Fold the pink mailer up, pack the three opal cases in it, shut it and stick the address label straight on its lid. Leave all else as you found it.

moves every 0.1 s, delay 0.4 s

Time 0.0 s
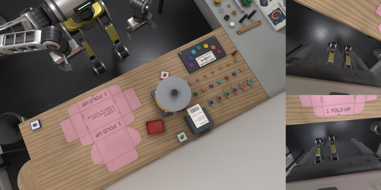C579 R425689322500600500419500441110e354648321 L499708372500600500419500441110e533664435

hold
R500498500 L500498500
R500494500e500494500 L500494500e500494500
R500487500e500486500 L500487500e500486500
R500481500e500481500 L500481500e500481500
R500477500e500479500 L500477500e500479500
R500474500e501478501 L500474500e499477500
R500478500e500479500 L500477500e500479500
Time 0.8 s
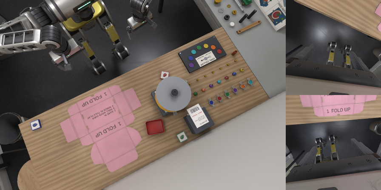C579 R425687322500600500419500441110e354647321 L499706372500600500419500441110e533663435

R500479500e500479500 L500479500e500479500
R500479500e500479500 L500480500e500479500
R500479500e500479500 L500479500e500479500
R500480500e500479500 L500479500e500479500
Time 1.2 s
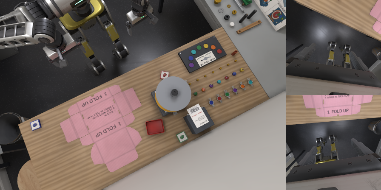C579 R425677322500600500419500441110e354638322 L499695372500600500419500441110e532653435

R500480500e500479500 L500480500e500479500
R500480500e500480500 L500480500e500480500
R500481500e500481500 L500481500e500481500
R500481500e500481500 L500481500e500481500
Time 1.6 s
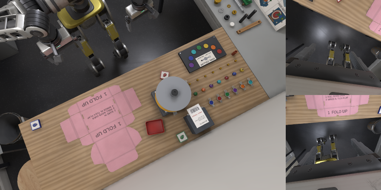C579 R425669322500600500419500441110e354628322 L499687372500600500419500441110e532644434

R500481500e500480500 L500481500e500481500
R500480500e500480500 L500480500e500480500
R500482500e500481499 L500482500e500481500
R500486500e499482499 L500486500e501482500
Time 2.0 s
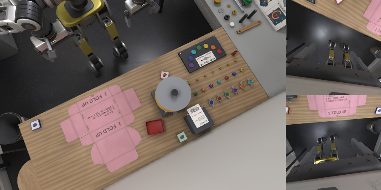C579 R425660322500600500419500441110e354620322 L499678372500600500419500441110e532635434

R500492500e499488499 L500492500e501488500
hold
hold
hold
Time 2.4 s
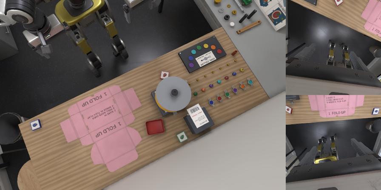C579 R425651322500600500419500441110e354611322 L499669372500600500419500441110e532627434

hold
hold
L505519492497511499460
L510539485494522497500
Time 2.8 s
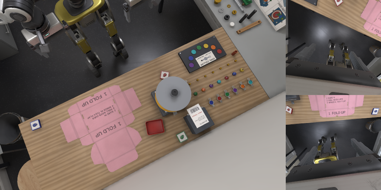C579 R425650322500600500419500441110e354608321 L499668372500600500419500441110e533624434

L511549483493529496500
L509550483492531495500e507524501
L505550486491534494500e506523504
L503550488491536493500e505523504
L499549491490536492500e504523505
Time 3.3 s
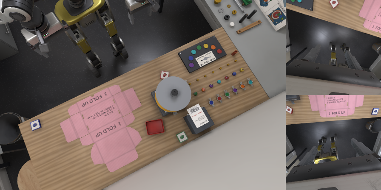C579 R425650322500600500419500441110e354608321 L501676368502600496411499455070e534629434

L495546493490537491500
L491541497491537491500
L488537499491535491500
L486531501491532491500
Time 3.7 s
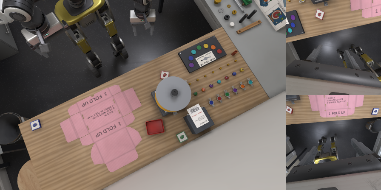C579 R425650322500600500419500441110e354608321 L504696363504599484400504497070e537639435

L486524502492527492500
L491514502495517495500
L496506501498508497500
L499502500
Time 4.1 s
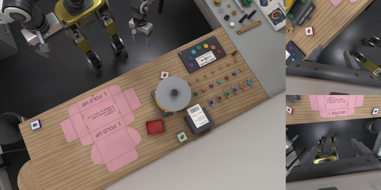C579 R425650322500600500419500441110e354608321 L500717360503594466418522553070e538648437

hold
hold
hold
hold
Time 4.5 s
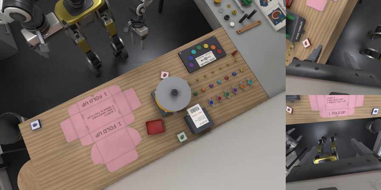C579 R425650322500600500419500441110e354608321 L496724361500591458438533571070e538653438

R502501502502500499500
R506504505504501498500
R510507509507503497500
R514509513510504496500e505501498
R519510516512505495500e506502497 Le500497500
R523510520515507494500e507504495
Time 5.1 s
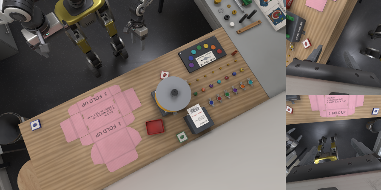C579 R425650322501600501419501441110e354608321 L496724361500591458438533571070e538653438

R526510523519509493500e508506494
R529510524522511493500e508507493
R533508525524514493500e509509492
R537505524526518493500e510510492
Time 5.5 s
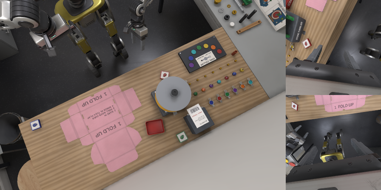C579 R430653326506599512417511446110e356609320 L496724361500591458438533571070e538652438

R540503522528522494500e511511492
R543501517531525496500e512513491
R546501509533528498500e513515490
R548502500533532501500e513516490
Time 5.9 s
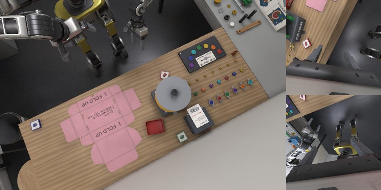C579 R444658338521588542412536470110e360612317 L496724361500591458438533571070e538652438

R549506490534535504500e513517491
R548513479535538506500e513519491
R544523468535540509500e513521491
R539532461533541512500e514520492
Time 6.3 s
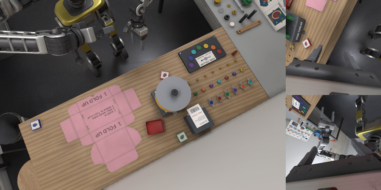C579 R462659345546562564412543521110e365617313 L496724361500591458438533571070e538652438

R534538459531541514500e516518494
R530539462527540514500e518515496
R526535466523538514500
R522530473519534514500
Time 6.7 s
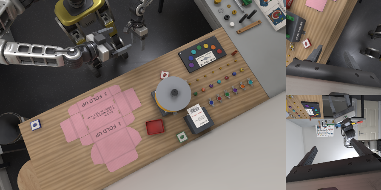C579 R483664337576536555439508579110e372625309 L496724361500591458438533571070e538652438

R518525481516532513500
R513523486515531513500e525505503
R505524486516532513500e520508502
R495526483520535513500e515510501
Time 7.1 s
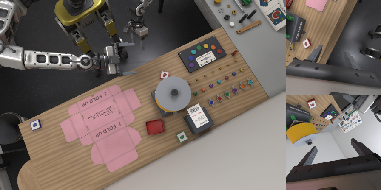C579 R496680321591538519495464593110e380632307 L496724361500591458438533571070e538652438

R485526479525539512500e510511500
R475527477529543511500e503514498
R465529477532546510500e496517496
R459529480533547509500e491519495
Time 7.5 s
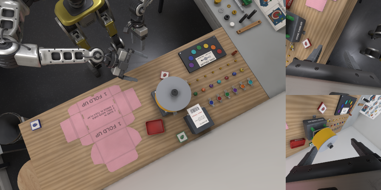C579 R502691314583555489545447572110e390634308 L496724361500591458438533571070e538652438

R457526486532545509500e488520495
R457523492529542510500e488518496
R459520498525538510500e490517497
R463516503522533510500e489516497
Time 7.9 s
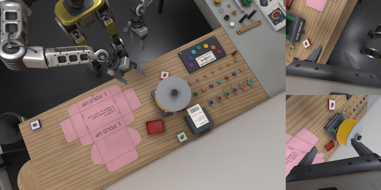C579 R491703304558576472580441504110e392640308 L496724361500591458438533571070e538652438

R467512505519529510500e490512498
R472509506516524509500e491510499
R477507507513520508500e493508499
R482504506511515507500e495507500
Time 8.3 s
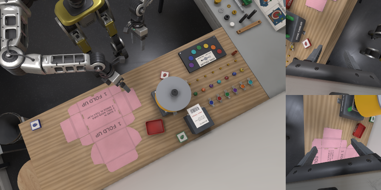C579 R473713301530594481566466433110e386648306 L496724361500591458438533571070e538652438

R487502504508511505500
R492501503504507503500
R496502502502503502500
hold
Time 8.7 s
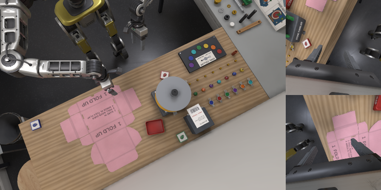C579 R460718303513599498538493408110e382653305 L496724361500591458438533571070e538652438

hold
hold
B500500498
B500500492
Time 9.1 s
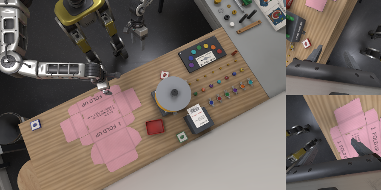C579 R456718305507600505527503404110e381654305 L496724361500591458438533571070e538651438

B500500483
B500500473
R499500500 B500500464
B500500456
R499500499 B500500448
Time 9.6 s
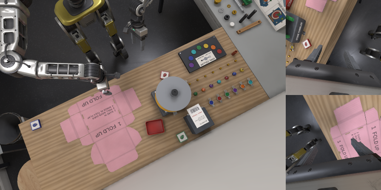C579 R455718304507600505526503404110e380654305 L496724360500591458439533572070e538651436

B500500441
R499500500 L499500499 B500500436
B500500431
B500500426
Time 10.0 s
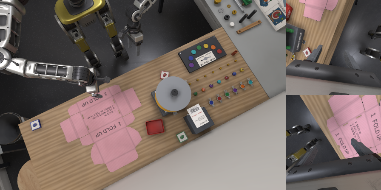C579 R443718300508600504516503401110e368654309 L489724352496591459447533578070e539651423

B500500422
B500500420
B500500418
B500500418
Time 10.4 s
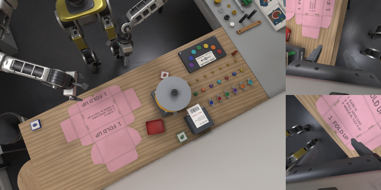C579 R419718297508600503497503400110e347654320 L474724338488591460462533587070e537651399

R499500500 B500500419
B500500422
R500500500 B500500425
B500500428
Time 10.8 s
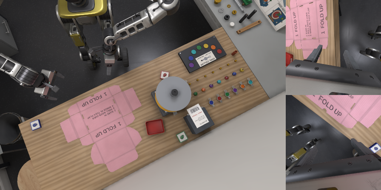C579 R388718298509600501473503404110e324654338 L452724325479591464484533593070e527651369

B500500433
B500500439
R501500500 B500500446
B500500453
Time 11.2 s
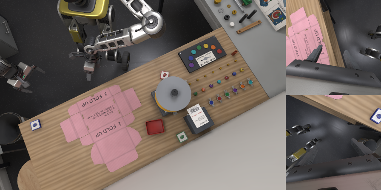C579 R360718308509600499451503413110e307654361 L427724319471591470507533594070e512651343

L501500500 B500500461
B500500470
B500500479
R501500499 B500500488
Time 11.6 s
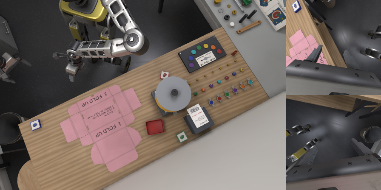C579 R339718319508600497435503424110e297654382 L408724318466591476525533591070e495651326

L501500500 B502500496
B510500500
B524500501
B538500500
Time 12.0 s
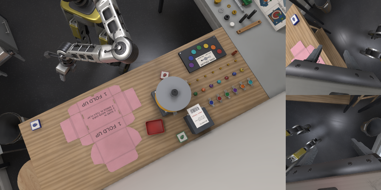C579 R330718327508600496428503430110e294654393 L398724318464591480533533588070e485651318

B549500500
B556500500
B560500500
B561500500
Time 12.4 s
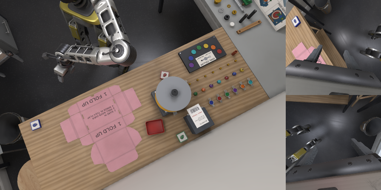C579 R327718323508600496428503431110e292654390 L396724315463591480534533588070e483651314

B559500500
B553500500
B543500500
B532500500
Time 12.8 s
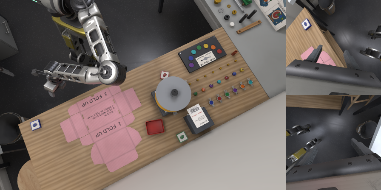C579 R317718302508600496428503431110e282654369 L385724293463591480534533588070e473651293

B518500500
B506500502
B499500508
B498500517
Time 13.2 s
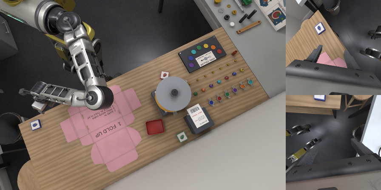C579 R307718281508600496428503431110e272654348 L375725272464591480534533588070e463651272

B500500528
R501501499 B501500539
R501500499 L501500500 B501500548
B500500556
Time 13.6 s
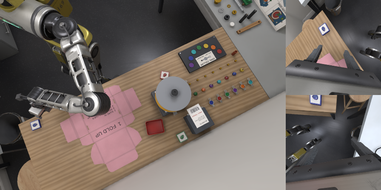C579 R306718276508600496429503430110e270654342 L374724268464591480533533588070e461651268

L501500500 B500500563
R501500499 B500500569
B500500574
B500500577
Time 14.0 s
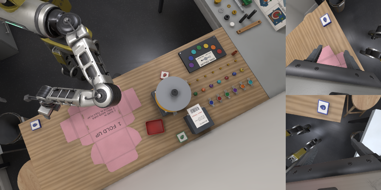C579 R317718268508600497437503423110e274654330 L386724267466591476523533592070e473651277

B500500579
B500500579
B500500578
B500500576
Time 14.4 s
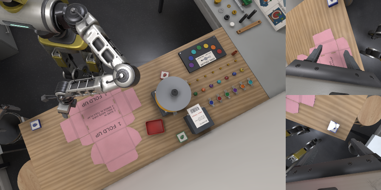C579 R337718257509600499451503413110e285654307 L404724269471591470507533594070e490651297

B500500573
B500500567
B500500561
R499500500 B500500553
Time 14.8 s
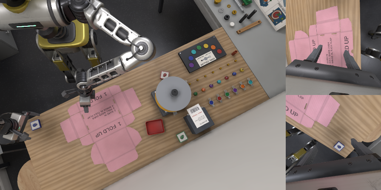C579 R369718247509600501476503403110e304654285 L431724277480591464481533593070e505651324

B500500545
B500500535
R499500500 B500500525
B500500515
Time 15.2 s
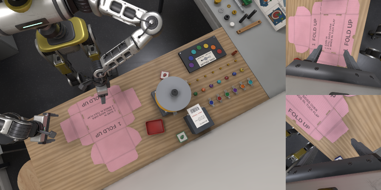C579 R395718246508600503497503400110e323654269 L450724288488591460463533587070e513651349

L499500499
R499500500
hold
hold
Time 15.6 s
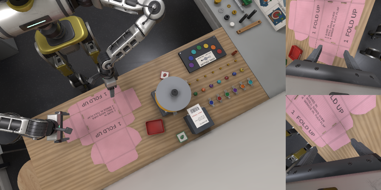C579 R409718248508600504508503400110e335654263 L459724296492591459453533582070e514651363

hold
R495520493499492502492 L487514511493502498500
R489539486499484503485 L474527523486504496500
R487547484499481504500 L468532528484505496500
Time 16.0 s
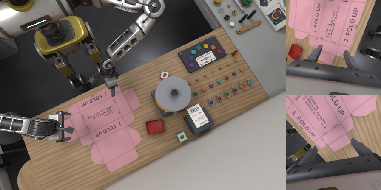C579 R410718248508600504509503400110e336654262 L459724296493591459452533581070e514651364

R488546484498481504495 L467530526483505496500
R489544486498483503500 L467531525483505495500
R491540489498487502500e510515502 L469531523483505496500
R495532494499493501500 L474535513488504497500
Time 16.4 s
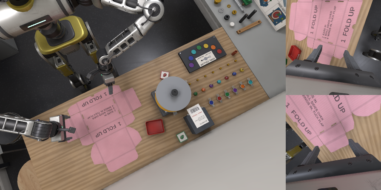C579 R407727245505600504520503402095e336658263 L454730301494587450456542579070e514658365

R499523498 L480538502494502499500e480532491
R500514499 L488527497
R500506499 L495512498
hold
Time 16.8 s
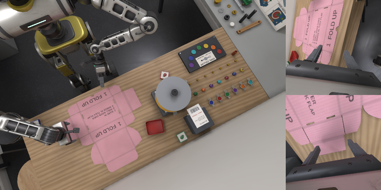C579 R403746239499600502544502410090e340666264 L440744312495573431464563569070e508680367

hold
R500500500 L501500500
hold
hold
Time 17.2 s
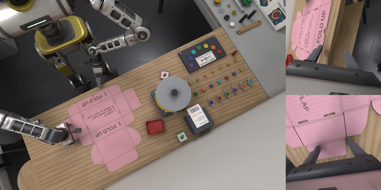C579 R402753239499600502545502411090e342669265 L434755312495569428466567566070e502689364

R500501500
R500502500
hold
R499501502
R494502509500498500500
R489502517500496500500
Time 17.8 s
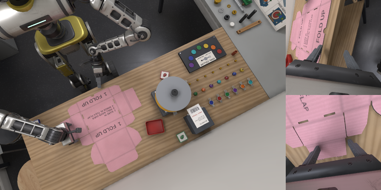C579 R402753239499600502545502411090e342669265 L434756312494569428466567566070e502689364

R487501521500495500500
R487501522500495500500
R487502522500496500500
R487504522500496501500
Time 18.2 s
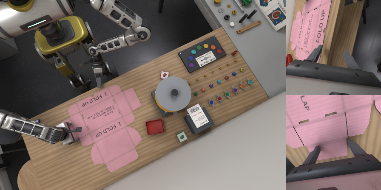C579 R402753240499600502546502411090e341670265 L434756312494569428466567566070e502689364

R487505522501495501500
R487506521501495500500
R490505514
R494505508
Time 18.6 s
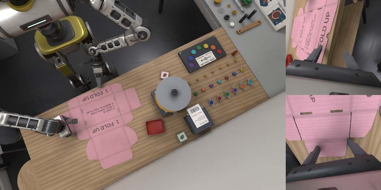C579 R396754250499600501552502415090e333669265 L434756312494569428466567566070e502689364

hold
hold
hold
L512494487500505499500
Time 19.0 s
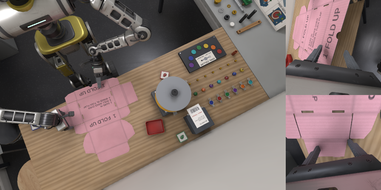C579 R392754257499600502557502418090e327669266 L434756313495569428466567566070e502689364

L523488477500510500460
L519485482500508500460
L507487494500503500460
L507485488496499498464
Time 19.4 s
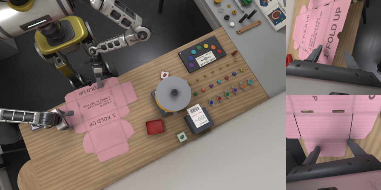C579 R391754257499600502557502418090e327669266 L434755312494569428467567567070e502689364

R500501501 L507488485497499498500
R501485499 L509487481504498501500e504481487
R504466500 L502500495519499507500
R504456499 L502502496525499510500
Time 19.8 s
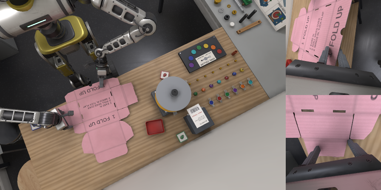C579 R391754258499600502556502417090e327669266 L439752311485572432473563573021e508680366

R502457497 L502504497527499511500
R503466495501501500500 L501505498526498511500e494459467
R505477494502503500500 L501507500524498510500
R506483493502504500500e504491498 L500508502523498509500
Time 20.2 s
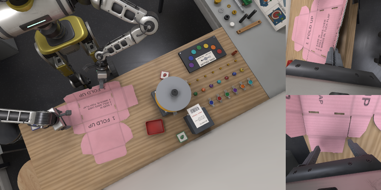C579 R391744257499600502557502418090e325665266 L441746305483578440471554579003e510672362

R506486494502505500497e505491498 L501509503522498508500e482470470
R505491496503507500500 L502510503520497507500e485484478
R503495497504509500500 L502511502519497507500e492500488
R503496497504510499500 L501511503519498506500e499518497
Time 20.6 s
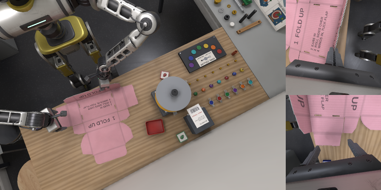C579 R392731256499600503554503416090e324660265 L442744302473590467467523591003e509654350

R504496496505511499500 L501512504520498507500e501528500
R504497495507515500500 L502512504523498508500
R506495493508518499497 L501512504523499509500
R508495492508519499500 L499512505516500506500
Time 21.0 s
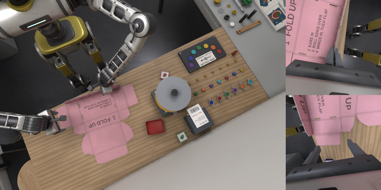C579 R394727254500600508545507411087e325657264 L442744300464593489465497593003e503644341

R508496492508519499497 L498510507506500502500
R508496492508520499500 L497508510496500499500
R507496492508520499500e504500499 L497506511489501497500e509499514
R508496491508519499500e505499499 L498505512486501497500e513499520
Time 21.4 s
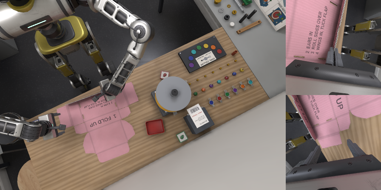C579 R396725252505598518523516404084e326658264 L443744298454588514466468588003e503654340

R509496491508519499497 L498503511485501498500e513502521
R509497491509520499500 L498502511485501498500e513506523
R508497491509520499500 L498500510484500499500e512507524
R508496491508519499500 L497499508484500499500e513512528
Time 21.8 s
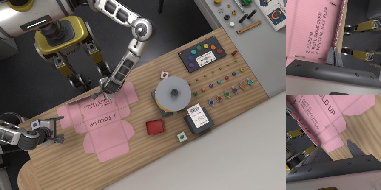C579 R399724249511596526498527404083e328659264 L443744300457590507465476591003e504654342

R508496492507519499497 L497498507484500499500e511517529
R508497492508520499500 L497496507483500499500
R507497491508520499500 L497496506483500499500
R508496491508519498500 L497495505483499499500
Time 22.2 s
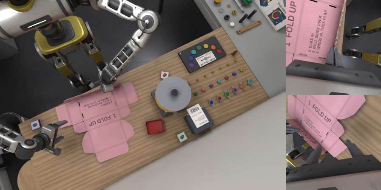C579 R403722244523591534467540415080e330660264 L443743303462591482465504594003e509654351

R508496491508519498497 L498495505483499499500
R508497491508519499500 L499496505483499499500
R508497492508519499500 L499497504483499498500
R508497492508520499500 L499497504482499498500
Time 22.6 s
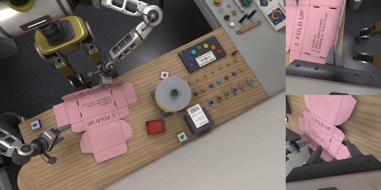C579 R406720240535586536445550433077e331662264 L442741305464584460465528589003e513661364

R507496491508520499496 L499497503482498498500
R507496491508519499500e496499501 L499497503483498498500
R507497493507516499500e498499500 L498498503483498498500
R504498496504509499500e497499501 L499498503484497497500
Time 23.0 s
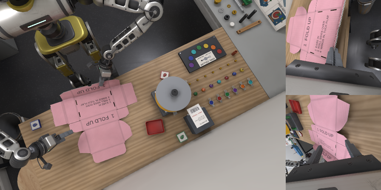C579 R410719237547581535430558458074e330663264 L441740308468572439465551579003e514670377

L499498502486498498500
L499499501491499499500
hold
hold
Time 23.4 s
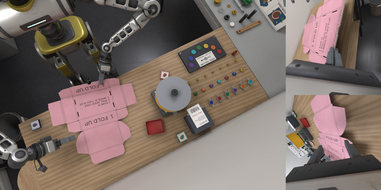C579 R413717233556577530423562484070e329663265 L441739309472556422465570562003e511678389

R500520489497499499500 L500499499499500500500
R500540479494498499500
R504546480493498499500
R511539486494498498500 L500500500
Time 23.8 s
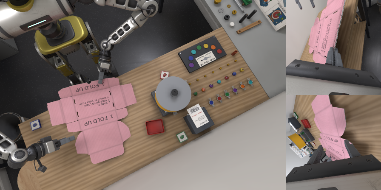C579 R413717233557577530424563485070e329663265 L440738310474548416465576554003e509682393

R519529496
R524518504
R518503505
R507493502499501500460
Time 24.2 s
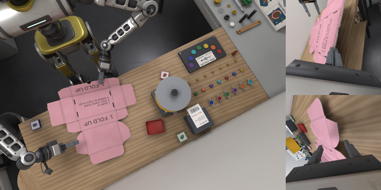C579 R414732226558578526425563478070e336670265 L440738309474547416465577554003e509682393

R502490500499500500460
R502493501500500500460
R502496501500500500470
R501497500499500500500
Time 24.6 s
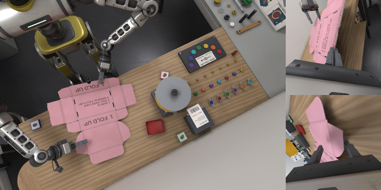C579 R422738227558578525426563477069e346675266 L440738310474547416465577554003e509682393

R501492501494498498500e488492497 L500496498
R502485503488497496500 L502494496
R503482507484496491500 L502496496
R501481510482493487500 L501501498500500498500
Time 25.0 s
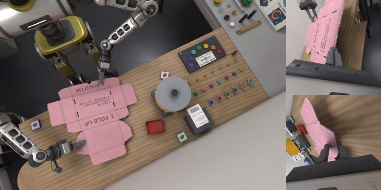C579 R422735227558578524426563476030e344673266 L441738310475547415464577553003e509683393

R499481514480490484500 L500503499501500497500
R498482517479489482500 L500504499501500497500
R496485519480488482500 L500505499501500496500
R496488520481488484500 L500504498501499497500
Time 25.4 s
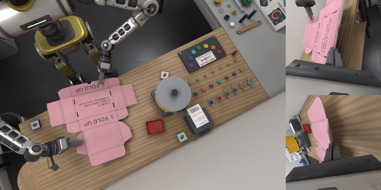C579 R423728228565575511433564462002e335670265 L441737309474548416465576555003e510681393

R495491522481487485500 L500503497501499497500
R494493524482487486500 L500503497500499497500
R492496525482487487500e483519519 L500502496500499497500
R492498526482486488500 L501502496500499497500
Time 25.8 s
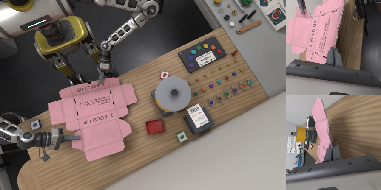C579 R422720234583556499457563435002e318674270 L440740310475552419469575558003e509682391

R491502526483486490500 L501502495500499497500
R491505526483487490500 L501503496500499496500
R490506526483487491500 L501503497500499496500
R490507525483487491500 L500503497500499496500
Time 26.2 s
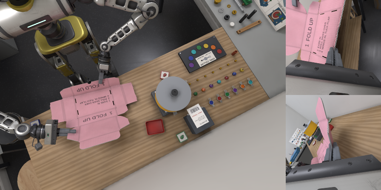C579 R420715242594535498480548414002e308682278 L440742311476557421471573562003e509682390

R490509525482487492500 L500504498501499496500
R489511524482488492500 L500504498501499496500
R489512524482488493500 L501504498501499496500
R489514524482489494500e499509511 L501504498501499496500
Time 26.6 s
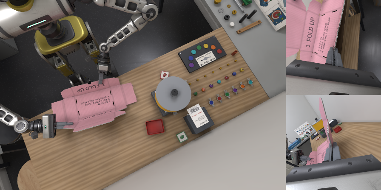C579 R416715250598520504498528404002e304692288 L440743311477559423473572564003e509683388

R489515524481489495500e498506509 L500505499500499496500
R490517524481490495500e499506509 L500506499500499496500
R491517523481490497500 L500506499501499497500
R492516522480491498500 L500506499501499497500
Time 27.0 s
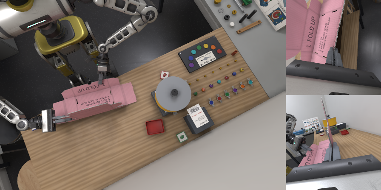C579 R411719260598507517518495402002e304700297 L439745311479563425476571566003e509684386

R493516521479491499500
R494515521479492500500 L501505499
R495515520480495500500
R496516519481497499500
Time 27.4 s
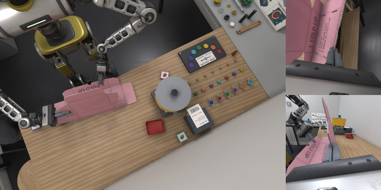C579 R407724269596504529528465411002e304703301 L439746311482563425479572566003e508685385

R497514515485499499500
R499510509492500500500e495499505
R503500499505500503500
R506492488517500507500
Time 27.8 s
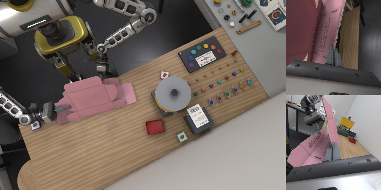C579 R404729277593510535533438429002e303704305 L439747311482563425480573566003e508686385

R509487479526500510500
R510486474530501511500
R511489470532501512500
R511493471530500511528e520493474
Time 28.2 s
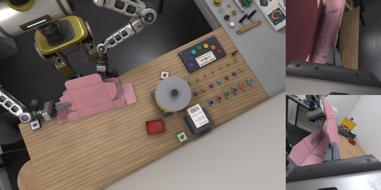C579 R403730278593511535533435432002e301704307 L439747311482563425480573566003e508686384

R507497481519500508500e512494483
Le501499494
hold
R497501497 L500504499502500501500
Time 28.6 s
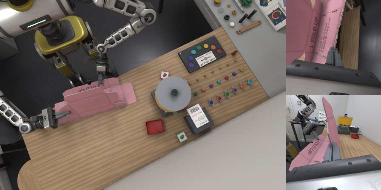C579 R407724266592506540540474412002e308703297 L439747311483563424480573565003e508686384

R482500487500499501500 L498503496508498503500
R466498475500497502495 L494502493515496505500
R465501468500496506500 L490502492518495506500
R473507467499496511492 L488503494518495506500
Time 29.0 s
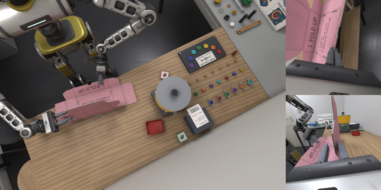C579 R408724264591507541541486410030e311701293 L439747311483563424480573566003e508686383

R484513467498496516500 L487503494519495507500
R491516467496497520492 L486504494519495508500
R495518468495497523500 L486505494519495508500
R496518469495497523492 L487505495519495508500
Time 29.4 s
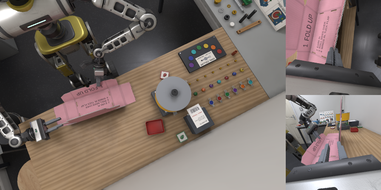C579 R396724253589513544546488412017e311698289 L436746308483575436472558576003e508685375

R497518471495498522500 L488505495518496509500
R498516474495499520500 L490505496516496510500
R498510483497500513500 L493505498511497508500
R499504492499500506500 L495506501506499505500
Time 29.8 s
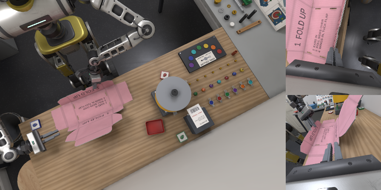C579 R392731239578541547552498415000e320691278 L431744304480587455462535585003e506683363

R499502498499500502500 L497506502
hold
hold
hold
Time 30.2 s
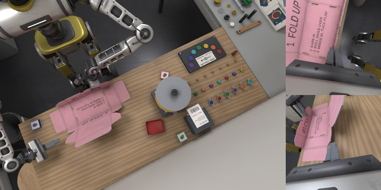C579 R391736230565560546553507415000e332684271 L428744302474592469455517588003e504681355

R507516505500500501500
R515531511500499502500
R521532516500499504500e515510504
R523523518500499504500e506508504
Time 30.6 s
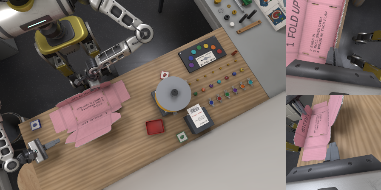C579 R391737230565561545553506415000e333683271 L428744302474592470456517588003e504680355

R518516521499500504500
R509510521498501503500
R500499521497504500500
R495492524495506498500
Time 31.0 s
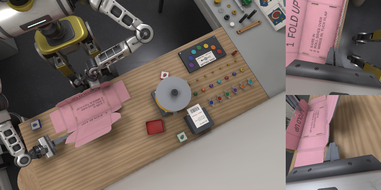C579 R397747235562564546554508416000e338686272 L428744302474592470456516588003e504680355

R497490526493506500500
R504490526491506505500
R511490525490505508500
R513493518488505511500
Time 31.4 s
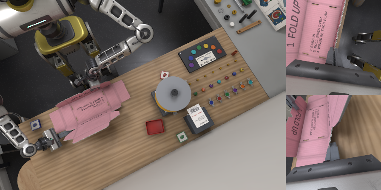C579 R400749243562567541550506414000e328690275 L428744302473592470455516588003e504680355

R513496512488504512500
R514498508489503512500
R517500506489503513500
R519503504488503513500
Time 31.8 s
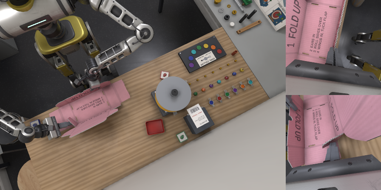C579 R402745254559577524542497409000e312688280 L428744302473592470456516588003e504680355

R521505502488502513500
R522509497488502513500
R516503498492501510500
R498485511502499504500e502491495
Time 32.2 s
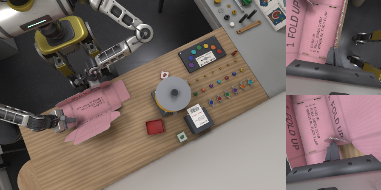C579 R409744257543590506539488409000e315685277 L428744302473592470455516588003e504680355

R480470524509498499500
R469470529511498497500
R464479531511498496500
R458490530509498496500
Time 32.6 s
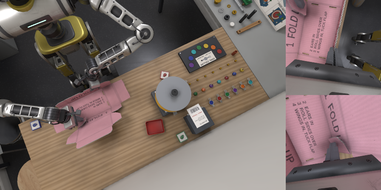C579 R416745258529596493540482410000e329687273 L428744302473592470455516588003e504680355

R454497530507498496500
R453499530507498497500
R459504526505498497500
R471517519502500497500
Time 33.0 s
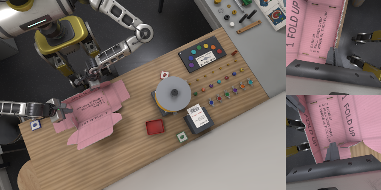C579 R402734270533594508542493409000e315681275 L428744302473591470455516588003e504680355

R483529512500501497500
R494537505498501497500
R502533495497502499500
R509517480497501501500
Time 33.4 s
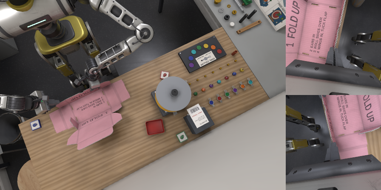C579 R384735282537591515544497410000e295674285 L428744302473591470455516588003e504680355

R517502471497500503500
R526495473497500506500
R534495484497500508500e538515478
R537497499496500509500e543515479
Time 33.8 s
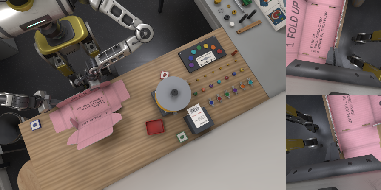C579 R382749283540591512541494409000e292676289 L428744302473591470455516588003e504680355

R533500515498500509500
R525502528503499507500
R515496526505498504500
R503478507
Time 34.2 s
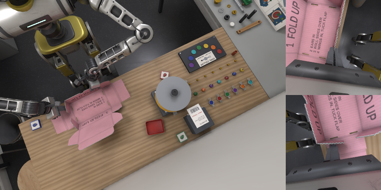C579 R394747274532595508542494410000e304682282 L428744302473591470454516588003e504680355

R495464488502500500500
R488461479502500497500
R481468476503500494500 L500505501501500502500
R471478474505500489500 L501503501499500503500
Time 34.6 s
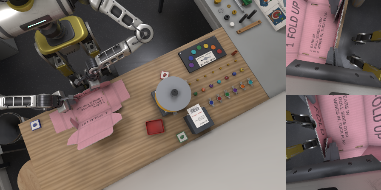C579 R403746283523597512544500410000e318687277 L428744302473591470455516588003e504680355

R465486473507500486500 L502500501497500505500
R463489472508500484500 L503498501496500506500
R463490472508500484500 L503496501495501506500
R463491472507500484500 L503496500495501506500
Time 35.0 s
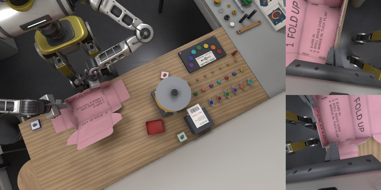C579 R396730274529595515544500410000e311680276 L428744302472591470455516588003e504680355

R464496474507500485500 L503495500495500506500
R467505476507500485500 L504495499494500506500
R472516478508499484500 L503496499495501505500
R477526481507499485500
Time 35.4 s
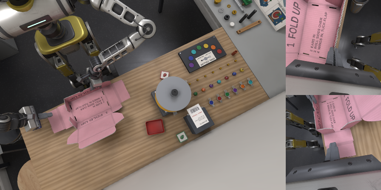C579 R380725262550583525544500410000e293671285 L429742303466587464455518587003e506680360

R484534486506500487500
R493542493504500492500e518525496
R505540502502500496500e517521496
R519524509
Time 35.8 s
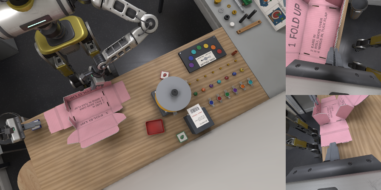C579 R366729251567566534544500410000e289671289 L430739303460582459454521586003e509679366

R529505514
R535488517
R531480516
R518479509499500501500 L499502500500500500500
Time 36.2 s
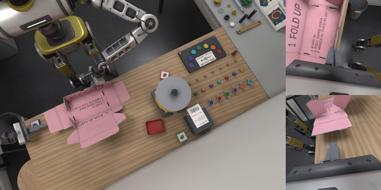C579 R364744249574556537544500410000e296681288 L430739302461582459454521586003e509678366

R509482505499500503500 L496502499499500500500
R508485504498500505500 L494503498498500498500
R510487506496499508500 L494505499497500496500
R514488508496499509500 L494507499496500493500
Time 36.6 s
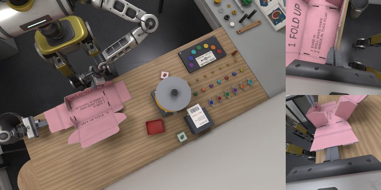C579 R378740256574557536544500410000e296682288 L431740303462583460454521586003e509678366

R518490509495500510500 L494508501494500492500e491512493
R521493510495500510500 L495509502493499490500e490514493
R525495512495500510500 L495509503491500490500
R530498514495500509500 L495509503489500490500
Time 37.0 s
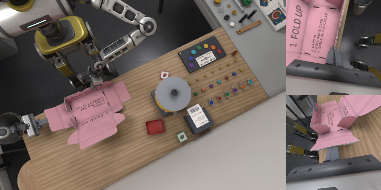C579 R382733258568565534545500411000e294677287 L429741303468584457455526585003e507681364

R534500517496500508500e523504485 L496508503489500491500
R538503519498500506500e528507484 L497507503492501495500
R539507518498500504500 L498506502496501497500
R536513517 L499505501499501499500
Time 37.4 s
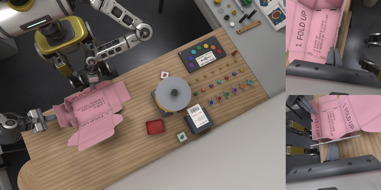C579 R391731263557577528544500410000e297676283 L428744303483582446460544580003e503687362

R529514514
R517510509500500502500
R504501503498500504500
R490488498496500508500
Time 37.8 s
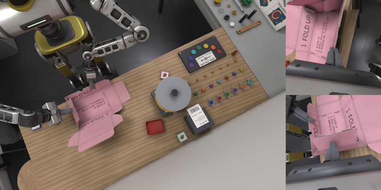C579 R407733271551582525545500411000e309679277 L427745304489576436463557573003e500693364

R480477495495500511500 L500504499504501501500
R478473497495500512500 L501503498511501504500
R481473502495500511500 L502503496516501507500
R484474508495500511500 L502503496518501508500
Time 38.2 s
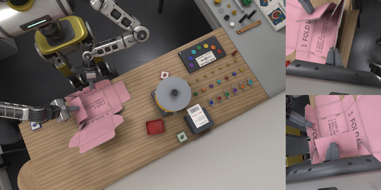C579 R413734273547585523545499411000e316683275 L427745304489576435463557573003e500693364

R488479510496500509500 L501503497515501506500
R494489506498500505500 L500504499509501503500
hold
L499505501
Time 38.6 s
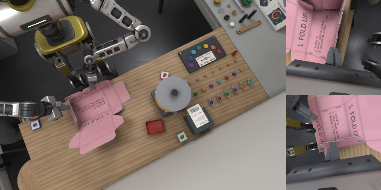C579 R404723274532594515544500410000e315675272 L427745303483583447460543581003e501689362

hold
hold
R499499500500500501500 L499505501503501500500
R499498501 L499505501503501501500
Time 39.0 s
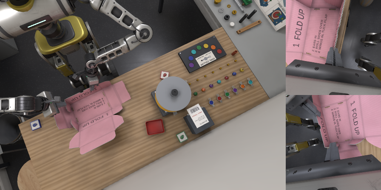C579 R402718276525596512544500410000e316672271 L428744302479587455458534584003e503686359

hold
L499505501
hold
hold
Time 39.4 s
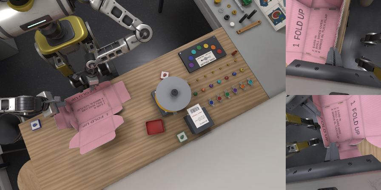C579 R402718276525596512544500410000e316672270 L428744302479587455458533584003e503686359

R503514514494500501521 L500505499506501502500
R506529529488500501540 L501504497510500504500
R507536535487500501540 L502504496510500504500
R508536530488500501511 L502504495509500503500
R509536518492500500500 L501504496506500502500
R509536506 L501504498
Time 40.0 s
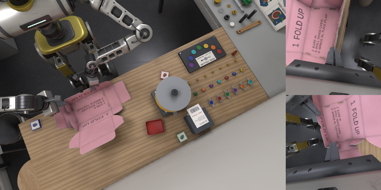C579 R402720278524597509544497410000e317673270 L428744302478588457457531585003e503685359

R508536499
R507534497e507510505
R505522498
hold
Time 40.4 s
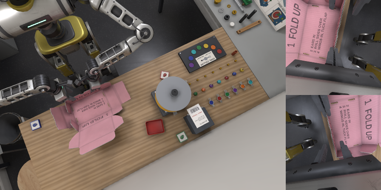C579 R405736291523597493545483412042e324683272 L428744300473591467456518588003e504682356

hold
R499499499500500500460
R500500499500500500460
R500500499500500500476
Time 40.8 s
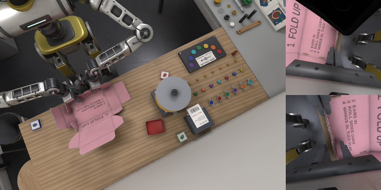C579 R408749290523597492544482412042e327688275 L428744300473591468456518588003e503682356

hold
L501505499501499499528
hold
hold
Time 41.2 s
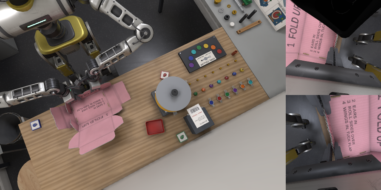C579 R409749290523597492544482412003e327688275 L428744300473591468456518588003e503682356

hold
L501496502
L506480507e509486504
L513465511500500500494
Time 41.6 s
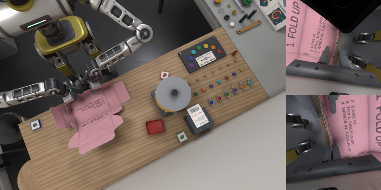C579 R409749290523597492544482412002e327688275 L428745300473591468456518588031e503682356

R498501498501498501500 L522468509500498500500
R495501495501496500500 L531480504500496500486
R494501492500495500500 L537492500500496500500
R494501492500495500500 L539499498500495500478
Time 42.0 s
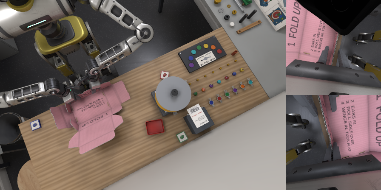C579 R408749290523597492544482412002e327688275 L429741301474591468456518588031e505680356

R493501491500495500500 L540503499500494500500
R492501491500494500500 L539504501500494500492
R492501490500493500500 L537503500500493501500
R492501489500493500500 L533503498500493503500
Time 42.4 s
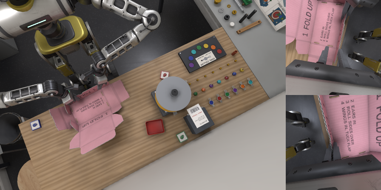C579 R407749288524597493549482414002e325686274 L442731304475591467452518586031e512671366

R492501489501493500500 L523504492499495508500
R492501489501493500500 L513503486498496514500
R493501489500493500500 L509503482497496517500
R493501490500494500500 L509503480497496517500
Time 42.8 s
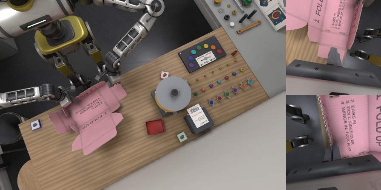C579 R404749285524597495556482419002e321684274 L459733304478591465444518581000e515667378

R494501491500494500500 L511503479496497517500
R494501492500495500500 L512503479495498516500
R495501493501495500500 L513502480495499516500
R496501493501496500500 L512502482495499515500
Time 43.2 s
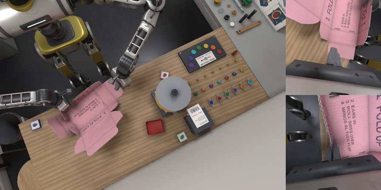C579 R401749281524597498564483425002e317680274 L466734300467586461437510577000e515666383

R498501496 L509501488496499509500e497509495
R499501499500499500500 L503500495498500504500e499502497
L501499498
hold
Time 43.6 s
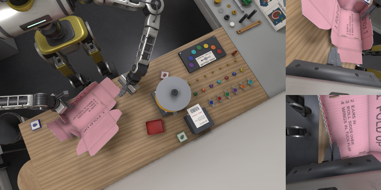C579 R398749277524597500571482432002e314678274 L471735290446571454433497574000e514671381

hold
hold
L490516497501500500500
L482531492
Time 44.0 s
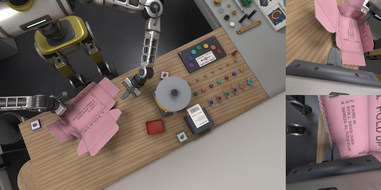C579 R397749276524597501572482433002e314678274 L474735286440564451433493574000e513673380

L477532485502501500500
L477523481503502500500
L477516487
L478510497501499498500e497502489
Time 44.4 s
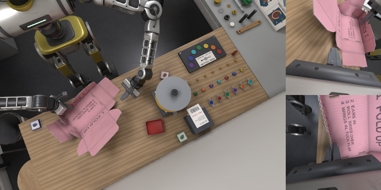C579 R397749276525597501572482433002e314678274 L471740286440564452433493574000e512675379

L477498508498496495500e507486500
L477487513496493494500e512477505
L476487510499494493500e508479498
L479489502502495492500e502488490
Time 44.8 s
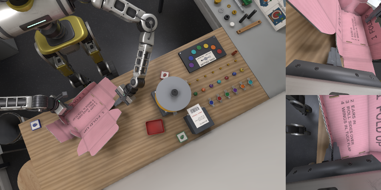C579 R397749276524597501573482433002e314678274 L461749280440566455434491575000e508682369

L483489497503495491500
L485492495505495489500
L487494491507496487500
L488497488509496485500
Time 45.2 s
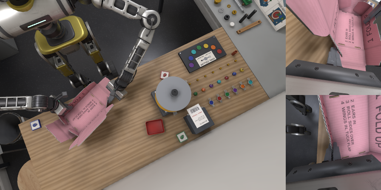C579 R397749276524597501572482433002e314678274 L452745283450570449428499569000e511675368

L488499487509497485500
L489502485509497485500
L491504483509497484500
L494509480509498484500
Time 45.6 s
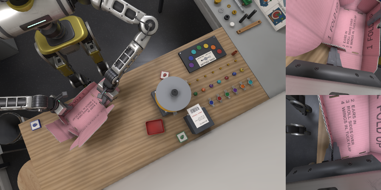C579 R397749276524597501572482433002e314678274 L446742281467582453424507565000e509675361

L496512479509499485500
L491497496507500494500
L483476518503501506500e507489502
L480468533500502511500e520489516
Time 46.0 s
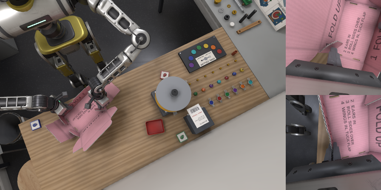C579 R397749276524597500572482433002e314678274 L441743274490593464424516563000e500675344

L479473540499503511500e521494521
L480483546499502510500
L483493551499502508500
L485499553499502507500
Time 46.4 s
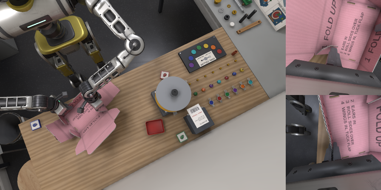C579 R397749276524597501572482433002e314678274 L437741274495596471425515564000e494673335

L485501552499501507500
L487510543498500505500
L490522529497500502500
L494533514497499499500e494520509
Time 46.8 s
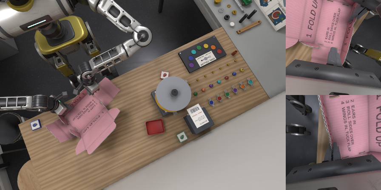C579 R397749276524597501572482433002e314678274 L428732296479593470426505567000e502673345

L498538503497498497500
L510526491498498496500
L522508482501499497500
L522498471504500496500
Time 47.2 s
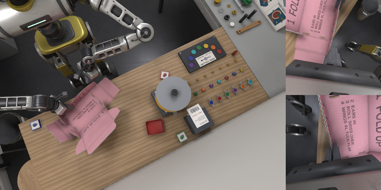C579 R397749276524597501572482433002e314678274 L423739312474591466426504567000e505680356

L514496464505500495500
L498496463507500494500
L483498466508500495500e473494455
L470500477508501498500
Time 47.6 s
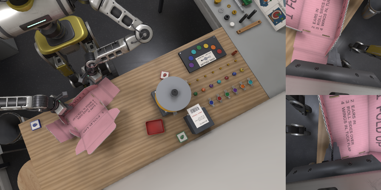C579 R397749276524597500572482433002e314678274 L428747307479591465424508565000e503683357

L465501489507502502500
L480489497504502504500
L504472500502501502510
R501501500502500502500 L520463499501500500506
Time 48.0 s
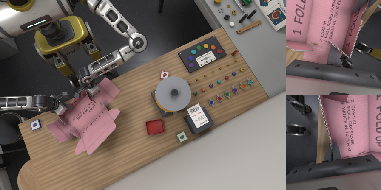C579 R397749276524597500572482433002e314678274 L426746292486596475425506566000e497679342

R502501500504500504500 L525465497502500498506
R502501500505500505500 L531474492505500495500
R502501500505500505500 L537483488509500492512
R502501499505500505500 L539489486511500490500
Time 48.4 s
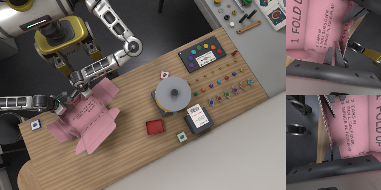C579 R397749276524597501572482433002e314678274 L421739291483597481427500568010e492677336

R502501499505500505500 L537491486511500490500
R502501500504500504500 L526494490508500493500
R501501500 L512497495
L504500498
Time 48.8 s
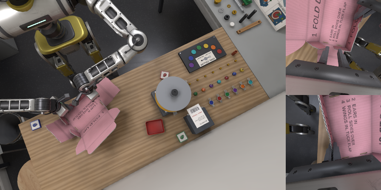C579 R398749276517598507573492432002e317678272 L435728287492599491427500568028e497668337

L501500499500500499500
hold
hold
L502513498
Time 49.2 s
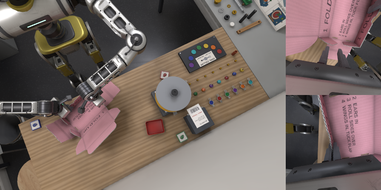C579 R398749275513599511573498432002e321678271 L444726284499600500427500568028e496664334

L503524497e497508499
L501524499500501500500
L498516500
L494510505
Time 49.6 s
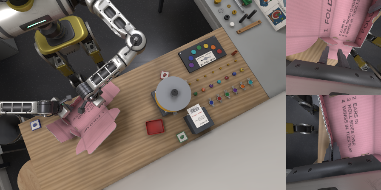C579 R398749275513599511573498432002e321678271 L444727283500600500427500568028e495664334

L491506508
L490505510
L490506510
L491508511
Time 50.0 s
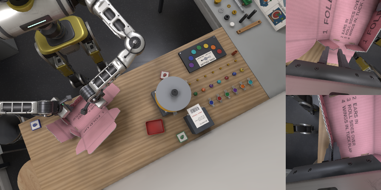C579 R398749275513599511573498432002e321678271 L444736283500600500427500569028e494667333

L491510512
L492513512
L494514511
L497511507
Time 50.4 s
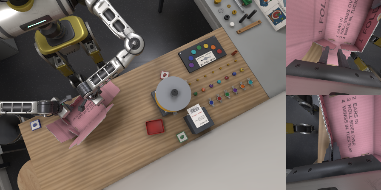C579 R398749275513599511573498432002e321678271 L440737287500600499427501569028e494669333

R500501500501500500528
hold
R501501500500500500500
hold
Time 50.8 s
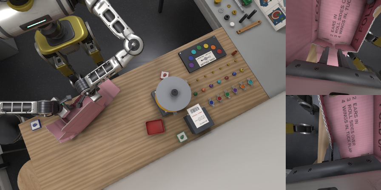C579 R398749275513599511573498432002e321678271 L437740291501600499427501569027e493671334

R500496499
R497479497
R493462494501501500494
R486463491504508500500
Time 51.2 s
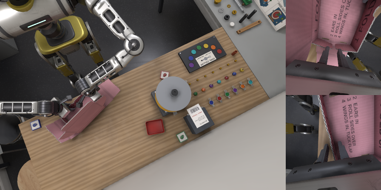C579 R398749276513599511573498432030e321678271 L437740291500600499427501569027e493671334

R479473489507516500494
R473482487509523501500
R471486485511526501493e470486511
R471490484512527500500e472486512
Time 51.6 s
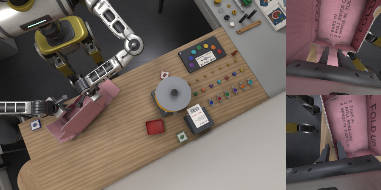C579 R396738274513598512572499431024e319674270 L437740291500600499427501569027e493671334

R472491482511526500500
R473494479513525501500
R475498476515524501500
R477501473516524501500
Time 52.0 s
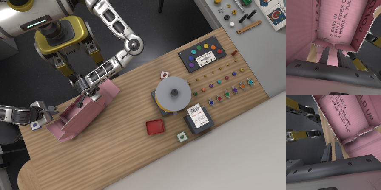C579 R384731268518596521544511411011e307668274 L437740291500600499427501569027e493671334

R478503470517524502503
R481504469517523501500
R486505470517523501497
R498505468517523502500
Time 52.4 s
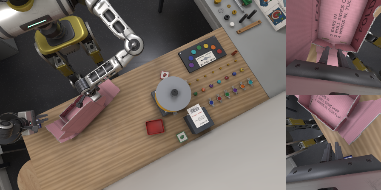C579 R374729260526592530513527405011e298665278 L437740291500600499427501569027e493671334

R511505467516523502500
R523505467515523502500
R528505470513521503500
R521504481508513502500
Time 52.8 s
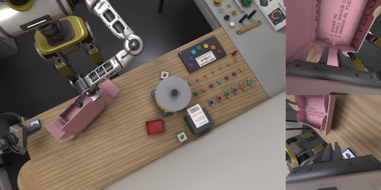C579 R366730246539582542475554419010e300667278 L437740291500600499427501569027e493671334

R509502491503506501500
R502501497501502500500
hold
hold
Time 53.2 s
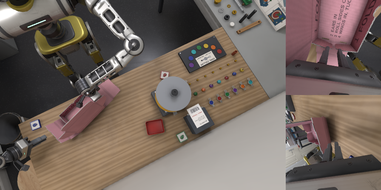C579 R375732233550574545452567444010e315672271 L437740291500600499427501569027e493671334

hold
R512503507e499498500
R525506515499500501516
R529505519496500503500
R525502520492501505513
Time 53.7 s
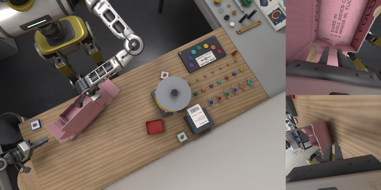C579 R377732231552573545450568447010e319673270 L437740291500600499427501569027e493671334

R520500520489502506500
R519500520487503507506
R521503523486502508500 L500508502
R521505521486501509500
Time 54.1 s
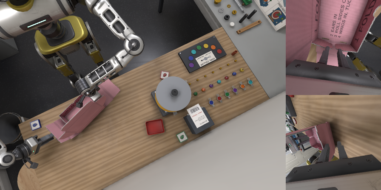C579 R385734237550575543449566445026e318673270 L437740291500600499427501569027e493671334

R517509518485502508500
R516514515484503507500e504496497
R512516509483503504500
R509515502483503501497
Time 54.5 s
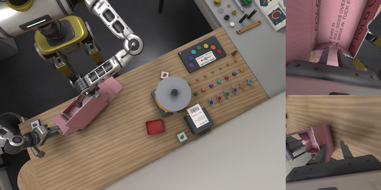C579 R392734244544585528442551437044e312670271 L436740292500600499427501569028e493671334

R506517499483502499500
R506517495483502498494
R507516494483502498500
R507515493483502497500
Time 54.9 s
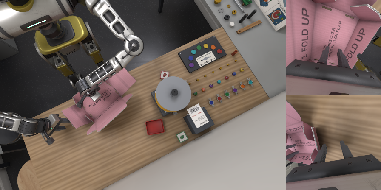C579 R400738251535594503435526429044e314668270 L437742292500600500427500569028e493672334

R507516493483501494500
R507516493485500493500
R505510496491500496500
R501503498496500499465
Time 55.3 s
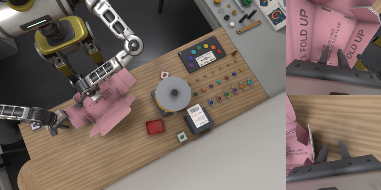C579 R403745250536591478433510427035e315673271 L437742292500600500427500569028e493672334

R499500497
R497500497
R496500496
R497500496
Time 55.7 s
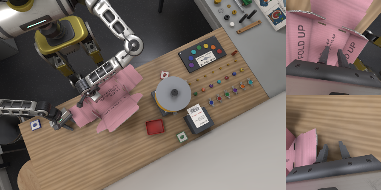C579 R405751248543582461432500426035e315680274 L437742292500600500427500569028e493672334

R498500497
hold
hold
hold
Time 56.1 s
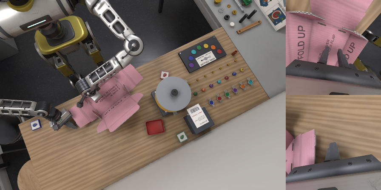C579 R405751247543581460432500426000e314680274 L437742292500600500427500569028e493672334

R501485502e498491497 L504479503
R502470504500500500512e496485495 L509460508
R499459506501498502500e493477494 L520459516500503500500
R494456507503494505530 L530469523500505500500
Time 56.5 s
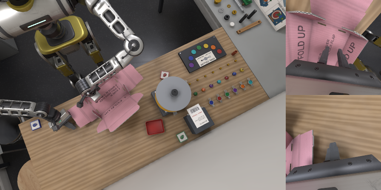C579 R404751246543581460432500426000e314679274 L437742292500600500427500569028e493672334

R491454508504492507500 L534475526500506500500
R489458508505492507500 L531480525501505500500
R492472506504495505500 L520487516501504500500
R497488502502497503500 L509495507
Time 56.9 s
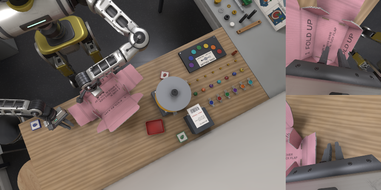C579 R404738248542582462434499425026e312673273 L443728297500600500429500571028e499665338

R499497500
L500500500
hold
hold
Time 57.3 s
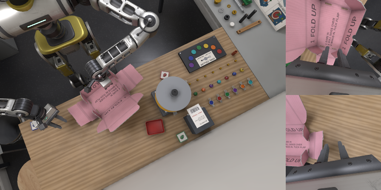C579 R400723251538588471442498419030e308663272 L454721305500600500434500575028e509660351

R500505501507501498497 L504518498498500502516
R500509503515501496494 L509535497496500504532e505513515
R500510503518501495500 L511543498495500505500e505515518
R500509503517501494497 L510541498495500506510
R500509503517501495500 L508539499496500505500
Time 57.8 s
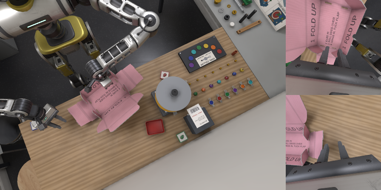C579 R400722251538588471442498418030e308662271 L454720306500600500434500575028e509659352

R500509503518501495497 L507536499497500503500
R500509503518501495500 L504532499498500502500
R500510504518501495497 L501527499
R500510504517500495500 L500519500
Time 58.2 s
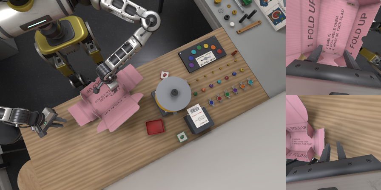C579 R400726252544590492442521422021e307663272 L458737304493600494434500575070e511666359

R500510504517500495497 L500512500
R500509503518501495500 L500506500
R501510504518501495500e509511499
R503514505515501495500
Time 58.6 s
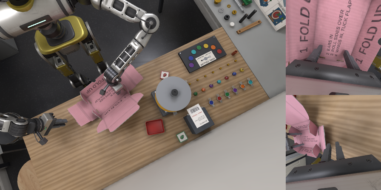C579 R400730253550585515443545431015e308667273 L460751304489599491434500575070e510672361

R507518507512501496500
R517516510507501498500
R526510513502500500503
R527497515
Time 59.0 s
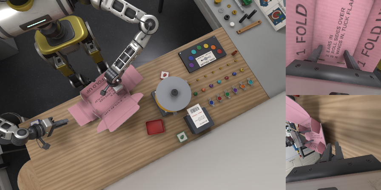C579 R400734255557574536447566447012e311672273 L460753304490599491434500575070e509673361

R523485516499500501495
R521481516497501503500
R521483517494501506500
R523488519491500508500e514481489
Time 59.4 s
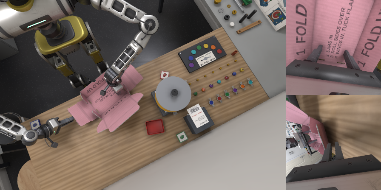C579 R407741259560568543449574455015e317678272 L460753304490599491434500575070e509673361

R524493520490500510500
R525498522492501509500
R526501522494501507500
R526504522496500505500
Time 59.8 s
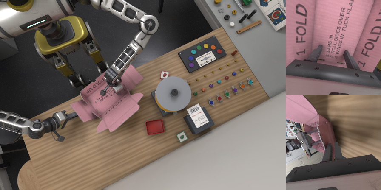C579 R416734267556573540445569452009e320674270 L460753304490599491434500575070e509673361

R526507522498500503500
R525512522499500502500e529505500
R523515520e526505501
R515511513e515506502
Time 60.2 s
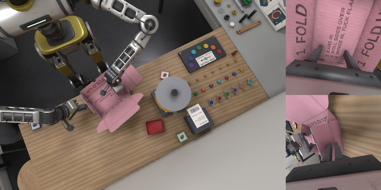C579 R425732275548583530438556445009e332669265 L460753304490599491434500575070e509673361

R504502503500500500500e504500500
R492486495497500503500
R481471490493499506505
R479470491489493505500
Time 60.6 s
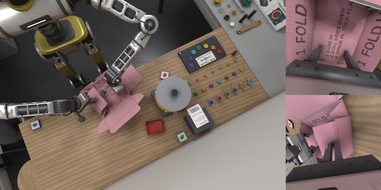C579 R437737285543586527435551443010e344670265 L460753304490599491434500575070e509673361

R484477498488486503507
R489484505487480502500
R492487508487478502506
R492490509487477502500
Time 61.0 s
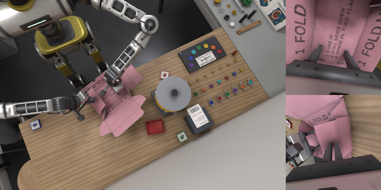C579 R434731284539590522433544440015e343664263 L460753304490599491434500575070e509673361

R492492510487477502505
R493496511486477501500e505488499
R494500512486478500503e505489499
R493506514486478499500e506493500
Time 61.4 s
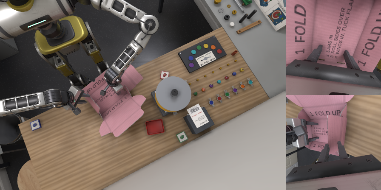C579 R428723285531594513451528417027e342657262 L460753304490599491434500575070e509673361

R493511516487478498504
R493515518487478498500
R493517518486478498503
R493518517486479499500
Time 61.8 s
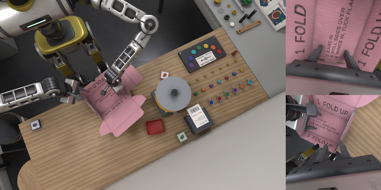C579 R425720290528596502483507402036e345651262 L460753304490599491434500575070e509673361

R493518518487479499503
R493517518487478498500
R493517517487478498504
R495516516487479498500e516509504
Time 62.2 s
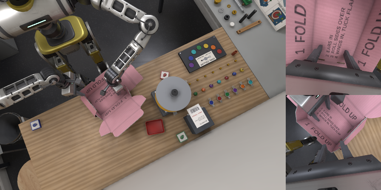C579 R422725297533594491516485402043e348652262 L460753304490599491435500576070e509673361

R496514515488482498500e516507503
R497509510492488499500e511506503
R498504504497494500500
hold
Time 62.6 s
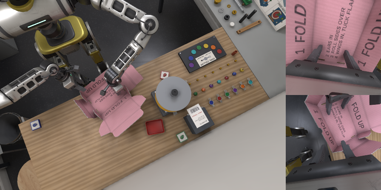C579 R419732304540590484545465418050e353656263 L460753304490599491435500576070e509674361

R500500499500500500500
hold
hold
R501501500
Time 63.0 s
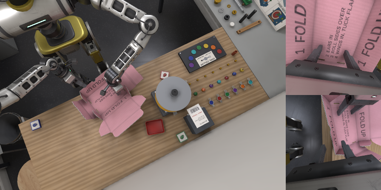C579 R418736309545587481559455433050e357658264 L460753304490599491435500576070e509673361

hold
R503506498
R508515496
R511522495
R512523494500501500500
R512523494
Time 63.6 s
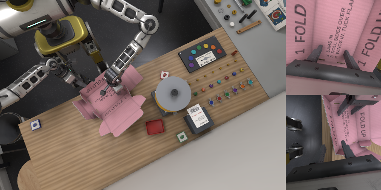C579 R418736309545587481559455433050e357658264 L460753304490599491435500576070e509673361

R513523494
R510518495
hold
R502500498500500500460
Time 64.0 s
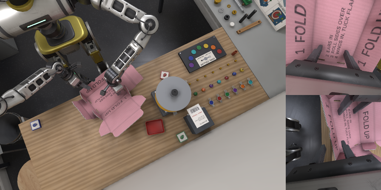C579 R422744307545587480559455433050e359664265 L460753304490599491435500576070e509673361

R504496496500500500460
R505495495500500500460e502492498 L500499500
R503497497500500500488e503494499 L501487500
R500502500503500503500 L502475499
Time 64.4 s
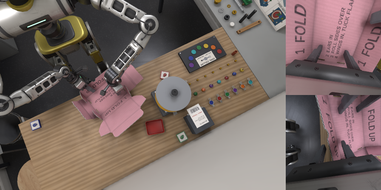C579 R426751305545587480559455433050e361668267 L460753304490599491435500576070e509673361

R501502499506500506500 L501470499
R499502495508501508500 L499471493500501500500
R494502488509503508500 L496472485500503500500e499486487
R489502479510505508500 L494474477501505499497
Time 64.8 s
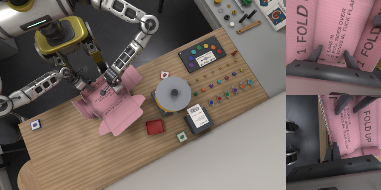C579 R427749303545587480558454433002e362666267 L460751304489599491434500575070e510673361

R485502474510507508500 L497477471502506498500
R484502473510508508500 L503482467503506496494
R485502474510508508500e483492496 L509489466504507495500
R486502475510507507500e479497496 L512493467504507495494
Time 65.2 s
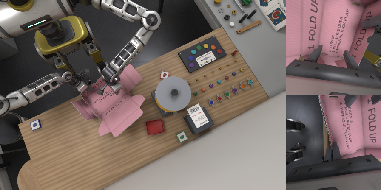C579 R427749302537592489561467428002e362660265 L460738301489599491436500577070e511667359

R487502478510506507500e485500498 L514495471503505494500
R491501485508504505500 L512497480502503495500
R495501492505502503500 L507499490501502497500
L503500496
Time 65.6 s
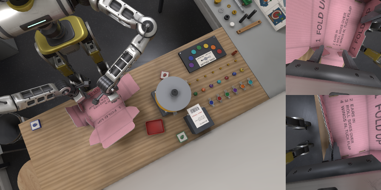C579 R422749291526597499556485419002e355654263 L460730288494600496443500582061e506663347

hold
R499501500
hold
hold
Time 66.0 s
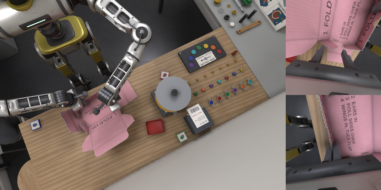C579 R418749284519598509553497415002e351654263 L465729279500600500448500586055e501661340

L500509502
L501516504500499500500
L501518504
L499515503
L496510506499500499500
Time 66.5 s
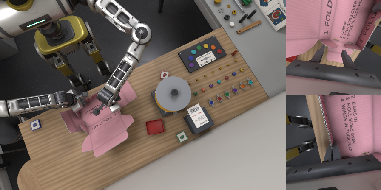C579 R418749284519598509553498415002e351654263 L465729278500600500448500586055e501661340

L494504509497500498500
L493504512497500498500
L494505512497500499500
L493506512
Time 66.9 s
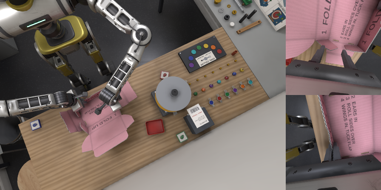C579 R418749284519598509553498415002e350654263 L465736280500600500448500585055e501664340

L493508513500500500500
L493511514
L494513513
L497511508
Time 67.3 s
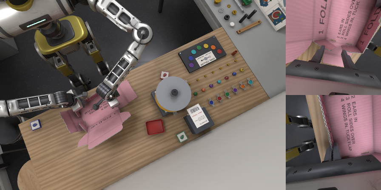C579 R418749284519598509553498415002e351654263 L463737284503600495448506585055e503665343

R500501500501501501528 L497511508
hold
hold
hold
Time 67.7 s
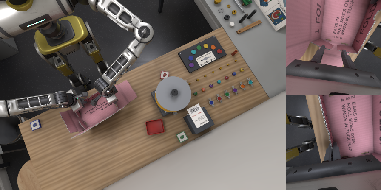C579 R418749284519598509553497415002e351654263 L460739288504600493448508585054e504666345

R500496500
R496477498
R490459495501502500493
R481461494504511499500e465476499
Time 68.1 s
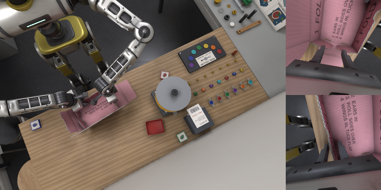C579 R418749284518598509552498415030e351654263 L460739289503600493447508585054e504666345

R473474495508521499490e458484502 Le499501498
R468483495511527499500e453493505
R467486494513529499495e450495508
R467490492514529499500e448501512
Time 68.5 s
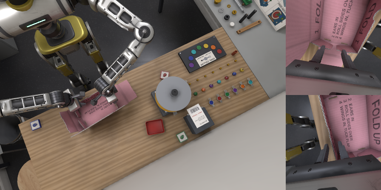C579 R415740283518598509551499414025e346648262 L460739289503600494447507585054e504666345

R468492488514529498500e450504516
R470496483516527498500
R472497478518526497500
R474500476519526496500
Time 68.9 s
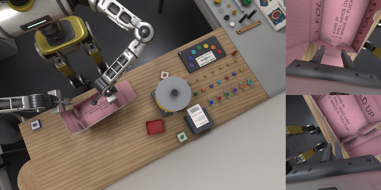C579 R402730281525596516517512402010e326644264 L460738289503600494447507585054e504665345

R477501474518526496500
R487502470518526497500
R499503465518526498500
R512504461518525498500e515509490
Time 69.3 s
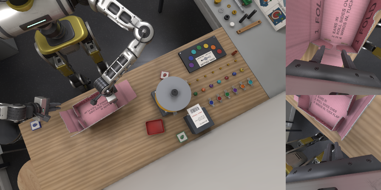C579 R389728274537589525477535409010e305647272 L460739289503600493447507585054e504665345

R521504461516522498500e524508485
R517503473510515499500
R508502488504507499500
R502501497
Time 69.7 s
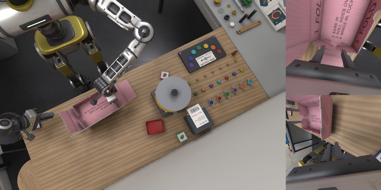C579 R383728261553579531448559438010e299652276 L460739289503600493447507585054e504665345

hold
hold
R516506504
R531511509499500501522
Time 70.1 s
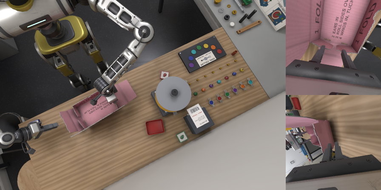C579 R389730250561573530438568462010e306654272 L460739289503600493447507585054e504665345

R533511512495501506500
R526508513490502511522
R523504513488502513500
R523503514487502513500e535471489
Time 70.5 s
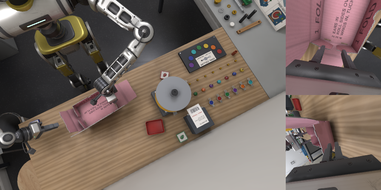C579 R392730250562573530438568461010e307655271 L460739289503600493448507585054e504665345

R523503514487503513500e541474491
R522506513486503513500e544481493
R518512508485503511500e539494495
R515517505484503507500e530510497 L499511504
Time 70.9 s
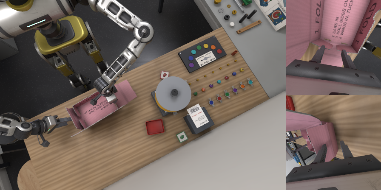C579 R404734256552583519429554455044e319649266 L460739289503600493448507585054e504665345

R511520500482503505500e516524497
R507521495482503504492e510535498 Le498503499
R506522491481504503500e514534500
R506522488481503502495
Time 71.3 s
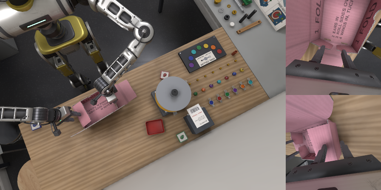C579 R412737261536593498420530449044e336641263 L460739289503600493447507585054e504665345

R505521487481502500500
R505523487482502498500
R502520490489502499500
R498515493496502500490
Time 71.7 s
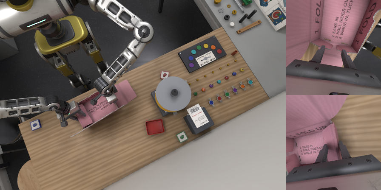C579 R417744260531591472417511446036e342652262 L460739289503600494447507585054e504665345

R496512494499502501490
R495510494500502502490e495508501
R494510493500502502490e495511502
R494510493500502502490e494511502
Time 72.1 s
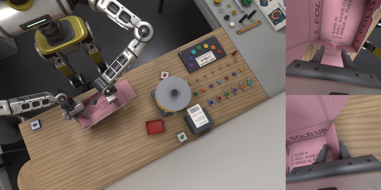C579 R419748257533581451416501445036e347661263 L460739289503600494447507585054e504665345

R495509494500502502490
R496508495500503502490
R496508495500502502490
R497507495500502502490
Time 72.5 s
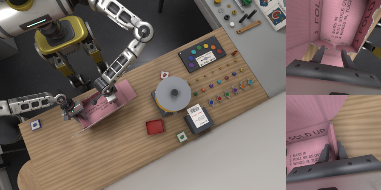C579 R418749257534580451416501445027e345663263 L460739289503600494447507585053e504665345

R497507496499502502491
R498507496499502502491
R498507496500502502492
R499506497500502502493
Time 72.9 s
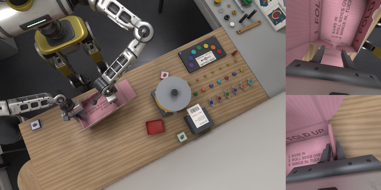C579 R418749256534581451416502445018e343664263 L460739289503600494447507585053e504665345

R499506497499502502493
R499506497499502502493
R499506497500502502494
R501505498500502501495
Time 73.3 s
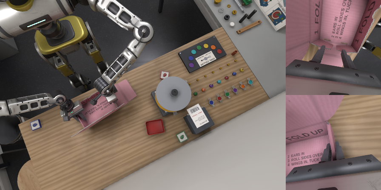C579 R417750256533581451416501445014e343664263 L460739289503600494447507585053e504665345

R501506498500502501497
R501510498
R501513498
R501517498
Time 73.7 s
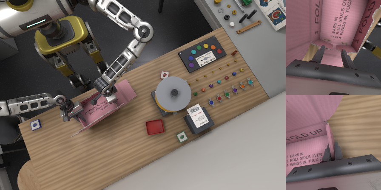C579 R417750255533581451416500445009e343664263 L460739289503600494447507585053e504665345

R501520498
R501522498
R501524499
R500523499502502501508
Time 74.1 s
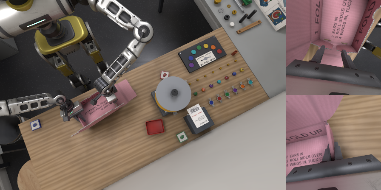C579 R417750255532581451416500445009e343664264 L460739289503600494447507585054e504665345

hold
hold
hold
hold
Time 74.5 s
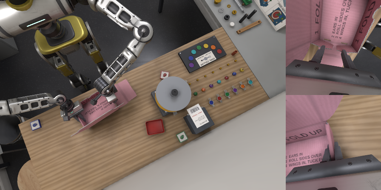C579 R417750255533580450417500445009e343665264 L460739289503600494447507585054e504665345

hold
R501519498
R501520498
hold
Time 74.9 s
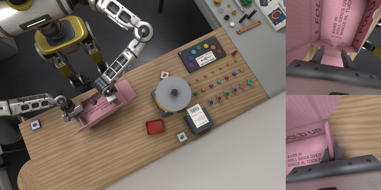C579 R417752255532581451416500446009e343666264 L460739289503600494447507585054e504665345

hold
R501520498
R501521498
R501522498
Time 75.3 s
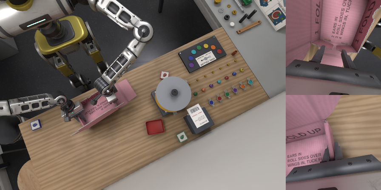C579 R417752255532582452416500446010e344666264 L460739289503600494447507585054e504665345

hold
hold
hold
hold
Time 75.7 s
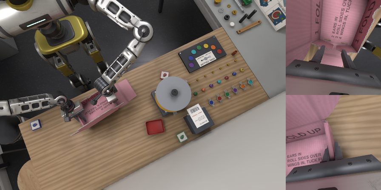C579 R417752256531582452416500446009e344666264 L460739289503600494447507585054e504665345

hold
hold
hold
hold
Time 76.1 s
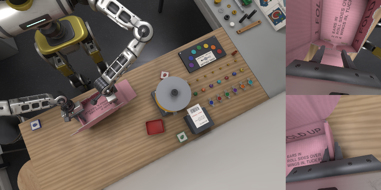C579 R417752256531582452416500446009e344666264 L460739289503600494447507585054e504665345

hold
hold
hold
hold
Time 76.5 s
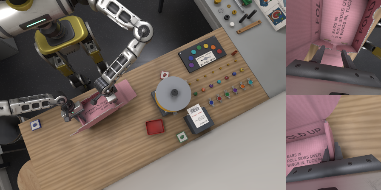C579 R417752256531582452416500446009e344666264 L460739289503600494447507585054e504665345

hold
hold
hold
R502516498499500499490 L500511503504500501500
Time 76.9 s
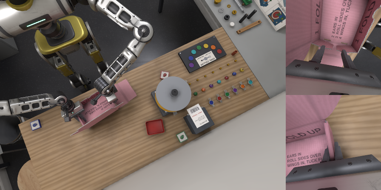C579 R417752256531582452416500446009e344666264 L460739289503600494447507585054e504665345

R503511497499498499500 L500512503506500503500
R503505497e502503501
R503500497498498500511e502499500
R503499497e500500500
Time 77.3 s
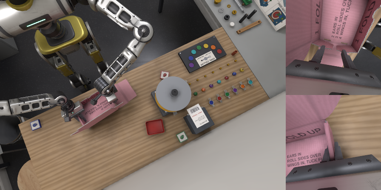C579 R417752256531582452416500446009e344666264 L460739289503600494447507585054e504665345

Re499501500
hold
R498503497500501500500
R498503498
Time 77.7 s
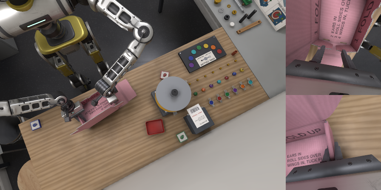C579 R417752255532582452417500445014e344665264 L460739290501600498447502585053e504665344

hold
hold
R500502497499500499480
R501501496498499498500
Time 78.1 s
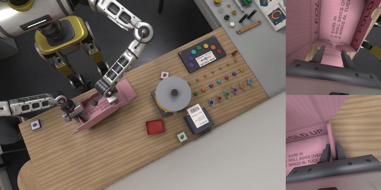C579 R418751255533581451417500444020e344665264 L460739290501600498447502585053e504666344

R501502496498499499500
hold
hold
hold
R502502498499500499500
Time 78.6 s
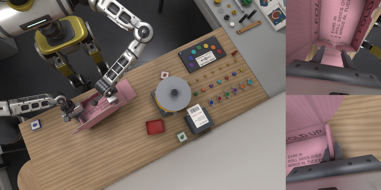C579 R417751255533580451417500444009e343665264 L460739290501600498447502585053e504666344

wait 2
R501506498499500499508
R501510498
R500513498
R499516499
R498518499
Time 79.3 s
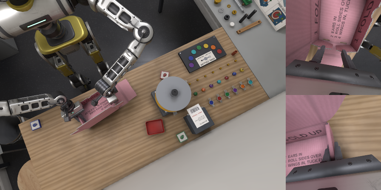C579 R417751255533580450417500444009e343665264 L460739290501600498447502585053e504666344

R498519499
R498519499
hold
hold
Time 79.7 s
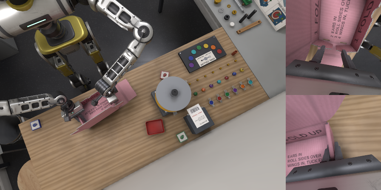C579 R417751255534580450417500444010e343666264 L460739290501600498447502585053e503666344

hold
hold
L499513502502501501500
L499515503503501501500
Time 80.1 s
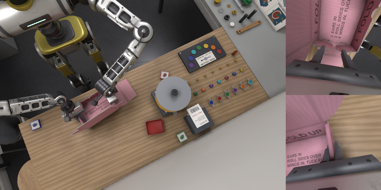C579 R417752255533580450417500444009e343666264 L460739290501600498447502585053e503666344

L499515502503500501500
hold
L499515502
hold
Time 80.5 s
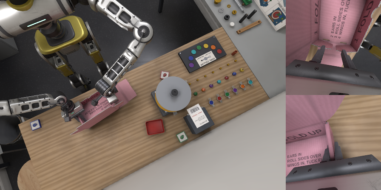C579 R417752255533580450417500444009e343666264 L460739290500600498447502585053e504666344

hold
R499510500499500499490e501507502 L503496505502499501500
R500504500e500500500 L507480507502496503490
R500502500 L511474507499487506500
L513480510498478509485
L516488511498473511500
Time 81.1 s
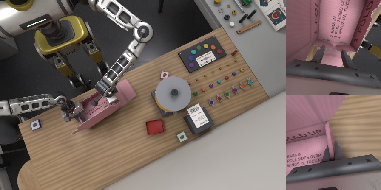C579 R417752255533580450417500444009e343666264 L460739290500600499447501585053e503666344

L517491511498473512489
L517491511498473512500
L516491511498473511490
L516494511498473511500
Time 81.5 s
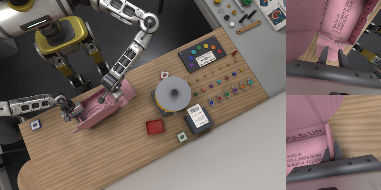C579 R417752255534580450417500444009e343665264 L465730294490599497429495570031e509662353

L517497511498474512500
R500503500501500496500 L518500513500475514500
R499502499503500493500 L518502514502475516500
R499502499505501492500 L518506514503476516500
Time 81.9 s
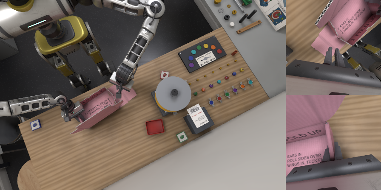C579 R417752255534580450417500444009e343665264 L472726299476596487409482537010e514662369

R499503499505501492500 L519508513504477516500
R499502499504500491500 L519509514504477517500
R499502499504500492500 L518510514503476517500
R499502499502500495500 L516514513502478516500
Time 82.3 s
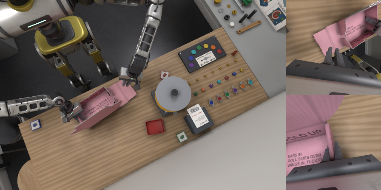C579 R417751255538580453418507444009e341665264 L480726305463590476408462500010e516661385

L513519511500482516500
L507531508496489516500
L499539503492496515500
R499502499500501499500 L487529491492499511500e499520484
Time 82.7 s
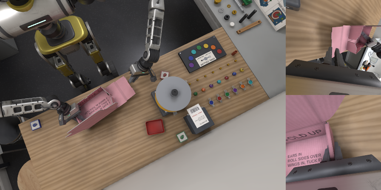C579 R417751255547578459419520445009e334667264 L487730311452580465426441468010e515660396

L478511481495499505500
L479493482498499501500
R500502499499500500500 L484483489
R500502500497500502500 L490478493501500499500
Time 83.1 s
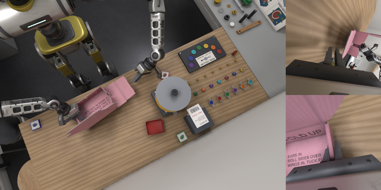C579 R417751255547578460419520445009e333667265 L489743313440565453446424463010e514665399

R500502500495500504500 L492479494502500497500
R500502500495500506500 L491483494503500495500
R501503500494500507500e517500499 L489488492504500494500
R501503500493500508500 L484492490505500493500
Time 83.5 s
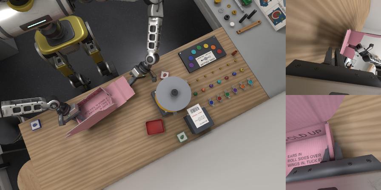C579 R417752255547579460419520445009e333667265 L481739307439562450449422465010e514667395

R500503500493500508500 L481495486506500492522
R500503499495500505500 L478500482506499489500
R500502499497500502500 L477503479505498487516
L477503480506497485500
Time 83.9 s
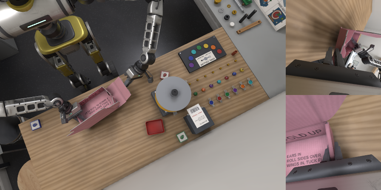C579 R418751255540580455418509444009e338666264 L477733304445569454442428461010e515663394

L478503483507497483500
L478504484507497482500
L480507485506497482500
L485513486503496482500e485506455
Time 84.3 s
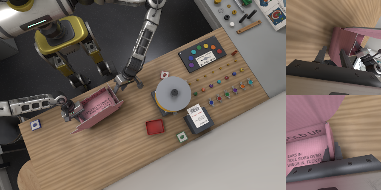C579 R418752255534580451417500444009e343666264 L469732297456580459433440456044e516662383

L490517488500496481500e483509460
L497519491498497481500e483512468
R500502500 L503520493496497482492e485512476
L506520492495497482500
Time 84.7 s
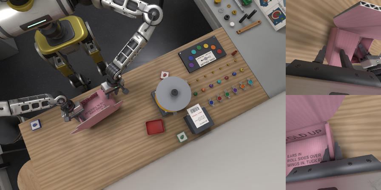C579 R418752255534580451417500444009e343666264 L459734291480592466423464448044e513663364

L508520491494498482500
L508522491492498483500
L508520492491499484500
L506514495495499490500
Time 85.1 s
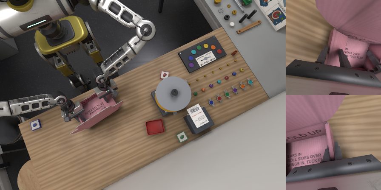C579 R417752255533580451417500444009e343666264 L457742286511592461418486445036e506667349

L504506499499499496464
L504502502
L504501503500500500500
R501502500 L503502503
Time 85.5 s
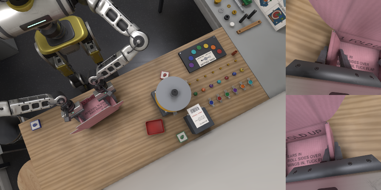C579 R417752255533580451417500444009e343666264 L459749282532581451417499444036e499674342

L501502502
hold
hold
R501502501498500499500
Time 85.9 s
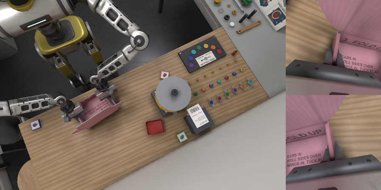C579 R417752255533580451417500444009e343665264 L461749282533580450417499444009e499675343

hold
hold
L500507500501500501508
L500511500
L501513500
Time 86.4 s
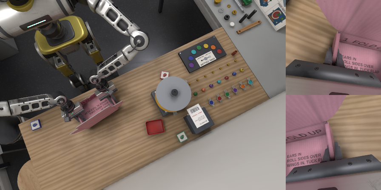C579 R417752255533580451417499444009e343665264 L462749283534580451417500444009e499675343

R502502500 L501515501501500500508
L501515501e497504498
L501514501
hold
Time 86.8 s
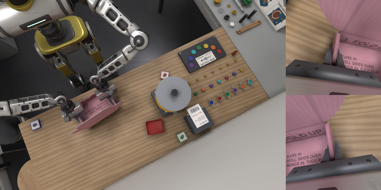C579 R417752255533581451417499444009e343665264 L462750283533580451417500444010e499676344

hold
R501502504498503498500 L504505498499503500500
R500502507498507498500 L507500496499507500500
R501502509498509498500 L510499493499509499500
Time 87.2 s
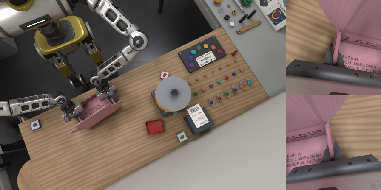C579 R417752255533581451417499444009e343665264 L461752283533581452417501444010e499676343

R500502510499510499500e511509503 L509499492499510499500
R500503512499512499500e513509503 L509500491499511499500
R500503513500512499500 L510500490499512500500
R501503514500513499500 L509500490500512500500
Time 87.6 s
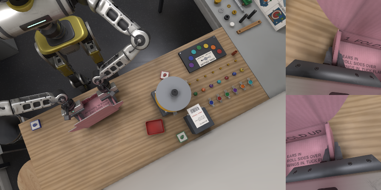C579 R417751257530580448414499449009e344667264 L463752282529581450414500450010e500675344

R501503514499512500500 L509500490500512499500
R501503513499512500500 L507500491499511499500
R502503512500510500500 L506500491499510500500e503491501
R502504511500509500500 L505500493499509500500
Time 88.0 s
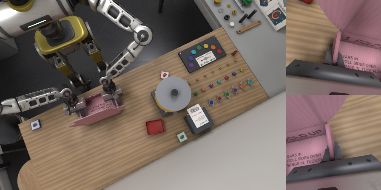C579 R417751261521580443406500465009e349670265 L467751278520581445406500465010e504671347

R501503509500507500500 L504500494499507500500
R500504506500505500500 L502500496499504500500
R500503503 L502500497499502499500
hold
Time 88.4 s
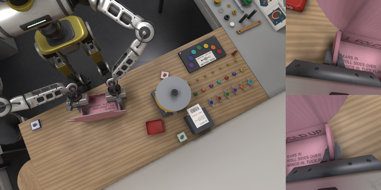C579 R418751266512580441402500480009e355675268 L469751275512581443402500480010e506667349

hold
hold
R500500500
hold
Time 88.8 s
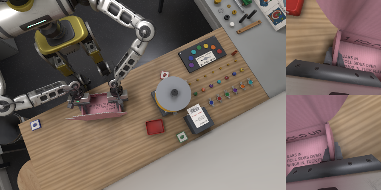C579 R418751268507580440401500487009e357677269 L471751273507581442401500488010e506665349

hold
hold
R500501500501500500525 L500501500500499500525
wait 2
R499501500
R499500500 L499500500
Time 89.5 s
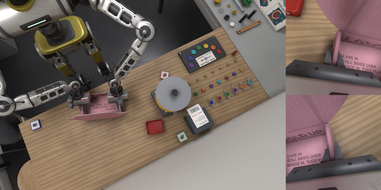C579 R418751268507579440401500487009e357677269 L471751273507581442401500488010e506665349

R498489510499500500500 L498488509
R496473524 L497471521
R494463529499498500500e504487496 L498461529
R489463525500496502506 L500461532500500500508
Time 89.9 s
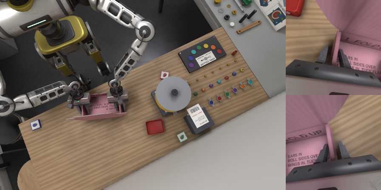C579 R418751268508580441401500487034e357677269 L471751273508581442401500487035e506665349

R481474511502489505500 L508471535504502500500e514474532
R472488496504481508505 L518482539509503500515
R467497486505476509500 L524488541511503500500e511482544
R465499484506475509505 L527491542512503501508e508493550
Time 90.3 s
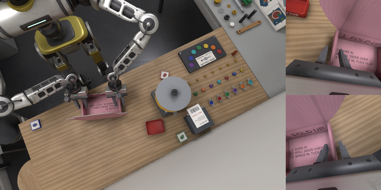C579 R417741276508580440401500486034e358674268 L470741281508581442401500487035e511660356

R465499484506475510500 L528492542512503501500e505496551
R465499485505475510504 L528492542512503500509e501499551
R465498485505475510500e446479511 L529493540512504500500
R465499484506475510504e445488517 L532494538513504501504
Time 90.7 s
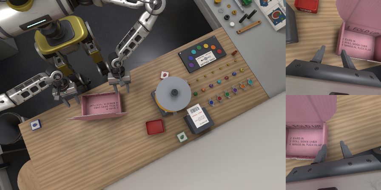C579 R406734277515584447408492462043e344664264 L476731297506586450400501491052e516650372

R466499484506475509500e448492521 L538496532511503501500
R465499484505474509505e454493522 L543499525509502500500
R465498484505474510500e462496522 L547503517508502500500
R465499483505475510504e469498520 L549505511507502500505
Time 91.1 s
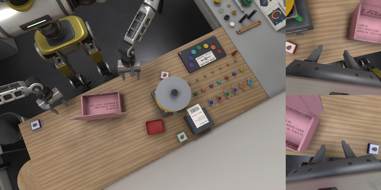C579 R392734271519589459427485433052e320652265 L487728313503593464400502495069e516649394

R466499484506474510500e477497518 L550506506506502500500e500498500
R466498484505474509504e481499516 L551506505505502499503
R465499485505474510500e486501512 L551506505506502499500
R465499485505474510505 L549505505506502500500
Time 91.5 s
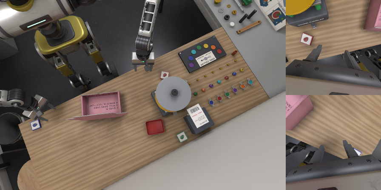C579 R375733263519595476464484408061e300649275 L506727327500598479400500500073e514650406

R466499484505475510500 L534504503504501500500
R468499485505476509500 L515502501
R477499490504483506500
R488500495502491503500
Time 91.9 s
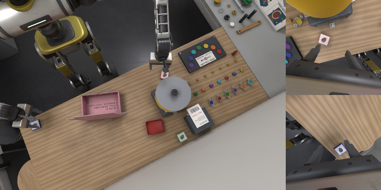C579 R360732256511599490502490401069e291649282 L528729329500599488400500503081e515649402

R496500498
R499500499500499501500
R500500500
hold
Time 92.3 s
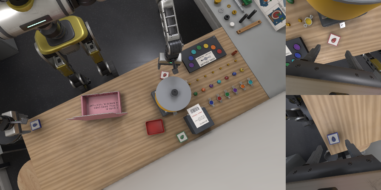C579 R347732250501600500535499406074e289649284 L537730330499600491400500504081e516649399

L500501500
R500513500 L500513497
R499531500500499500500 L500530492
R498539500500498500500 L500538491
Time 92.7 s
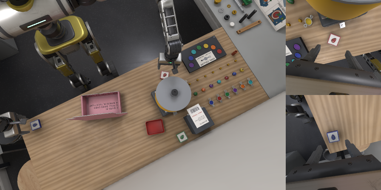C579 R346732250500600500538500407074e289649284 L537730330500600491400500504081e516649399

R499536500 L500536494
R499531501 L500531497
R499527501 L500528498
R500519500 L500519498
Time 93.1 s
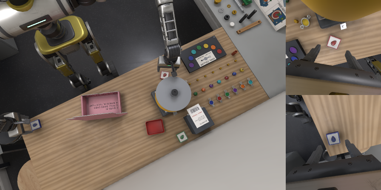C579 R346740250500600501539501408074e291650282 L537739328500600491400500504081e516650395

hold
L500500500
hold
R500500500
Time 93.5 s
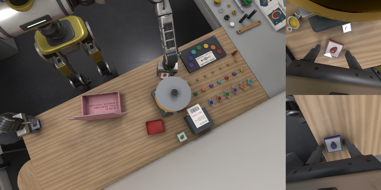C579 R346753250500600500539501408074e295655279 L537752327500600491400500504081e517654387

R500500500500500500473 L500500500500500500466
hold
hold
R500500500500500500494
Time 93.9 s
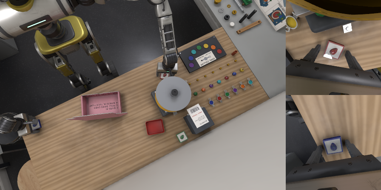C579 R346754250500600500539500408074e296655278 L537753327500600491400500504081e517655386

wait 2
R500481500 L494480506500500500490
R500461500 L486462512
R500452501 L472460513
R503457503 L461470510
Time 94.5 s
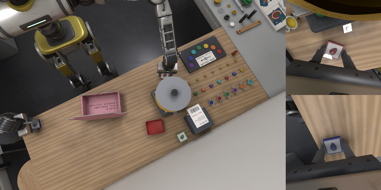C579 R346754250500600500539500408051e296655278 L537753327500600491400500504054e517655386

R521471512500503500500 L456475507
R540486523500506500500 L454477504501502501500
R550493529500507501500 L455485492501511501500
R551494530501508500500e534498473 L456494476500521500500
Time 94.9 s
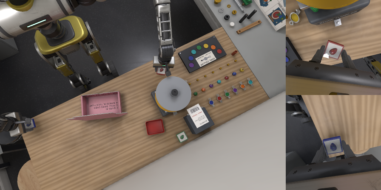C579 R346738250500600500539500408051e291652282 L528739331500600491400501504054e516651397

R550494530501508499500e538496475 L456498469500526500500
R549493530500508500500e541497476 L456498468500527500500
R550493530500508500500e546501477 L456497469500527501500
R550493530500507500500e550502480 L457497469500527501500
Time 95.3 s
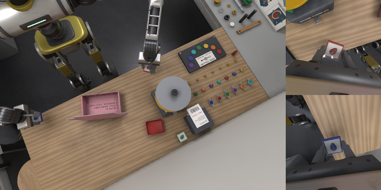C579 R363732260499600499531500405051e296650278 L509731329499600491401500515054e515650403

R550493529500507499500e552501484 L457497469500527501500
R546494528501507499500e550501489 L457498469500527500500
R528496518501505499500 L456498469500526500500
R510498506 L456497468499526500500e485498451
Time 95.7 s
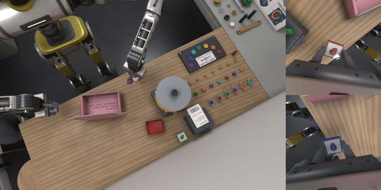C579 R385729273499600500520500402051e315649267 L490730316496600493415500553054e517649385

R500500500 L456496469499526500500e480497451
L457497469500526500500e476499452
L459498470500526501500e475503457
L463497473500523501500e474504464
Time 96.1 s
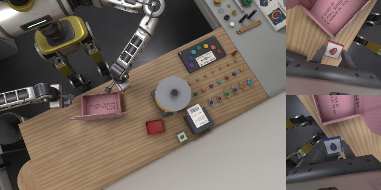C579 R400727283500600500512500401051e334650262 L471729302493600496443500582054e514649363

L476498483499515500500e483502477
L489499493499507500500e492499491
L498500498e499500498
hold
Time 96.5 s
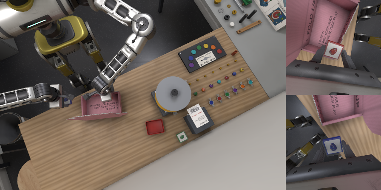C579 R400727283500600500512500401051e334650262 L452728289491600499479499598054e504649342

hold
hold
L493514491
L487529483
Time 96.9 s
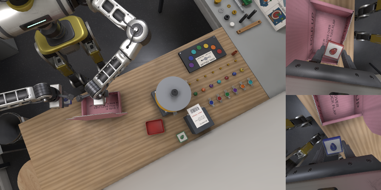C579 R400727283500600500512500401051e334650262 L448727285491600499489500599054e499649336

L489541486
L496544494
L500539499e491520495
L501530500
L500518500
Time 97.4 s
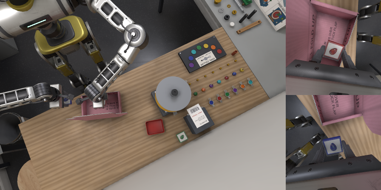C579 R400727283500600500512500401051e334650262 L445734282491600499488500599054e495653332

L500509500
hold
L500502500500499500513
hold
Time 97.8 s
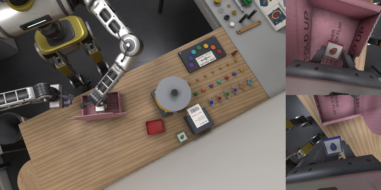C579 R400727283500600500512500401051e334650262 L444749280491600499488500599054e491663329

hold
hold
L501496501
L502478501
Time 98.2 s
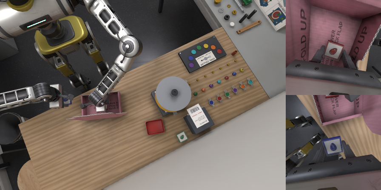C579 R400727283500600500512500401051e334650262 L444752280491600499488500599054e491664329

L504460502
L509453505e515470509
R503500499 L518457509
R520503497 L531469512
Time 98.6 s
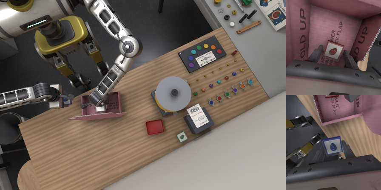C579 R400727283500600500512500401051e334650262 L444753280491600499488500599067e491664329

R539506495 L542482514
R549507495 L547489515
R548508495e547506504 L548490514e521492532
R542516495 L547490514e517491531
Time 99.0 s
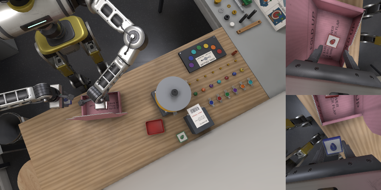C579 R400727283500600500512500401051e334650262 L448734282491600498488501599067e497653334

R535527496 L548491514
R521538497 L548491514
R507543497 L544491513
R500540498 L527494508
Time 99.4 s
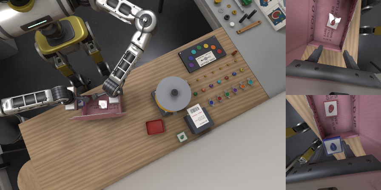C579 R419730280499600500512500401051e353653263 L468727289491600498488501599067e508649348

R499531499 L509498503
R499519499
R500509500e503502502
hold
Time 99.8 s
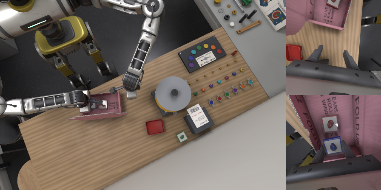C579 R429745279500600500512501401051e363663266 L488723295491600498488500599067e513647361

R500502500500500500515
hold
hold
hold
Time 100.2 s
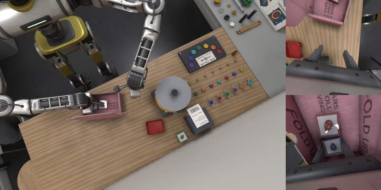C579 R429753279500600500512500401051e364668268 L490723295491600499488500599067e514647363

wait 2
R499479500 L483500509501491499500
R498456501 L466500519501482499500
R494445504 L459499523501478499500
R486450507500501500500e484469492 L459500524501477500500e500495501
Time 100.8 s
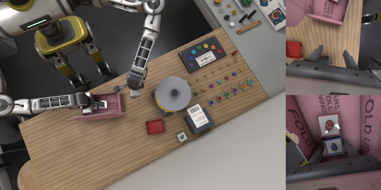C579 R429753279500600500512500401066e364667268 L490723296491600499488500599067e514647363

R469466512501505500500 L459501523502477500500e499496496
R452481518501508499500 L459500523502478500500
R444489521501508498500 L459500523501478500500
R443491521502508498500 L459500524501477499500
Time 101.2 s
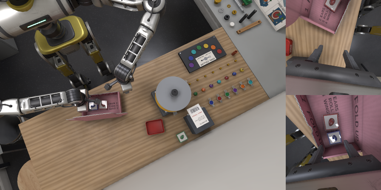C579 R427736280501600500512500401066e361659265 L476723303493600498463499593067e514647364

R443491521502509499500 L460500524502477499500
R446492520501508499500 L462500521502479500500
R467495513501505499500 L476500513501486501500
R489499505
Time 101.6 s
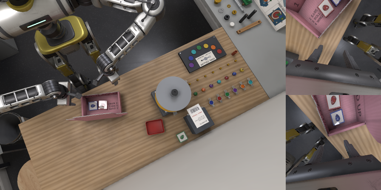C579 R407727288503600501502501400066e344652262 L459723313494600497435498576067e513646361

L501501500500499500500
R500501500
hold
hold
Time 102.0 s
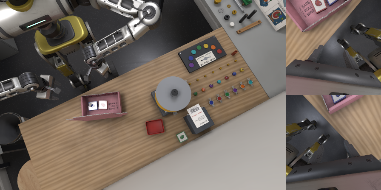C579 R389724294506600502492502400066e323650265 L446723321496600498418498557067e510648353

hold
B500500502
B500500507
B500500514
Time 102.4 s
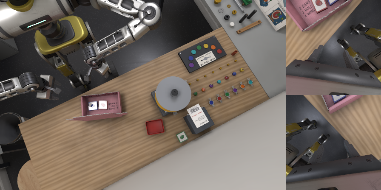C579 R389724294505600502492503400066e322651265 L446723321496600498418498557067e510648353

B500500521
B500500528
L500500501 B500500535
B500500542
R501500501 B500500549
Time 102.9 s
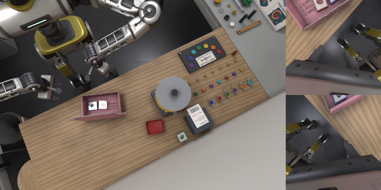C579 R390724294505600502494503400066e325651263 L447723322496600498417498555067e511648356

B500500555
B500500560
B500500565
B500500569
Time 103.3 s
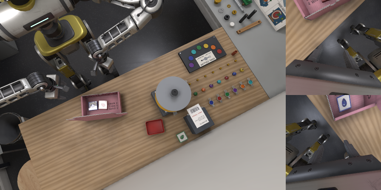C579 R398724295505600503505503400066e336651258 L452723328496600497411498546067e512648368

B500500573
B500500576
B500500579
B500500582
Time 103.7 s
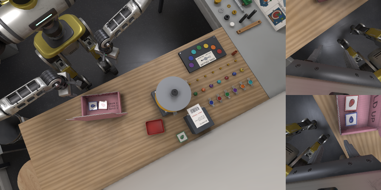C579 R410724298504600504520503402066e358651250 L458723339497600497405498532067e510648391

L500500501 B500500583
B500500584
B500500584
B500500583
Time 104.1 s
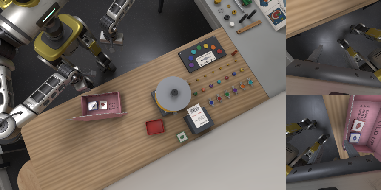C579 R428724306503600504544503410066e386651247 L464723358497600496400498507067e503648419

B500500582
B500500580
B500500578
B500500574
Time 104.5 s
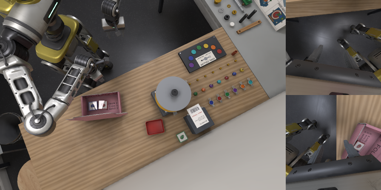C579 R443724319502600505565503424066e418651251 L465723378499600495402498482067e487648447

B500500571
B500500567
B500500562
L501500500 B500500556
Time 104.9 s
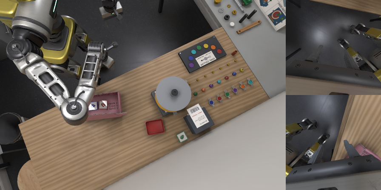C579 R455724334500600505582503442066e446651262 L461723397500600495409498458067e466648469

B500500550
B500500545
L500500499 B500500538
Le502495499 B500500531
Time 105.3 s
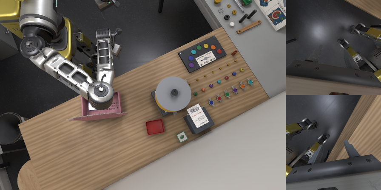C579 R461724349499600505592503460066e468651276 L454723411501600495419498441067e444648483

B500500524
R500500499 B500500517
B500500510
B502500504
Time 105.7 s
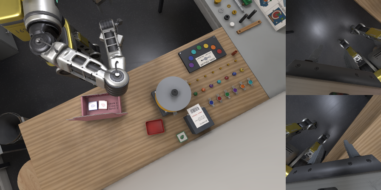C579 R463724358499600505596503472066e480651288 L449723419501600495428498431067e428648489

B509500500
B521500499
B534500500
B545500500
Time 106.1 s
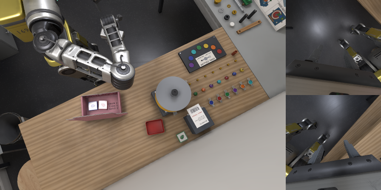C579 R464724363498600505598503479066e484650294 L445723423502600495432498426067e422647491

B553500500
L501500500 B559500500
B563500500
B564500500
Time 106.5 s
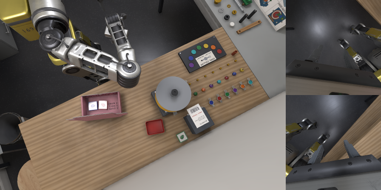C579 R471724366499600505598502479066e492650296 L453723426502600496432498426067e430647494

B563500500
B558500500
B552500499
B543500499
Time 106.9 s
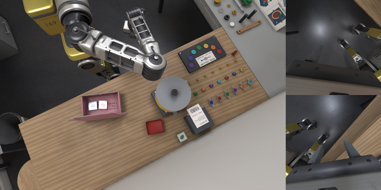C579 R495724373499600505598503479066e516650304 L477723433502600495432498426067e454647501

B533500500
B521500500
B509500499
B501500492
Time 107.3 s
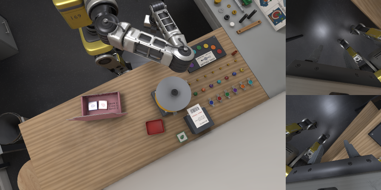C579 R520724381498600505598503479066e541650311 L502723441502600495432498426067e479647509

B499500477
R500500499 L500500499 B500500459
B500500445
B500500437
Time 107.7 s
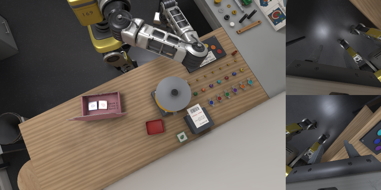C579 R530724384498600505598503479066e550650314 L512723444501600495432498427067e489647512

B500500435
B501500438
B501500447
R500500500 B500500460
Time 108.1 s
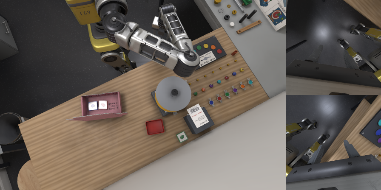C579 R528724375499600505595503468066e541650304 L517723437501600495425498434067e501647507

B500500477
hold
R501500501 L500500501
hold
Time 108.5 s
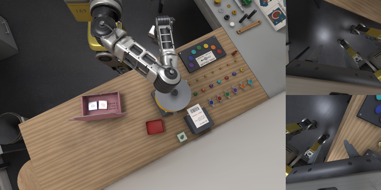C579 R524724362500600505587503451066e523650289 L524723424500600495414498449067e522647496

hold
hold
hold
R518491486500508499500
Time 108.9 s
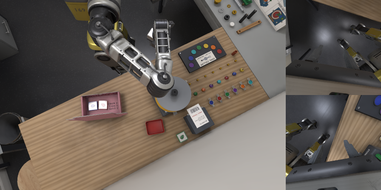C579 R523724359500600505585503448066e519650286 L525723422500600495412498453067e526647493

R536482471500517499500
R544478465500520498500
R544479466499520498500
R544479466499520498500
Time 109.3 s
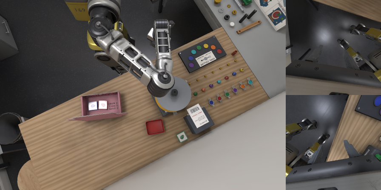C579 R523724359500600505585503447066e519650286 L525723422500600495412498453067e526647493

R543479466499520498500
R543479466500519498500e494489497
R543479466500519498500
R542479465499520498500
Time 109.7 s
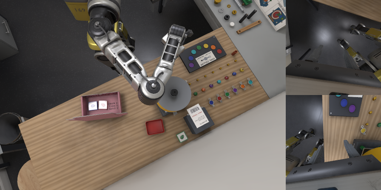C579 R542715344504600504565500424066e510646278 L525723422500600495412498453067e526647493

R539480462499521498500
R532484458499522498500
R523487453499524498500
R512492450499525498500
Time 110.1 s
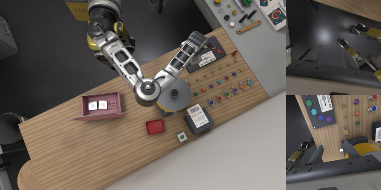C579 R559707331507600503544499410066e507642276 L525723422500600495412498453067e526647493

R504495448499526497503e483499489
R497498446499526497500e478499487
R494500445499526498500
R493501444499526498500
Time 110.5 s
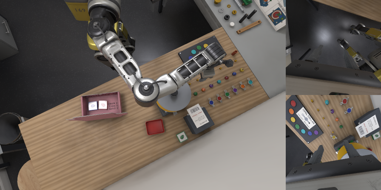C579 R573699310510599498506498400066e506641276 L525723422500600495412498453067e526647493

R492500444499526498500
R491501445499526498500
R489503446499525498503
R486508447499523498500
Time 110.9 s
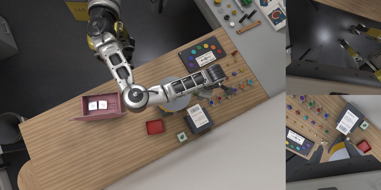C579 R572698286512599493467497406069e497642270 L525723422500600495412498453067e526647493

R482512448499521498500
R478516450499518498500
R475520452500516498500
R476526456500516498500e487505497
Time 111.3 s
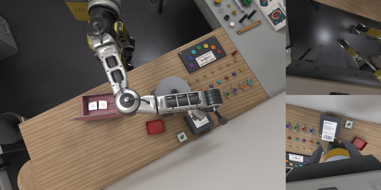C579 R568699262511599488434498425072e490644267 L525723422500600495412498453067e526647493

R479532462499514499500e493504498
R489539475499508499500e502506501
R497544487500503500500
R502544495
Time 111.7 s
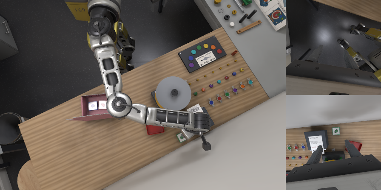C579 R558707241510598485416500446072e483647265 L525723422500600495412498453067e526647493

R504541498
R503527500
R501511500
R500502500
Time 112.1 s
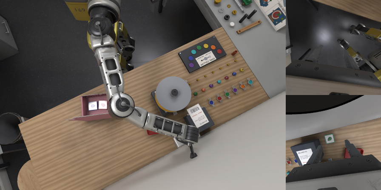C579 R554724231508598483411500455072e483650265 L525723422500600495412498453067e526647493

hold
hold
hold
R508514505
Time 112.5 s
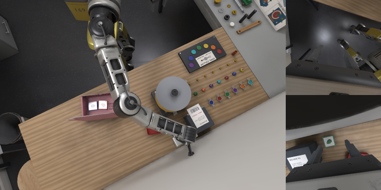C579 R555734231508598483411500455072e488653266 L525723422500600495412498453067e526647493

R515528509
R514532508
R507528503
R503526501
R501523501
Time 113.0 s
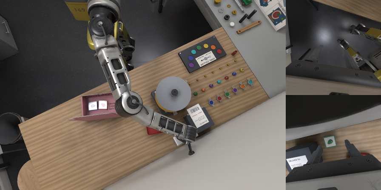C579 R557738232509598483411500455072e490654267 L525723422500600495412498453067e526647493

R500514500
hold
R500500500
R500500500500500500475
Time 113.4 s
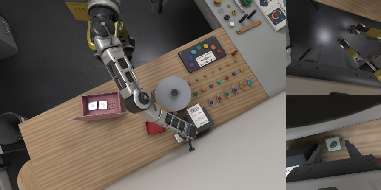C579 R560749233508598483411500455072e498662272 L525723422500600495412498453067e526647493

hold
hold
hold
hold
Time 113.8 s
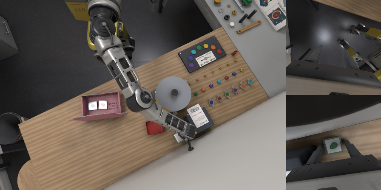C579 R560753234509598483411500455070e500664273 L525723422500600495412498453067e526647493

R500500500500500500494
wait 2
R494478499e488482489
R488455497e473468481
R485445496e467468482
R486446496
R490444498
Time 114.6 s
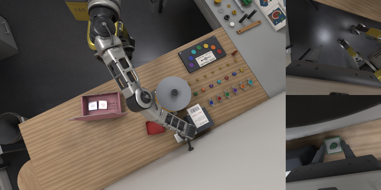C579 R560752234508598483411500455051e500664273 L525723422500600495412498453067e526647493

R494441503
R501443514500497501500
R509450525500494501500
R518461537500492501500
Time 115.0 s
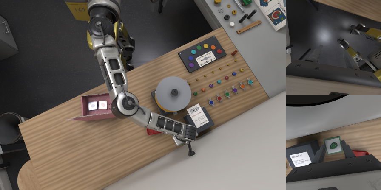C579 R554728232509598483411500455051e487652266 L525723422500600495412498453067e526647493

R523471547500490501500
R524478553500489501500
R522482554501487501500e518491506
R519488553501482501500e516491506
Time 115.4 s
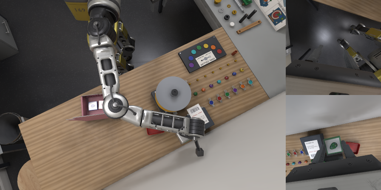C579 R555705239509598483414500450051e480647264 L525723422500600495412498453067e526647493

R515493552501477501500e516493506
R512498552501474502500e514496506
R510501553501472502500e516496507
R509502554500472501500
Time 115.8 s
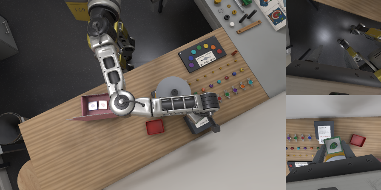C579 R565696262511598486424499434051e486644266 L525723422500600495412498453067e526647493

R509502554501473501500
R508503554501473502500
R507503553501473502500
R502505551501473502500e520496513
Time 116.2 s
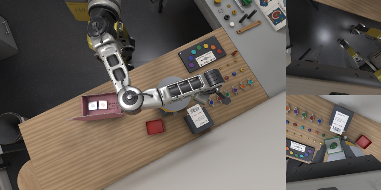C579 R570695282513599490451498413051e493641269 L525723422500600495412498453067e526647493

R496507548501473501500
R488509544500473501500
R481512541500473502500
R474515538501472502500
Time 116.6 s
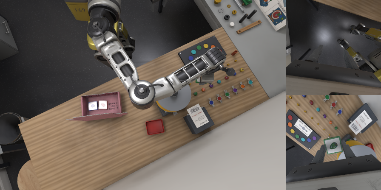C579 R573697308513599497496498400051e502641273 L525723422500600495412498453067e526647493

R468517536501472502500
R465518534501473502500e503503502
R464518534501473502500
R464518534501473502500
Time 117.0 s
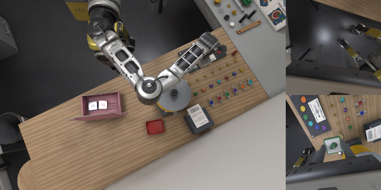C579 R567701327511599502536498407051e508641277 L525723422500600495412498453067e526647493

R464518533500473502500
R465518532500474502500
R468516529501477502500
R480510519501485501500
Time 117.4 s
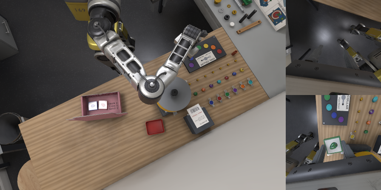C579 R554708341507600506567500426051e510643278 L525723422500600495412498453067e526647493

R491504508500493500500
R498501502
hold
R500500500
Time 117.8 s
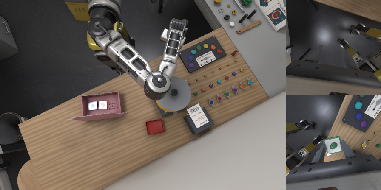C579 R538716356501600509592503460051e515646283 L525723422500600495412498453067e526647493

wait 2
B500500497
B500500491
B500500483
B500500476
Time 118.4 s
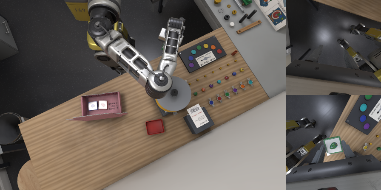C579 R537717357501600508593503463051e517647284 L525723422500600495412498453067e526647493

B500500469
B500500463
R500500499 B500500457
L500500499 B500500451
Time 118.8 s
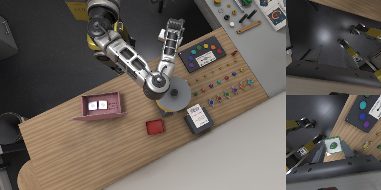C579 R536717354501600508592503460051e514647283 L526723420500600495411498455067e528647491

B500500446
B500500441
B500500436
B500500431
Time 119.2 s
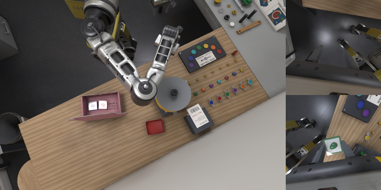C579 R531717346502600508587502450051e501647276 L528723412499600495406498465067e539647483

B500500427
B500500424
B500500421
R499500500 B500500419
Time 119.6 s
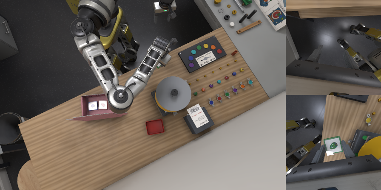C579 R521717332503600508577502436051e480647270 L531723398499600495402498482067e554647466

B500500417
B500500416
B500500416
B500500416
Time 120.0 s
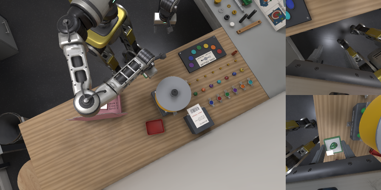C579 R506717318505600507560503420051e451647267 L530723380497600496400498505067e568647441

B500500417
B500500418
B500500420
B500500422
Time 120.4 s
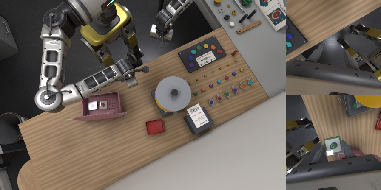C579 R485717307507600505538503408051e419647271 L524723361497600497405498530067e576647410

B500500424
B500500428
B500500432
B500500437
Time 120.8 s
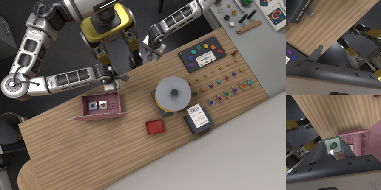C579 R463717302508600504514503401051e390647283 L514723344496600498415498553067e577647379

B500500441
B500500447
B500500452
R501500500 B500500458
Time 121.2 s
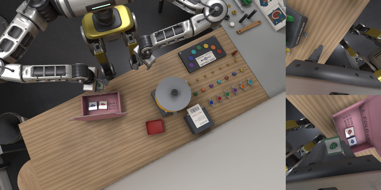C579 R443717302508600502492503400051e368647300 L502723332495600499429498570067e571647352

B500500465
B500500472
B500500478
B500500484
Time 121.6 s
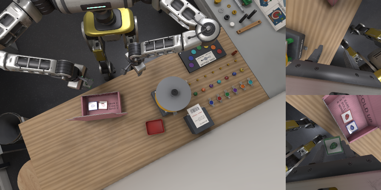C579 R428717305509600500475503403051e354647315 L491723325495600499441498581067e562647333

R501500499 L501500500 B500500491
hold
hold
hold
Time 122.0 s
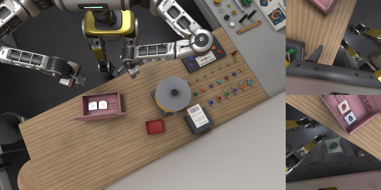C579 R420717307509600500467503406051e347647324 L485723322495600500449498586067e557647324

hold
R516505489499493498500
R533510478499487497500
R540512474499484497500
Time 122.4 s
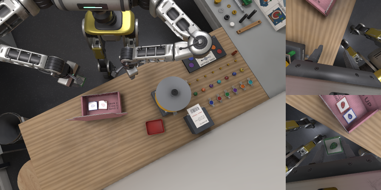C579 R419717308508600500465503406051e346647326 L484723321495600500450498587067e556647322

R539512474498484496500
R538511475498484496500
R538511475498484496500
R537511475498485496500e536509485
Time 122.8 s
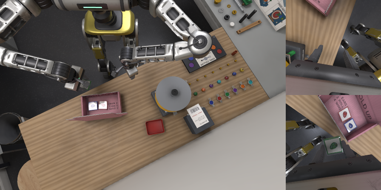C579 R428720302511599500477503403051e352649321 L484723321495600500450498587067e556647322

R533510477498487496500e533506488
R521507486499491498500e522505493
R509503494499496499500e508505498
R502500498e501503500
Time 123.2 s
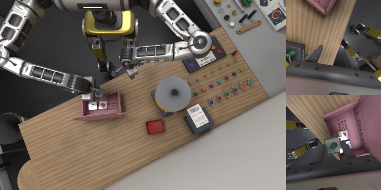C579 R445725291516599502502501400051e367654312 L484723321495600500450498587067e556647322

hold
R500500500
hold
R502502499
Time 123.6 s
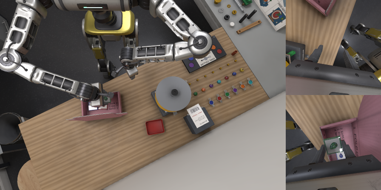C579 R453727286519598502513500401051e377656309 L484723321495600500450498587067e556647322

R512513494
R521526489
R517539491
R507545495e516523502
R500541498e510520503
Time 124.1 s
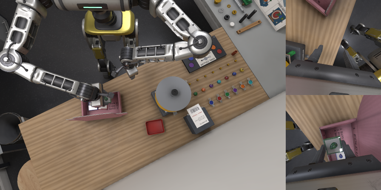C579 R454728285519598502513500401051e377657309 L484723321495600500450498587067e556647322

R499531499e507516503
R500519500
R500508500
R500502500500500500500
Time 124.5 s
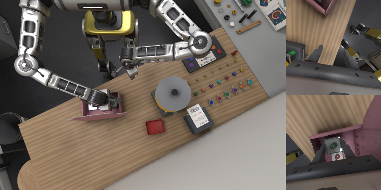C579 R460745282519598502513500401051e387666308 L484723321495600500450498587067e556647322

R499502500500500500515
hold
hold
hold
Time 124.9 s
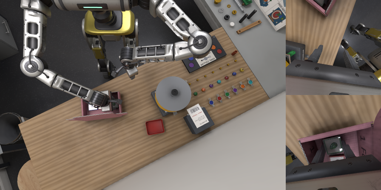C579 R460752282519598502513500401051e389670309 L484723321495600500450498587067e556647322

hold
hold
R500477501 L499489482500504499486
R500455501 L499478464500509499473
R500446501 L498473456500510499500
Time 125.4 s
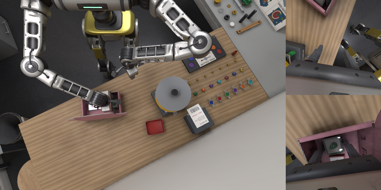C579 R459752282519598502513500401066e389671309 L484723321495600500450498587067e556647322

R496450502e487470497 L498473456500510499487
R478465501501500499500 L498473457499510499500
R457481499501501497500 L498473457499511498487
R447490499501501496500 L498474457500511498500
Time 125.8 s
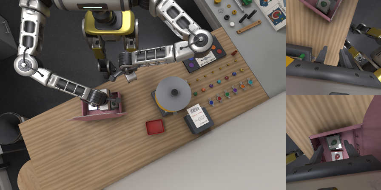C579 R459740282519598502513499401066e386666308 L484717311496600500458498591040e555644322

R446491499500501497500 L498474457500510499487e482487491
R447491499500501497500 L499474457499510499500
R447490498500501497500e459493525 L499475460499510499500
R446491498501501497500e461492528 L499485475499506499500
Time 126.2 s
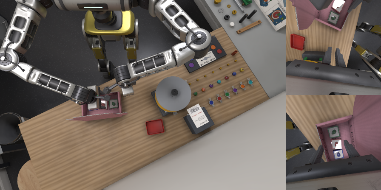C579 R447727282522598502512499401066e374657310 L483705292498600500472499596014e551639319

R447490496501502496500
R451487490501502496500
R456485481500502496496
R469483467500502494500 L500500500500500500500
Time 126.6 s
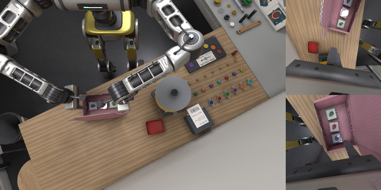C579 R424722281527596501510499401066e354655320 L482694275500600501486499599000e543634315

R481482456500503494482
R489482452500503494500e520498479
R492483456500502494500e522496479
R495488472 L500501500
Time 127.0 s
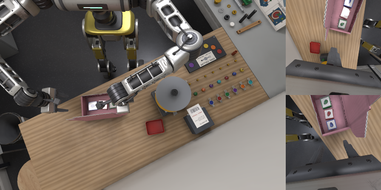C579 R403717275533594501507499400062e342653331 L482694274500600500487500599000e542634315

R497496487500501499500
R499499496
hold
hold
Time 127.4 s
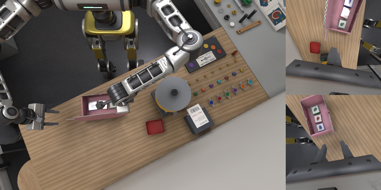C579 R399709256542591500504499400045e348653324 L482694274500600500487500599000e542634315

hold
R514506502 L491499479
R528512504500501500500 L481499459
R533516504500502500500 L472500456
R531514504 L466500463
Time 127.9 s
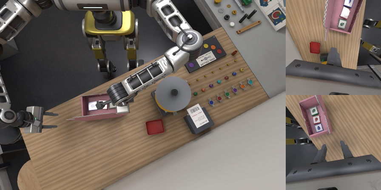C579 R398708255542591500503499400045e350653322 L482694274500600500487500599000e542634315

R520508503 L457499477
R507503501500500500460 L450500489e446501494
R500500500500500500460 L446501495
R499499500500500500461 L449500499
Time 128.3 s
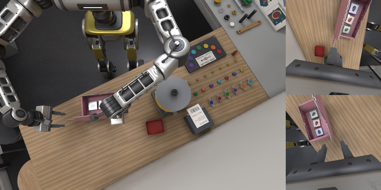C579 R408713256542591499501499400045e353655321 L475694261500600500487500599000e529636309

L466502513
L485504526499500500500
L495508531496500500500
R500500500 L495515531492500499500e524493500
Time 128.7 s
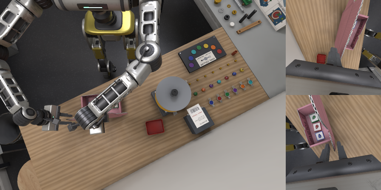C579 R413715257542591499501499400024e354656319 L458694254500600500487500599000e505638306

L495523526488501498500e516494500
L496528519485501497500e509495501
L497530514483500498500e504499500
L500524511485500498500e501499500
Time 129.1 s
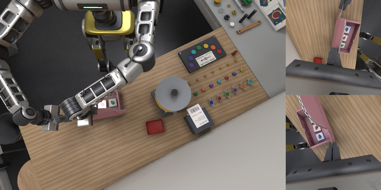C579 R413715257542591499502498400002e354656320 L445695263500600497487503599000e504637306

L509498507497501499500e510492502
L520471502509500501511
L533464500512500501500
L541473503510500501519
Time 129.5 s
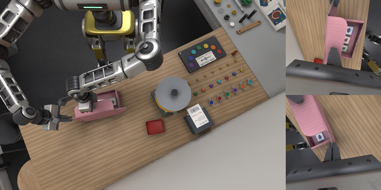C579 R413715257543590498502497400002e354656320 L444703270503597477487523597000e508635307

L547487506
L552498507502500500515e548497514
L550506507501500502500e548501517
L545510505501499505500e546508518
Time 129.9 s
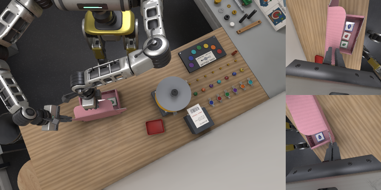C579 R413715257542591499501498400002e354656319 L451697273503598478487522597011e517631308

L535513501501497510500e544515519
L526515498502496515500e540520520
L520518497503495518500e536523521
L518519496503495519500
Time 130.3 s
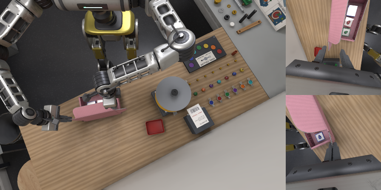C579 R413715257542591499501498400002e354656320 L472695276501599483487517598045e537630314

L518519496503496518500
L517517496502496516500
L511510497501497510500
L504504499500499504500
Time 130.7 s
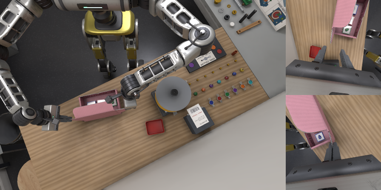C579 R413715257542591499501498400002e354656319 L485701275481597485479511597045e555638323

L500501500500500501500
L500501500
hold
hold
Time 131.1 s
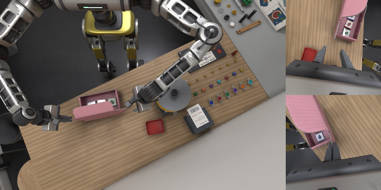C579 R413715257542591499501498400002e354656319 L492708274461591486472502596045e564646331

L487506496
L475512492
L469515490
L472513490e478504480
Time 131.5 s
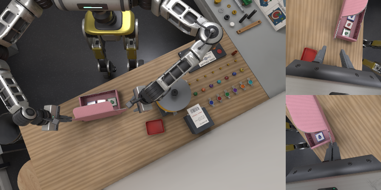C579 R413715257542591499501499400002e354656319 L492708274460591486472502596045e565647331

L483508494e485499488
L495502498500500500460e494499495
L500499500500500501460
L501500501500500501473
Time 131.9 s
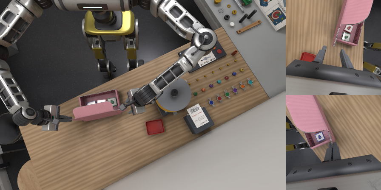C579 R413715257542591499501499400002e354656319 L483713271460591487472502596045e559649325

L500500500500500500500
R500500501500502499500 L500500500500499500500
R500500504500511499500 L498500501500491500500
R500500507500520499500e483494513 L497501503500482500500
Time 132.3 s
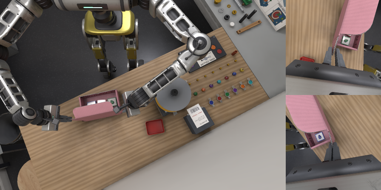C579 R413715257542591499501499400002e354656319 L479714269460591487472502596003e555649322

R500500509500525499500e482491514 L495501505500478500500
R501500509500526499500 L495501505501477501500
R502500510500525499500 L494501503501477501500
R502500510500525499500 L493501502500477501500
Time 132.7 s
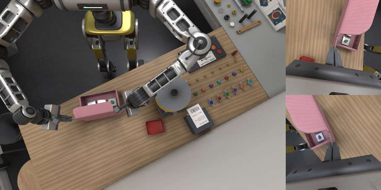C579 R413715257542591496494499400002e353655321 L479714269460591484467502594002e555648322

R503500510500526499500 L492501502500477501500
R503500509500526499500 L492501501500477501500
R503500509500526499500 L491501501500477501500e484498489
R503501510499525499500 L491502501499478501500
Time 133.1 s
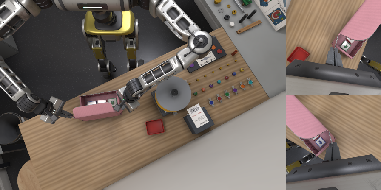C579 R413715261538590480458498409002e346652326 L477715271467590472438502578002e555646322

R504503511496525498500 L491503503496479501500
R505504512493524497500 L491505505492480502500
R505505513492523496500 L491506506490480503500
R506505513493523496500e505509495 L491507506489481504500
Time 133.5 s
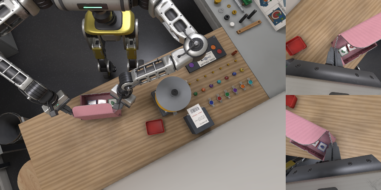C579 R414715266529590466427498432002e343650329 L473715272478589461415502553002e550646318

R506505513493524496500 L492507506488482505500
R506506513492524496500 L492508506487482505500
R506508512491522495500 L493509506486483505500e476520492
R506510511489519494500 L494511507485486505500
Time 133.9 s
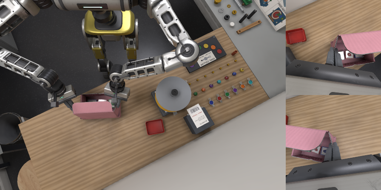C579 R415716271516584449407496463002e343653329 L470716274490584447403504524002e543649314

R505512511485513495500 L498514509481492503500
R503515512481506497500 L500517511478498501500
R501518513479501500500e508528504 L502518511478502499500
R499520512478498501500e509527505 L502519510478503498500
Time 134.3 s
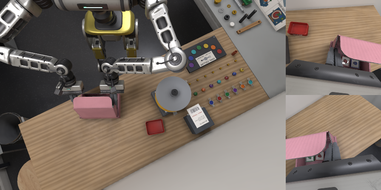C579 R418718276501574433400499498002e348660325 L466718277502573431400499496002e534657310

R499520510476497503500 L502520509478503497500e485534508
R499519509477497503500e510532510 L501518508480502498500e491538513
R500512506486498502500e506522509 L501511505489501499500e497524510
L500504502497501499520e500508504
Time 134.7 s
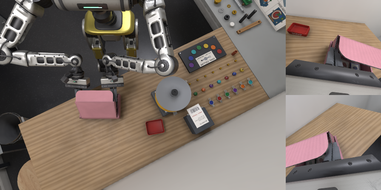C579 R419724281495551414401506509002e353673325 L466724282504549413400494492002e527668310

hold
L500500499502500500500
hold
L501499502
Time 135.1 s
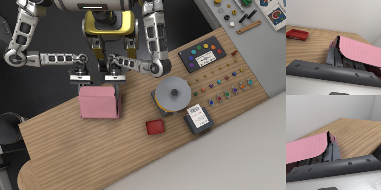C579 R419731285497524403400504504002e357685328 L466731285502521402400496497002e522682314

L505496515502501498500e511506505
L511493526505502496500e522510511
L516494518509503493500e531504512
L518496503512504491500e535494510
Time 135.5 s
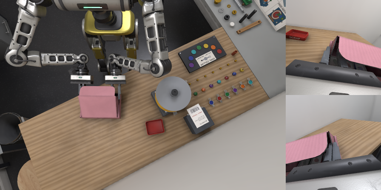C579 R419731285497523403400504504002e357685328 L466731285502522403400496497022e522682314

L517497495514505489500e532483504
L516495492515507488507
L512492491517510485500
L509489491519514482513
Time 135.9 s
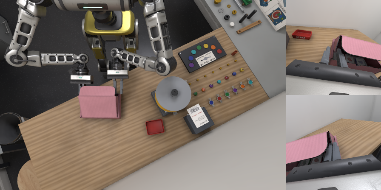C579 R419731285497523403400504503002e357685328 L471729292501530405400502500022e531684318

L506488490520516481500
L503486490520516480507e508453494
L500485493520517481500e499455494
L497484496520518482507
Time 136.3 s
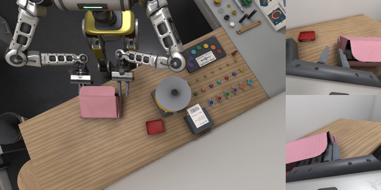C579 R419731285497523403400504503002e357685328 L477727289499551414403520513029e543673318

L495485498521519485500
L492485500522521488507
L489485502522522490500
L485485504522522491505
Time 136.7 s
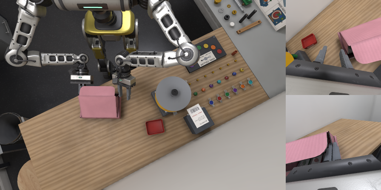C579 R419731285497523403400504503002e357685328 L479720285498574433418537544042e547654316

L479488504523522492500
L473493504523522493500
L462503503522522496500
L452511502522521499500
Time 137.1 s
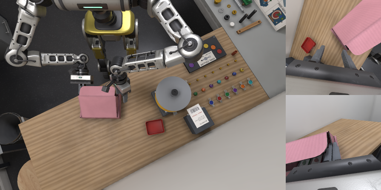C579 R419731285497523403400504504002e357685328 L475713285497592460444532577056e545640315

L449514501521519500500
L454513501518517500500
L470509501511511500500
L487504500504505501500
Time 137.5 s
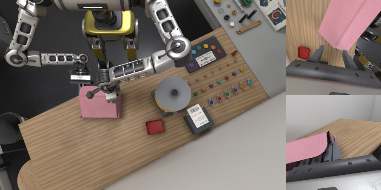C579 R419731285497523403400504504002e357685328 L463710286499600493475506597061e531639310

L497501499501501501500
hold
hold
L501500499
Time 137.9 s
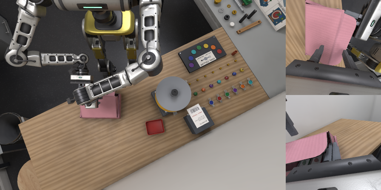C579 R419731285497523403400504504002e357685328 L445715287500598519498481598061e509649305

hold
hold
L500505501498500500500e500499500
L501510502497500500500e502499500
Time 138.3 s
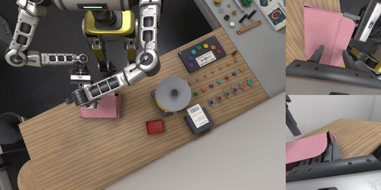C579 R419731285497523403400504504002e357685328 L444716287500598521500479598061e508649305

L502512502497500500500
L502512502498500500500
L500508501
R500500500499500499520 L500503501499500500500
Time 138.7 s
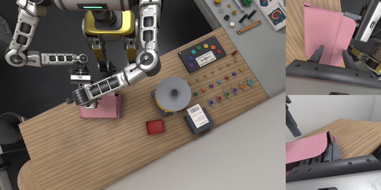C579 R419731285497523403400504504002e357685328 L444717287500598519500481598061e508649305

hold
R500500500500500500500
hold
R499500502
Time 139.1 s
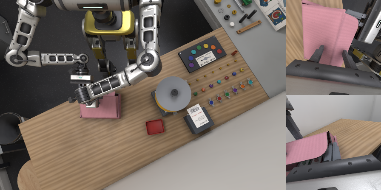C579 R419731285497523403400504504004e357685328 L444721288500599517500483599061e509650305

R496496514502499501500e489503511
R491493525505498504500e481501517
R486493518509497507500e478489512
R483496503513496510500e477476505
R482498494515495511500e478470503
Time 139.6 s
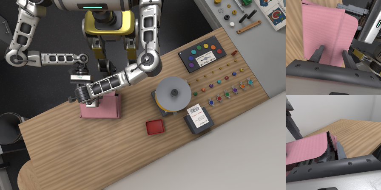C579 R419731285497522403400504503022e357685329 L444721288500599516500484599061e509650305

R482499490515493511493
R483501482517486509500
R483503474520480507493
R484504470522477505500
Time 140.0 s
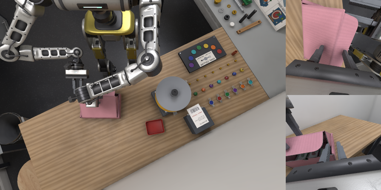C579 R413729292499535406400494499022e348681334 L444721288500599516500484599061e509650305

R487505470522477504494e491454503
R492504473518478503500
R497504477515480503500
R499503481512482502500
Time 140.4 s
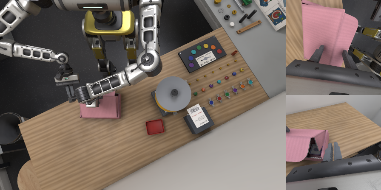C579 R405729284510558419404483476006e337663338 L444721288500599516500484599061e509650305

R500501485507487501500
R501501490503490500500e517482485
R502503494501491500500e510494491
R502504494501491500500e506499494
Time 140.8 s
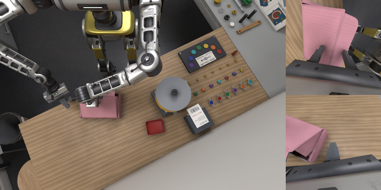C579 R401731273528578445419489443000e338646336 L444721288500599516500484599061e509650305

R503503493501491500500e504503495
R502502492501491500500e500508498
R504503492501490500500e495517502
R506505490501486499500e492531504
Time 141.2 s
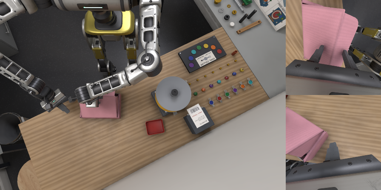C579 R401732267536582455430492429000e345636328 L444721288500599516500484599061e509650305

R507506488502483499500e494536502
R507505487502482499500
R508506485501480499500
R511509482502474499500
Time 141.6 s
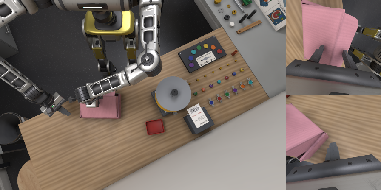C579 R403733264542582462440493420000e346640327 L444721288500599516500484599061e509650305

R518510481502472499500
R526510483502476499500
R534509488501483499500
R544509496500492500500e537508483
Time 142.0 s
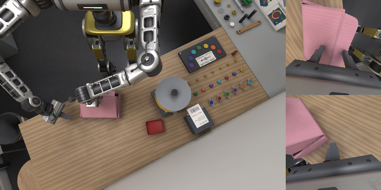C579 R406736258551583477464497407000e347655326 L444721288500599516500484599061e509650305

R550508502e526501490
R549506506e520500493
R543505510e515499494 L500502500496500500496
R536502514 L500506499487500500500
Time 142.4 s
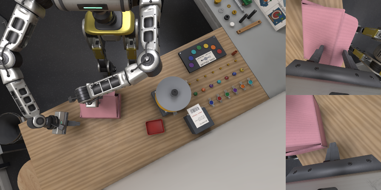C579 R415739252557582498495500400000e365667315 L444721288500599516500484599061e509650305

R525500512 L500508499481500500494
R511500506 L500507498480500500500
L500506497481500500494e501486501
L500504496483500500500
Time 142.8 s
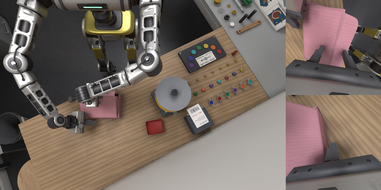C579 R438743254557582500500500400000e375667311 L444721288500599514500486599058e510650305

L500504496483501500495
L500506496482500500500
L500509498482500500500
L500512500483500500500
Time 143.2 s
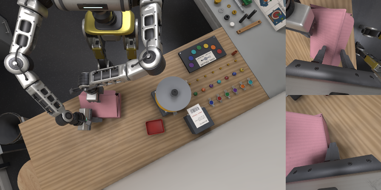C579 R444743257557582499499500400000e376666311 L444724287500599486500514599047e511645306

L500513502485500500500
L500512501487500500500
L500510500491500500500
hold
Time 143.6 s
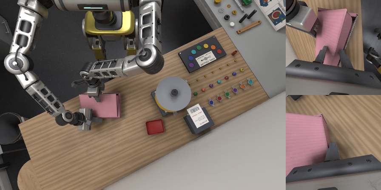C579 R444743257557582499499499400000e376666311 L444726287500592461500539592042e509643306

L501503500500500499510
L501505502504499499500
L500508506508499500512
L500509509512500500500
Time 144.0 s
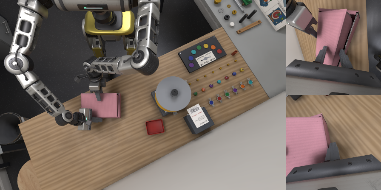C579 R444743257557582499499500400000e376666311 L444731288499584445500555584042e504646306

L500509510514500500504
L500510509516500500500
L500510507516500500500e505503499
R500500500 L500509504514500500500
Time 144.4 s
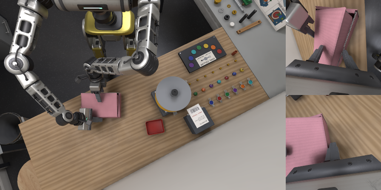C579 R444743257557582500499500400000e376666311 L444733290500587450500550587064e505648305

L500509503512500500500
L500509502508500500500
L500507501505500500500
hold
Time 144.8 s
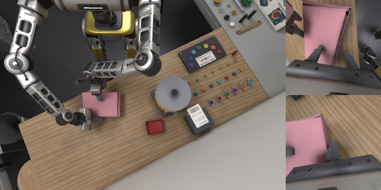C579 R444743257557582500499500400000e376666311 L444737293500595470500530595068e507649305

hold
hold
R488500497 L503488505
R477499494500501501500 L507476511501500500460
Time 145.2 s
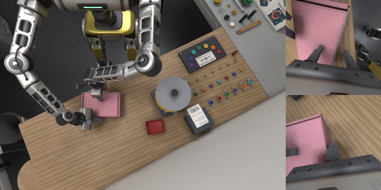C579 R444743257557582500499500400000e376666311 L444740294500598482500518598068e508652305

R476500496501503505500 L519479516505500502460
R481500499501504508500 L532491521510500504460
R483501500501505509500 L539502521512500506471
R482501500501506509500e496484499 L537509518511500505500e545504510
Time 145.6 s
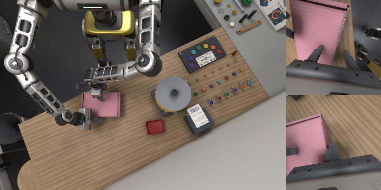C579 R443743257557582500499500400000e375666311 L445738295500598482500518598068e509651305

R481501501501506509500e497485498 L527517511507500503500e527507508
R482501501501506509500e498485499 L515522502
R482502501501505509500e499488499 L506522492
R483501501501505508500e500487499 L503517484
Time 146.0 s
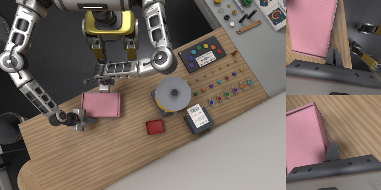C579 R433743256549587498494501400000e372663311 L457733302494600494499506600000e525648307

R486501505501504506500e496490501 L505509480
R491500508501503504500e493496502 L509502478
R493500507501502503500e494498502 L511500478
R494500505500501503500e495498502 L511500478
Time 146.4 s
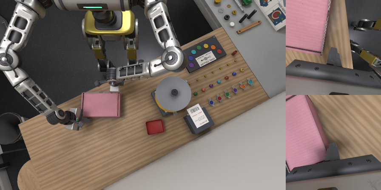C579 R425744256536593495485501401000e371656311 L465741304491600500499500600000e532652309

R494500505500502504500 L511500477
R494500506501502503500 L511500475
R495500507 L512500472
R496501509 L511500470
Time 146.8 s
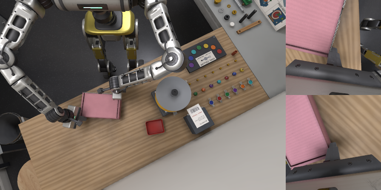C579 R421744259530595495480501402000e368654312 L468744295491600500499500600000e534653310

R498501509e491500505 L510500468
R499500509e490504505 L508500467
R501500510 L506500467e488505496
R502500510 L504500468
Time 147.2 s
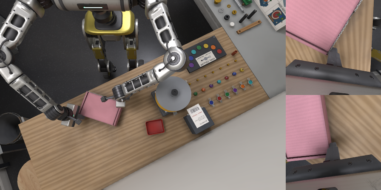C579 R418744261526597494478500403000e367652312 L473744284491600500499500600000e535654310

R503500509 L503500469
R504501509 L502501472
R505500507 L500500475
R505500506 L499500477
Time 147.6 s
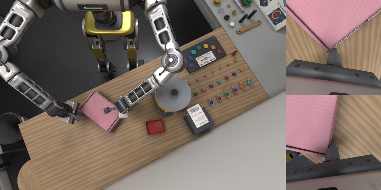C579 R417744265526597495478500403000e363652314 L477744270491600500499500600000e532657310

R506500506 L499500480
R506500505 L499500482
Re497506502 L499501489
R501500501 L499500494
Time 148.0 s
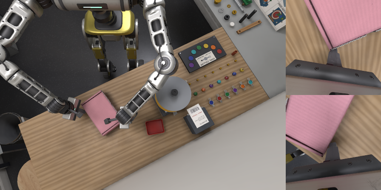C579 R419744269526597494478500403000e362650314 L477744258491600500499500600000e525660308

hold
hold
hold
hold
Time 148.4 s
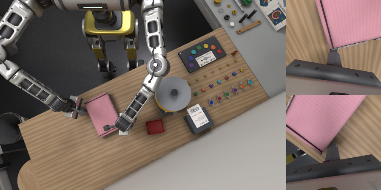C579 R421744271526597494478500402000e362651314 L477744251491600500499500600000e518663307

R495481495 L507479502e514482500
R491463489 L515458503499499500500e528468501
R493465481 L524448499496499500500e535463505
R498479476e507498496 L528450494493498501500
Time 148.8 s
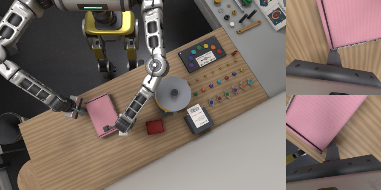C579 R421744271526597495478500402000e362651315 L477744250491600500499500600000e518663307

R502486471 L531451489491498501500
R503489471 L532452489490498501500
R503488471 L531450489490498501500
R502489471 L532451489490498500500e526476517
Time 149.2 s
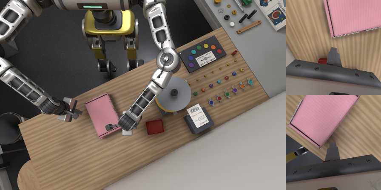C579 R418733266526596494478500403000e360646316 L483729251491600497499503600000e528653308

R502489470 L537455491490498500500e527478520
R502490472 L542461496489498501510e532485524
R502493483 L549473503488497500507e539491533
L553485509487496500500
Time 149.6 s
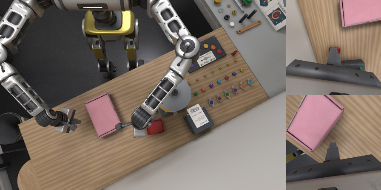C579 R419726252526597495478501402000e367648312 L498705245490597480495520598000e543641314

L555498515487495499505
L555507518488495499509
L554511520488496499500
L554511520488496499504
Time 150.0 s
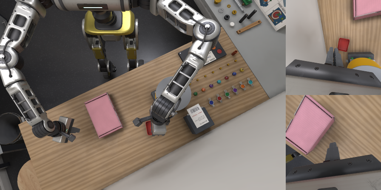C579 R420723243526597495478501402000e376650309 L518690245491592463491537593004e557634325

L555511520488496499500
L555510520488496499505
L555511520488496499500
L554511520488496500505
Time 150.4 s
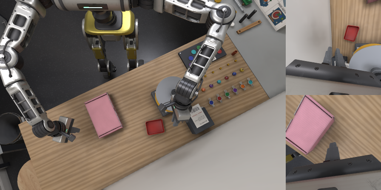C579 R420723243526597495478500402000e376650309 L541693253495584445486554583017e574640345

L553513522488496500500
L549515524487496499500
L535520525484501499500e498510539
L519523526482506500500e497509534
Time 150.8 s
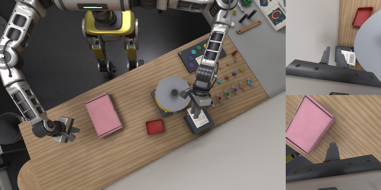C579 R420723243526596495478500402000e376650309 L562697260499574432482566573022e582648367

L512517520485505499500
L507510512491502499500
L498507506495503500500
L496506505496504500500
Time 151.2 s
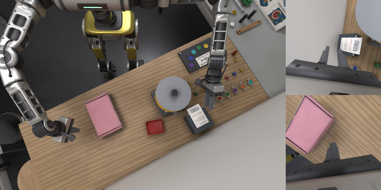C579 R420723243526596495478500402000e376650309 L583705272501555417481582554027e583652385

L497506505496504500500
L497507506496503501500
L498505505495502500500
L498506506495502500500
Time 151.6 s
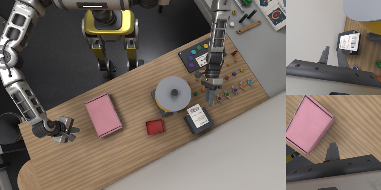C579 R420722243526597495478501402000e376650309 L584709277497544410485589544027e582651390

L498506505496503500500
L498507506496503500500
L498507506495503500500
L495516511491505500500e502506490
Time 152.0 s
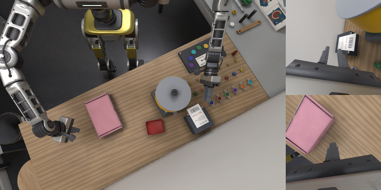C579 R420723243526597495478500402000e376649309 L583712280493538408486591538027e582648388

L491529519485509499500e501515475
L492537516487508499500e500520463
Re501501500 L495537506493504500500e497522462
L496527499
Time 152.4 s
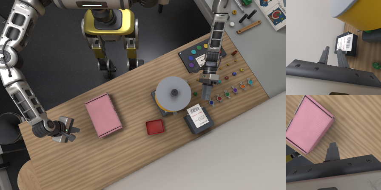C579 R420723243526597495478500402000e376649309 L583715282489532406487594533027e583648387

L498516499
L500505499
hold
hold
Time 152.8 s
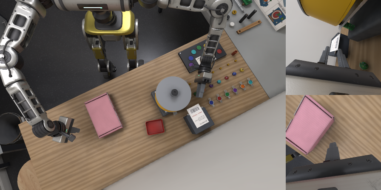C579 R420723243526597495478500403000e376651309 L579731288480516403491598518027e582656373

L496503483
L492506468
L492506466
L495504475
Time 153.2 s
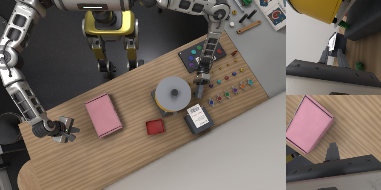C579 R420723243526597495478500402000e376651309 L579733287480516403491598518027e582659370

L497502487
hold
hold
hold
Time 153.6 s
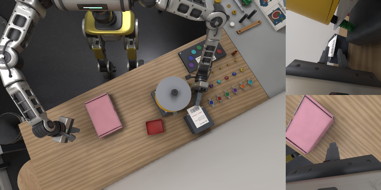C579 R420723243526597495478500403000e376651309 L576735276480516403491598518027e580663364

L500500500500500500473
hold
hold
hold
R501501499
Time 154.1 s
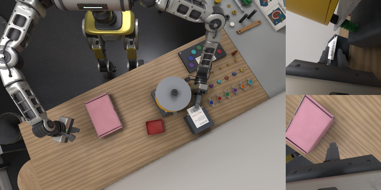C579 R420723243526597495478500402000e376651309 L576735274480516403490598518027e579664362

hold
L501499500505500502500
L501489498510500504500
L502479496511500505500
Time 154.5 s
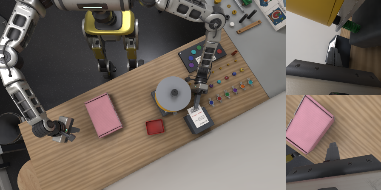C579 R420723243526596494478500402000e376651309 L576734274480515403491598517000e579664362

L503473494509499505500
L503475495508500504500
L503476495506500503500
L503482496504500502500
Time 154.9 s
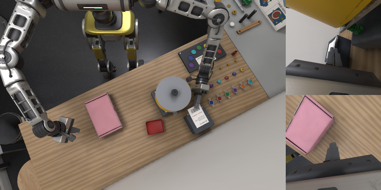C579 R420723243526597495478500402000e376651309 L576731273479522405487596525000e580661364

L501490497
hold
hold
L500500500
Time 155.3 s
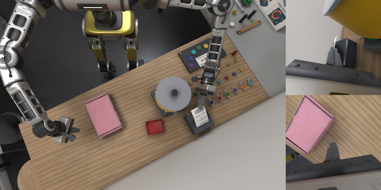C579 R420723243526597495478500402000e376651309 L577721271478531407482592535000e582654373

hold
hold
L501478501501500495500
L502456503502501490500
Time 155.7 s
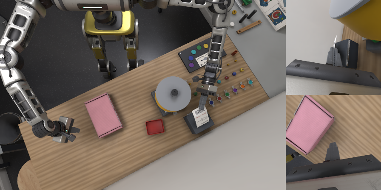C579 R420723243526597495478500402000e376651309 L578719270478532408482591536000e583653374

L501446504500501491500
L498448503497500494500
L492450502495500497500
L485451502494500500500
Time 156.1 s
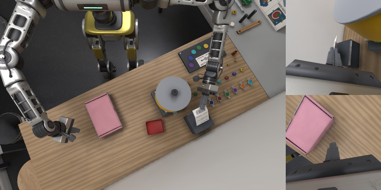C579 R420723243526597495478500402000e376651309 L578713270479534408486592537000e583652377

L474459498494501501500
L463470493496501501500
L454483489498500501500
L450492487
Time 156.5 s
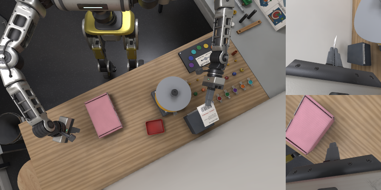C579 R420723243526597495478500402000e376651309 L576690272482531407494594533000e582646389

L449495486
L450496486499500500500
L449497487
L449498488
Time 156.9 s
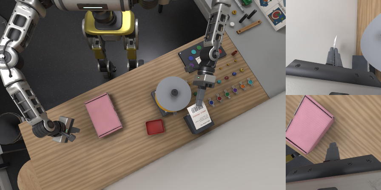C579 R420723243526597495478500402000e376651309 L559679269481526405492596528000e582646390

L449503492
L448507495499500500500
L449511499
L450513502
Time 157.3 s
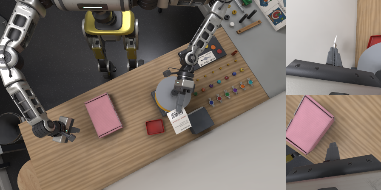C579 R420723243526597495478500402000e376651309 L537677263481525405492596527000e583651378

L450515504
L450516504e478510453
L450516504499500500500e473510452
R501500500 L450516504e468515454
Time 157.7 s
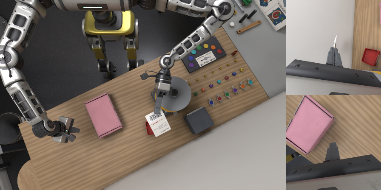C579 R420723243526597495478500402000e376651309 L514681261481524405492596526000e580651360

R506499501 L452519505e465520459
R512498503 L453521506e464522464
R515498504 L455525509499501501500e462524470
R515498504 L458528510498501502500
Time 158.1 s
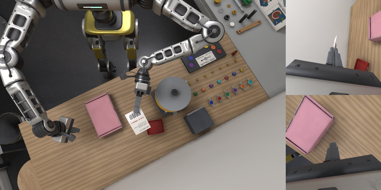C579 R420723243526597495478500402000e376650309 L492688263481523405492596525000e571655340

R515497503 L461531512497501502500
R515497503 L463535514497501501500
R515497504 L464536515497501501500
R515498504 L465535515497501502500e462530497
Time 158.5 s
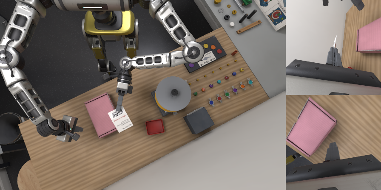C579 R425722244526597495478500402000e378650308 L472698266480522404491597524000e555665324

R514498504 L466534514497501502500e463527500
R513498503 L469531512498501501500e467525503
R508499502 L480521508499501501500e479516504
R503500501 L492509504
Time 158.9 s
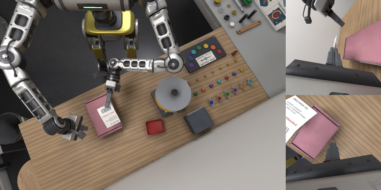C579 R432721246526597495478500402000e380649308 L456712272479517404489597520000e538680319

hold
L500501500
R500500500
hold
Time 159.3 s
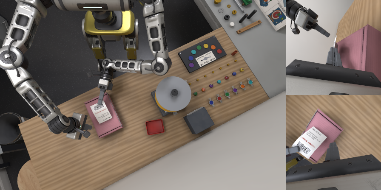C579 R436720247526597494478500403000e382648307 L445723276478514403487598517000e525690320

R503501502 L500502500
R516508509 L500514499
R530516517e512501498 L499526499
R537520521e517501497 L499527500
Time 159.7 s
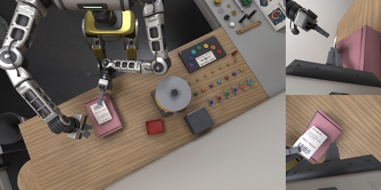C579 R436720247526597495478500402000e382648307 L445724276477514404487598517000e524690320

R534519520 L499520501
R520518513 L499511501
R506517505
R500516500
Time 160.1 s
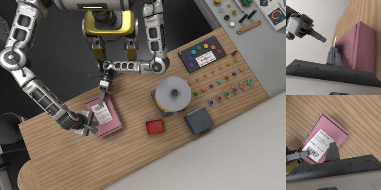C579 R445725252526597495478500402000e385649307 L445731276477514404488598517000e523693321

R499516500
R499514500 L500500500
R499513501
R499509500
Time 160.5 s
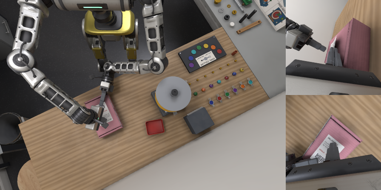C579 R452733257525597495478500403000e390652306 L444735276477514404487598517000e521695323

hold
R499507500500500501500
hold
hold
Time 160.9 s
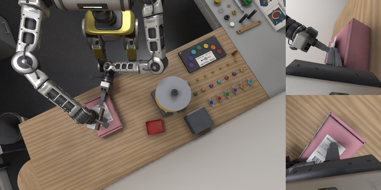C579 R452738257526596494478500403000e391656306 L444735276477514404488598517000e521695323

L500498500
L500495501500500500511
L500496501
hold
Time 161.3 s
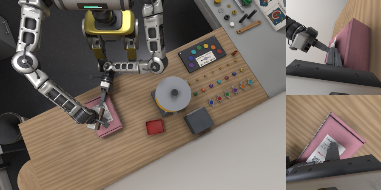C579 R452738257525597494478500403000e391656306 L444735276477514404488598517000e521695323

hold
L499500503
L496499509
L492499515e493504501
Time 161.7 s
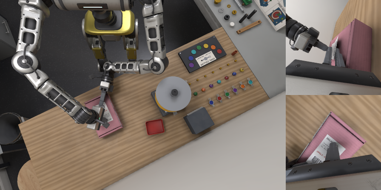C579 R452738257525597494478500403000e391656306 L445734276478514404488598517011e522695323

L490499519e491505502
R499505501 L491497520500500500514e492505503
R499498501 L494490523e496504503
R498491504 L498484526500500500527e499503502
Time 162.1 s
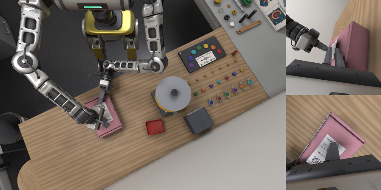C579 R452738257525597494478500403000e391656306 L443733279477514404488598517011e521696323

R493490515 L500480529e499502501
R488497526e476482503 L500481527
R490508520 L499488516
R496515507 L500496505
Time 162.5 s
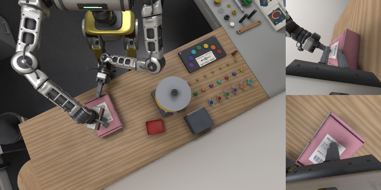C579 R452737257525597494478500402000e391655306 L440730289477514404488598517038e518698324

R499512500
R499506501
R499498502
R497491506
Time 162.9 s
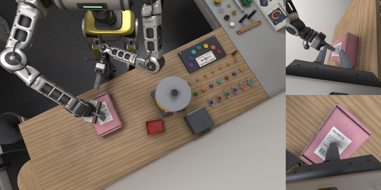C579 R448737265525597494478500403000e384650307 L440724298477514404488598517041e518698325

R493490517
R488497527e481485505
R490508520
R496515507
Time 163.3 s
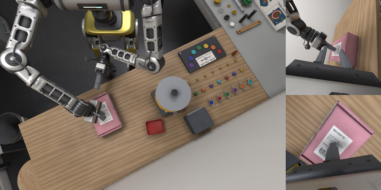C579 R448737265525597494478500403000e383651307 L440724298477514404488598517041e518698325

R499512500
hold
hold
hold
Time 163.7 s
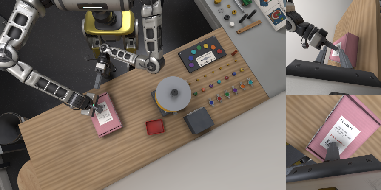C579 R444737273525597494478500403000e377646308 L440724298477514404488598517041e518699325

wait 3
L499501498
hold
L500500499
hold
R499497499 L502497500500500500508
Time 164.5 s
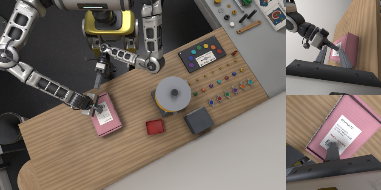C579 R444738273525597494478500403000e377647308 L440724298477514404488598517041e518698325

R498477498 L504492501
R490463496500500500521e486477506 L505487502500500500516
R475464495e476478510 L506486504e510502504
R463473494500500500540e469486514 L506487503500500500508e512505507
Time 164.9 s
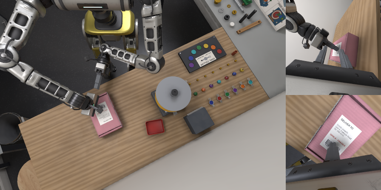C579 R444738273525597494478500403000e377647308 L440724298477514404488598517041e518698325

R458478493e467492516 L506487503
R456480493500500500520e468492518 L506486503500500500508
R456481494e471494518 L506486503
R457481494500500500520e473495519 L506487503500500500508e508504506
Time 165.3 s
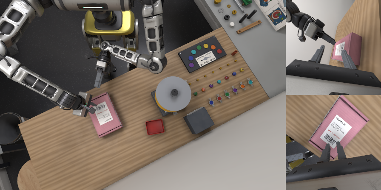C579 R436724272525597494478500403036e371640311 L443719299477514404488598517064e520698325

R457480493e476495519 L506487503e511509511
R466484495e483497514 L505490503e508507510
R484493498e493498506 L503494501
R497500499
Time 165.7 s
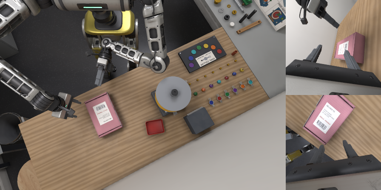C579 R417715269525597494478500403075e357637319 L445712300477514404488598517080e523697325

hold
R500500500
hold
hold
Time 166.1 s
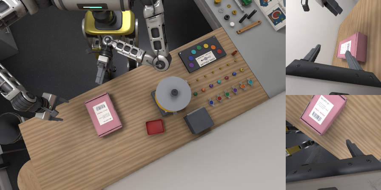C579 R406710267525597494478500403080e350635325 L447709301477514404488598518081e527700328

hold
hold
hold
hold
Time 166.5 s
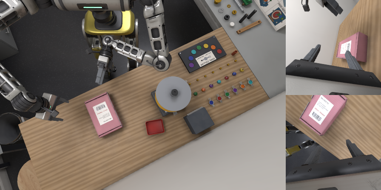C579 R406710267525597494478500403080e350635324 L447709301477514404488598517081e527700328

hold
hold
hold
hold
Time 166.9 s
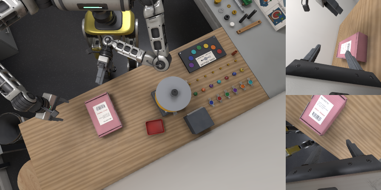C579 R406710267525597494478500403080e350635324 L447709301477514404488598517081e527700328

hold
hold
hold
hold
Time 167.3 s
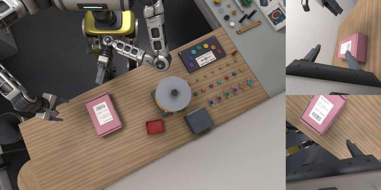C579 R406710267525597494478500403080e350635324 L447709301477514404488598517081e527700328

done
